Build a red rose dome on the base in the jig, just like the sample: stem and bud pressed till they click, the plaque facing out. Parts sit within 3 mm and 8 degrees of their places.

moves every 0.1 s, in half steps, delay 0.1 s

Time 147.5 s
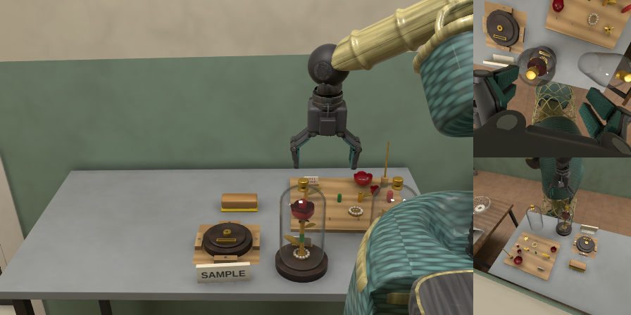C528 R544640505500600500599500490112e638529453

hold
B500500505
B500500518
R498500500 B500500535
B500500550
R496500499 B500500560
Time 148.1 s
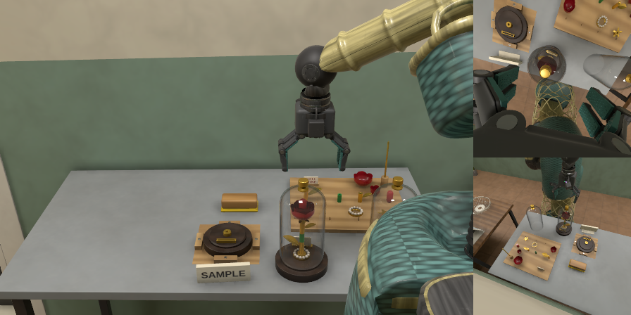C528 R532640502500600500600500499112e630529459

R496500499 B500500565
B500500565
B500500558
B500500548
B500500532
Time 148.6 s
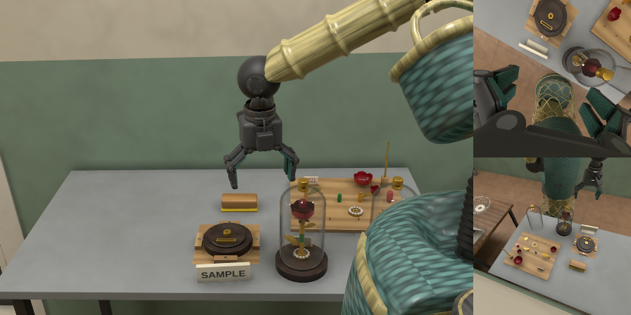C528 R504640488500600501598500522112e610529468

R504500502 B500500515
hold
hold
hold
hold
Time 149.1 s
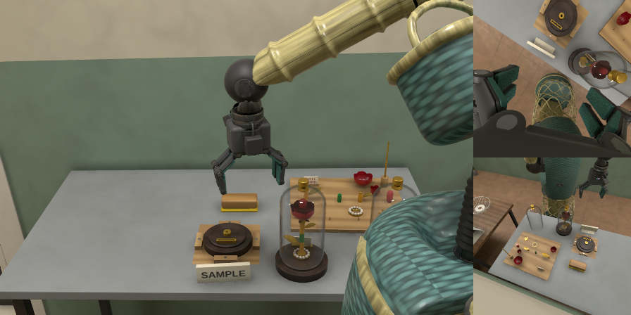C528 R501640487500600501597500524112e608529469

R498488521 B500500500
R501480548
R519490576500502500500
R536508594500504500460e532522542
R555526597500504500460e540526549
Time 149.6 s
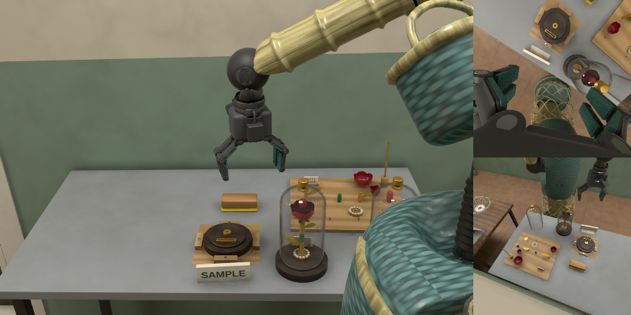C528 R505638502500600500597500523109e612532475

R564542593500504500460e543524543
R567548586502504501468e541524538
R569548582503504499500e542526536
R573552580501504498500
R575558576500504500500
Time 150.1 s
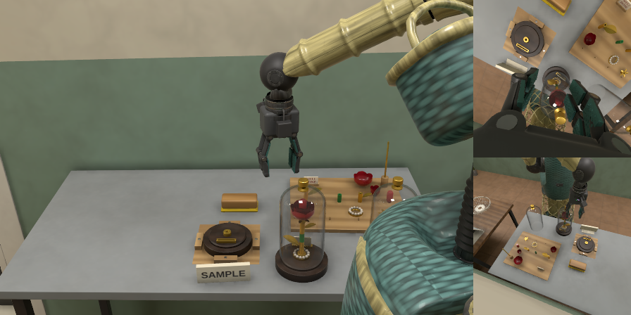C528 R524651526500600500598500519060e624540487

R576560570502504501500e542526532
R580562563503504499500e544528533
R582566555501504498500e543528530
R582570551501504498500e542528527
R582570546502504501500e544530524
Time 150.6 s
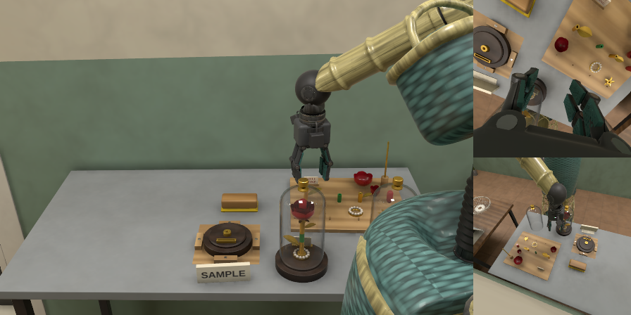C528 R546669543500600500599500515060e636548496

R585572541502504501500e544530524
R586572539501504498500e542532523
R583572540501504498500e540534523
R581572539500504500500
R576564536
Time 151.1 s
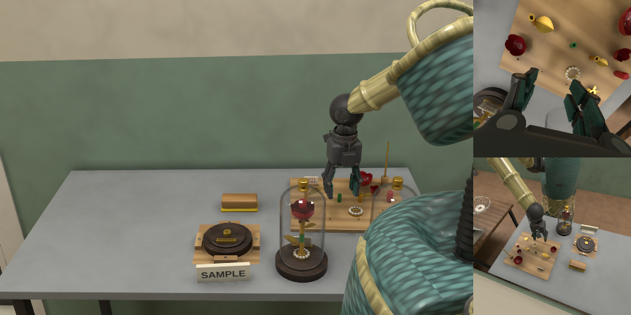C528 R569689555500600500599501512060e649558503

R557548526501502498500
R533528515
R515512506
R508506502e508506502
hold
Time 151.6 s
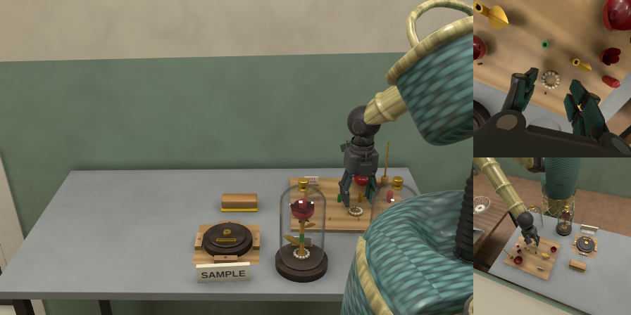C528 R578697559500600500599500511060e653562505

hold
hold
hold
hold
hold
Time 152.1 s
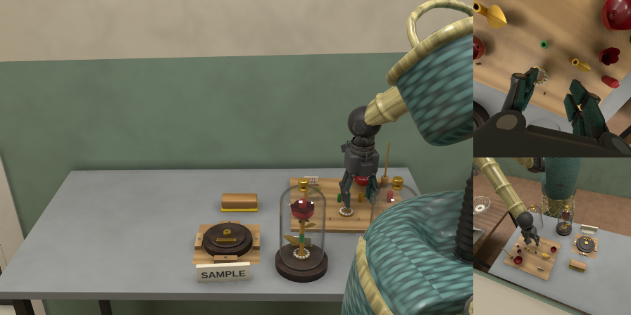C528 R578697559500600500599500511060e653562505

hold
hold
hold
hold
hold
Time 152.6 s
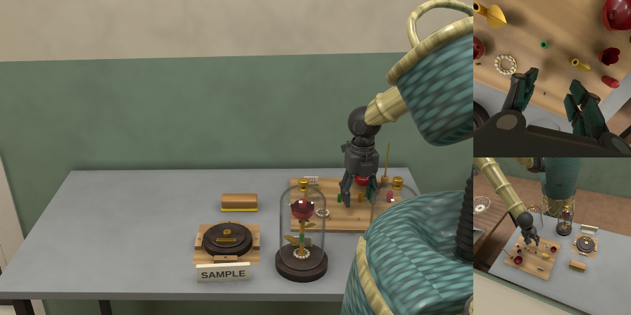C528 R578697559500600500599500511060e653562505

hold
R493474501500494500500
R480452499500482500500
R453458495502454501500
R423480495502426501494e486526526
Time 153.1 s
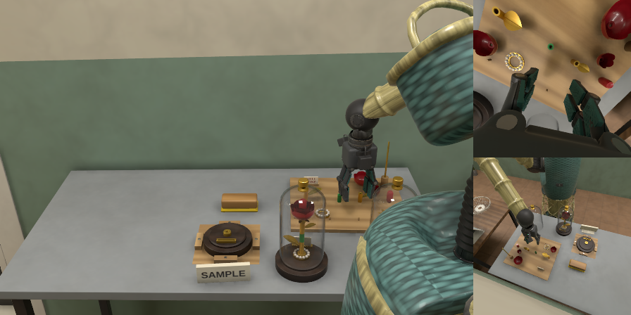C528 R573689558500600501596500528060e653561504

R407506496500412500500e472546544
R409524497500412500500e461552547
R435530495500438500500e465542536
R465528497500466500500
R488520498501486503500
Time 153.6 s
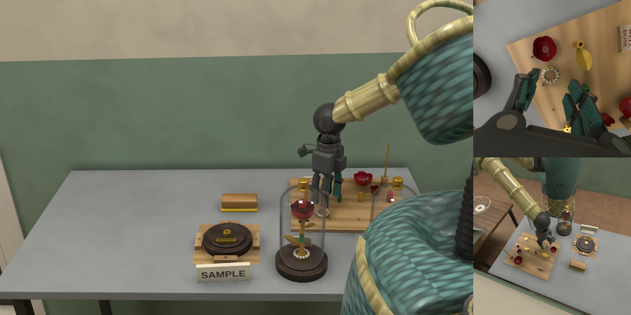C528 R554695557501600500560499580054e644572514

R496512498
hold
R500500500500500500500
hold
hold
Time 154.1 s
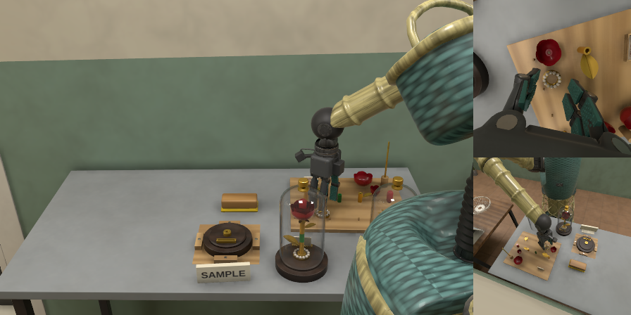C528 R553696557500600500559500581054e644573515

R498522499
R498542499
R498542499
R500528500
R500514500e499512506
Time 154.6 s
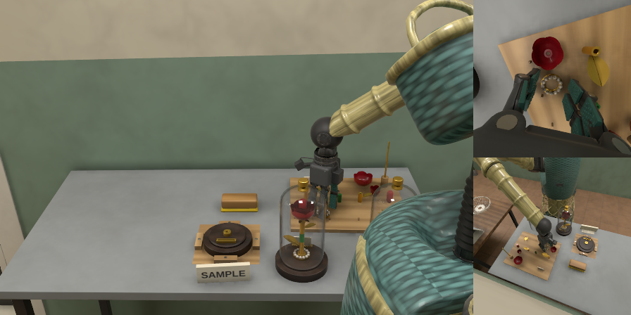C528 R553704557500600500559500581054e642576517

R498506499
hold
hold
R500498500500500500479
R500500500
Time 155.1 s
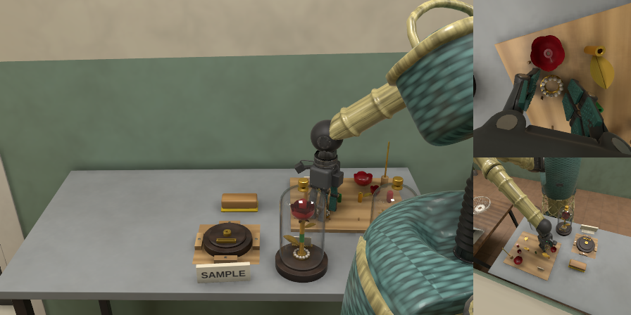C528 R553705557500600500559500581052e642577517

hold
hold
R500498500
R500484500500500500492
R498468499
R498466499
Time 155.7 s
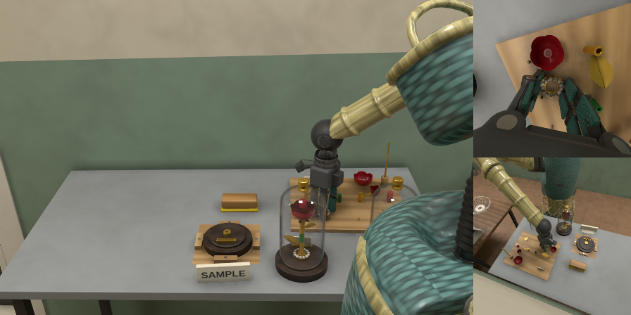C528 R553703557499600500559500581039e643575516

R500474500
R500486500
R500492500
R500496500
hold
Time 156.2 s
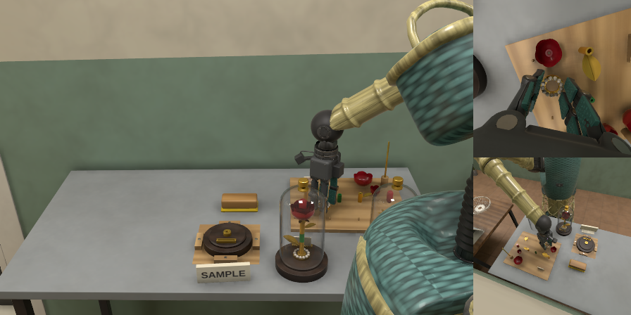C528 R553698557499600500559500581039e643573515

hold
R495476497500494500500e506496497
R483452493500484500500e506490492
R453450482501458498500e488496501
R423464470501430498500e468512513
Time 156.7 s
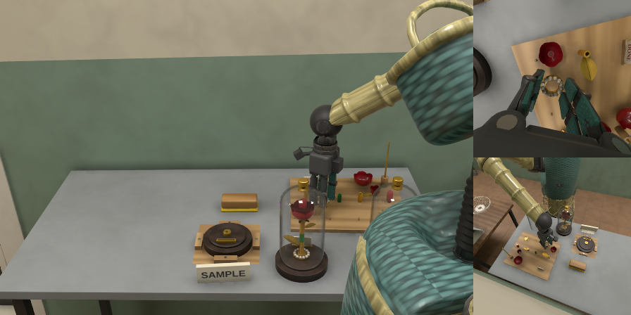C528 R551691556499600501551500586039e644572514

R404484467498414499500e452524522
R399496464500406500500e443534526
R398500461499404502500e438538526
R396500460499404502500e437540525
R396500460499404502500e431542522
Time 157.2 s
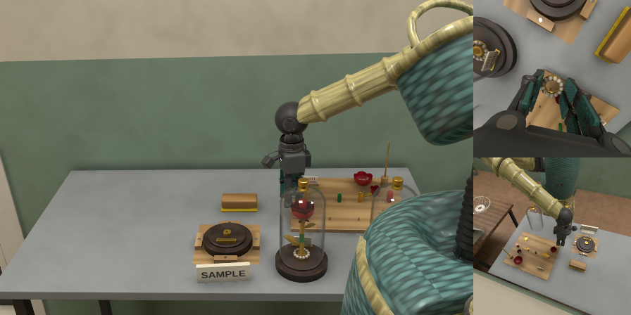C528 R524688547501600500469500595039e627580520

R397502463501406503500e429542519
R397502463501404503500e426542515
R398502461501404503500e423542513
R404508463500410500500e425544510
R415514468500420500500e431544506
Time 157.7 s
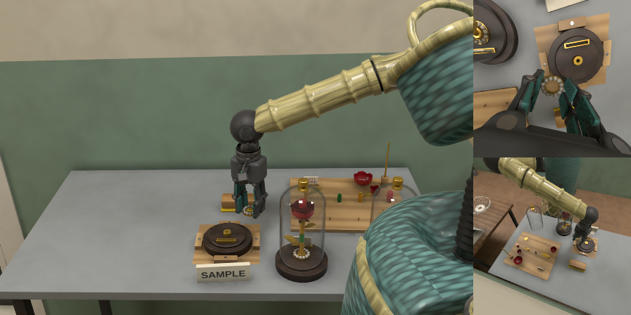C528 R496688536501600500406501534039e606592524

R442520478501446503500e452534504
R472522489501474503500e478522504
R493516496
R498508499500498500500
R500502500
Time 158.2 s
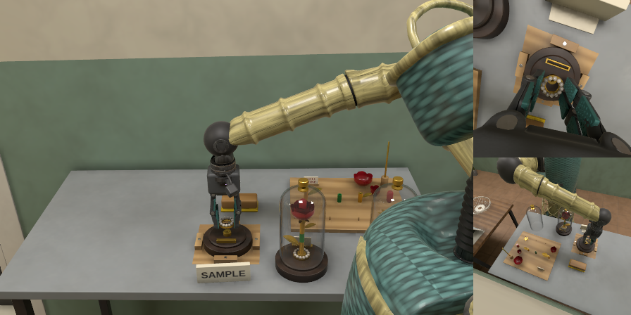C528 R485693532500600500400500500039e599598525

hold
hold
R504518497499498502500
R505534496
R502534496
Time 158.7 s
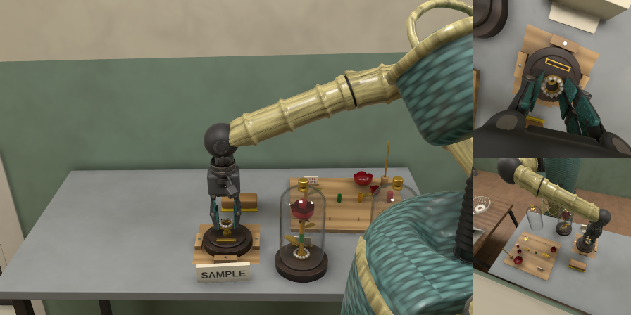C528 R486696532500600500400500498039e599599526

R499522497
R501514498
R500508500
R500504500
hold
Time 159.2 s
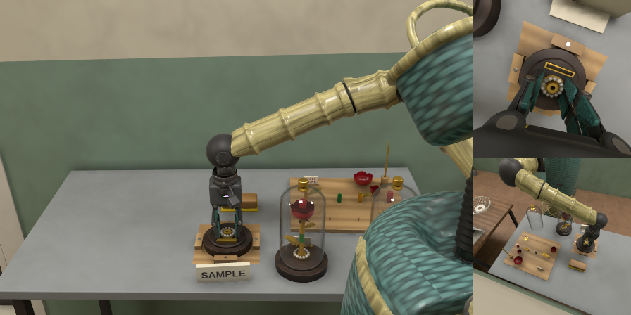C528 R486700531500600500400500498039e598601526

hold
R500502500500500500513
hold
hold
hold
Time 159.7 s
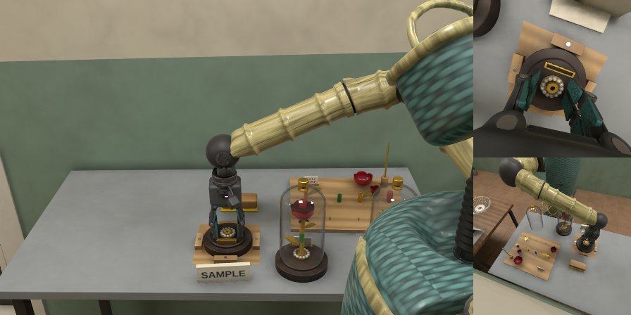C528 R486701531500600500400500498052e598601526

hold
R500498500
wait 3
R502474501e509492500
R507446508500506500500e518478496
R526432528500520500500e535464494
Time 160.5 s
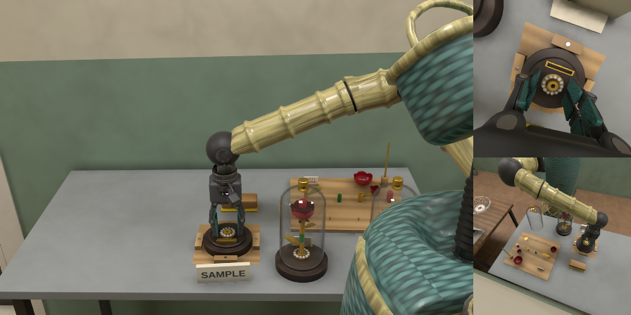C528 R487695532500600500400500500052e600598526

R546438550500536500473e550464495
R568460573500550500500e562472499
R580486584500560500500e564484503
R584500588498564499500e562490503
R584502588499566497500e556492501
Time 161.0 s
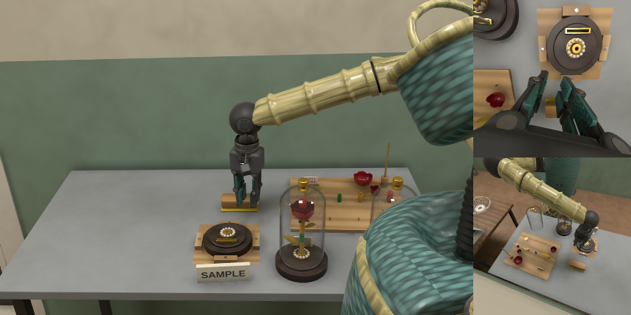C528 R505686551499600499411500546025e616592526

R583502590501566498500e555494500
R583502590501564498500e550496500
R584502588501564498500e546498499
R583502590501564498500e542498498
R583502590500564500500e537502499
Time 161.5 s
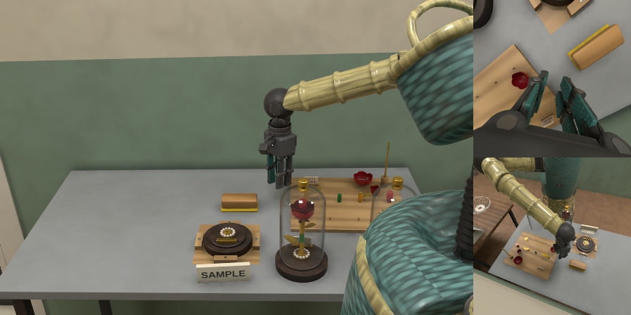C528 R528687576500600500455500589025e630591526

R583504587500564500500e534504500
R580510584501562498500e527508501
R571516574501554498500e519512503
R546520550501536498500e509514505
R521520525501518498500
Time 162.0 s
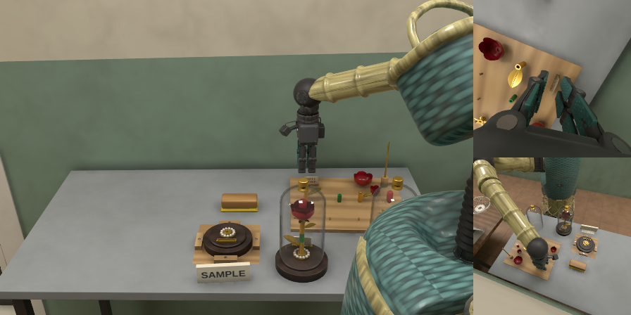C528 R548690597500600499505501600025e637594526

R505516507
R500508500
R501502498502500501500
hold
hold
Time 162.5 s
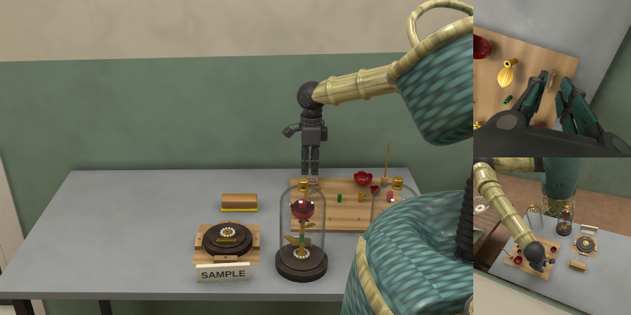C528 R549693598500600500508500600025e637595527

hold
hold
hold
R498498499
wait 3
R498520499
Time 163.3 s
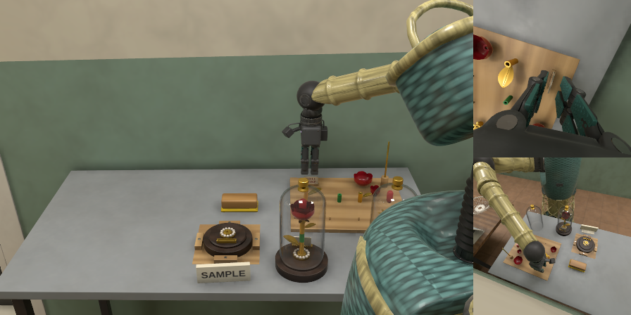C528 R548692598500600500508500600025e637595527

R499540497
R499542497
R500528500500502500500
R501514498
R500506500
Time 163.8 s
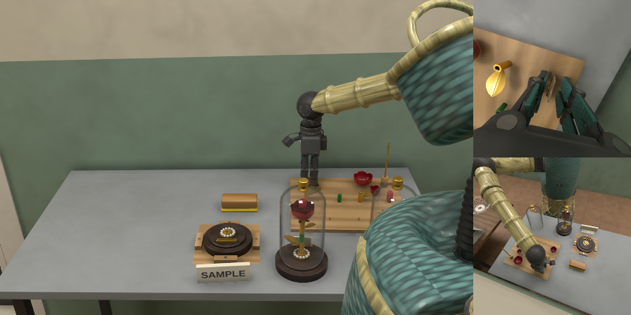C528 R548701598500600500509500600025e635598528

R500502500
hold
R500500500500500500474
hold
hold
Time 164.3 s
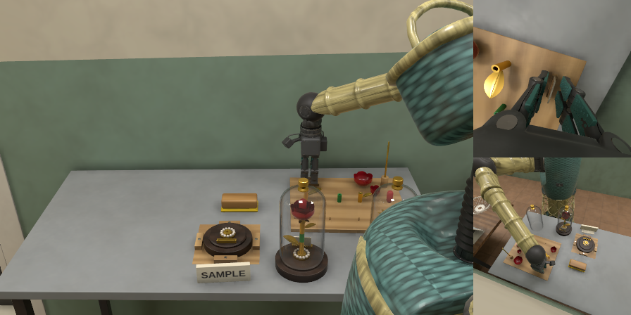C528 R548701598500600500509500600007e635599528

hold
R498496499
R498482499e505496498
R499468497e509490496
R501466498
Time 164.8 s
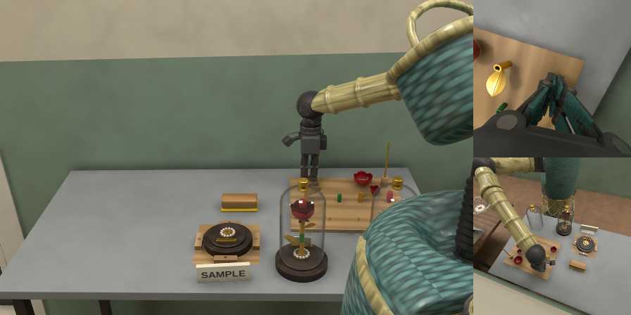C528 R548698598500600500509500600002e636597528

R500474500
R499484502
R500492500
R498496499
R498498499
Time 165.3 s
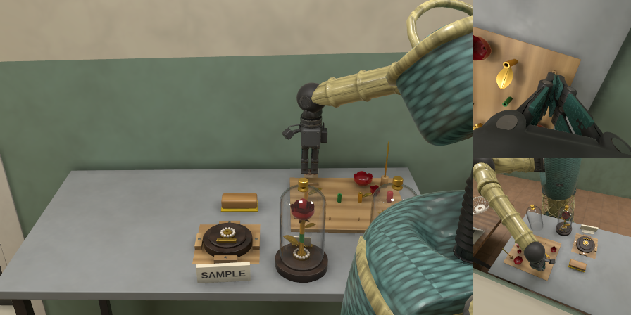C528 R548694598500600500509500600002e637596527

hold
hold
R479482498
R453464491
R429450467501498498500e459474492
R420444441e462464486
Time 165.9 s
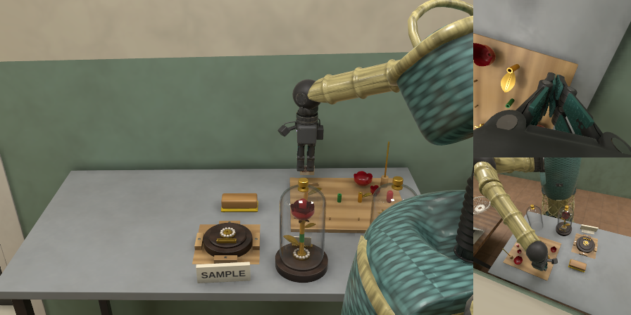C528 R542689596500600500509500600002e631592526

R422444422e467454480
R427448411e471452478
R429456403497498501500e471456478
R427464402e466460479
R424480400e460468481
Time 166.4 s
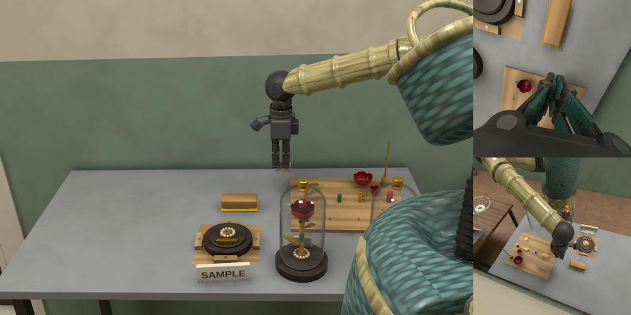C528 R521675573500600500508500600002e622580520

R425498399e452476483
R425516399500498500500e447484485
R426528401e443490488
R428542405e437500491
R432550407497498501500
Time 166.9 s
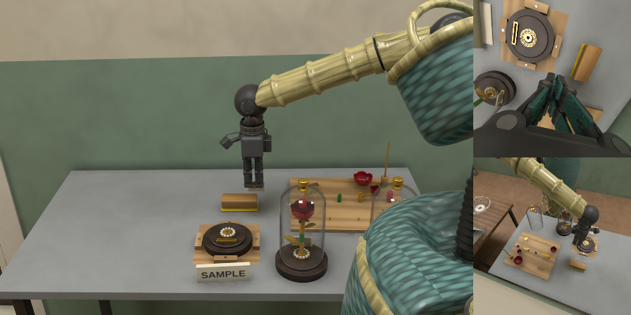C528 R501678546500600501507499600002e606575516

R433556410
R438552417
R454540437e452512492
R472526460
R485512481
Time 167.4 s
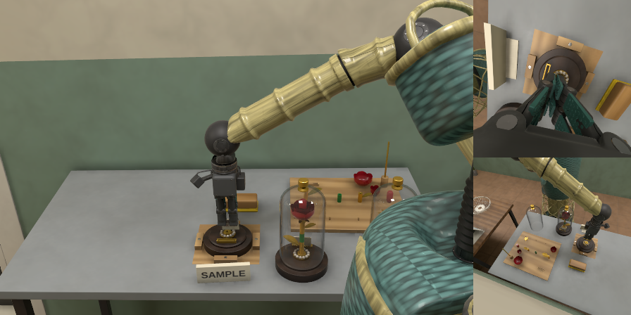C528 R485691525501600500506500600002e590578513

R493504492
R497502496
hold
hold
R500498500
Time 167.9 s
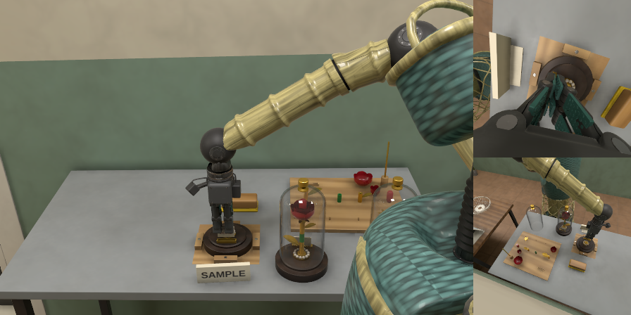C528 R484692523500600500506500600002e589578513

R500500500501500503500
R503504499502498510500
R504510500502498517500
R504512500500500513500
R503512499500500504500
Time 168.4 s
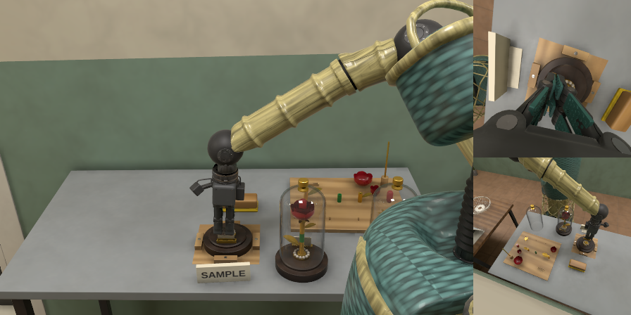C528 R484694523491600500505500600002e594578515

R500508500499500497500
R498504499499500493500
R499504502499500488500
R497508501500500487500
R496508498
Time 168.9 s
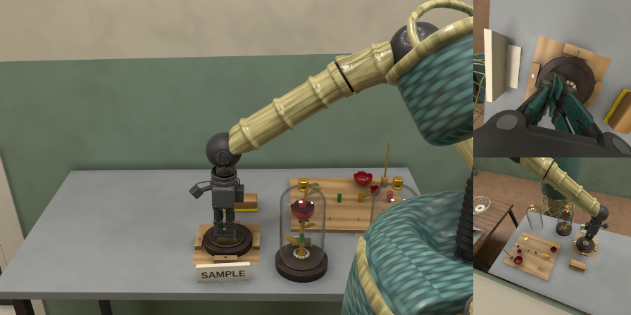C528 R484696523498600500505500600002e589579514

R498504499
R500502500
hold
hold
hold
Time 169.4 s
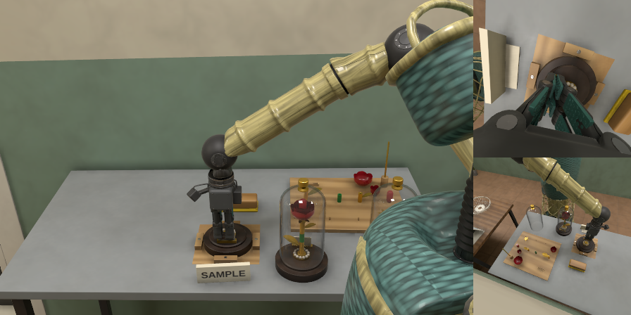C528 R484697523499600500505500600002e588580513

R501500498500500500510
hold
hold
hold
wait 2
R519478499e521490502
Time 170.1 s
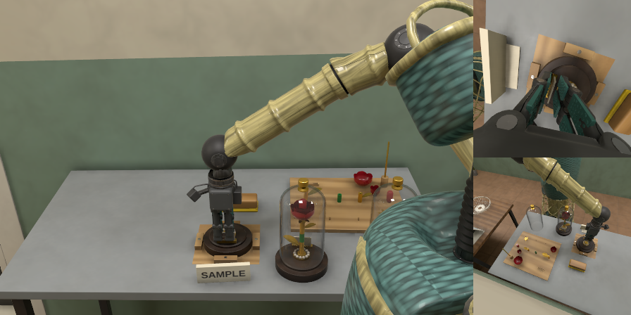C528 R484697523499600500505500600016e588579513

R539452498e550472500
R564428503e574454494
R581420505e592446490
R595426521e604456492
R604442539499500497512e609472495
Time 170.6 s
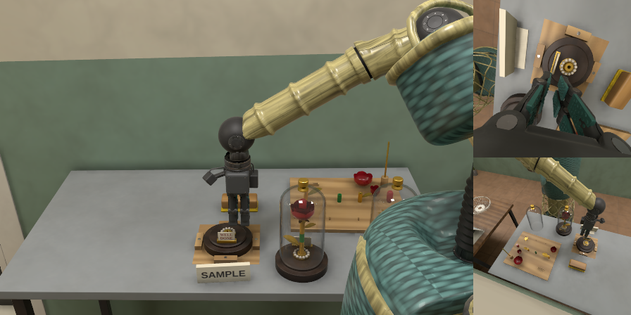C528 R499681524499600501505499600016e609568512

R605460558e606488500
R604474569e600498504
R604482574e598504503
R605484574e595508501
R604484574e592510497
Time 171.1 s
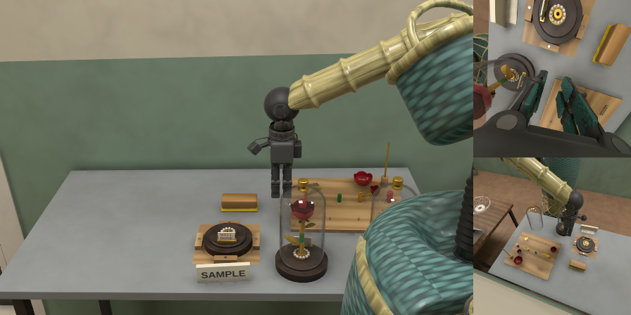C528 R528672541499600500505500600028e637568512

R604482574e588512493
R602482573e584514491
R602482573e580514491
R604482574e575516490
R604484574e570518488
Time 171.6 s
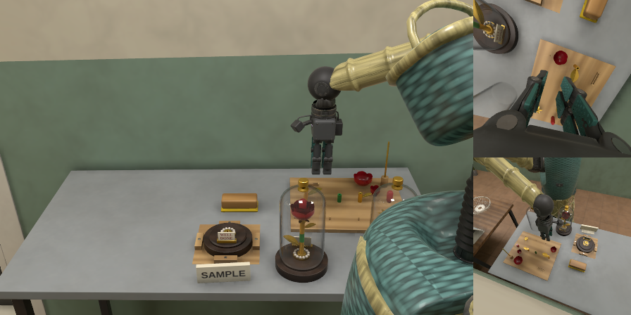C528 R556667561499600500505500600028e661572510

R602484573e564518487
R602482573e561518487
R604482574e556520489
R602486573e549520490
R598490571e541520490
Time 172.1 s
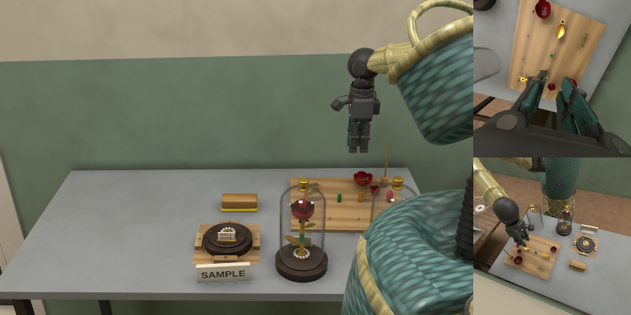C528 R585663581500600500505500600028e677578507

R589496563e532520495
R561508544e523520499
R531516523503500499500e511512501
R509514509
R500508500
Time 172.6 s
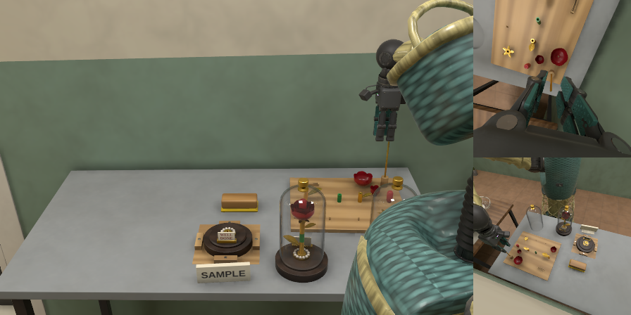C528 R602664593499600500505500600028e682582507

R498502499
hold
hold
hold
R500522500
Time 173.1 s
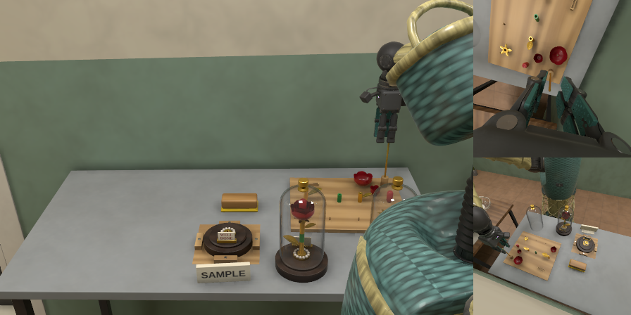C528 R602665593500600501505499600028e682582507

R502548501
R502568501e501528514
R501576498e502532517
R499576497e500532518
R498570499
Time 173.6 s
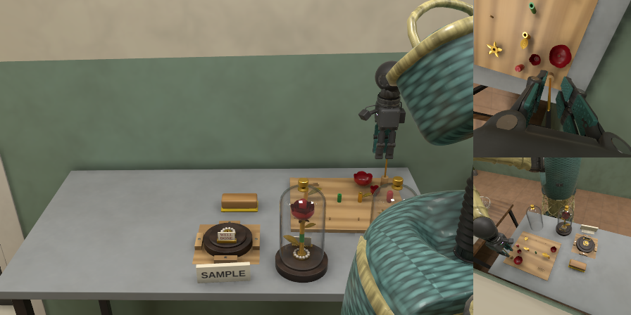C528 R602683593500600500505500600028e682589511

R498552499
R500530500
R501514498
R499506497
R498502499
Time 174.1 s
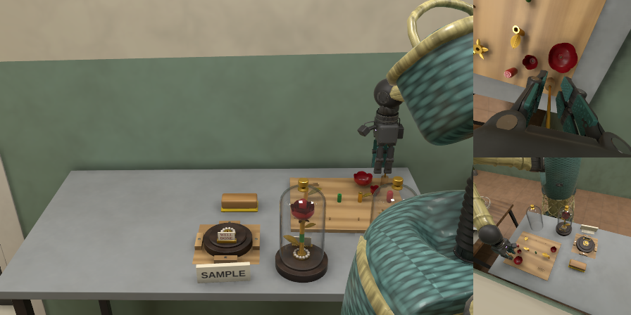C528 R602691593500600501505499600028e681592512

hold
R500500500500500500472
hold
hold
hold
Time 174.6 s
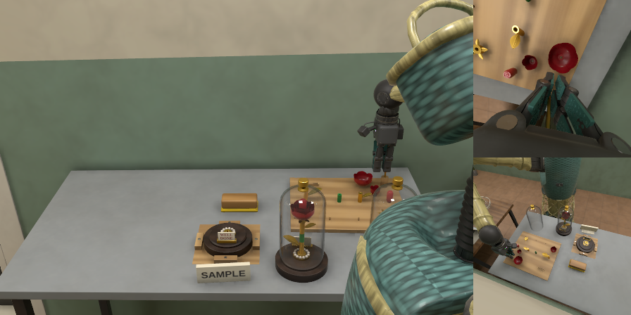C528 R602691593500600501505500600004e681592513

hold
hold
R498486499
R498466499
R498452499
R498452499e505486491
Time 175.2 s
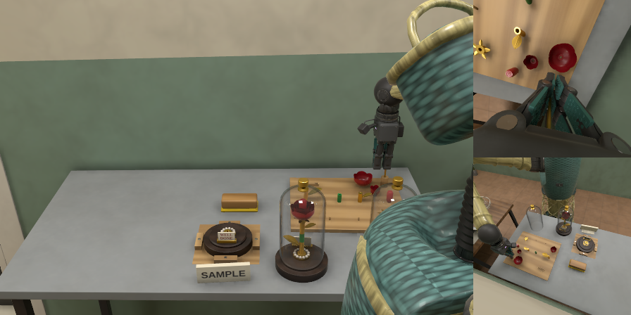C528 R602687593500600501505499600004e682589511

R500462500
R500480500
R498492499
hold
hold
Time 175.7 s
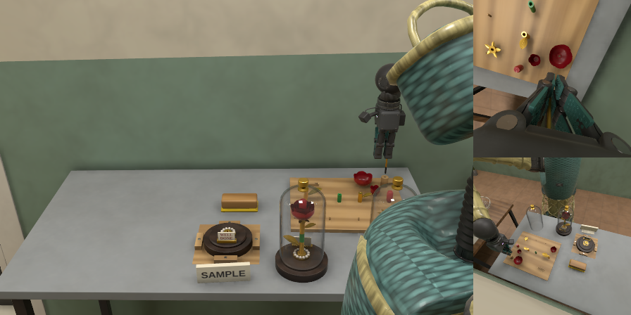C528 R602680593500600501505499600004e682588510

R500498500
hold
R485490499
R463478496
R432466487e461482509
R403462469e446476512
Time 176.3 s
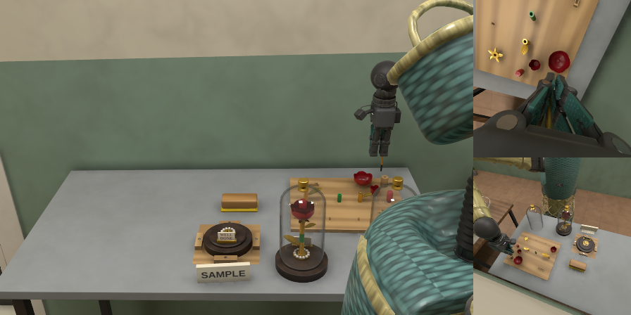C528 R595676592500600501505499600004e677585511

R389466454e438468510
R385474443e436468509
R388482438e436472509
R388484438497498501500e434474508
R386484437e430476508
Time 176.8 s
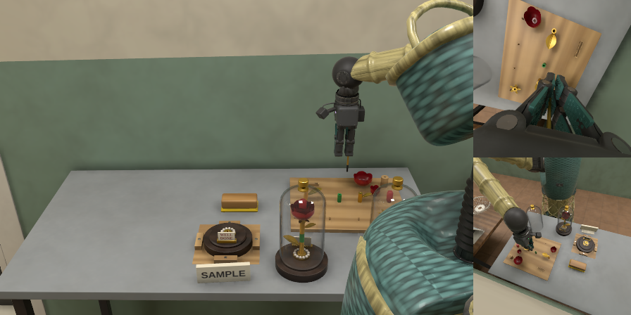C528 R564669577500600500504500600004e660577513

R385488436e426478506
R385492436e423480504
R388496438499498502500e420484505
R386502437e416488505
R388508438e412492503
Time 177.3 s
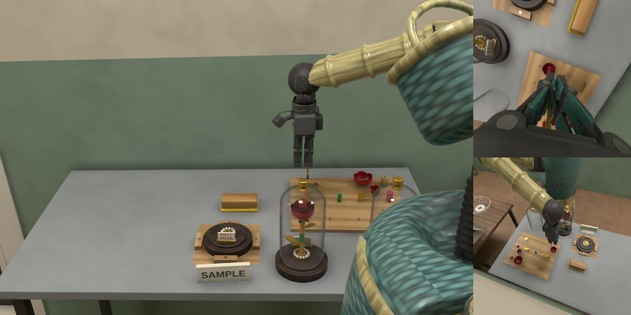C528 R533668560500600500503500600004e637571515

R386512437e409496501
R388516438500498500500e407500500
R388520438e403504498
R388520438e404508496
R390524439501500503500e404512494
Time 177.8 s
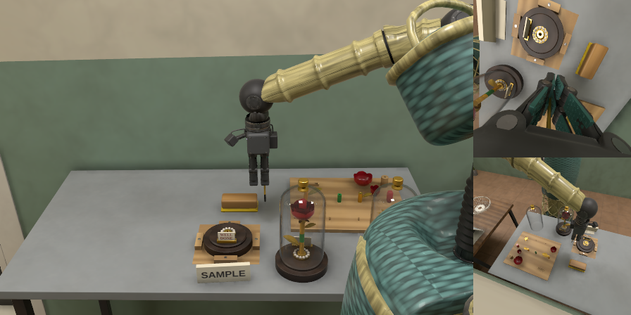C528 R502672543501600500503500600004e610572514

R393528441e405516490
R413532451e419518491
R444532468e447518497
R474524486499498502500
R493516496
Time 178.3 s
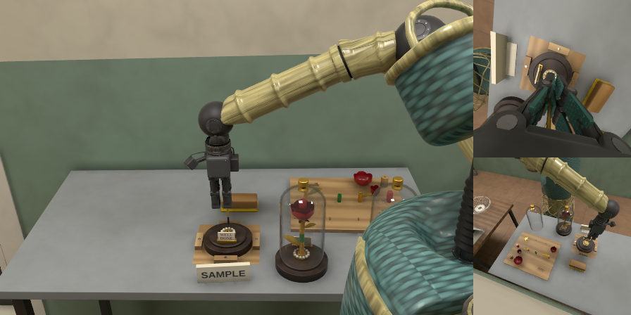C528 R482680532500600500502500600004e591576513

R500508500
hold
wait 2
R500500500
hold
R500506500
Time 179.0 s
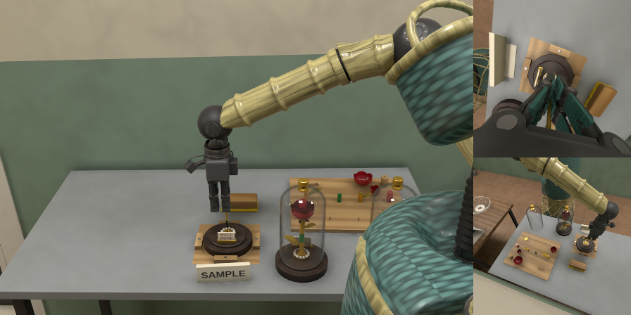C528 R482681532500600500501500600004e591577513

R500520500
R501530498502502501500
R501532498
R500528500500500500500
R500526500
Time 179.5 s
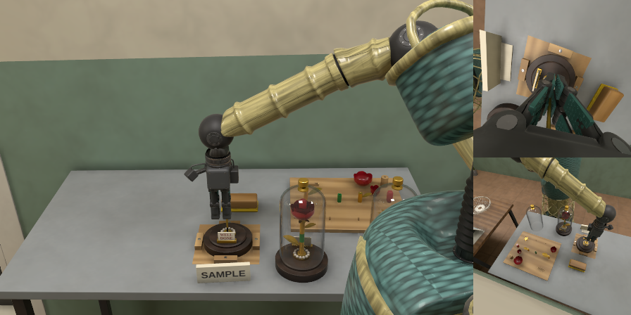C528 R482688532500600500502500600004e589579514

R500526500
R500522500
R500520500e498514508
R500520500
R500516500
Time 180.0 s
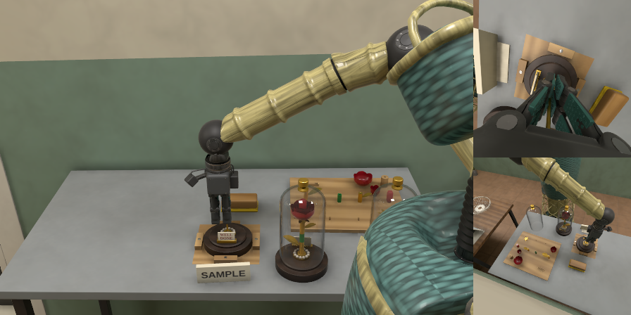C528 R482691532500600500502500600004e589581515

R500510500
R500502500
R500496500
R500492500
R500490500
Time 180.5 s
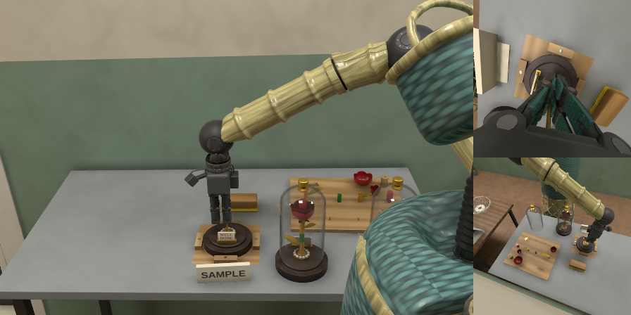C528 R482691532500600500502500600004e589580514

R500490500
R500494500
hold
hold
R500502500
R500504500
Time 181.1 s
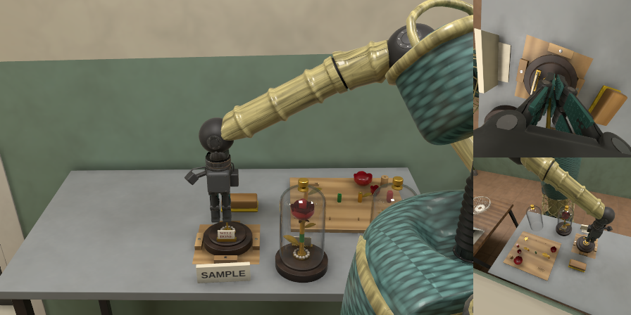C528 R482690532499600500502500600004e589580514

R500504500
R501502498500500500524
hold
hold
hold
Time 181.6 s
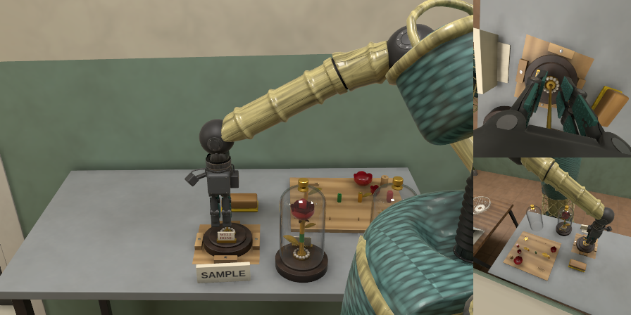C528 R482691532499600500502500600030e589580514

hold
hold
R500470500
R500438500e513474489
R500404500e520462484
R502386501501500498500e523456478
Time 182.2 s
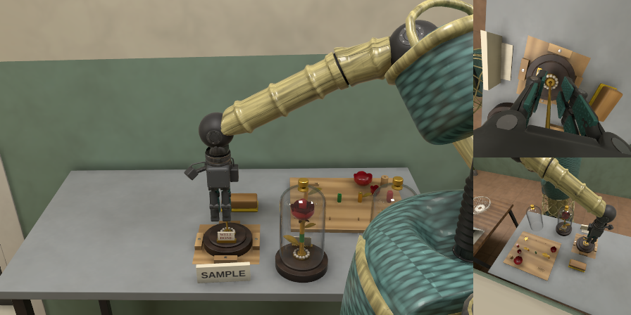C528 R482682532499600500502500600030e592575512

R516388513500500496500e528458481
R537410529498500495500e536468488
R563452552498502492500e545484501
R586494569499504488500e548500512
R596526574499504486500e546514520
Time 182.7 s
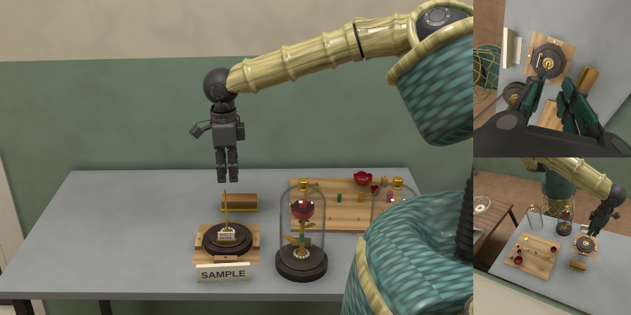C528 R493659540504600500503500600030e603568511

R596544574499502486500e542522523
R593556572500502487500e537526524
R589562570500502487500e532530524
R587568567500502487500e526534523
R583574565499502488500e522536523
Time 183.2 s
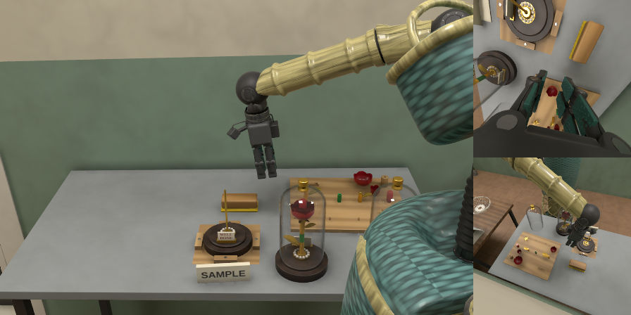C528 R518673560516599498506501600030e613576517

R580576563501502489500e519538524
R574574557501502489500e516538522
R554558543500502491500e509532516
R535538528501502494500e506520510
R519518515e504508505
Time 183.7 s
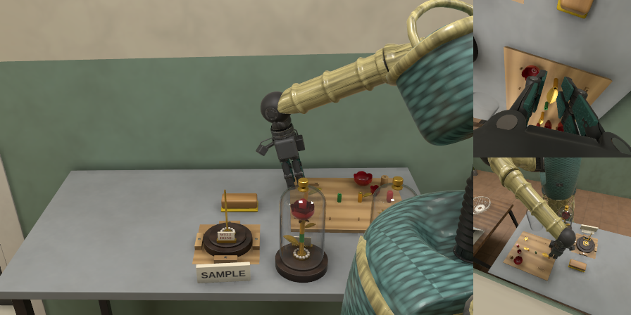C528 R537691575525597497508501600030e617585522

R509508505e502502501
R502502501
hold
hold
hold
R498522499
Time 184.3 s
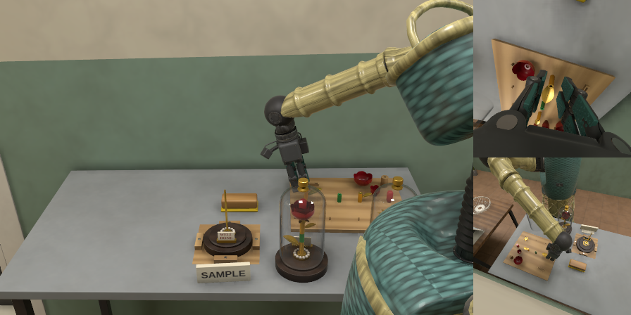C528 R539693576525597498508500600030e618585523

R498540499
R498540499
R500526500e498518508
R500516500
R500508500
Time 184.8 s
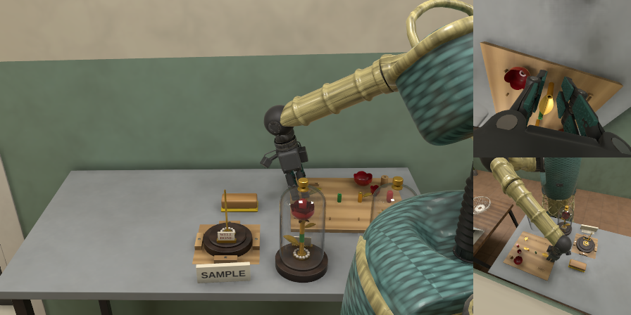C528 R539701576526597498508500600030e616590524

R500502500
R500500500500500500478
hold
hold
hold
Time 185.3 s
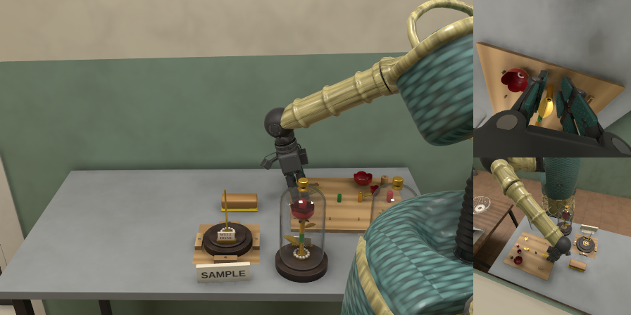C528 R539702576526597498508500600011e616590525

hold
hold
R500496500500500500496
R501482498
R499468497
R498466499
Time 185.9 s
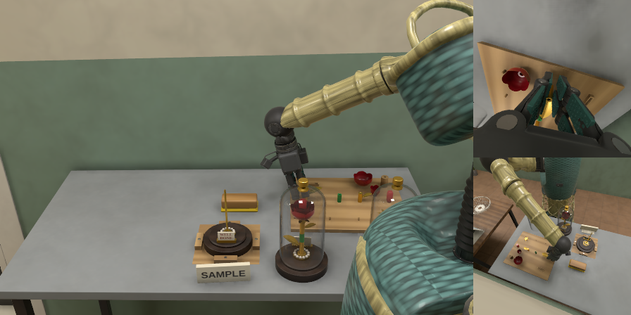C528 R539699576525597498508500600011e617588524

R500474500
R500484500
R500492500
R500496500
hold
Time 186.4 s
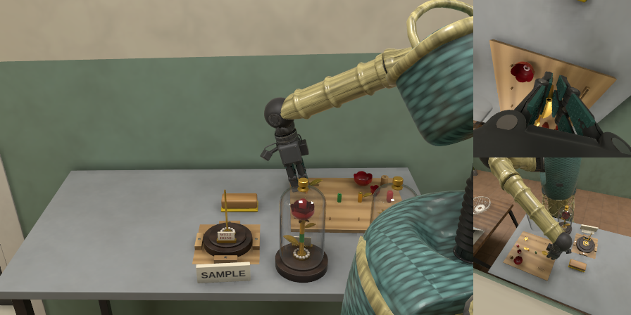C528 R539694576525597498508500600011e617586523

hold
R484480500e492498498
R465456502e480490494
R446432499501500498500e464482487
R434422492e452478483
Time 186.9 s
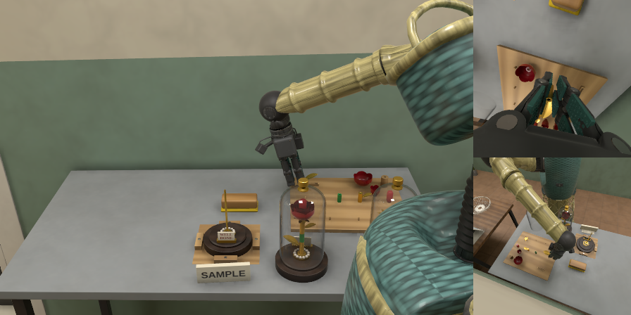C528 R532685576526597498508500600011e613583521

R422424476501500498500e443476479
R416434457501500498500e440474477
R418450438499500497500e441476475
R420464425499498497500e442476473
R421470419500498496500e441478471
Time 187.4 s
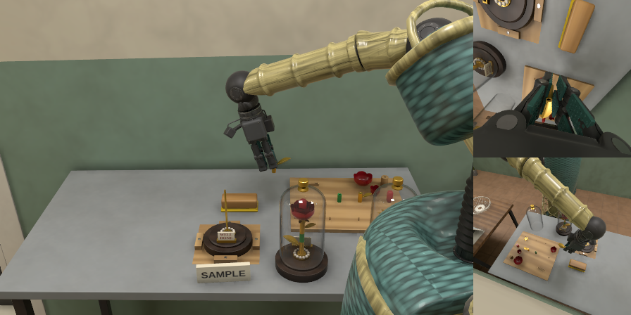C528 R510669563528596498507500600011e597577515

R423470416e439480470
R422472417499498497500e442484469
R422472417499498497500e438486467
R424474421499500497500e438488467
R430476427499500497500e444492470
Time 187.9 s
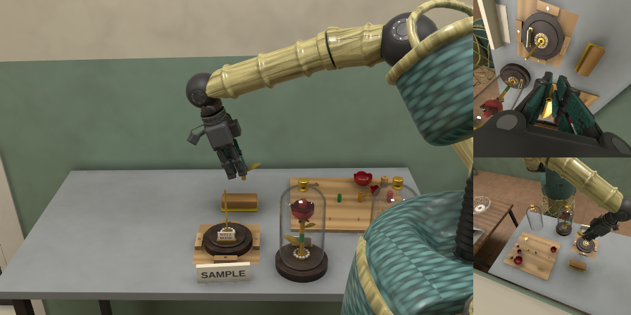C528 R489662540531595499506499600011e580572505

R451482447499498497500
R471488469
R485494485
R494498494
R497500496
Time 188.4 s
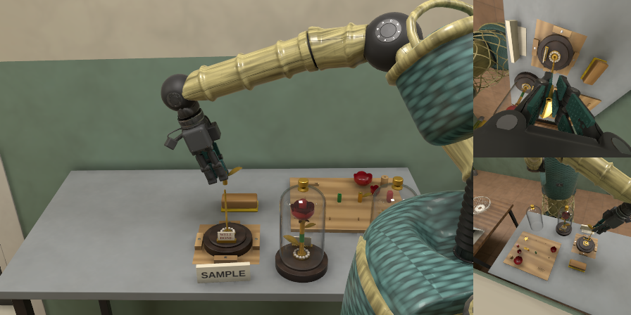C528 R481659532532595499506499600011e574571502

hold
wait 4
R502500501
hold
hold
hold
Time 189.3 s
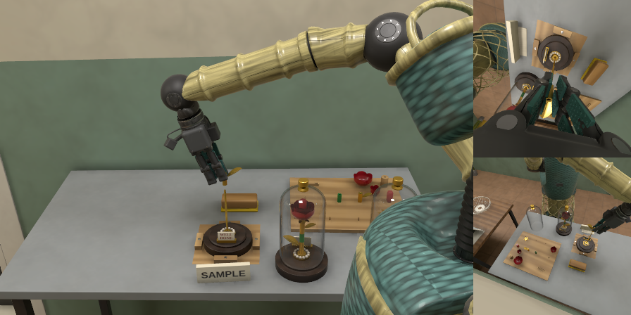C528 R481659532532595499505499600011e574571502

R500514500
R500528500
R500532500
R500528500
R501542498e496520512
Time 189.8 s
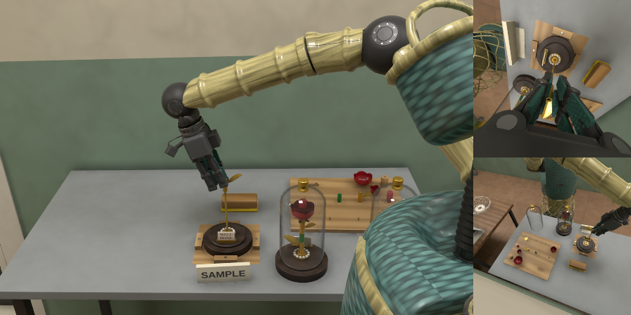C528 R481665532532595499506499600011e573573503

R502562501e493530517
R502576501e489534517
R501580498e487536516
R501582498e487538516
R500578500e487538516
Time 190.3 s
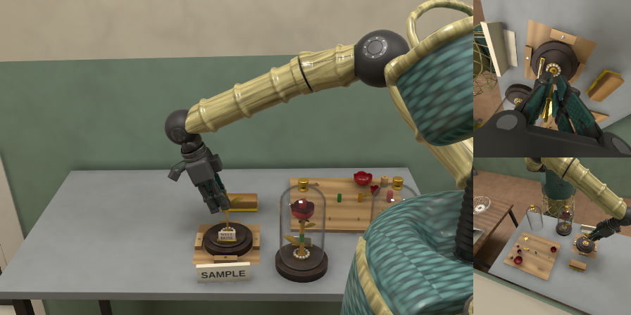C528 R481685532532595499505499600011e570582507

R500562500
R500540500
R501520498
R500508500
R500502500
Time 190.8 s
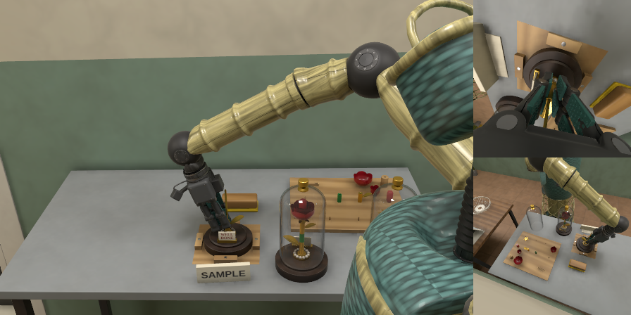C528 R481695532532595499505499600011e568587509

hold
hold
R500502500500500500514
hold
hold
hold
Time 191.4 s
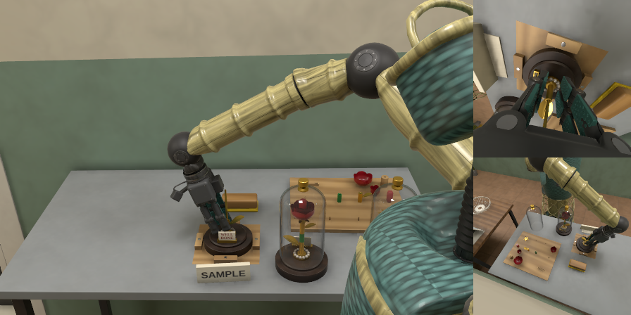C528 R481695532532595499505499600025e567588508

hold
hold
R477488501
R457476509
R456468527501500503500
R475466546500500504505e495514504
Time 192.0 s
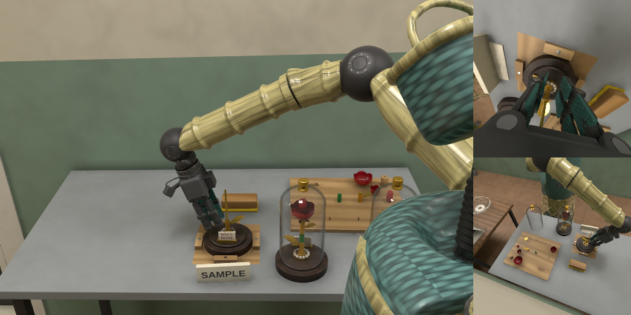C528 R474691535532595499505499600025e563589507

R516468568500500509500e532504521
R553474583502500510500e563492531
R575476590502500510500
R581480586500500509500
R585484582501500512500
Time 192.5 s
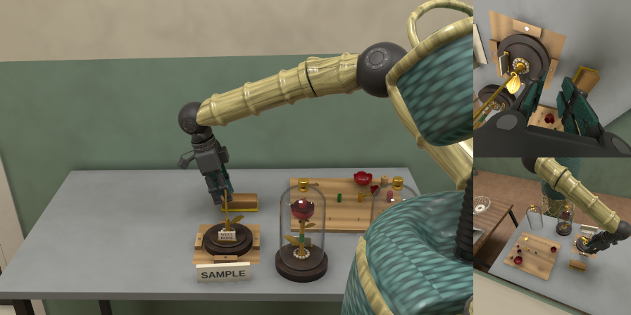C528 R487684556524597499506500600030e578588514

R592486574501500512500e598488532
R602490564502500510500e607490530
R608498553502500510500e609486522
R613502540502500510500e614484516
R615504527502500510500e619486511
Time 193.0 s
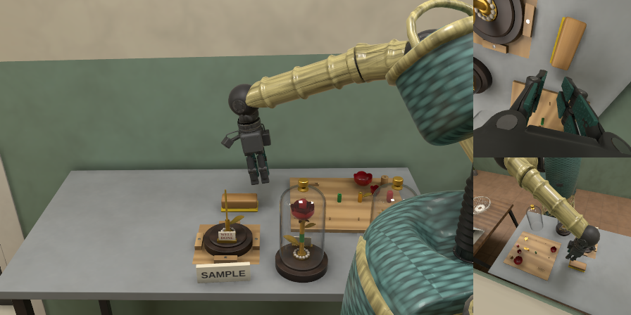C528 R515682573514599500506499600030e608584521

R618512513500500509500
R618516504500500509500
R616516499500500509500e624494494
R616518496500500509500e623502491
R613526497500502509500e616506487
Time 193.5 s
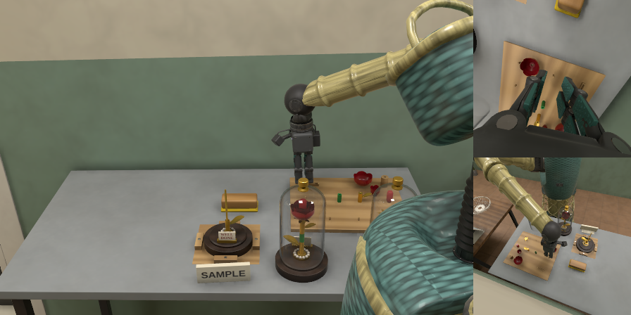C528 R548687574504600501505499600030e641581520

R601528497498500508500e602512487
R568528496498500504500e566514492
R535526498499500502500
R510518498500500500500
R501510498
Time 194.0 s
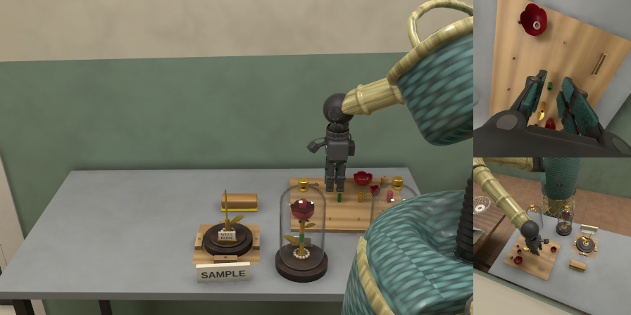C528 R564694574500600500506500600030e657584518

hold
hold
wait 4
R497500501
hold
hold
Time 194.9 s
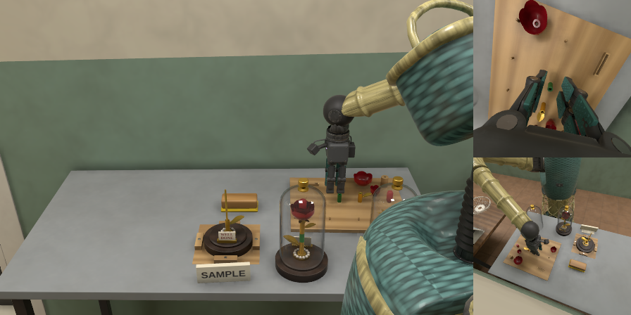C528 R564694574500600500506500600030e656584519

hold
R500520500
R500542500
R500542500
R500528500
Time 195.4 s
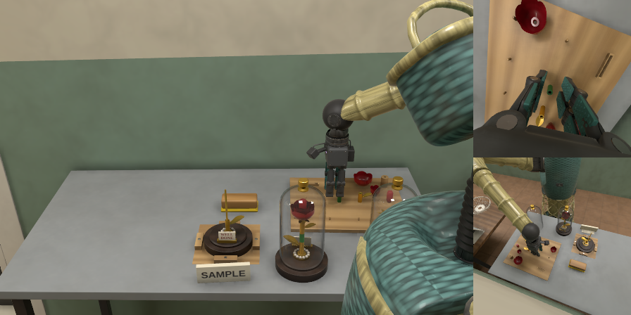C528 R564700574500600500506500600030e655587520

R499514497
R498508499e504510505
Re505508503
hold
hold
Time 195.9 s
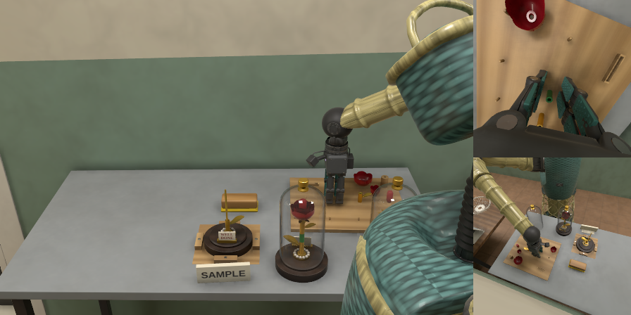C528 R564704574500600500506500600030e655589521

R500498500500500500478
hold
hold
hold
hold
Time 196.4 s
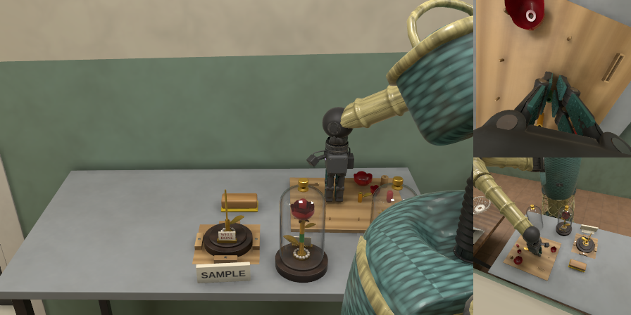C528 R564703574500600500506500600011e655589521

R498500499500500500497
R498490499500500500504
R498474499
R501466498
R501470498
R500480500
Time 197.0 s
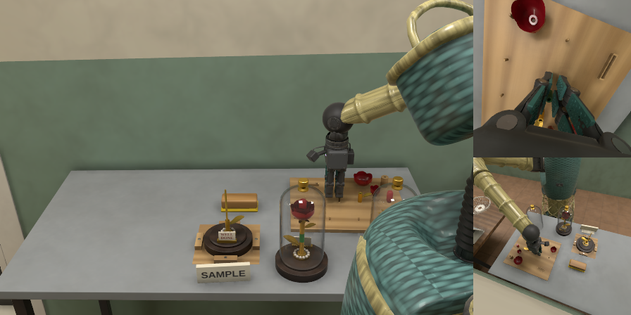C528 R564698574500600500506500600011e656586519

R500488500
R498494499
hold
hold
hold
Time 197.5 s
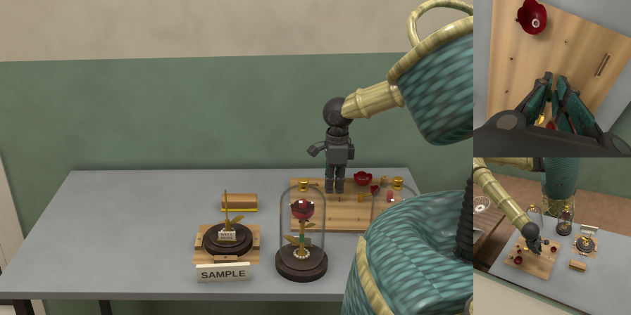C528 R564696574500600500506500600011e656585519

R500498500
hold
R500498500
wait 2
R480486499
R456468497e472490501
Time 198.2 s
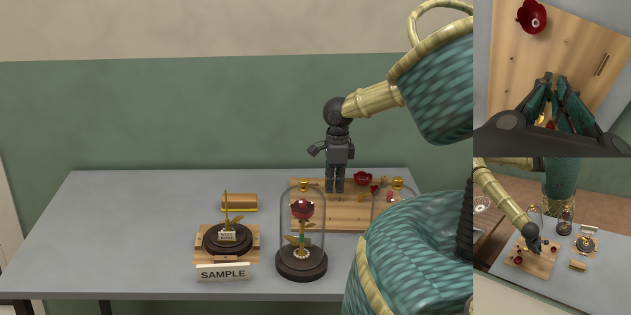C528 R562695574500600500506500600011e655584519

R431450486e456482501
R415442473e445472498
R410438461e440466493
R408438451500498500500e442466489
R409440449e440466489
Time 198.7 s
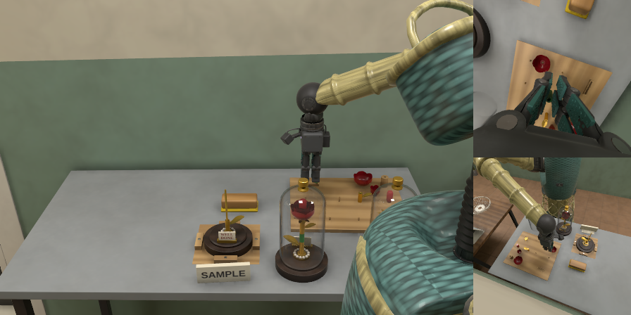C528 R540679566500600500505500600011e640577517

R408444447e439468488
R407450446e434472487
R405456445500498500500e431476486
R403462444e428480486
R401468443499498502500e423484486
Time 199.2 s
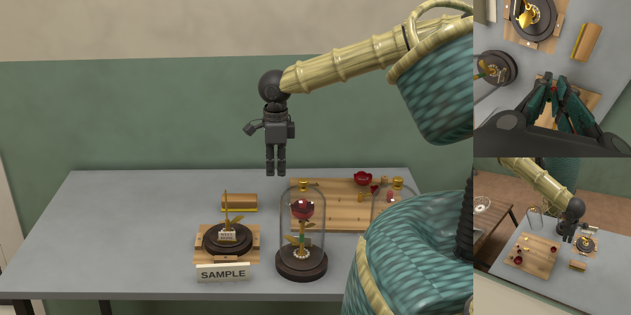C528 R514666551501600501504499600011e621569514

R399472444e422488485
R400478442e418492483
R403482444e421496483
R410486447500498500500e425498483
R435490461e446500487
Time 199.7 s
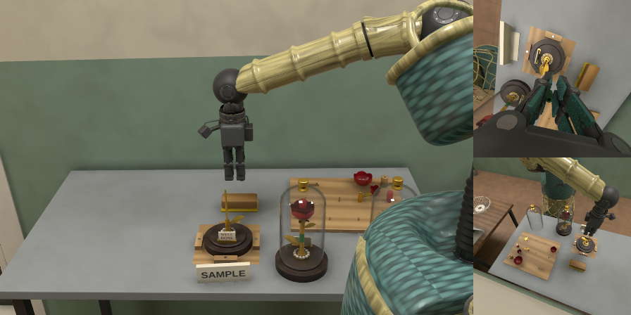C528 R488660535500600500503500600011e599567509

R460494477
R482498488
R491498495
hold
hold
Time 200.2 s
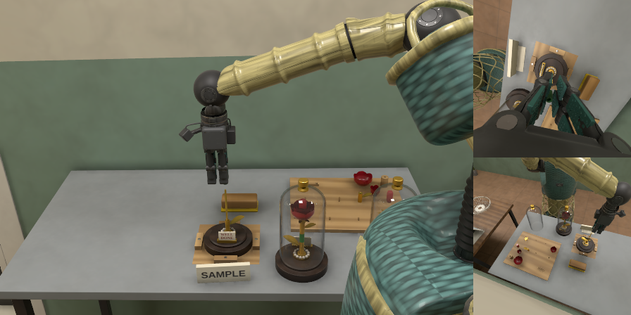C528 R482660532500600500503500600011e594567507

hold
hold
hold
R500502500
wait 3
R501514498
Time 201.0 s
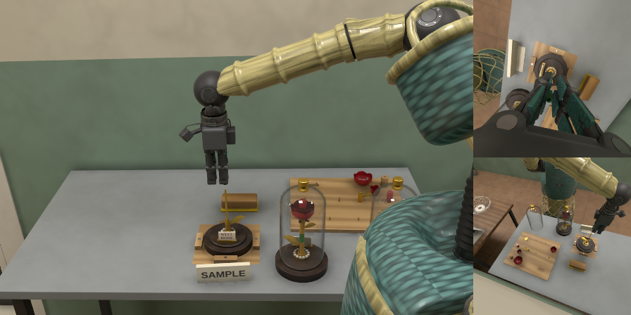C528 R482660532500600500503500600011e594567508

R500526500499500502500
R500530500
R500530500
R501544498
R501564498e491526513
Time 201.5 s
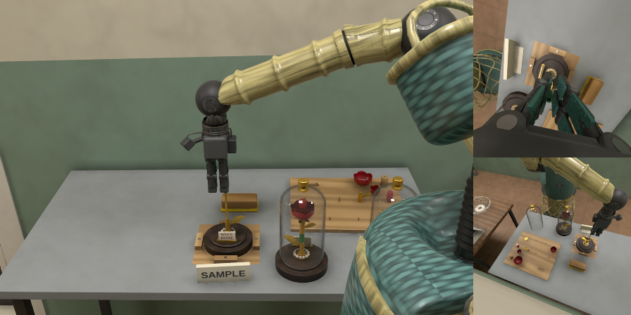C528 R482669532499600500503500600011e593570509

R500576500e486534518
R500578500e484534517
R500560500e487524511
R501542498e492516507
R501520498e495510504
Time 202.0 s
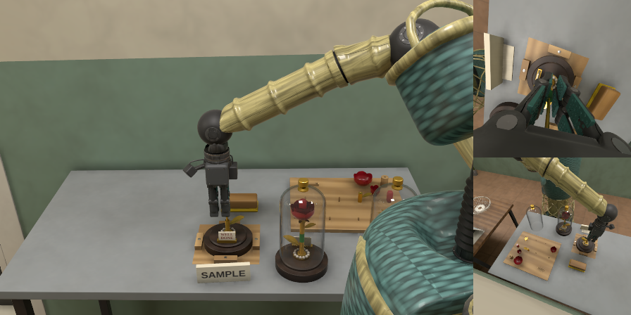C528 R482686532499600500503500600011e589578513

R500510500
hold
hold
hold
R501500498500500500515
hold
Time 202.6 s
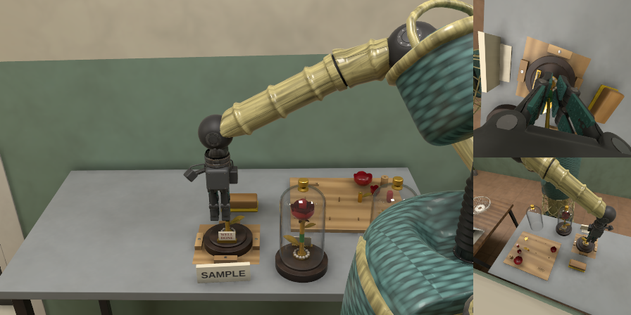C528 R482688532499600500503500600011e589578513

hold
hold
hold
hold
R500472500
R500440500
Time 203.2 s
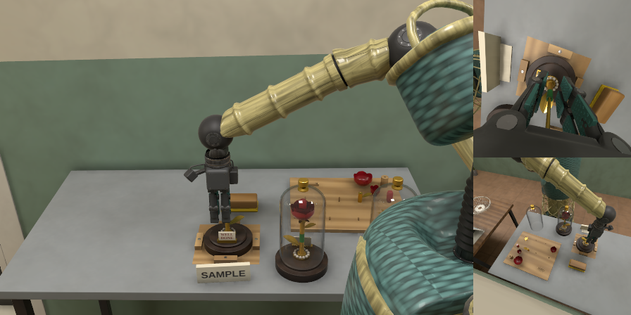C528 R482687532499600500503500600026e590577513

R500408500e518462483
R502394501e524460481
R514394508e533458481
R532408512500502500504e543462487
R559448525e562476499
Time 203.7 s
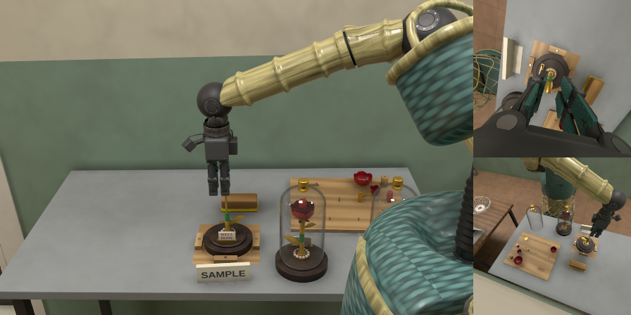C528 R484662533499600500503500600026e598566508

R585490536e575490508
R599520544e585502516
R605534545501502498500e585508518
R606540543e585512516
R606540543498502499500e584514513
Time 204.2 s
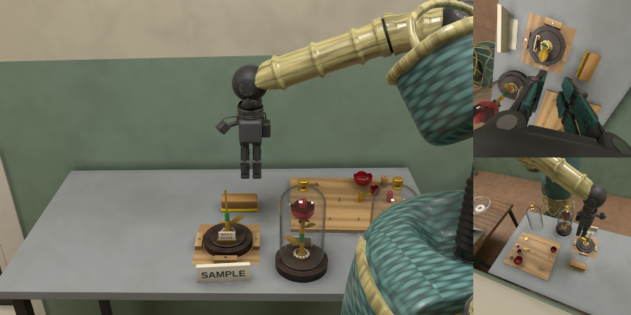C528 R509663543499600501504499600030e621566512

R605538545498502499500e585516511
R605538545e581518509
R605540545501502498500e581520505
R604538542e580522504
R606538543e579522501
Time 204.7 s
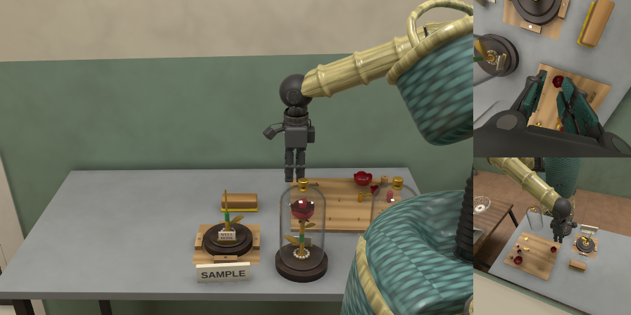C528 R538674556499600500506500600030e644572514

R605538545501502498500e575524499
R605538545e574526497
R605540545500502500500e573528496
R600544542500502500500e568530496
R589546536e556530498
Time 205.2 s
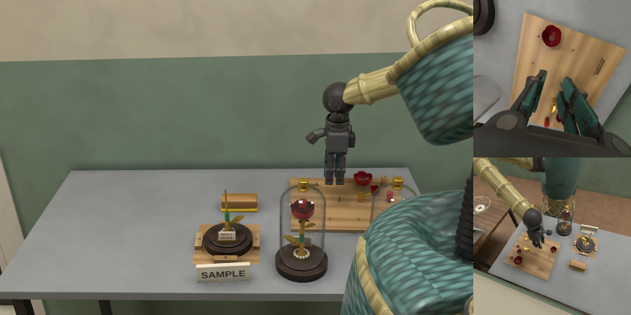C528 R567685568499600500508500600030e665580513

R559540525e534524500
R529530513e514516503
R510518503e501508503
R503510499501502498500e499504502
Re496502503
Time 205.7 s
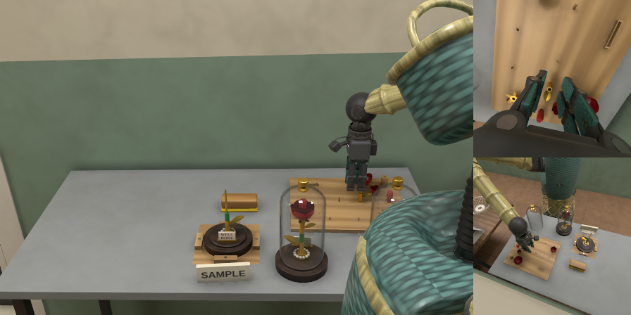C528 R579693573499600500508500600030e670584514

hold
hold
hold
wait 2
R496498498
hold
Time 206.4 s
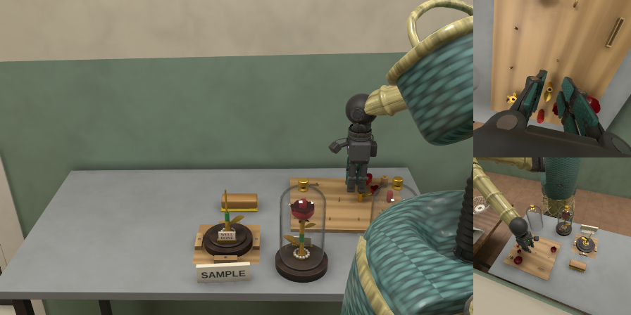C528 R579694573500600500509500600030e670584514

hold
hold
R500520500
R500540500
R499540502
R500526500
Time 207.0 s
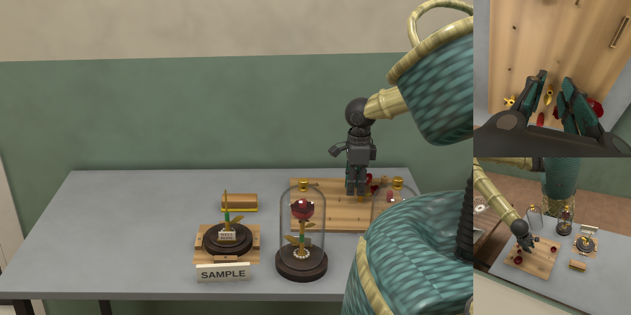C528 R578699573500600500509500600030e668586516

R499512497
R498506499
hold
R500502500
R501500498500500500478
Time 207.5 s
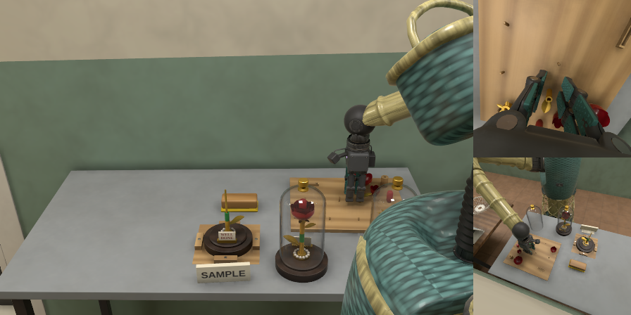C528 R578702573500600500508500600030e667587516

hold
hold
hold
R498496499
R498482499500500500497e506498497
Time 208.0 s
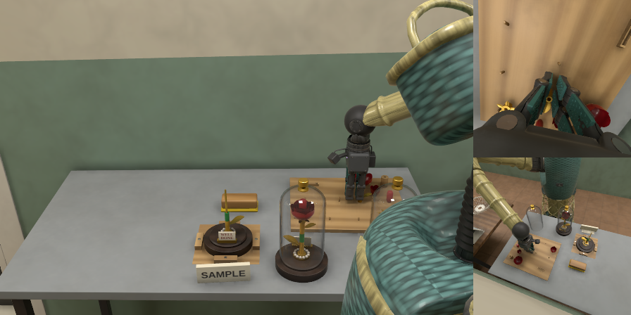C528 R578702573500600500508500600011e667587516

R500468500500500500504
R500468500
R498474499
R498484499
R500490500
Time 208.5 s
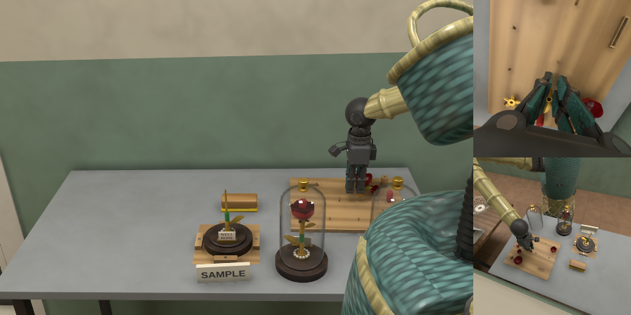C528 R578695573500600500509500600011e669584514

hold
hold
hold
R485480494500512500500
R469460486500530500500
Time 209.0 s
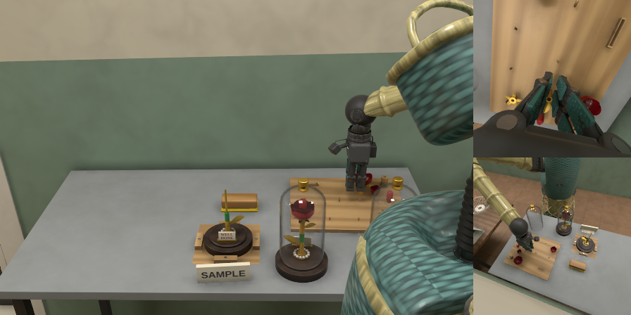C528 R577693572500600500512500599011e668583514

R443452472500556500500e455456492
R421456462500578500500e432446491
R407462457498590499500e411438489
R405466456498594499500e403436482
R407466457500596500500e400436476
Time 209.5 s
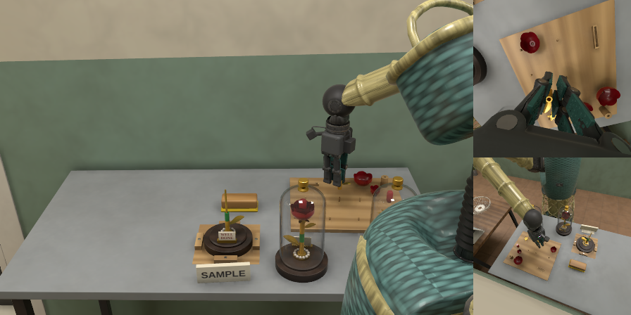C528 R557682563500600500575500567011e648567510

R408466455499596502500e397438468
R406466455499596502500e394440461
R406466455498596499500e391444458
R405466456498594499500e390448451
R405468456500596500500e388452442
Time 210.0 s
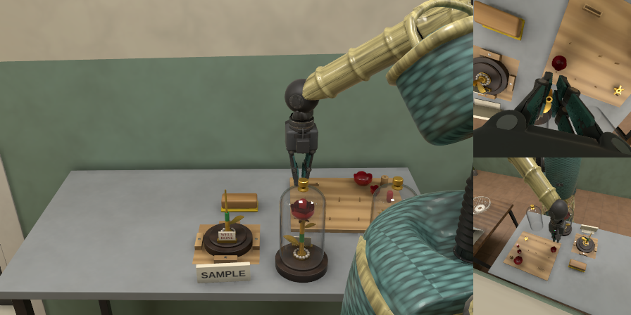C528 R531673550500600500598500482011e618551499

R406466455500596500500e389456436
R408466455499594502500e390460430
R407466457499594502500e390468425
R407468457500594500500e392476422
R411468459500592500500e397482422
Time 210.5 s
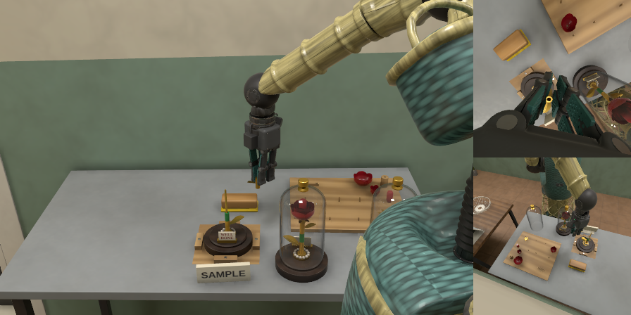C528 R505664538500600500546500411011e587541479

R419472461500584500500e410490427
R441478471500562500500e446498457
R464488483500538500500e483502489
R483494493499520502500e499500502
R493496496499508502500
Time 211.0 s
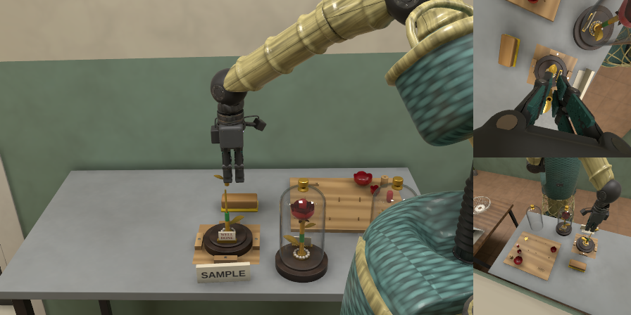C528 R491659532500600500497500400011e574540469

hold
hold
R500500500500500500500
hold
R500502500
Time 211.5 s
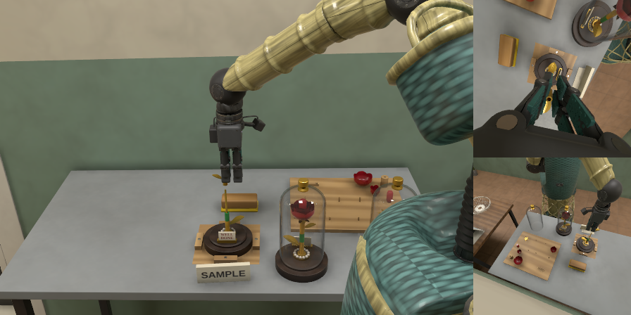C528 R491658531500600500496500400011e574540469

R500514500
R501528503
R501532503e505514525
R500534500e515518535
R500552500e501522532
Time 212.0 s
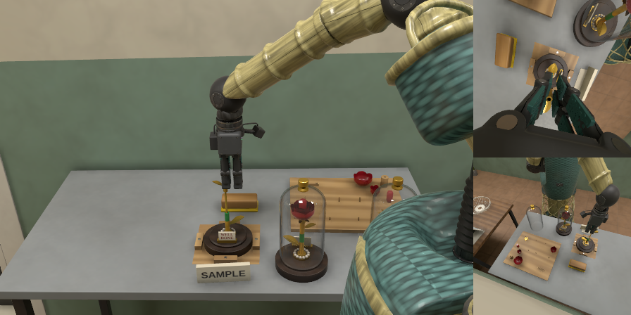C528 R491665532500600500496500400011e574543474

R500570500e484526526
R500566500e479524518
R501548498e487518511
R503526499
R500512500
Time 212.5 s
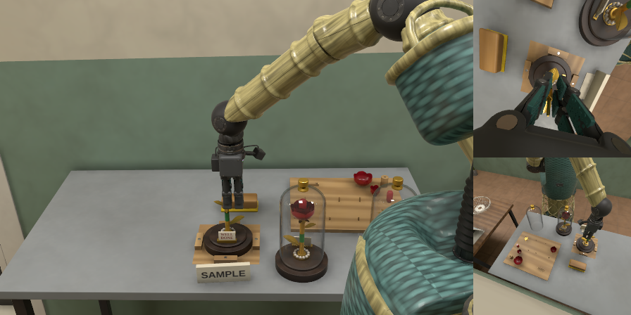C528 R491679532499600500496500400011e571549479

hold
hold
hold
R501502498500500500515
hold
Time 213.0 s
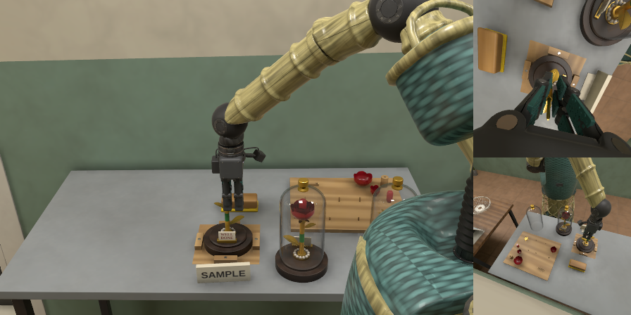C528 R491680532499600500496500400013e570549479

hold
hold
R500498500
hold
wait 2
R524498510500490500524
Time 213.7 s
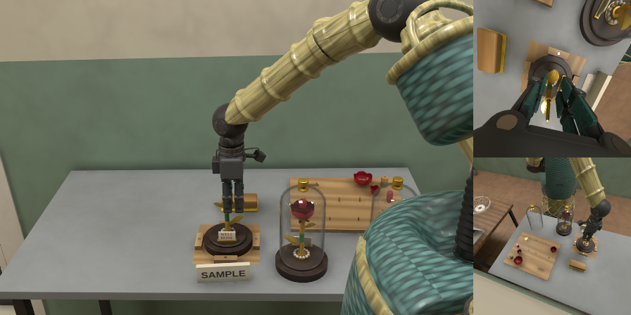C528 R491680532499600500496500400026e570549479

R550494522500478500500
R579490535500468500500e574488535
R597490543500460500500e595490542
R607490546500456500500e604492542
R610492545500456500500e606496539
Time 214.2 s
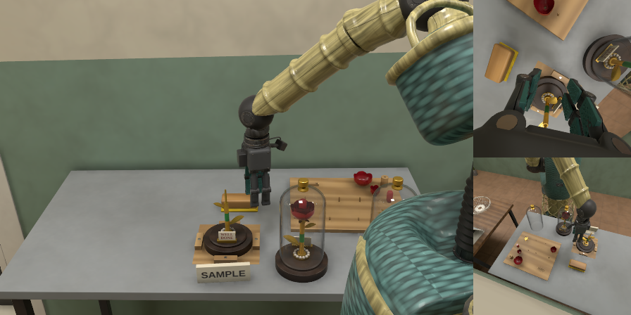C528 R512678541499600500527501404050e591547488

R612494542501454498500e608500535
R612498537501454498500e608504531
R612502533501454498500e611506525
R616506526500454500500e611510521
R617510519498454499500e611512516
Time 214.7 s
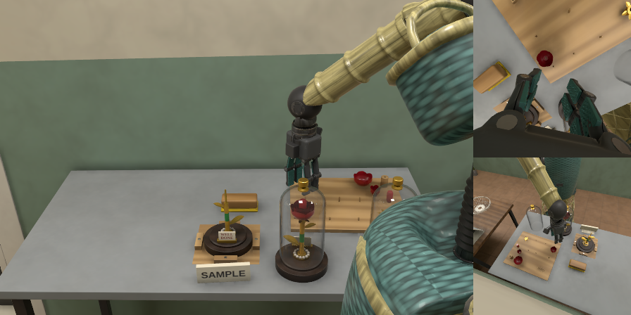C528 R544678551499600500566501425050e623548496

R615514514501456498500e610516511
R614522507501456498500e607518507
R615526500501456498500e607522503
R615528498501456498500e606524498
R614532495498456499500e606528493
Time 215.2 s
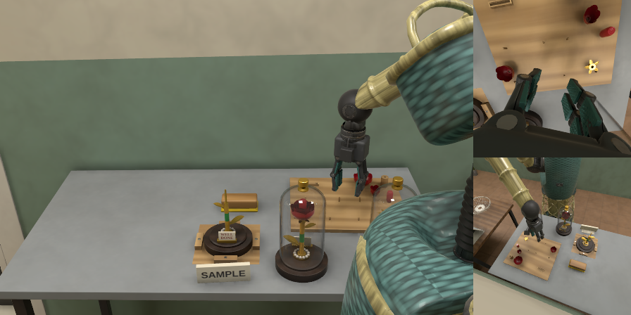C528 R576684553499600501591501459050e654553497

R607534496498460499500e597530493
R593538495501464498500e584532495
R563536497501476498500
R530528498501488498500
R509518500
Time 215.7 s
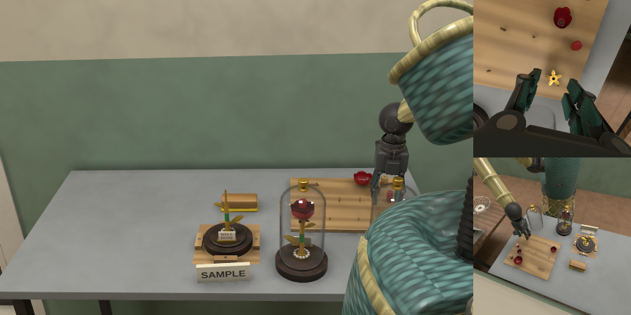C528 R597694552499600500599501486050e672561497

R501508498
hold
R498500499
hold
hold
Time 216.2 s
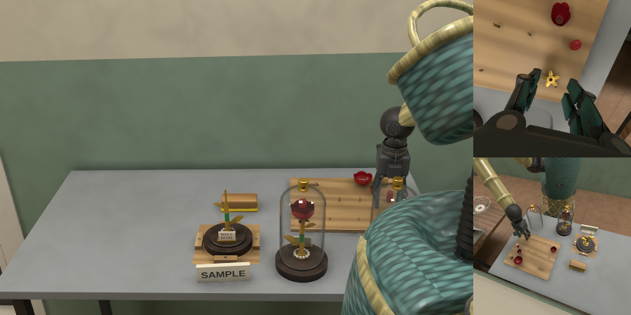C528 R597695552500600500599500486050e672561497

R500522500500498500500
R502542501500496500500
R502540501
R500526500e500516513
R498514499e502514508
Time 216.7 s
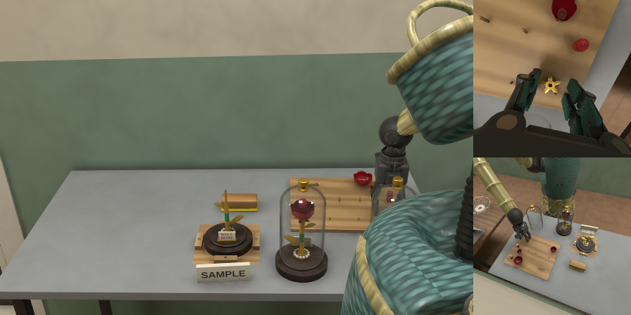C528 R597703552500600500599500488050e670564501

R500508500e500506504
Re499500502
hold
hold
R500500500500500500472
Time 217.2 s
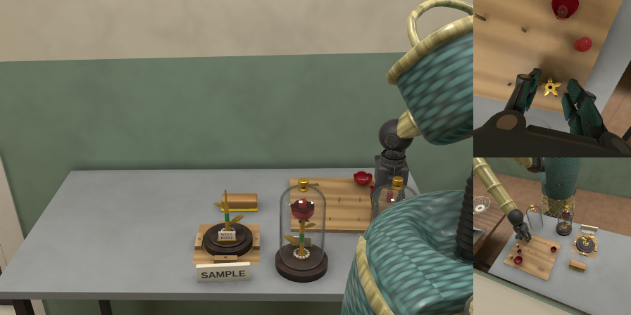C528 R597704552500600500599500488050e670565502

hold
hold
hold
hold
hold
R498492499
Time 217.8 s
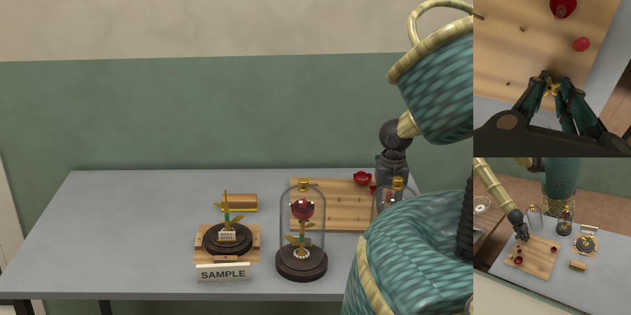C528 R597704552500600500599500488024e670565501

R498476499
R498466499
R498468499
R500480500
R500488500
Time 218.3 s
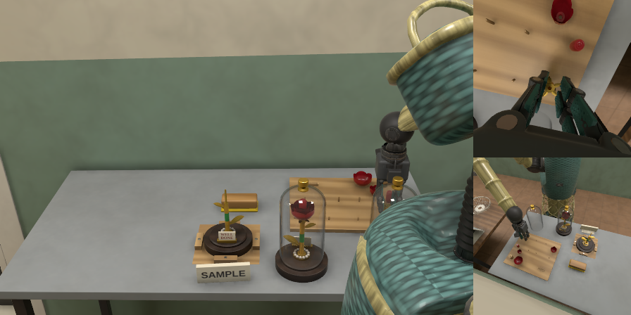C528 R597697552500600501599500488024e671562498

hold
hold
hold
R492474498500498500500
R480446496500496500500e505484482
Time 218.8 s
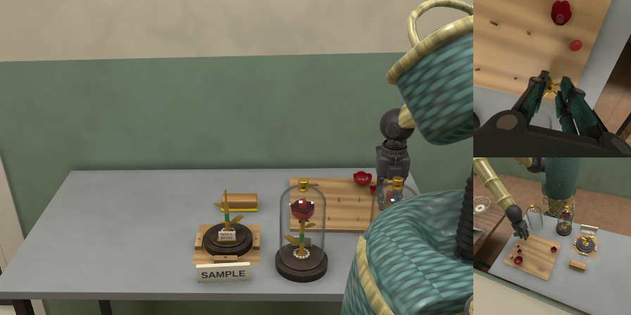C528 R597696552500600500599500488024e672561497

R444436490500490500500e482480491
R411444484498484499500e451480503
R388456481499480497500e429482514
R382466480501478498500e422488519
R380470479500478500500e416490521
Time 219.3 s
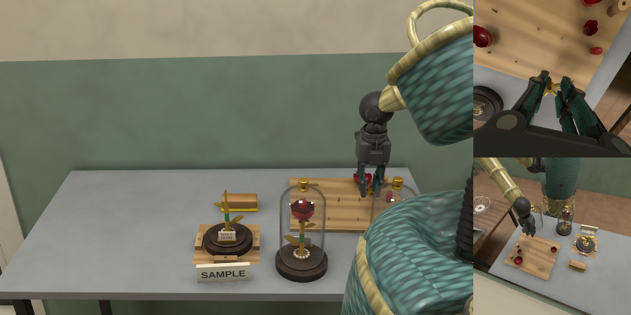C528 R576681548501600500600499502024e658555498

R380474479498478499500e417494519
R378472478500478500500e416498517
R380474479500478500500e417500515
R380472479500478500500e416502514
R380472479500478500500e416506512
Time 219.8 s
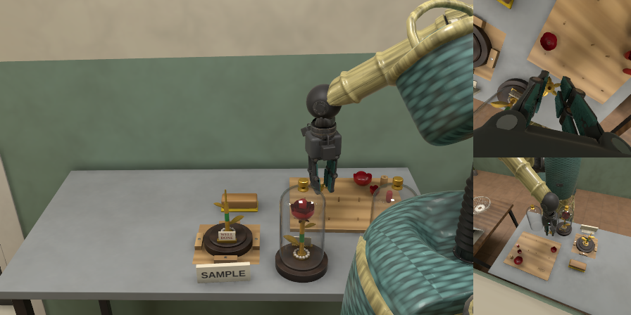C528 R543673542502600501597498522024e634554502

R380472479499478502500e416508509
R380472479499478502500e415510507
R380472479500478500500e411514505
R380472479500478500500e410516502
R382472478500480500500e411518500
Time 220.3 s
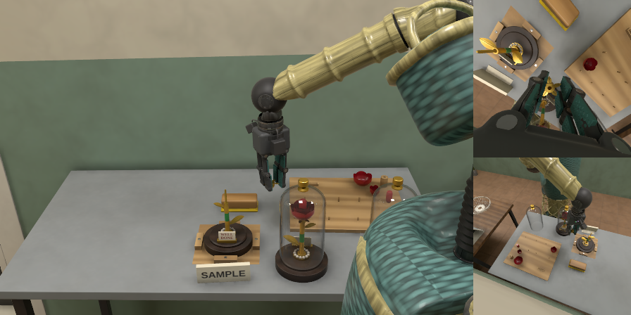C528 R510666537503600500590497543024e609558504

R392476481500480500500e417518499
R419482486500484500500e437516498
R448488491500490500500
R473492495
R489496499501498503500
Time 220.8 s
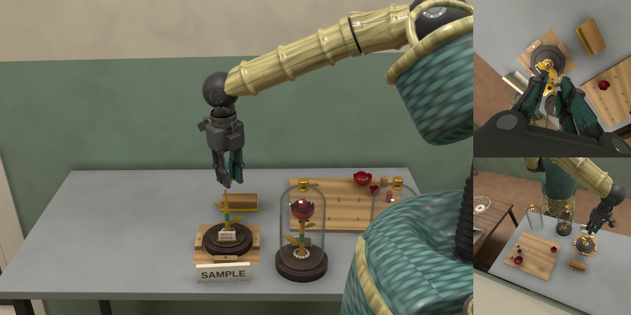C528 R488660532504600500584496555024e594561503

R496500500
hold
hold
hold
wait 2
R503500499
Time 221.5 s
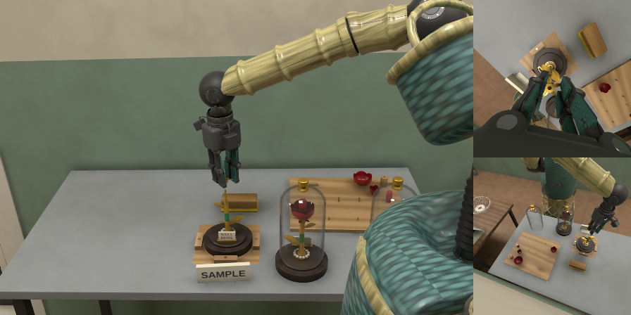C528 R487660532503600501583497555024e594561503

hold
hold
hold
R500514500
R501530498
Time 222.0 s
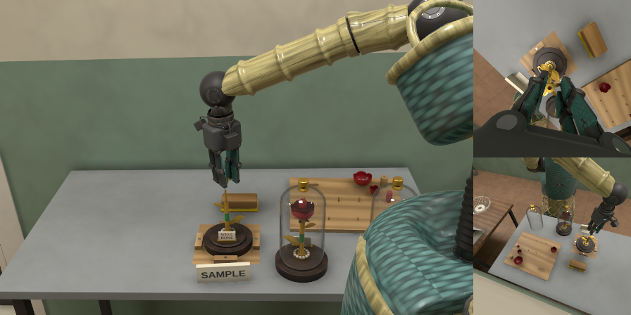C528 R487661532503600501583497555024e594561503

R501538498
R500538500e494516511
R500540500e493520512
R501544498e492518511
R501532498
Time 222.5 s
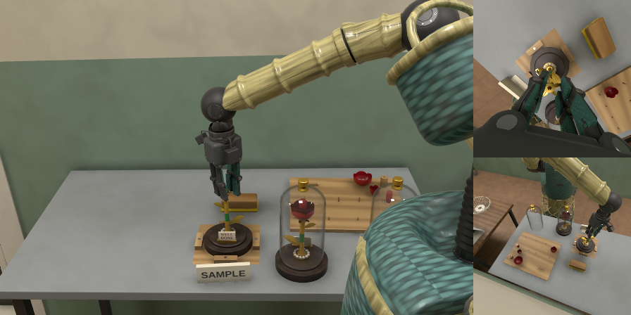C528 R487673532503600501583497555024e591566506

R500516500
hold
hold
hold
R500498500500500500522
hold
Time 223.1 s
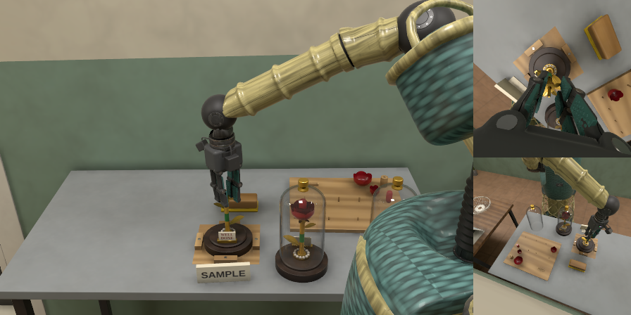C528 R487675532503600501583497555027e591566506

hold
hold
hold
hold
R500472500
R502440501
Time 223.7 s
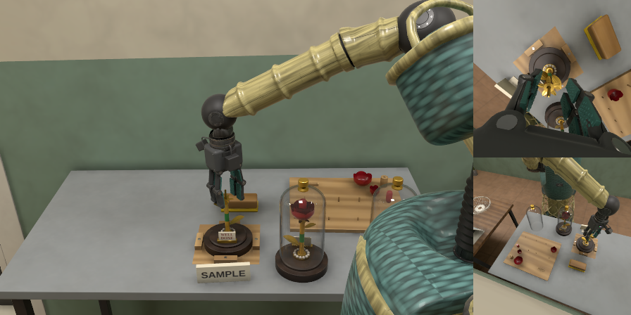C528 R487673532503600500583497555046e591565505

R506408501e526468482
R514398508e534468484
R539422525e547474493
R564460541500500500528e562486506
R585504552e575502517
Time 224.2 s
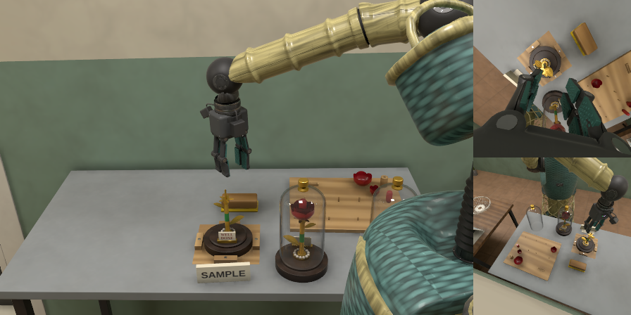C528 R495652537503600501583497555050e603558503

R597532561e578512524
R602544564e580518525
R603544562500500500500e580520525
R599542560499500502500e577522521
R601542561e575524517
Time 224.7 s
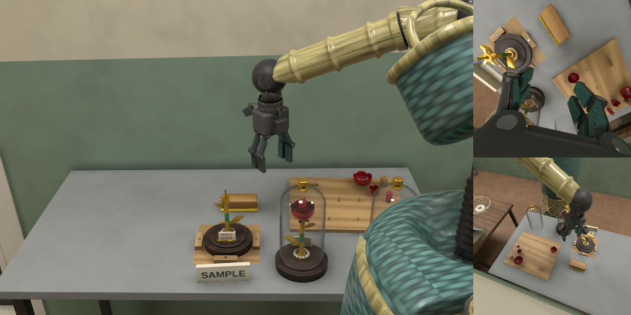C528 R523663554502600500583498555074e625563509

R600542563500498500500e575528517
R600542563e573530516
R601544561500500500500e570530513
R599544560e567532511
R601542561e565534510
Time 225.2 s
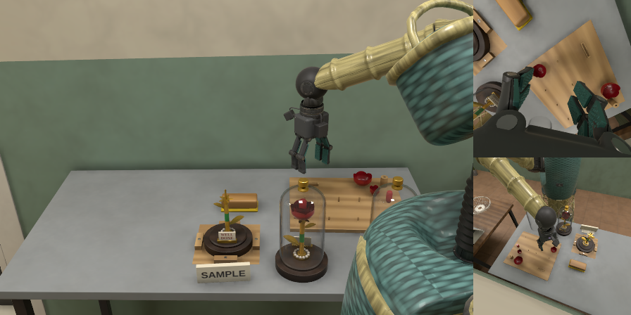C528 R551675572501600500583499556074e645572514

R600542563502500501500e563534509
R600542563e562536508
R599542562e558538506
R598544559500498500500e552540505
R592538556e546536504
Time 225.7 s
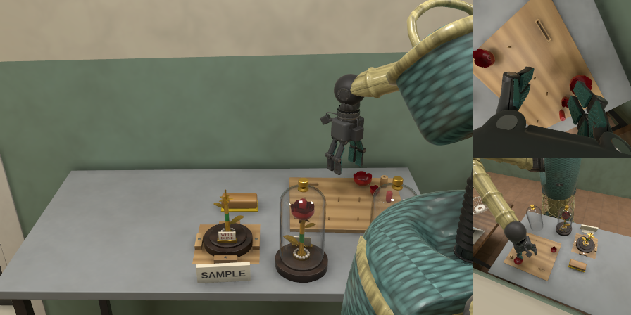C528 R578686589500600500582500557074e661582516

R570528542e535528503
R544518528
R520508513
R509502505
R502500501
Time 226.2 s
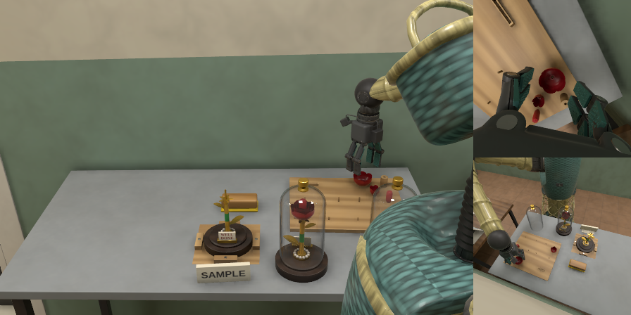C528 R590691596500600500582500557074e667587517

R500500500
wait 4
R498500499
hold
R498498499
R498498499
hold
R498500499
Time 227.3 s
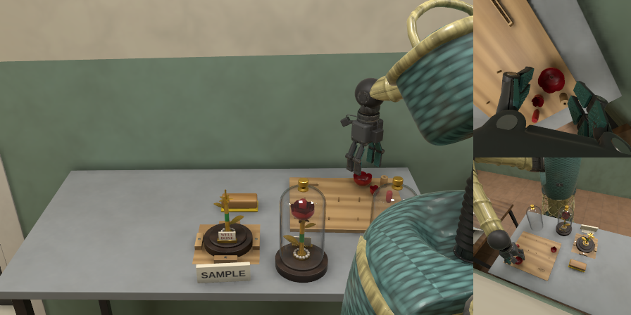C528 R590691596500600500582500557074e667587517

R498512499
R498532499500502500500
R498540499
R498534499
R498520499
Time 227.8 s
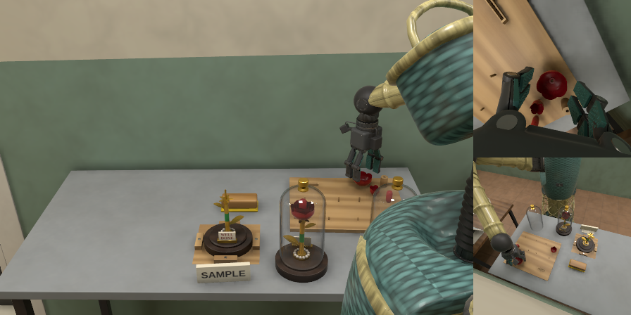C528 R589699596500600500583500556074e665589518

R499510497
R500504500
hold
hold
R498498499500500500477
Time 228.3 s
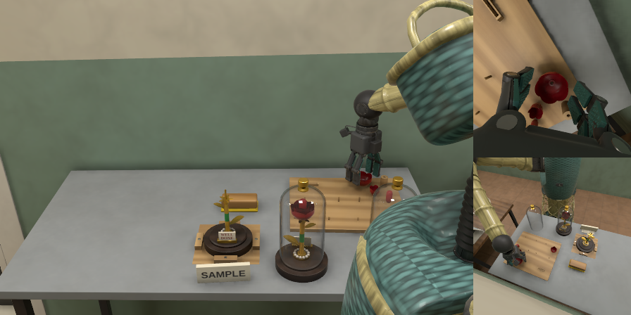C528 R589700596500600500583500556074e665590519

hold
hold
hold
R498498499
R498482499e509500496
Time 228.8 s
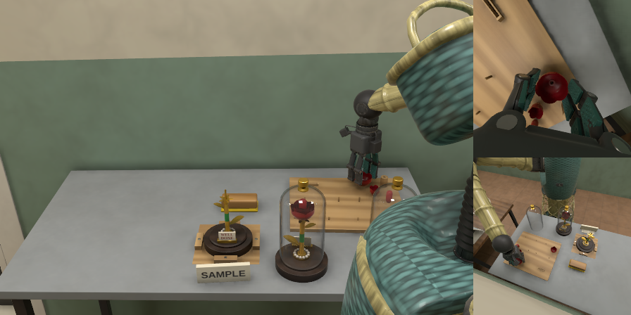C528 R589700596500600500583500556053e665590519

R500468500e511492492
R501466498
R499474497
R500484500
R502490501
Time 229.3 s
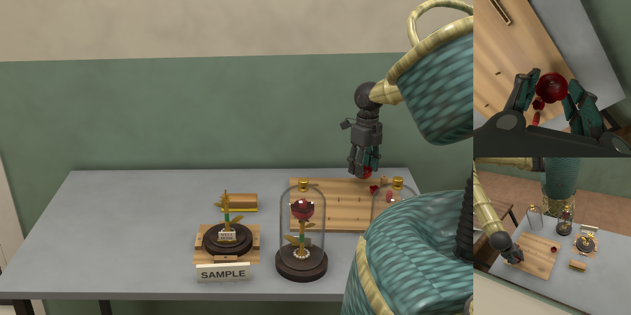C528 R589693596500600500583500556053e666587517

R500496500
hold
hold
hold
R493474496
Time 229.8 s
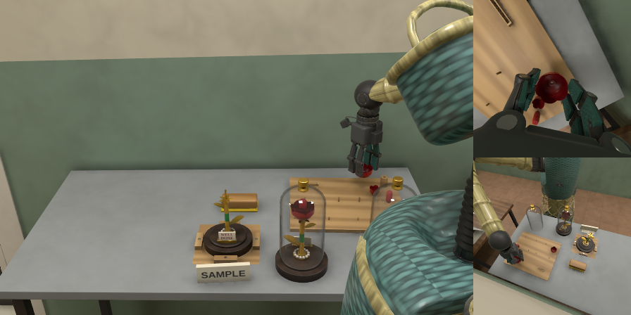C528 R589693596500600500583500556053e666587517

R483448489500502500500
R454438471500504500500e487466486
R423442452500506500500e469462490
R406456443500508500500e452460492
R399466439500508500500e444462495
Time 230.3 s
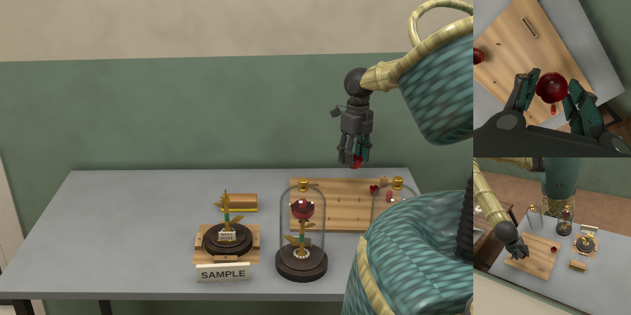C528 R575679587500600500585500552053e660578514

R398474436498508499500e438466497
R397474438500510500500e434466496
R398476436500510500500e433468494
R398474436500508500500e431470493
R398472436499508502500e430472492
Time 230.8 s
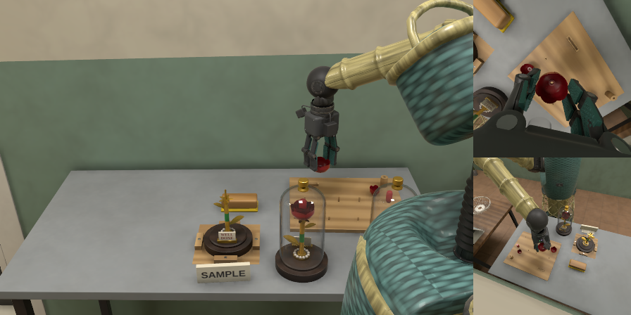C528 R547672569501600501589499545053e642568512

R398474436497510501500e427474488
R398474436498510499500e423476486
R397474438500508500500e423478486
R400474437500508500500e423478484
R400474437500508500500e420480480
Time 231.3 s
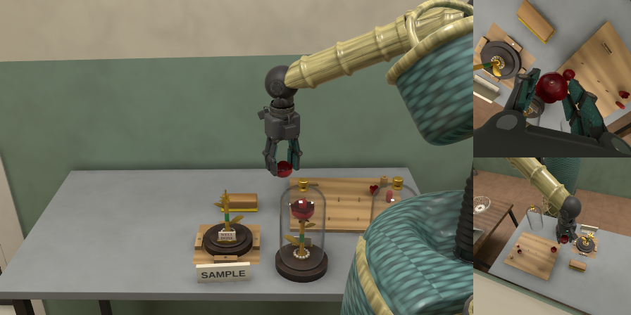C528 R519665552501600500593499537053e620561508

R398474436499510502500e421484478
R397474438499510502500e420486475
R403476439500508500500e423490475
R409476445500508500500e427492475
R434482458e447494481
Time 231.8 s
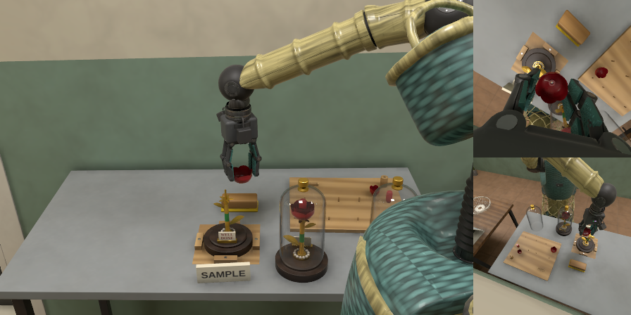C528 R492658535502600500596499529053e598558501

R460488474499504502500e468496488
R482496488e485500494
R491498495e494500499
Re499500502
R498498499
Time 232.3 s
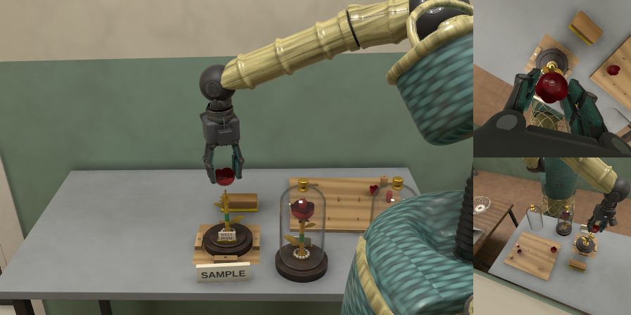C528 R486656531501600500596499527053e593557499

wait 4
R502500501
hold
hold
hold
R501514498
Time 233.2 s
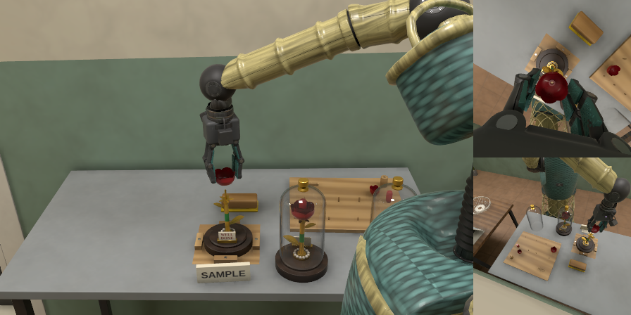C528 R486656532501600500596499527053e593557499

R501528498
R500530500
R500526500
R501526498e496512507
R500528500e497514510
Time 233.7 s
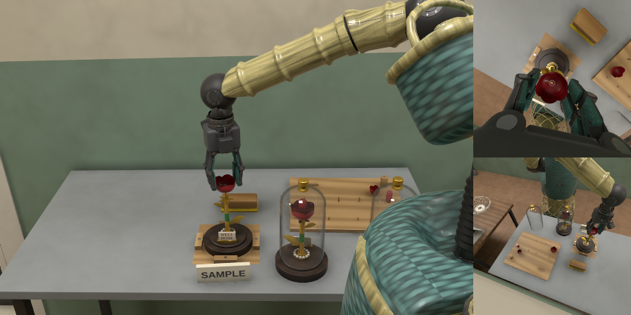C528 R486663531501600500596499527053e592559501

R500522500e496510507
R500510500e498504504
R501502498
hold
hold
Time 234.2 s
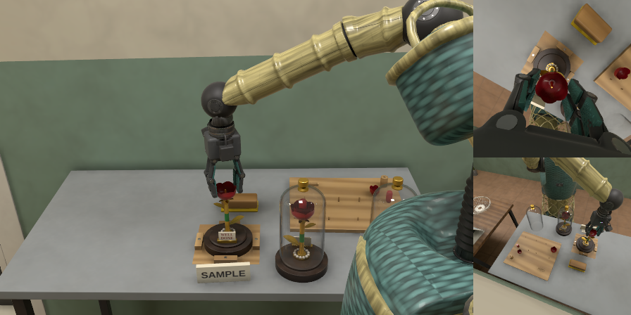C528 R486667531501600500596499527053e591561502

R498500499500500500515
hold
hold
hold
hold
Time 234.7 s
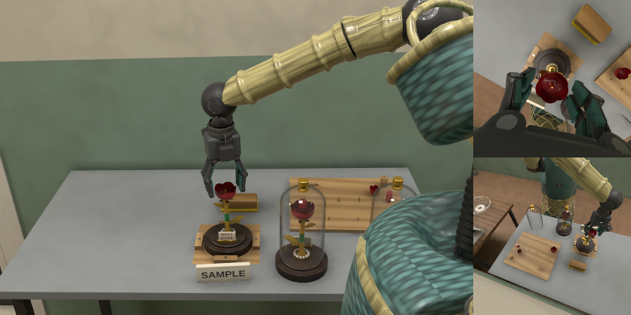C528 R486667531501600500596499527068e591561502

hold
R509474505500498500500
R521450511500494500500
R555450529502488501500e559484504
R586472546500482500492e585494518
R605496558500480500500e597506527
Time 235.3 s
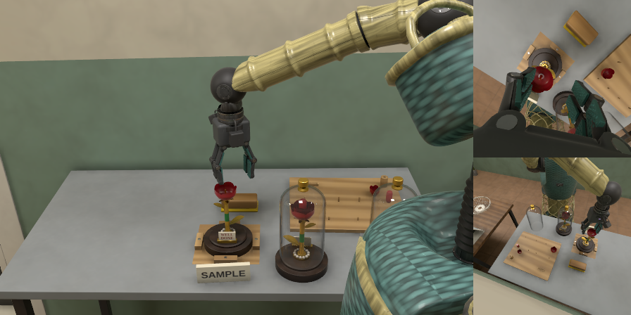C528 R497658538500600500594500535064e604558503

R609516558500478500500e596516529
R604536556500478500500e589524529
R601550554500478500500e582530530
R597564552500480500500e574538531
R592572549501482498500e565542528
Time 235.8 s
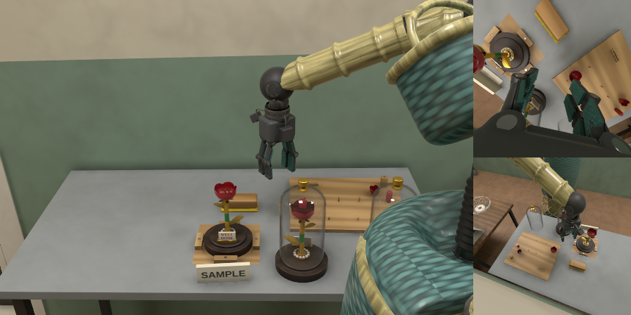C528 R525669553499600500584500554060e628565511

R576586541501484498500e548546528
R558588531500486500500e533546527
R534574516e514534521
R512548507e500520513
R502524501
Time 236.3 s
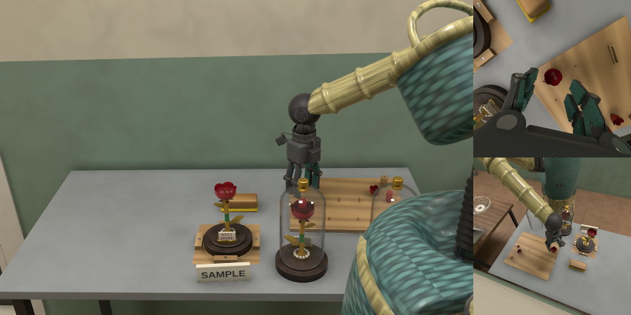C528 R539689560500600500579500562060e636575517

R498510499
R500504500
hold
hold
hold
R500520500500502500500
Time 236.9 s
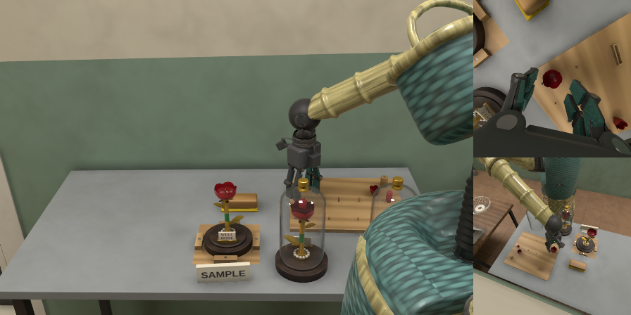C528 R539691560500600500579500562060e635576517

R499540502500506500500
R497542501
R497528501e495516509
R498514499
R500508500
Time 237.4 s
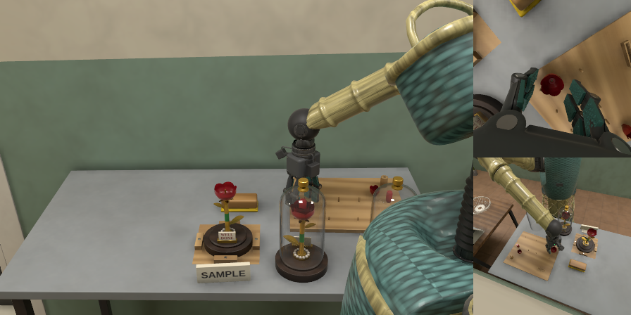C528 R539699561500600500580500559060e633579520

hold
hold
R501500498500500500477
hold
hold
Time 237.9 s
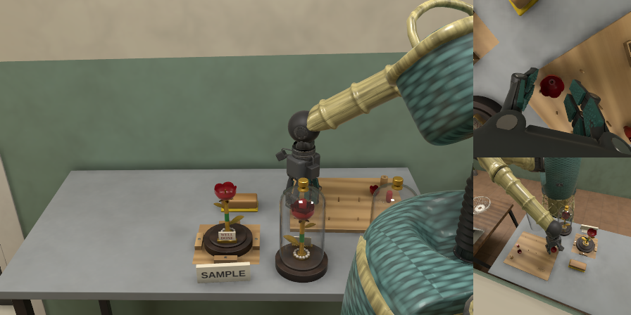C528 R539700561500600500580500559055e633580520

R498498499
R498496499
R500482500
R500468500500500500496
R500466500
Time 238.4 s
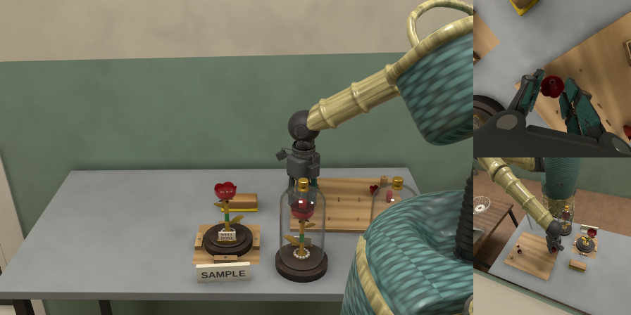C528 R539697561500600500580500559040e634578519

R500474500
R500484500
R500492500
hold
hold
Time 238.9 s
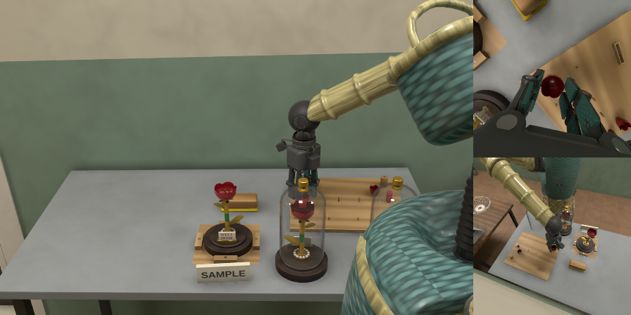C528 R539692561500600500580500559040e634576518

hold
R489478494500502500500e500494496
R477454488500504500500e494482490
R455438474500508500500e475468482
R432430461500512500500e456460476
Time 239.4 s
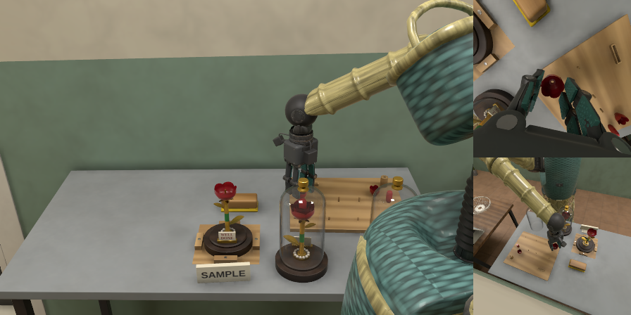C528 R534683558499600500582500557040e632572515

R420430455500516500500e443460474
R416432453500516500500e442462473
R416432453500516500500e439466474
R415432455499516502500
R415434455497516501500
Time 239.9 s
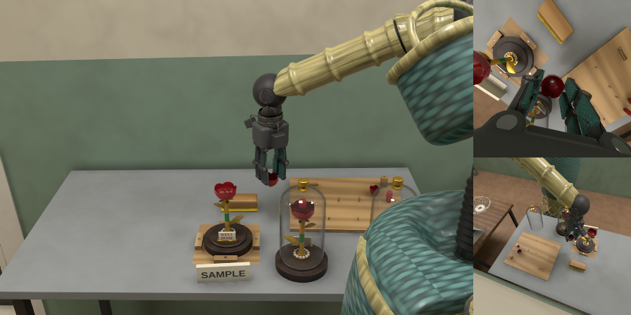C528 R511665545500600500590500543040e616561508

R415432452497516501500e437472469
R416436453499516502500e440476468
R420446455500516500500e442480469
R434476462500514500500
R450508471499510502500
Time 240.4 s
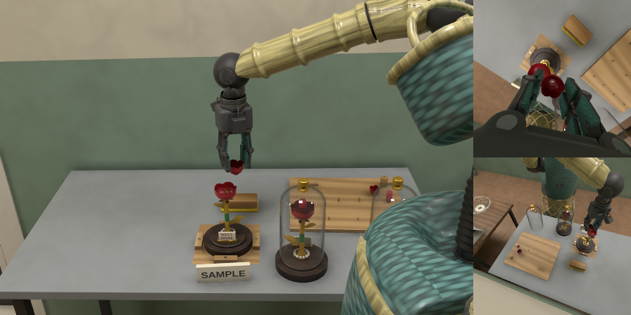C528 R490650533500600500596500529040e599555499

R474526486
R491526495
R498518499
R500510500
hold
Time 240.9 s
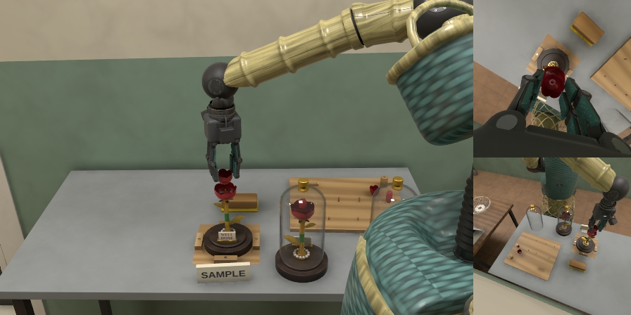C528 R486656531499600499596502528040e595557499

hold
hold
R500512500
R500526500e495510509
R500528500e495512509
R500522500e497508505
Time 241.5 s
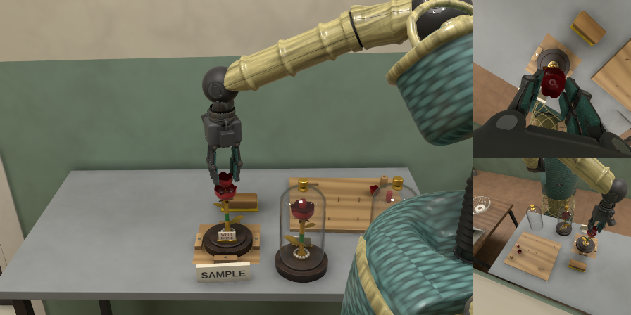C528 R486659531499600499596502528040e594558501

R501520498e495508504
R501520498e495508504
R500516500e498506504
R500508500e498504504
hold
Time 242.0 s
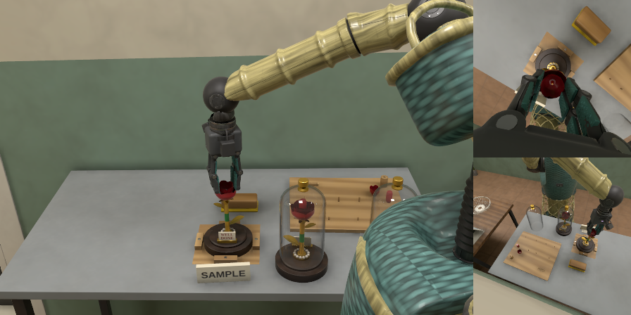C528 R486664531499600499596501528040e593560502

hold
R500500500500500500514
hold
hold
hold
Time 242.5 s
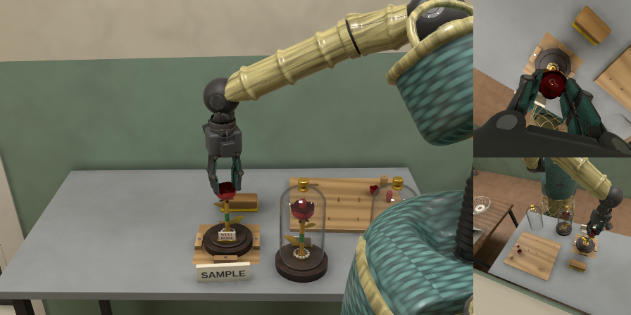C528 R486664531499600499596501528054e593560502

hold
hold
R506476501
R519456508500498500500
R550464522500496500500e551486502
R580488536500492500493e574494515
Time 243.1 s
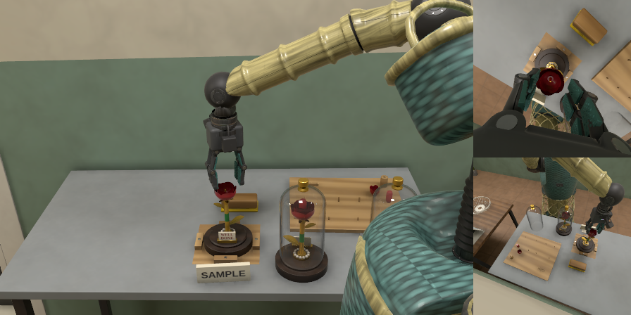C528 R489659532499600499596502529054e599557501

R602512547500490500500e586502521
R608524549501490498500e590508523
R609530547501490498500e589512520
R610532550500490500500e588514518
R610532550500490500500e587518515
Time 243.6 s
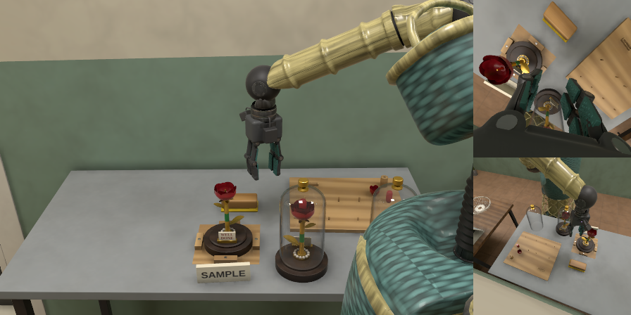C528 R517663545499600500593501537047e624559507

R608532549501492498500e584520513
R609532547501490498500e583524510
R608530549501490498500e585524507
R608532549501490498500e580528507
R608532549501490498500e580528504
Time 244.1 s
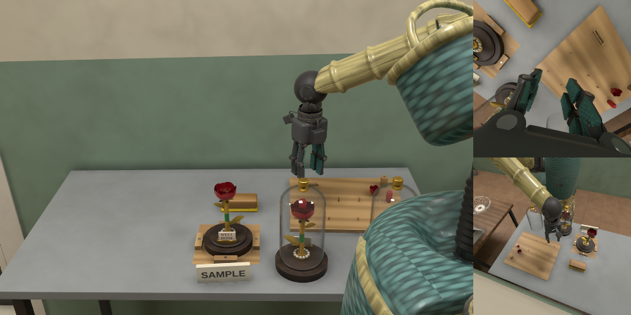C528 R547672559499600500589501546047e648566510

R610532550499490497500e577530500
R608530549501490498500e576530498
R608530549501492498500e574532497
R606530548500492500500e571532495
R604536547500490500500e564536495
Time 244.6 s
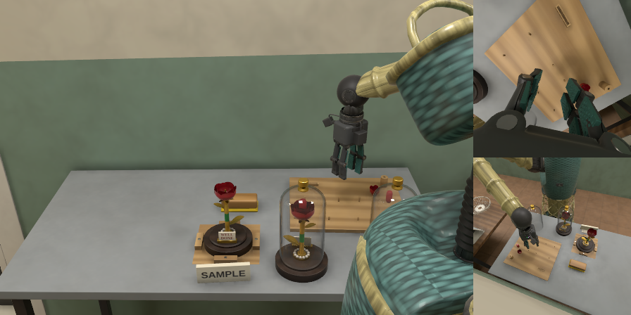C528 R577681573499600500584501554047e669575509

R594540541501490498500e554536497
R565538528e534528500
R533528515501498498500
R509518505
R500510500
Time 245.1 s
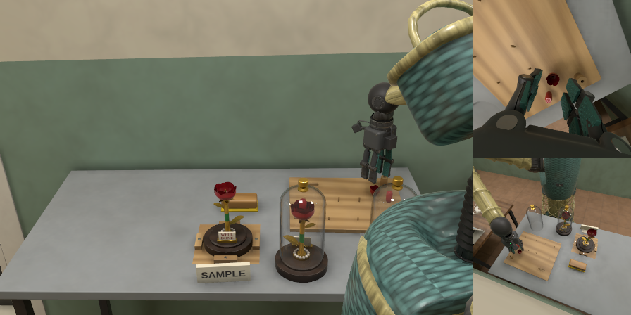C528 R596690581499600500581501559047e678582509

hold
hold
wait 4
R498500499
hold
hold
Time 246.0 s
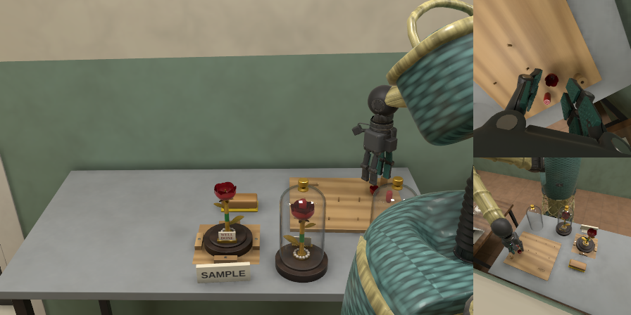C528 R595691581500600500581500559047e677582510

hold
R498520499500506500500
R497540496500510500500
R499540497
R500526500e501514507
R500514500
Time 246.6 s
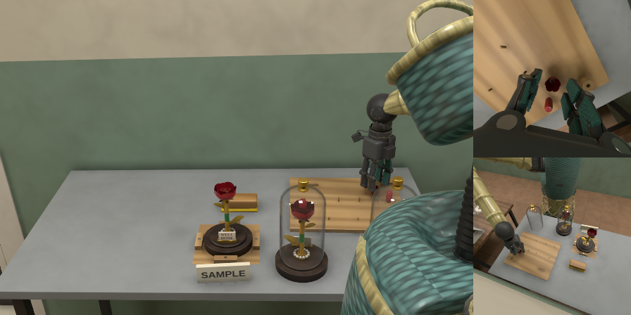C528 R595698580500600500584500555047e676585512

R500508500
R498502499
hold
hold
R500498500500502500477
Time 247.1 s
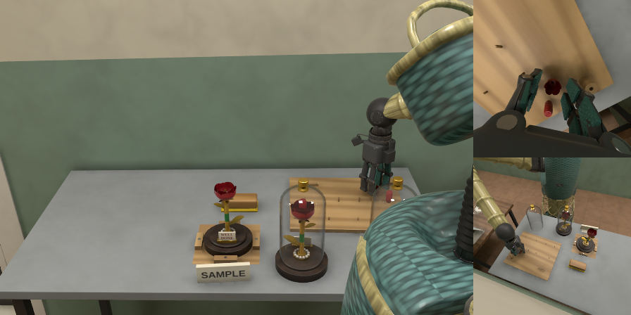C528 R595700580500600500584500555047e676585512

hold
hold
hold
R500498500
R500484500
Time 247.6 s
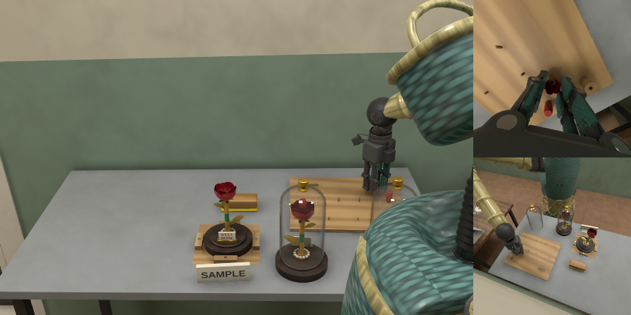C528 R595700580500600500584500554027e676585512

R498468499500500500496
R498466499
R498474499
R500484500
R500492500
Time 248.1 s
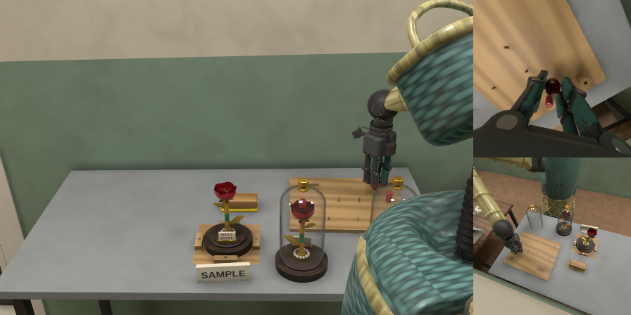C528 R595693580500600500584500554027e676582510

hold
R498498499
hold
hold
R488478493e502494496
R471456487500498500500e495482493
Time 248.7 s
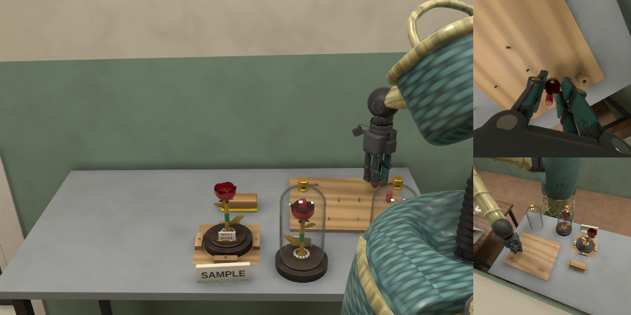C528 R595692580500600500584500554027e677581509

R442444473e473470495
R416442462500498500500e454462496
R400444458e444460499
R397446454500496500500e438464501
R397448454e437464498
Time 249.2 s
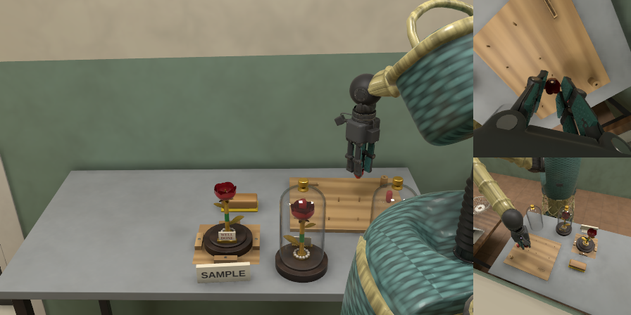C528 R575677571500600500583500556027e664571508

R399450455500498500500e437468498
R397452454500498500500e433470498
R396454453500496500500e428472498
R394458452e427474497
R394462452499496502500e425476496
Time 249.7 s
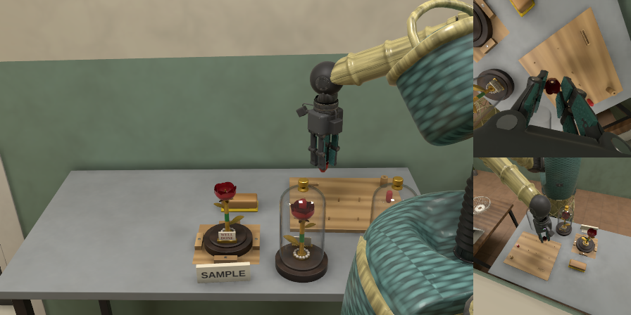C528 R547664559500600501581499558027e645563508

R392468451e420480496
R390472450502498501500e419484495
R390476450502496501500e415488493
R389478450e413492492
R389480452499498502500e412494491
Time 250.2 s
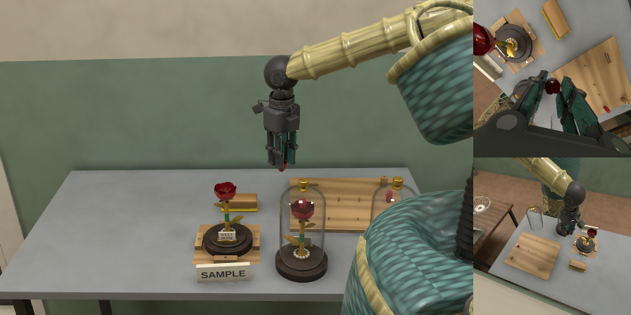C528 R517656545500600501579499561027e621558506

R389484452499496502500e411498489
R394490452e414502488
R404498455502498501500e418506488
R431508468
R462518482
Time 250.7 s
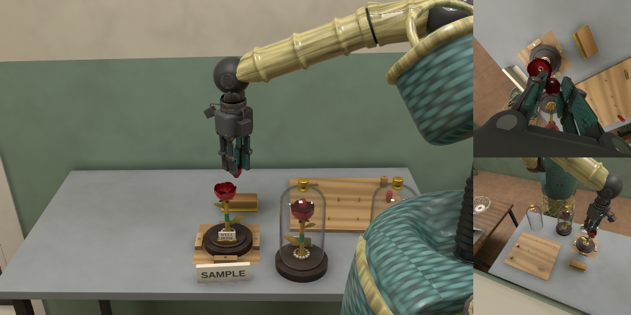C528 R489653532500600501578499563027e598559502

R487516495499498502500
R498510499
hold
hold
hold
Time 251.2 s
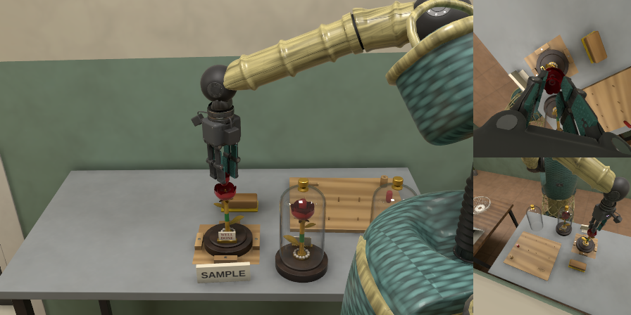C528 R486656531500600501577500563027e596560503

hold
hold
hold
R502500501
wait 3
R500514500
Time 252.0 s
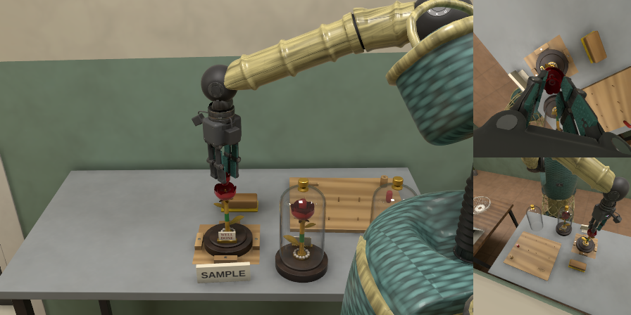C528 R486656531500600501577500563027e597560503

R502530501
R500532500500502500500
R501524498
R501516498e501508507
R500510500
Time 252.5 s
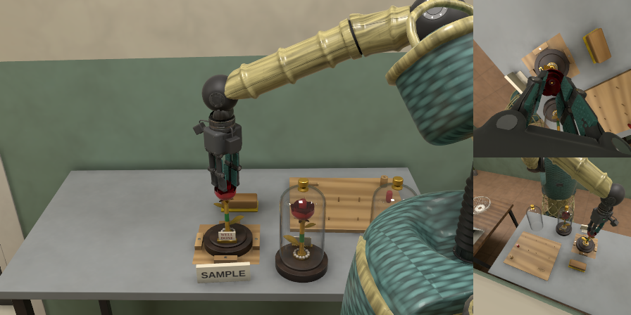C528 R486663531500600501578500563027e596562504

hold
hold
hold
R500498500500500500514
hold
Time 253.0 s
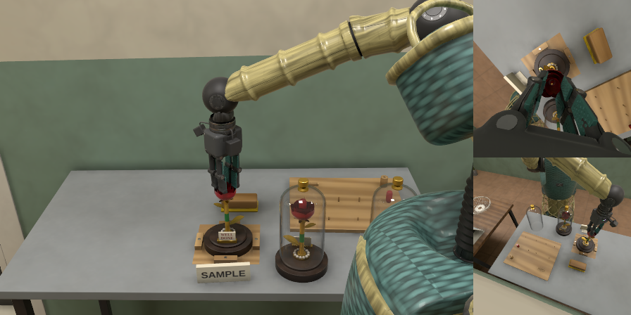C528 R486664531500600501578500563031e595563505

hold
hold
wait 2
R508476502
R521456507
R557466517e557482499
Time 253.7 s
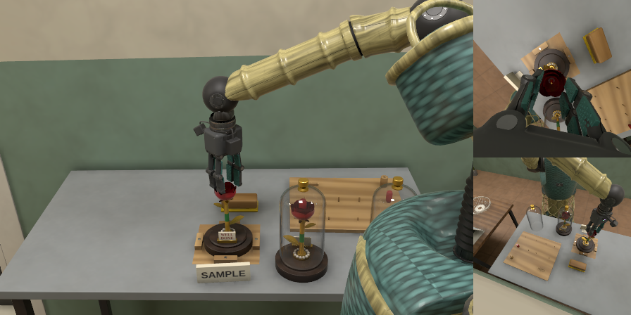C528 R487660532500600501578500563041e598560504

R590490527500500500493e583490510
R609512538e596496515
R615526539e597502513
R616532537e595508512
R617532540e596510508
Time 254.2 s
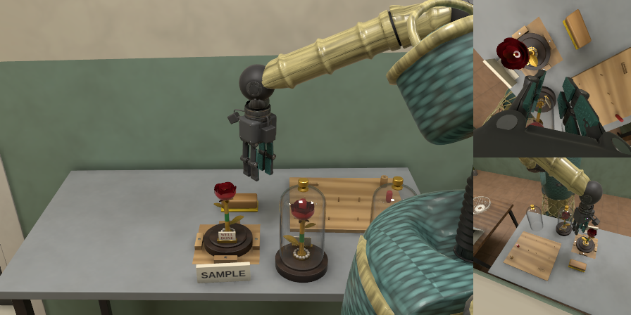C528 R514661540499600501578500563034e624560507

R617532540e595512505
R618532538e593516504
R616530537e592516502
R618530538e591520499
R617532540e589522495
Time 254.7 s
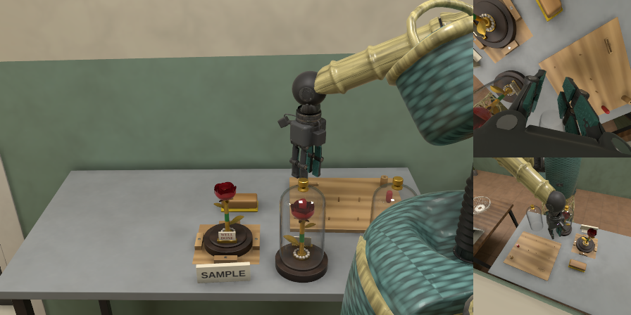C528 R546670551499600501578500563034e650564508

R615532539e586524492
R615530539498500499500e585526489
R618530538e584530488
R618532538e580530486
R615532539e576532484
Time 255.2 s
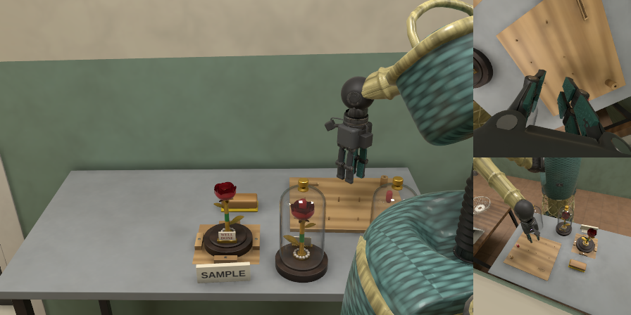C528 R579679562499600500578501563034e675572505

R610536536e569534485
R598540532e558534488
R567536522e537526495
R532528513e512516502
R510518503e500508504
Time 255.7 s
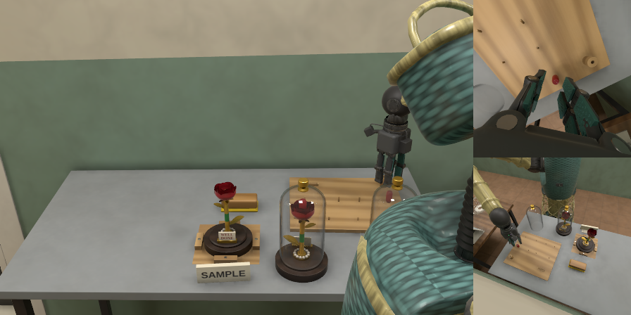C528 R603689571499600500578501563034e688580502

R500508500e498504504
R498502499
hold
R498500499
hold
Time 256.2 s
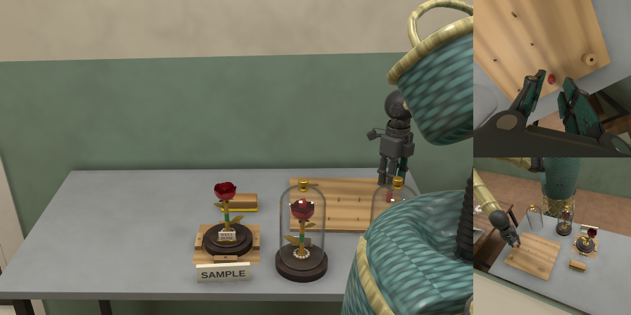C528 R604691571499600500578501563034e688581503

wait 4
R498500499
hold
hold
R498498499
R498510499
R498530499
R498540499
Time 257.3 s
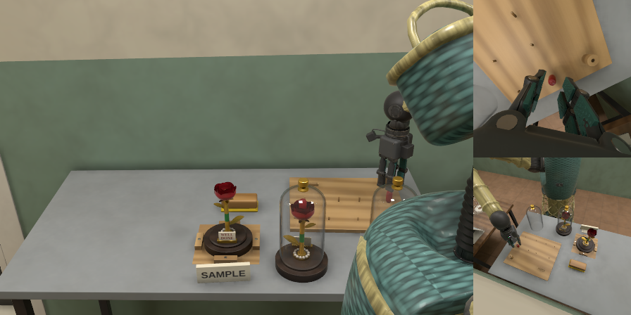C528 R604694571499600500578500563034e687582504

R500534500
R500520500
R499510497e500508504
R499504497e501506503
R500502500e501504503
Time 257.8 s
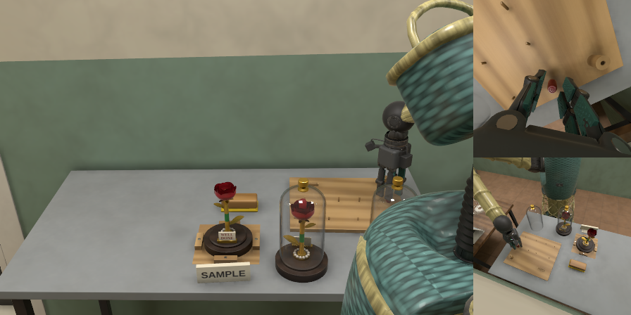C528 R604700571499600500578501563034e686584506

Re499502502
R500498500501500498466
hold
R498498499
hold
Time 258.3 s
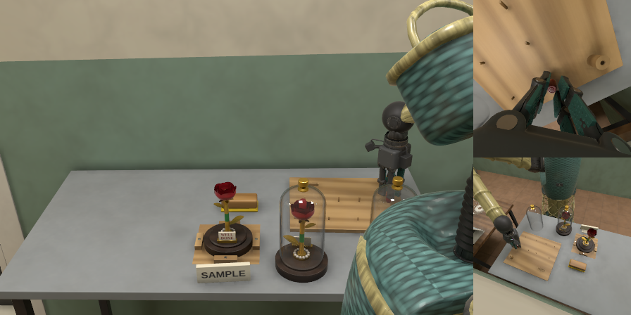C528 R604699571500600500578500563014e686583506

hold
hold
R500492500
R500476500
R498466499
R498468499
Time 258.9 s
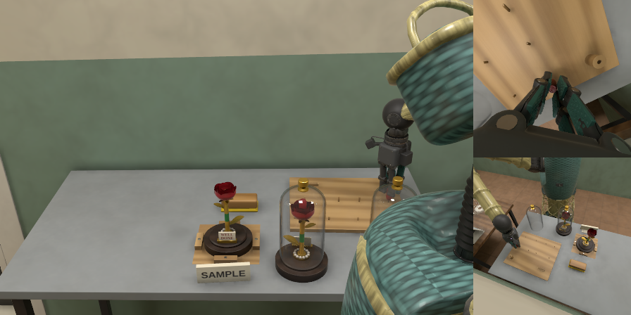C528 R604695571500600500578500563013e686581504

R498478499e508498493
R500488500e509502496
R500496500e503502499
hold
R498498499
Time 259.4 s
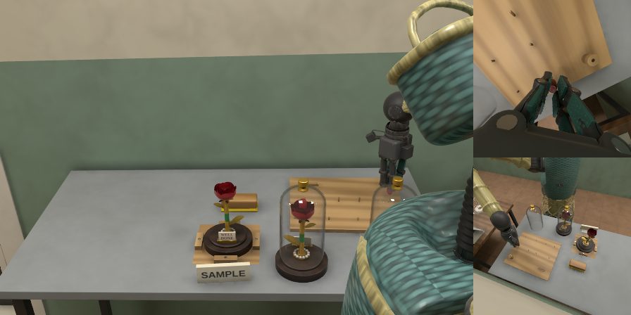C528 R604692571500600500578500563013e687581503

hold
hold
R487478495
R467456489
R437444478500498500500
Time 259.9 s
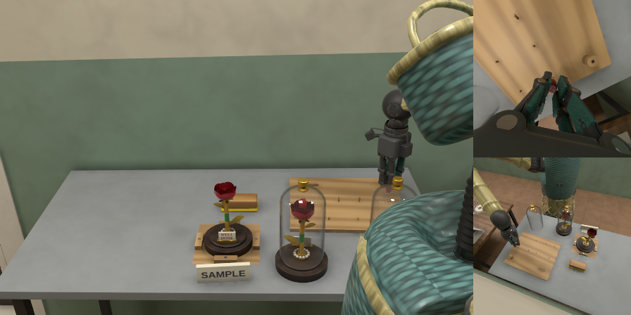C528 R601688570500600501578500563013e686578503

R408442469e446464507
R394444466e435464511
R392448465e429464510
R390448464e427464509
R390448464e426466508
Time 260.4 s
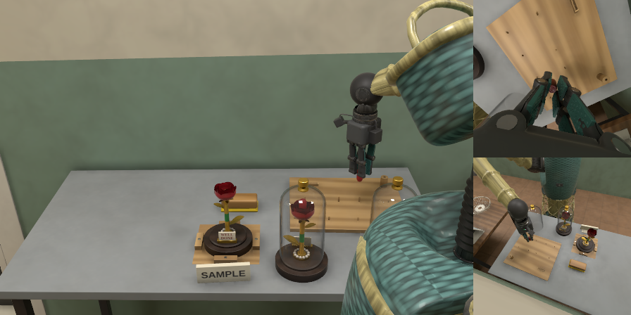C528 R573673561500600501577499563013e668568504

R388452463500498500500e422468506
R388456463e418472504
R386460462e417476503
R386462462e415478502
R385468461499498502500e410482502
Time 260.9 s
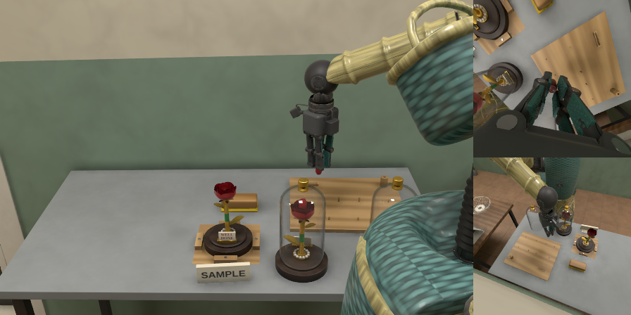C528 R542661550501600501577499564013e645560505

R385472461e409486501
R382478462e405490499
R380480461e402494497
R382484462e403498496
R383484460499498502500e402502493
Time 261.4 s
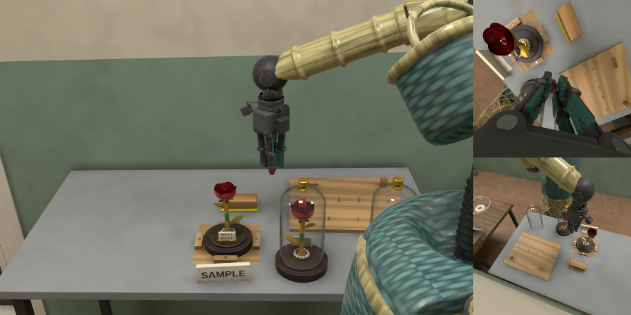C528 R510654540501600500576499565013e617557505

R385488461e403506491
R394496466e410510490
R423508475e433512494
R457518486e462512500
R485516494e487508502
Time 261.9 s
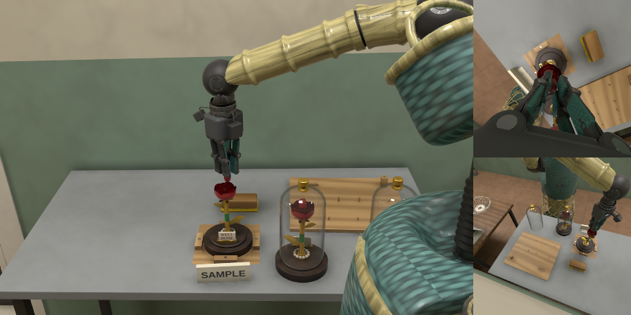C528 R486655532500600500576500565013e596560503

R498510499e498504504
Re502502501
hold
hold
hold
hold
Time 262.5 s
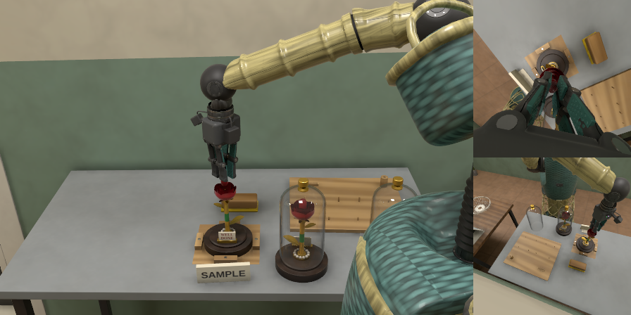C528 R486656531500600500576500565013e596561503

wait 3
R500514500
R500526500
R500528500
R500522500
R501520498
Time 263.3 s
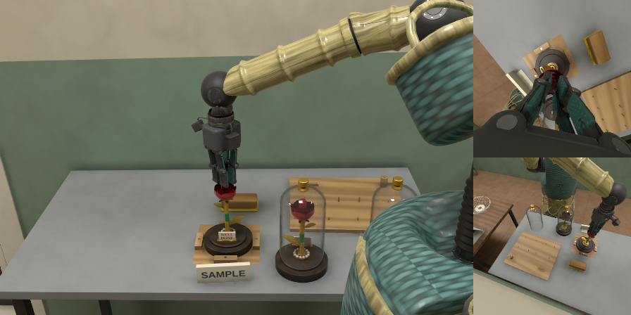C528 R486662532500600500576500565013e595562504

R501518498e499508506
R501518498e498510508
R500522500e496510507
R500524500e495508504
Re495508504
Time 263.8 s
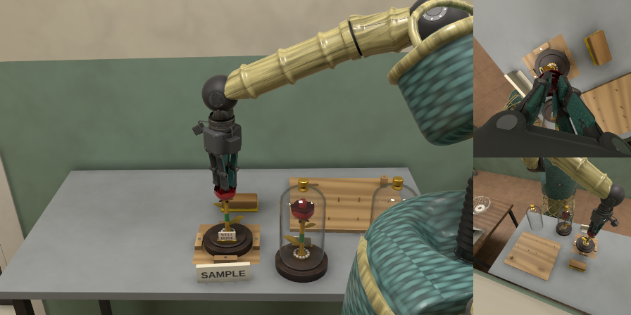C528 R486663531499600500576500565013e595563505

R500518500
R500510500
R500504500
R500498500
R500496500
R500494500
hold
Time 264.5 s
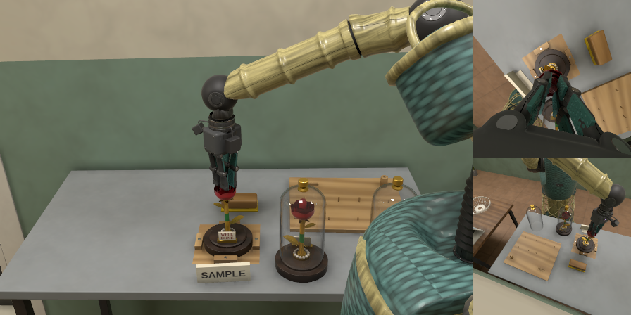C528 R486663532500600500576500565013e595562504

hold
hold
R501500498
R501502498501500498516
R500502500
hold
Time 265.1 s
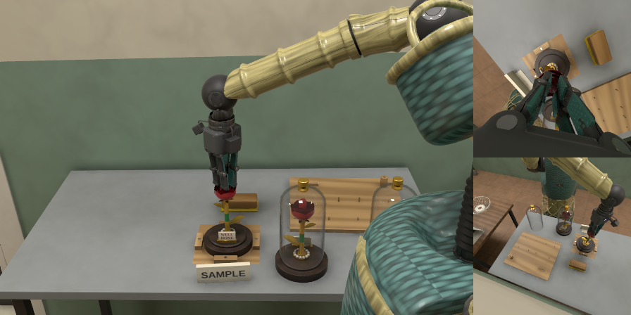C528 R486663532500600500576500565025e595562504

hold
hold
hold
R514484482e520490497
R530468466
R554450454
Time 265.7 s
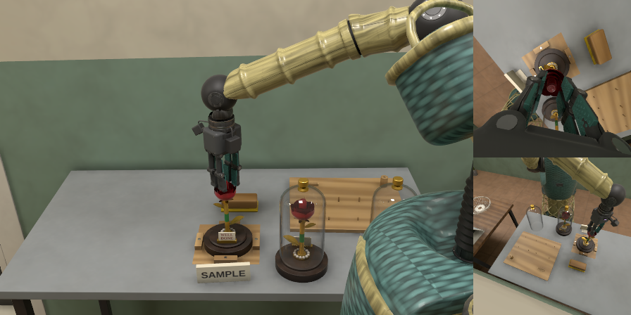C528 R488661529500600500576499565030e599559503

R574440451
R592444468e598456478
R606454489500500500516e610470486
R613464508e613480488
R613470517e611488487
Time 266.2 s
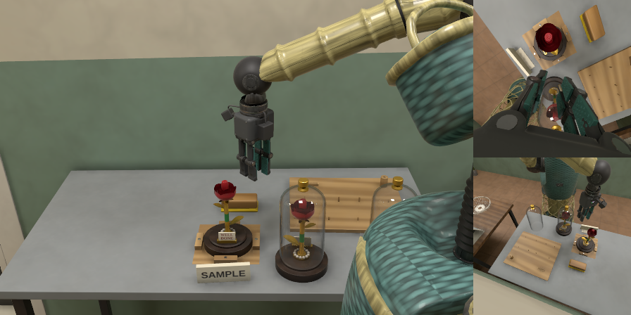C528 R511647521499600501576500565041e625548497

R615474518e610494486
R618480513e611498482
R620486505e612502478
R619492498e612506474
R618498491e612510469
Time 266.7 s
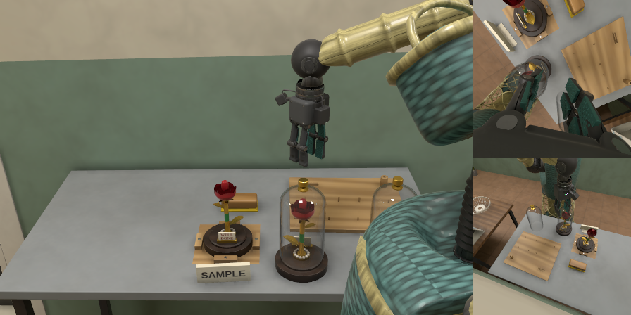C528 R543642524499600501576500565046e657548491

R618506484e612514465
R618512475e609518461
R615514468e609524458
R608516467e604530458
R598518469e595534458
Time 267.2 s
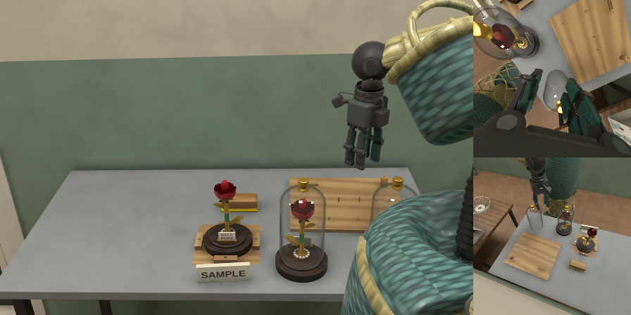C528 R575644518499600501576500565046e688554480

R572514475
R544508485
R522504493
R509502496
R503502499498500499500
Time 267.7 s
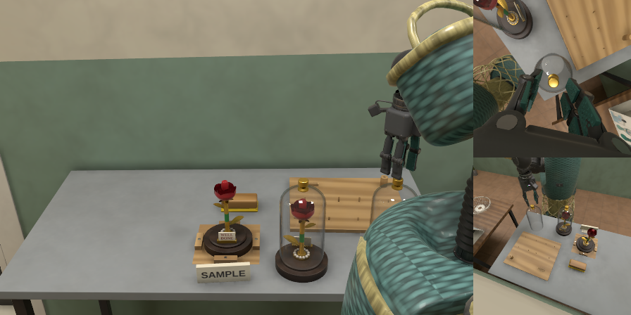C528 R589647513500600501576500565046e699559474

R500500500
hold
hold
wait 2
R497500501
hold
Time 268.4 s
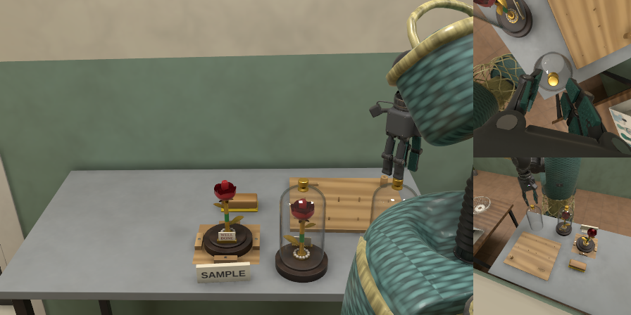C528 R590647513500600500576500565046e699559475

hold
hold
R499522502
R500542504
R501542503e495510518
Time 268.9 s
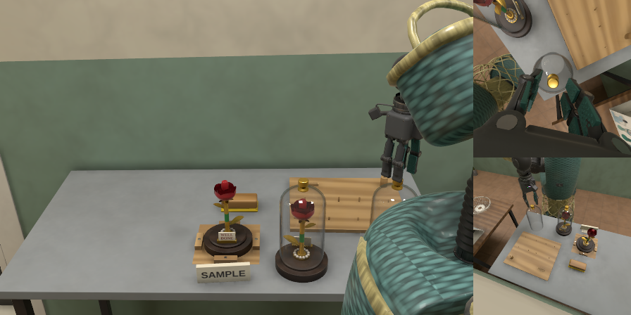C528 R589652514500600500576500565046e698559476

R500528500e499510515
R499516497
R498508499
hold
hold
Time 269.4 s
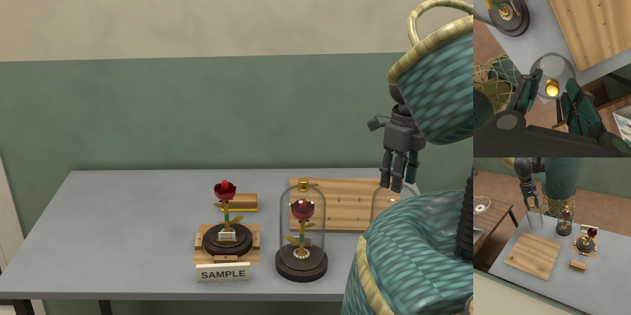C528 R589656514500600500576500565046e698561478

R500498500500500500460
R500500500500500500460
R500500500500500500460
R498500499500500500473
hold
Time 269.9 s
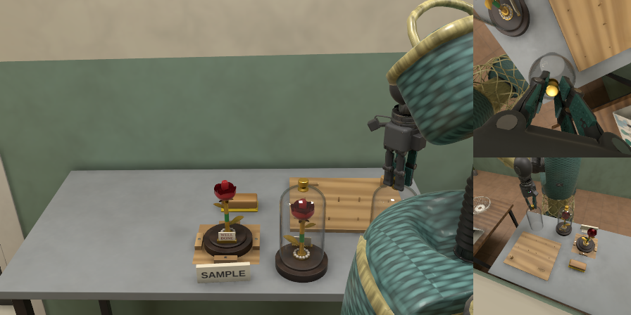C528 R589656514500600500576500565021e698561478

hold
R500496500
R500482500
R500468500
R498466499
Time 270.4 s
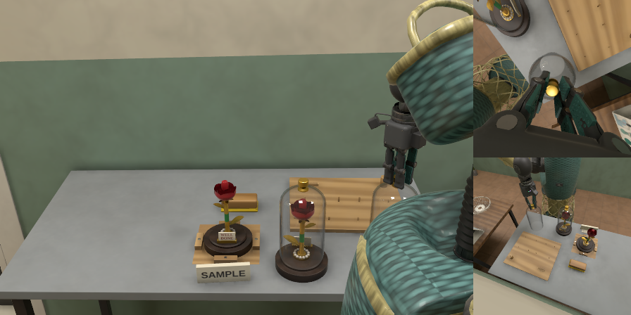C528 R590653514500600500576500565021e698560477

R498472499
R500482500
R500488500
hold
hold
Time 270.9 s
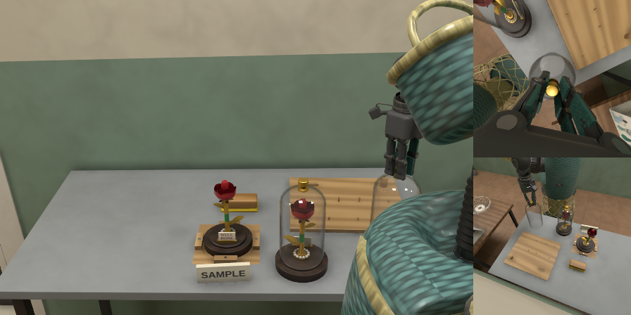C528 R590648514500600500576500565021e699558475

hold
R497476501e502500496
R492450502e498492490
R476426515e479478493
R454416530501498498500e455466503
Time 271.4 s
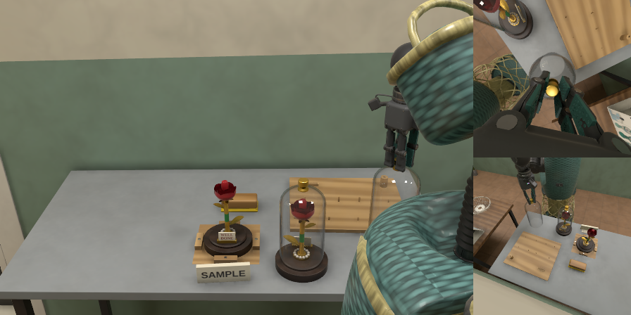C528 R587639515500600500576500565021e697556474

R429428548e427462522
R411446561500498500500e409466538
R404456569e400472542
R401460567502498501500e399478541
R397460561e397482540
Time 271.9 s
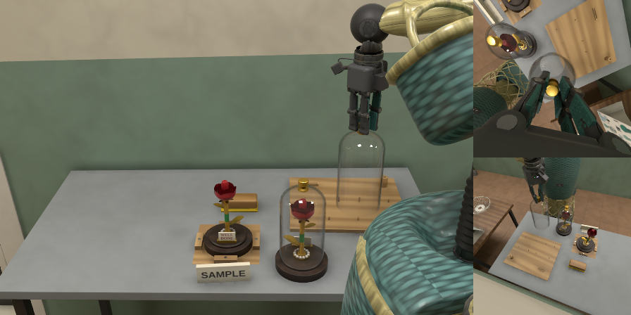C528 R564623532501600499575500567021e672548483

R395460553502498501500e397486536
R391458544e394488529
R386458530504498502500e393490522
R383458515504498502500e392488515
R383458503502498501500e392490511
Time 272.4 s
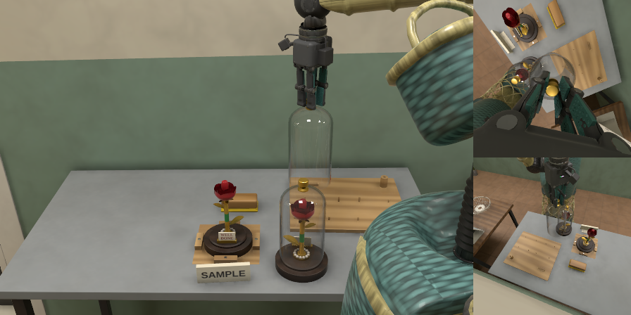C528 R534612542500600500573500568021e642545491

R383458490e394492502
R382460478502498501500e395492496
R384460470e398494491
R387460469502498501500e400496487
R392468469e403502487
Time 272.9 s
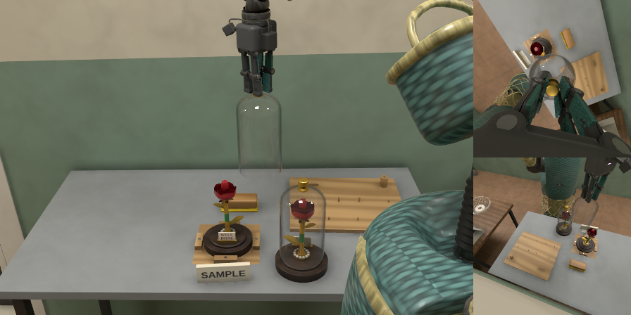C528 R502601536500600500572499569021e613543490

R406478472
R432496479499498502500
R461508488
R484512496
R498506499
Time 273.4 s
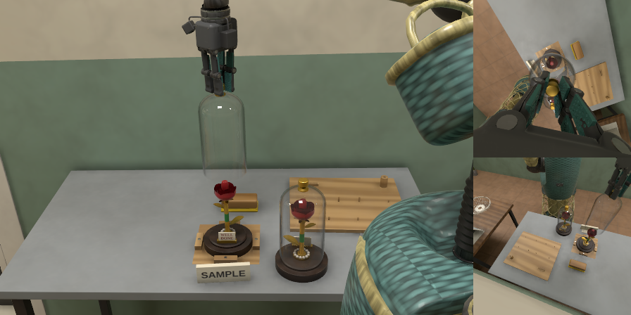C528 R486600531500600500571500570021e598545488

R501502498
hold
hold
hold
R501526498
R501556498e506512514
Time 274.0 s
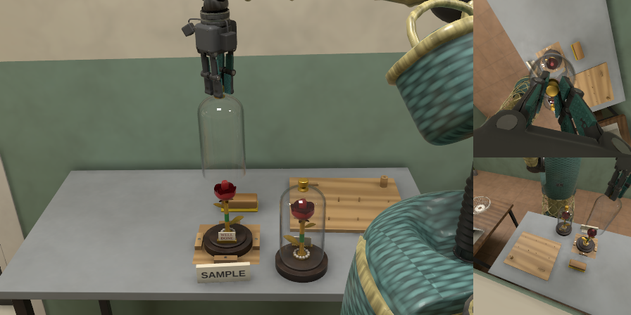C528 R486601531500600500571500570021e598545488

R500580500e507518522
R500592500e504520522
R501598498e499522522
R501596498e497522523
R499596497e494524524
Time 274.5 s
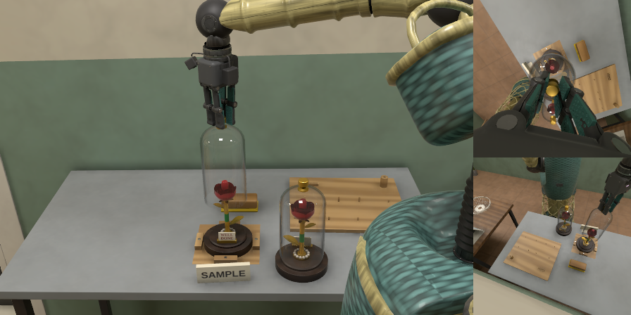C528 R486625531500600500571500570021e599550494

R499594497e490524522
R500574500e492520516
R501550498e494514511
R501526498e497508505
R500510500e498504504
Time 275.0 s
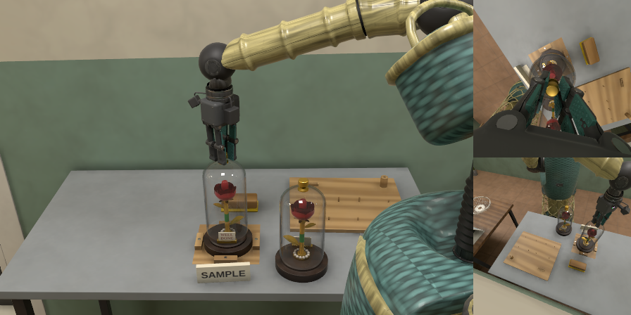C528 R486646531500600500571500570021e597555499

Re501502503
hold
hold
hold
R501504498
R503510499
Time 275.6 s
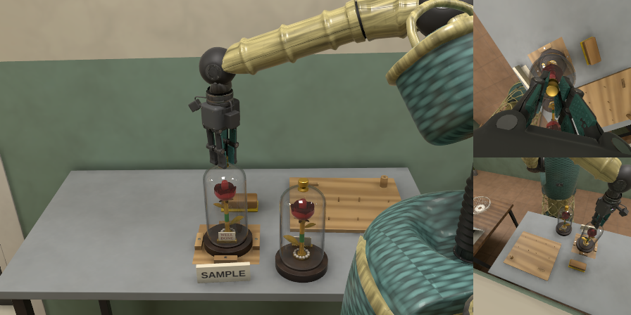C528 R486646531500600500571500570021e597556499

R503514499
R501514498
R499510497
R500506500
R500502500
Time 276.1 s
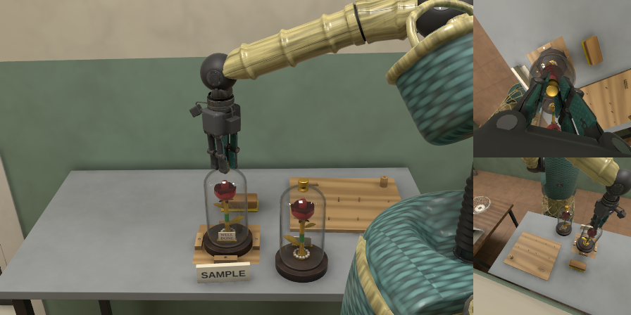C528 R486650531500600500571500570021e596556500

hold
hold
R501500498500500500525
hold
hold
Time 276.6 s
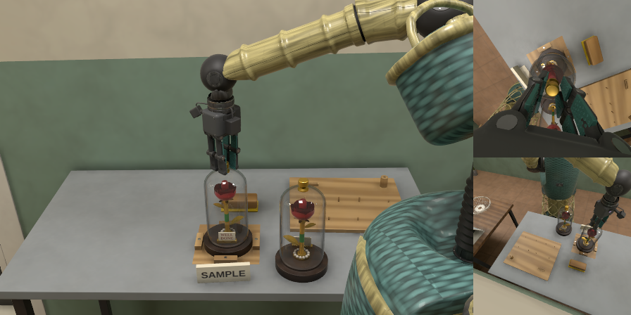C528 R486650531500600500571500570044e597556499

hold
R498486499
R498460499
R500432500e509482487
R502412501e511478483
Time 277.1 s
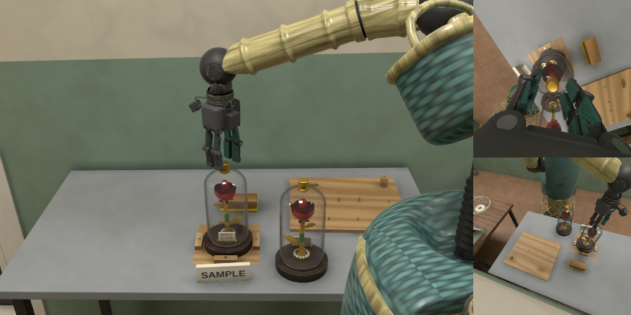C528 R486642531500600500571500570046e598554498

R502416501e509478482
R499440497e505486487
R498468499
R499486502
R499494502
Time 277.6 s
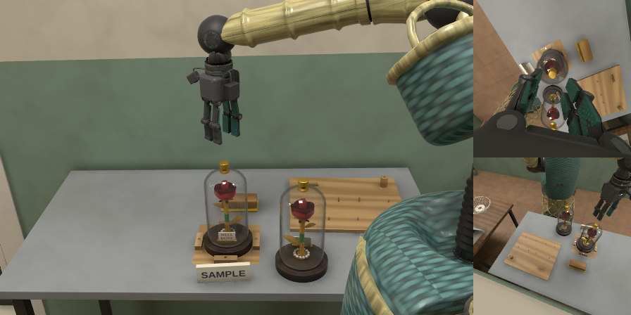C528 R486628531500600500571500570046e599550495

hold
hold
hold
hold
hold
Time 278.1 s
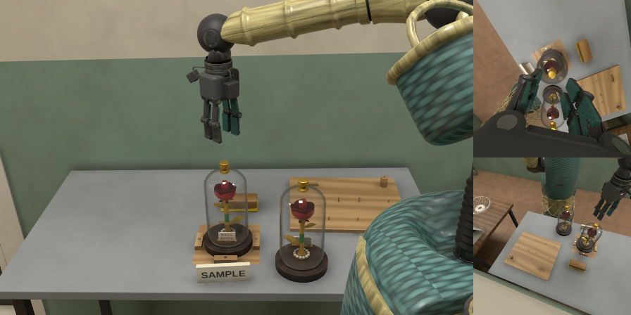C528 R486628531500600500571500570046e599550494

hold
hold
hold
hold
hold
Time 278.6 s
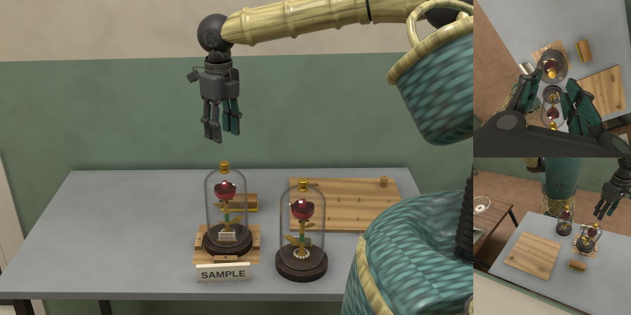C528 R486628531500600500571500570046e599550495

done
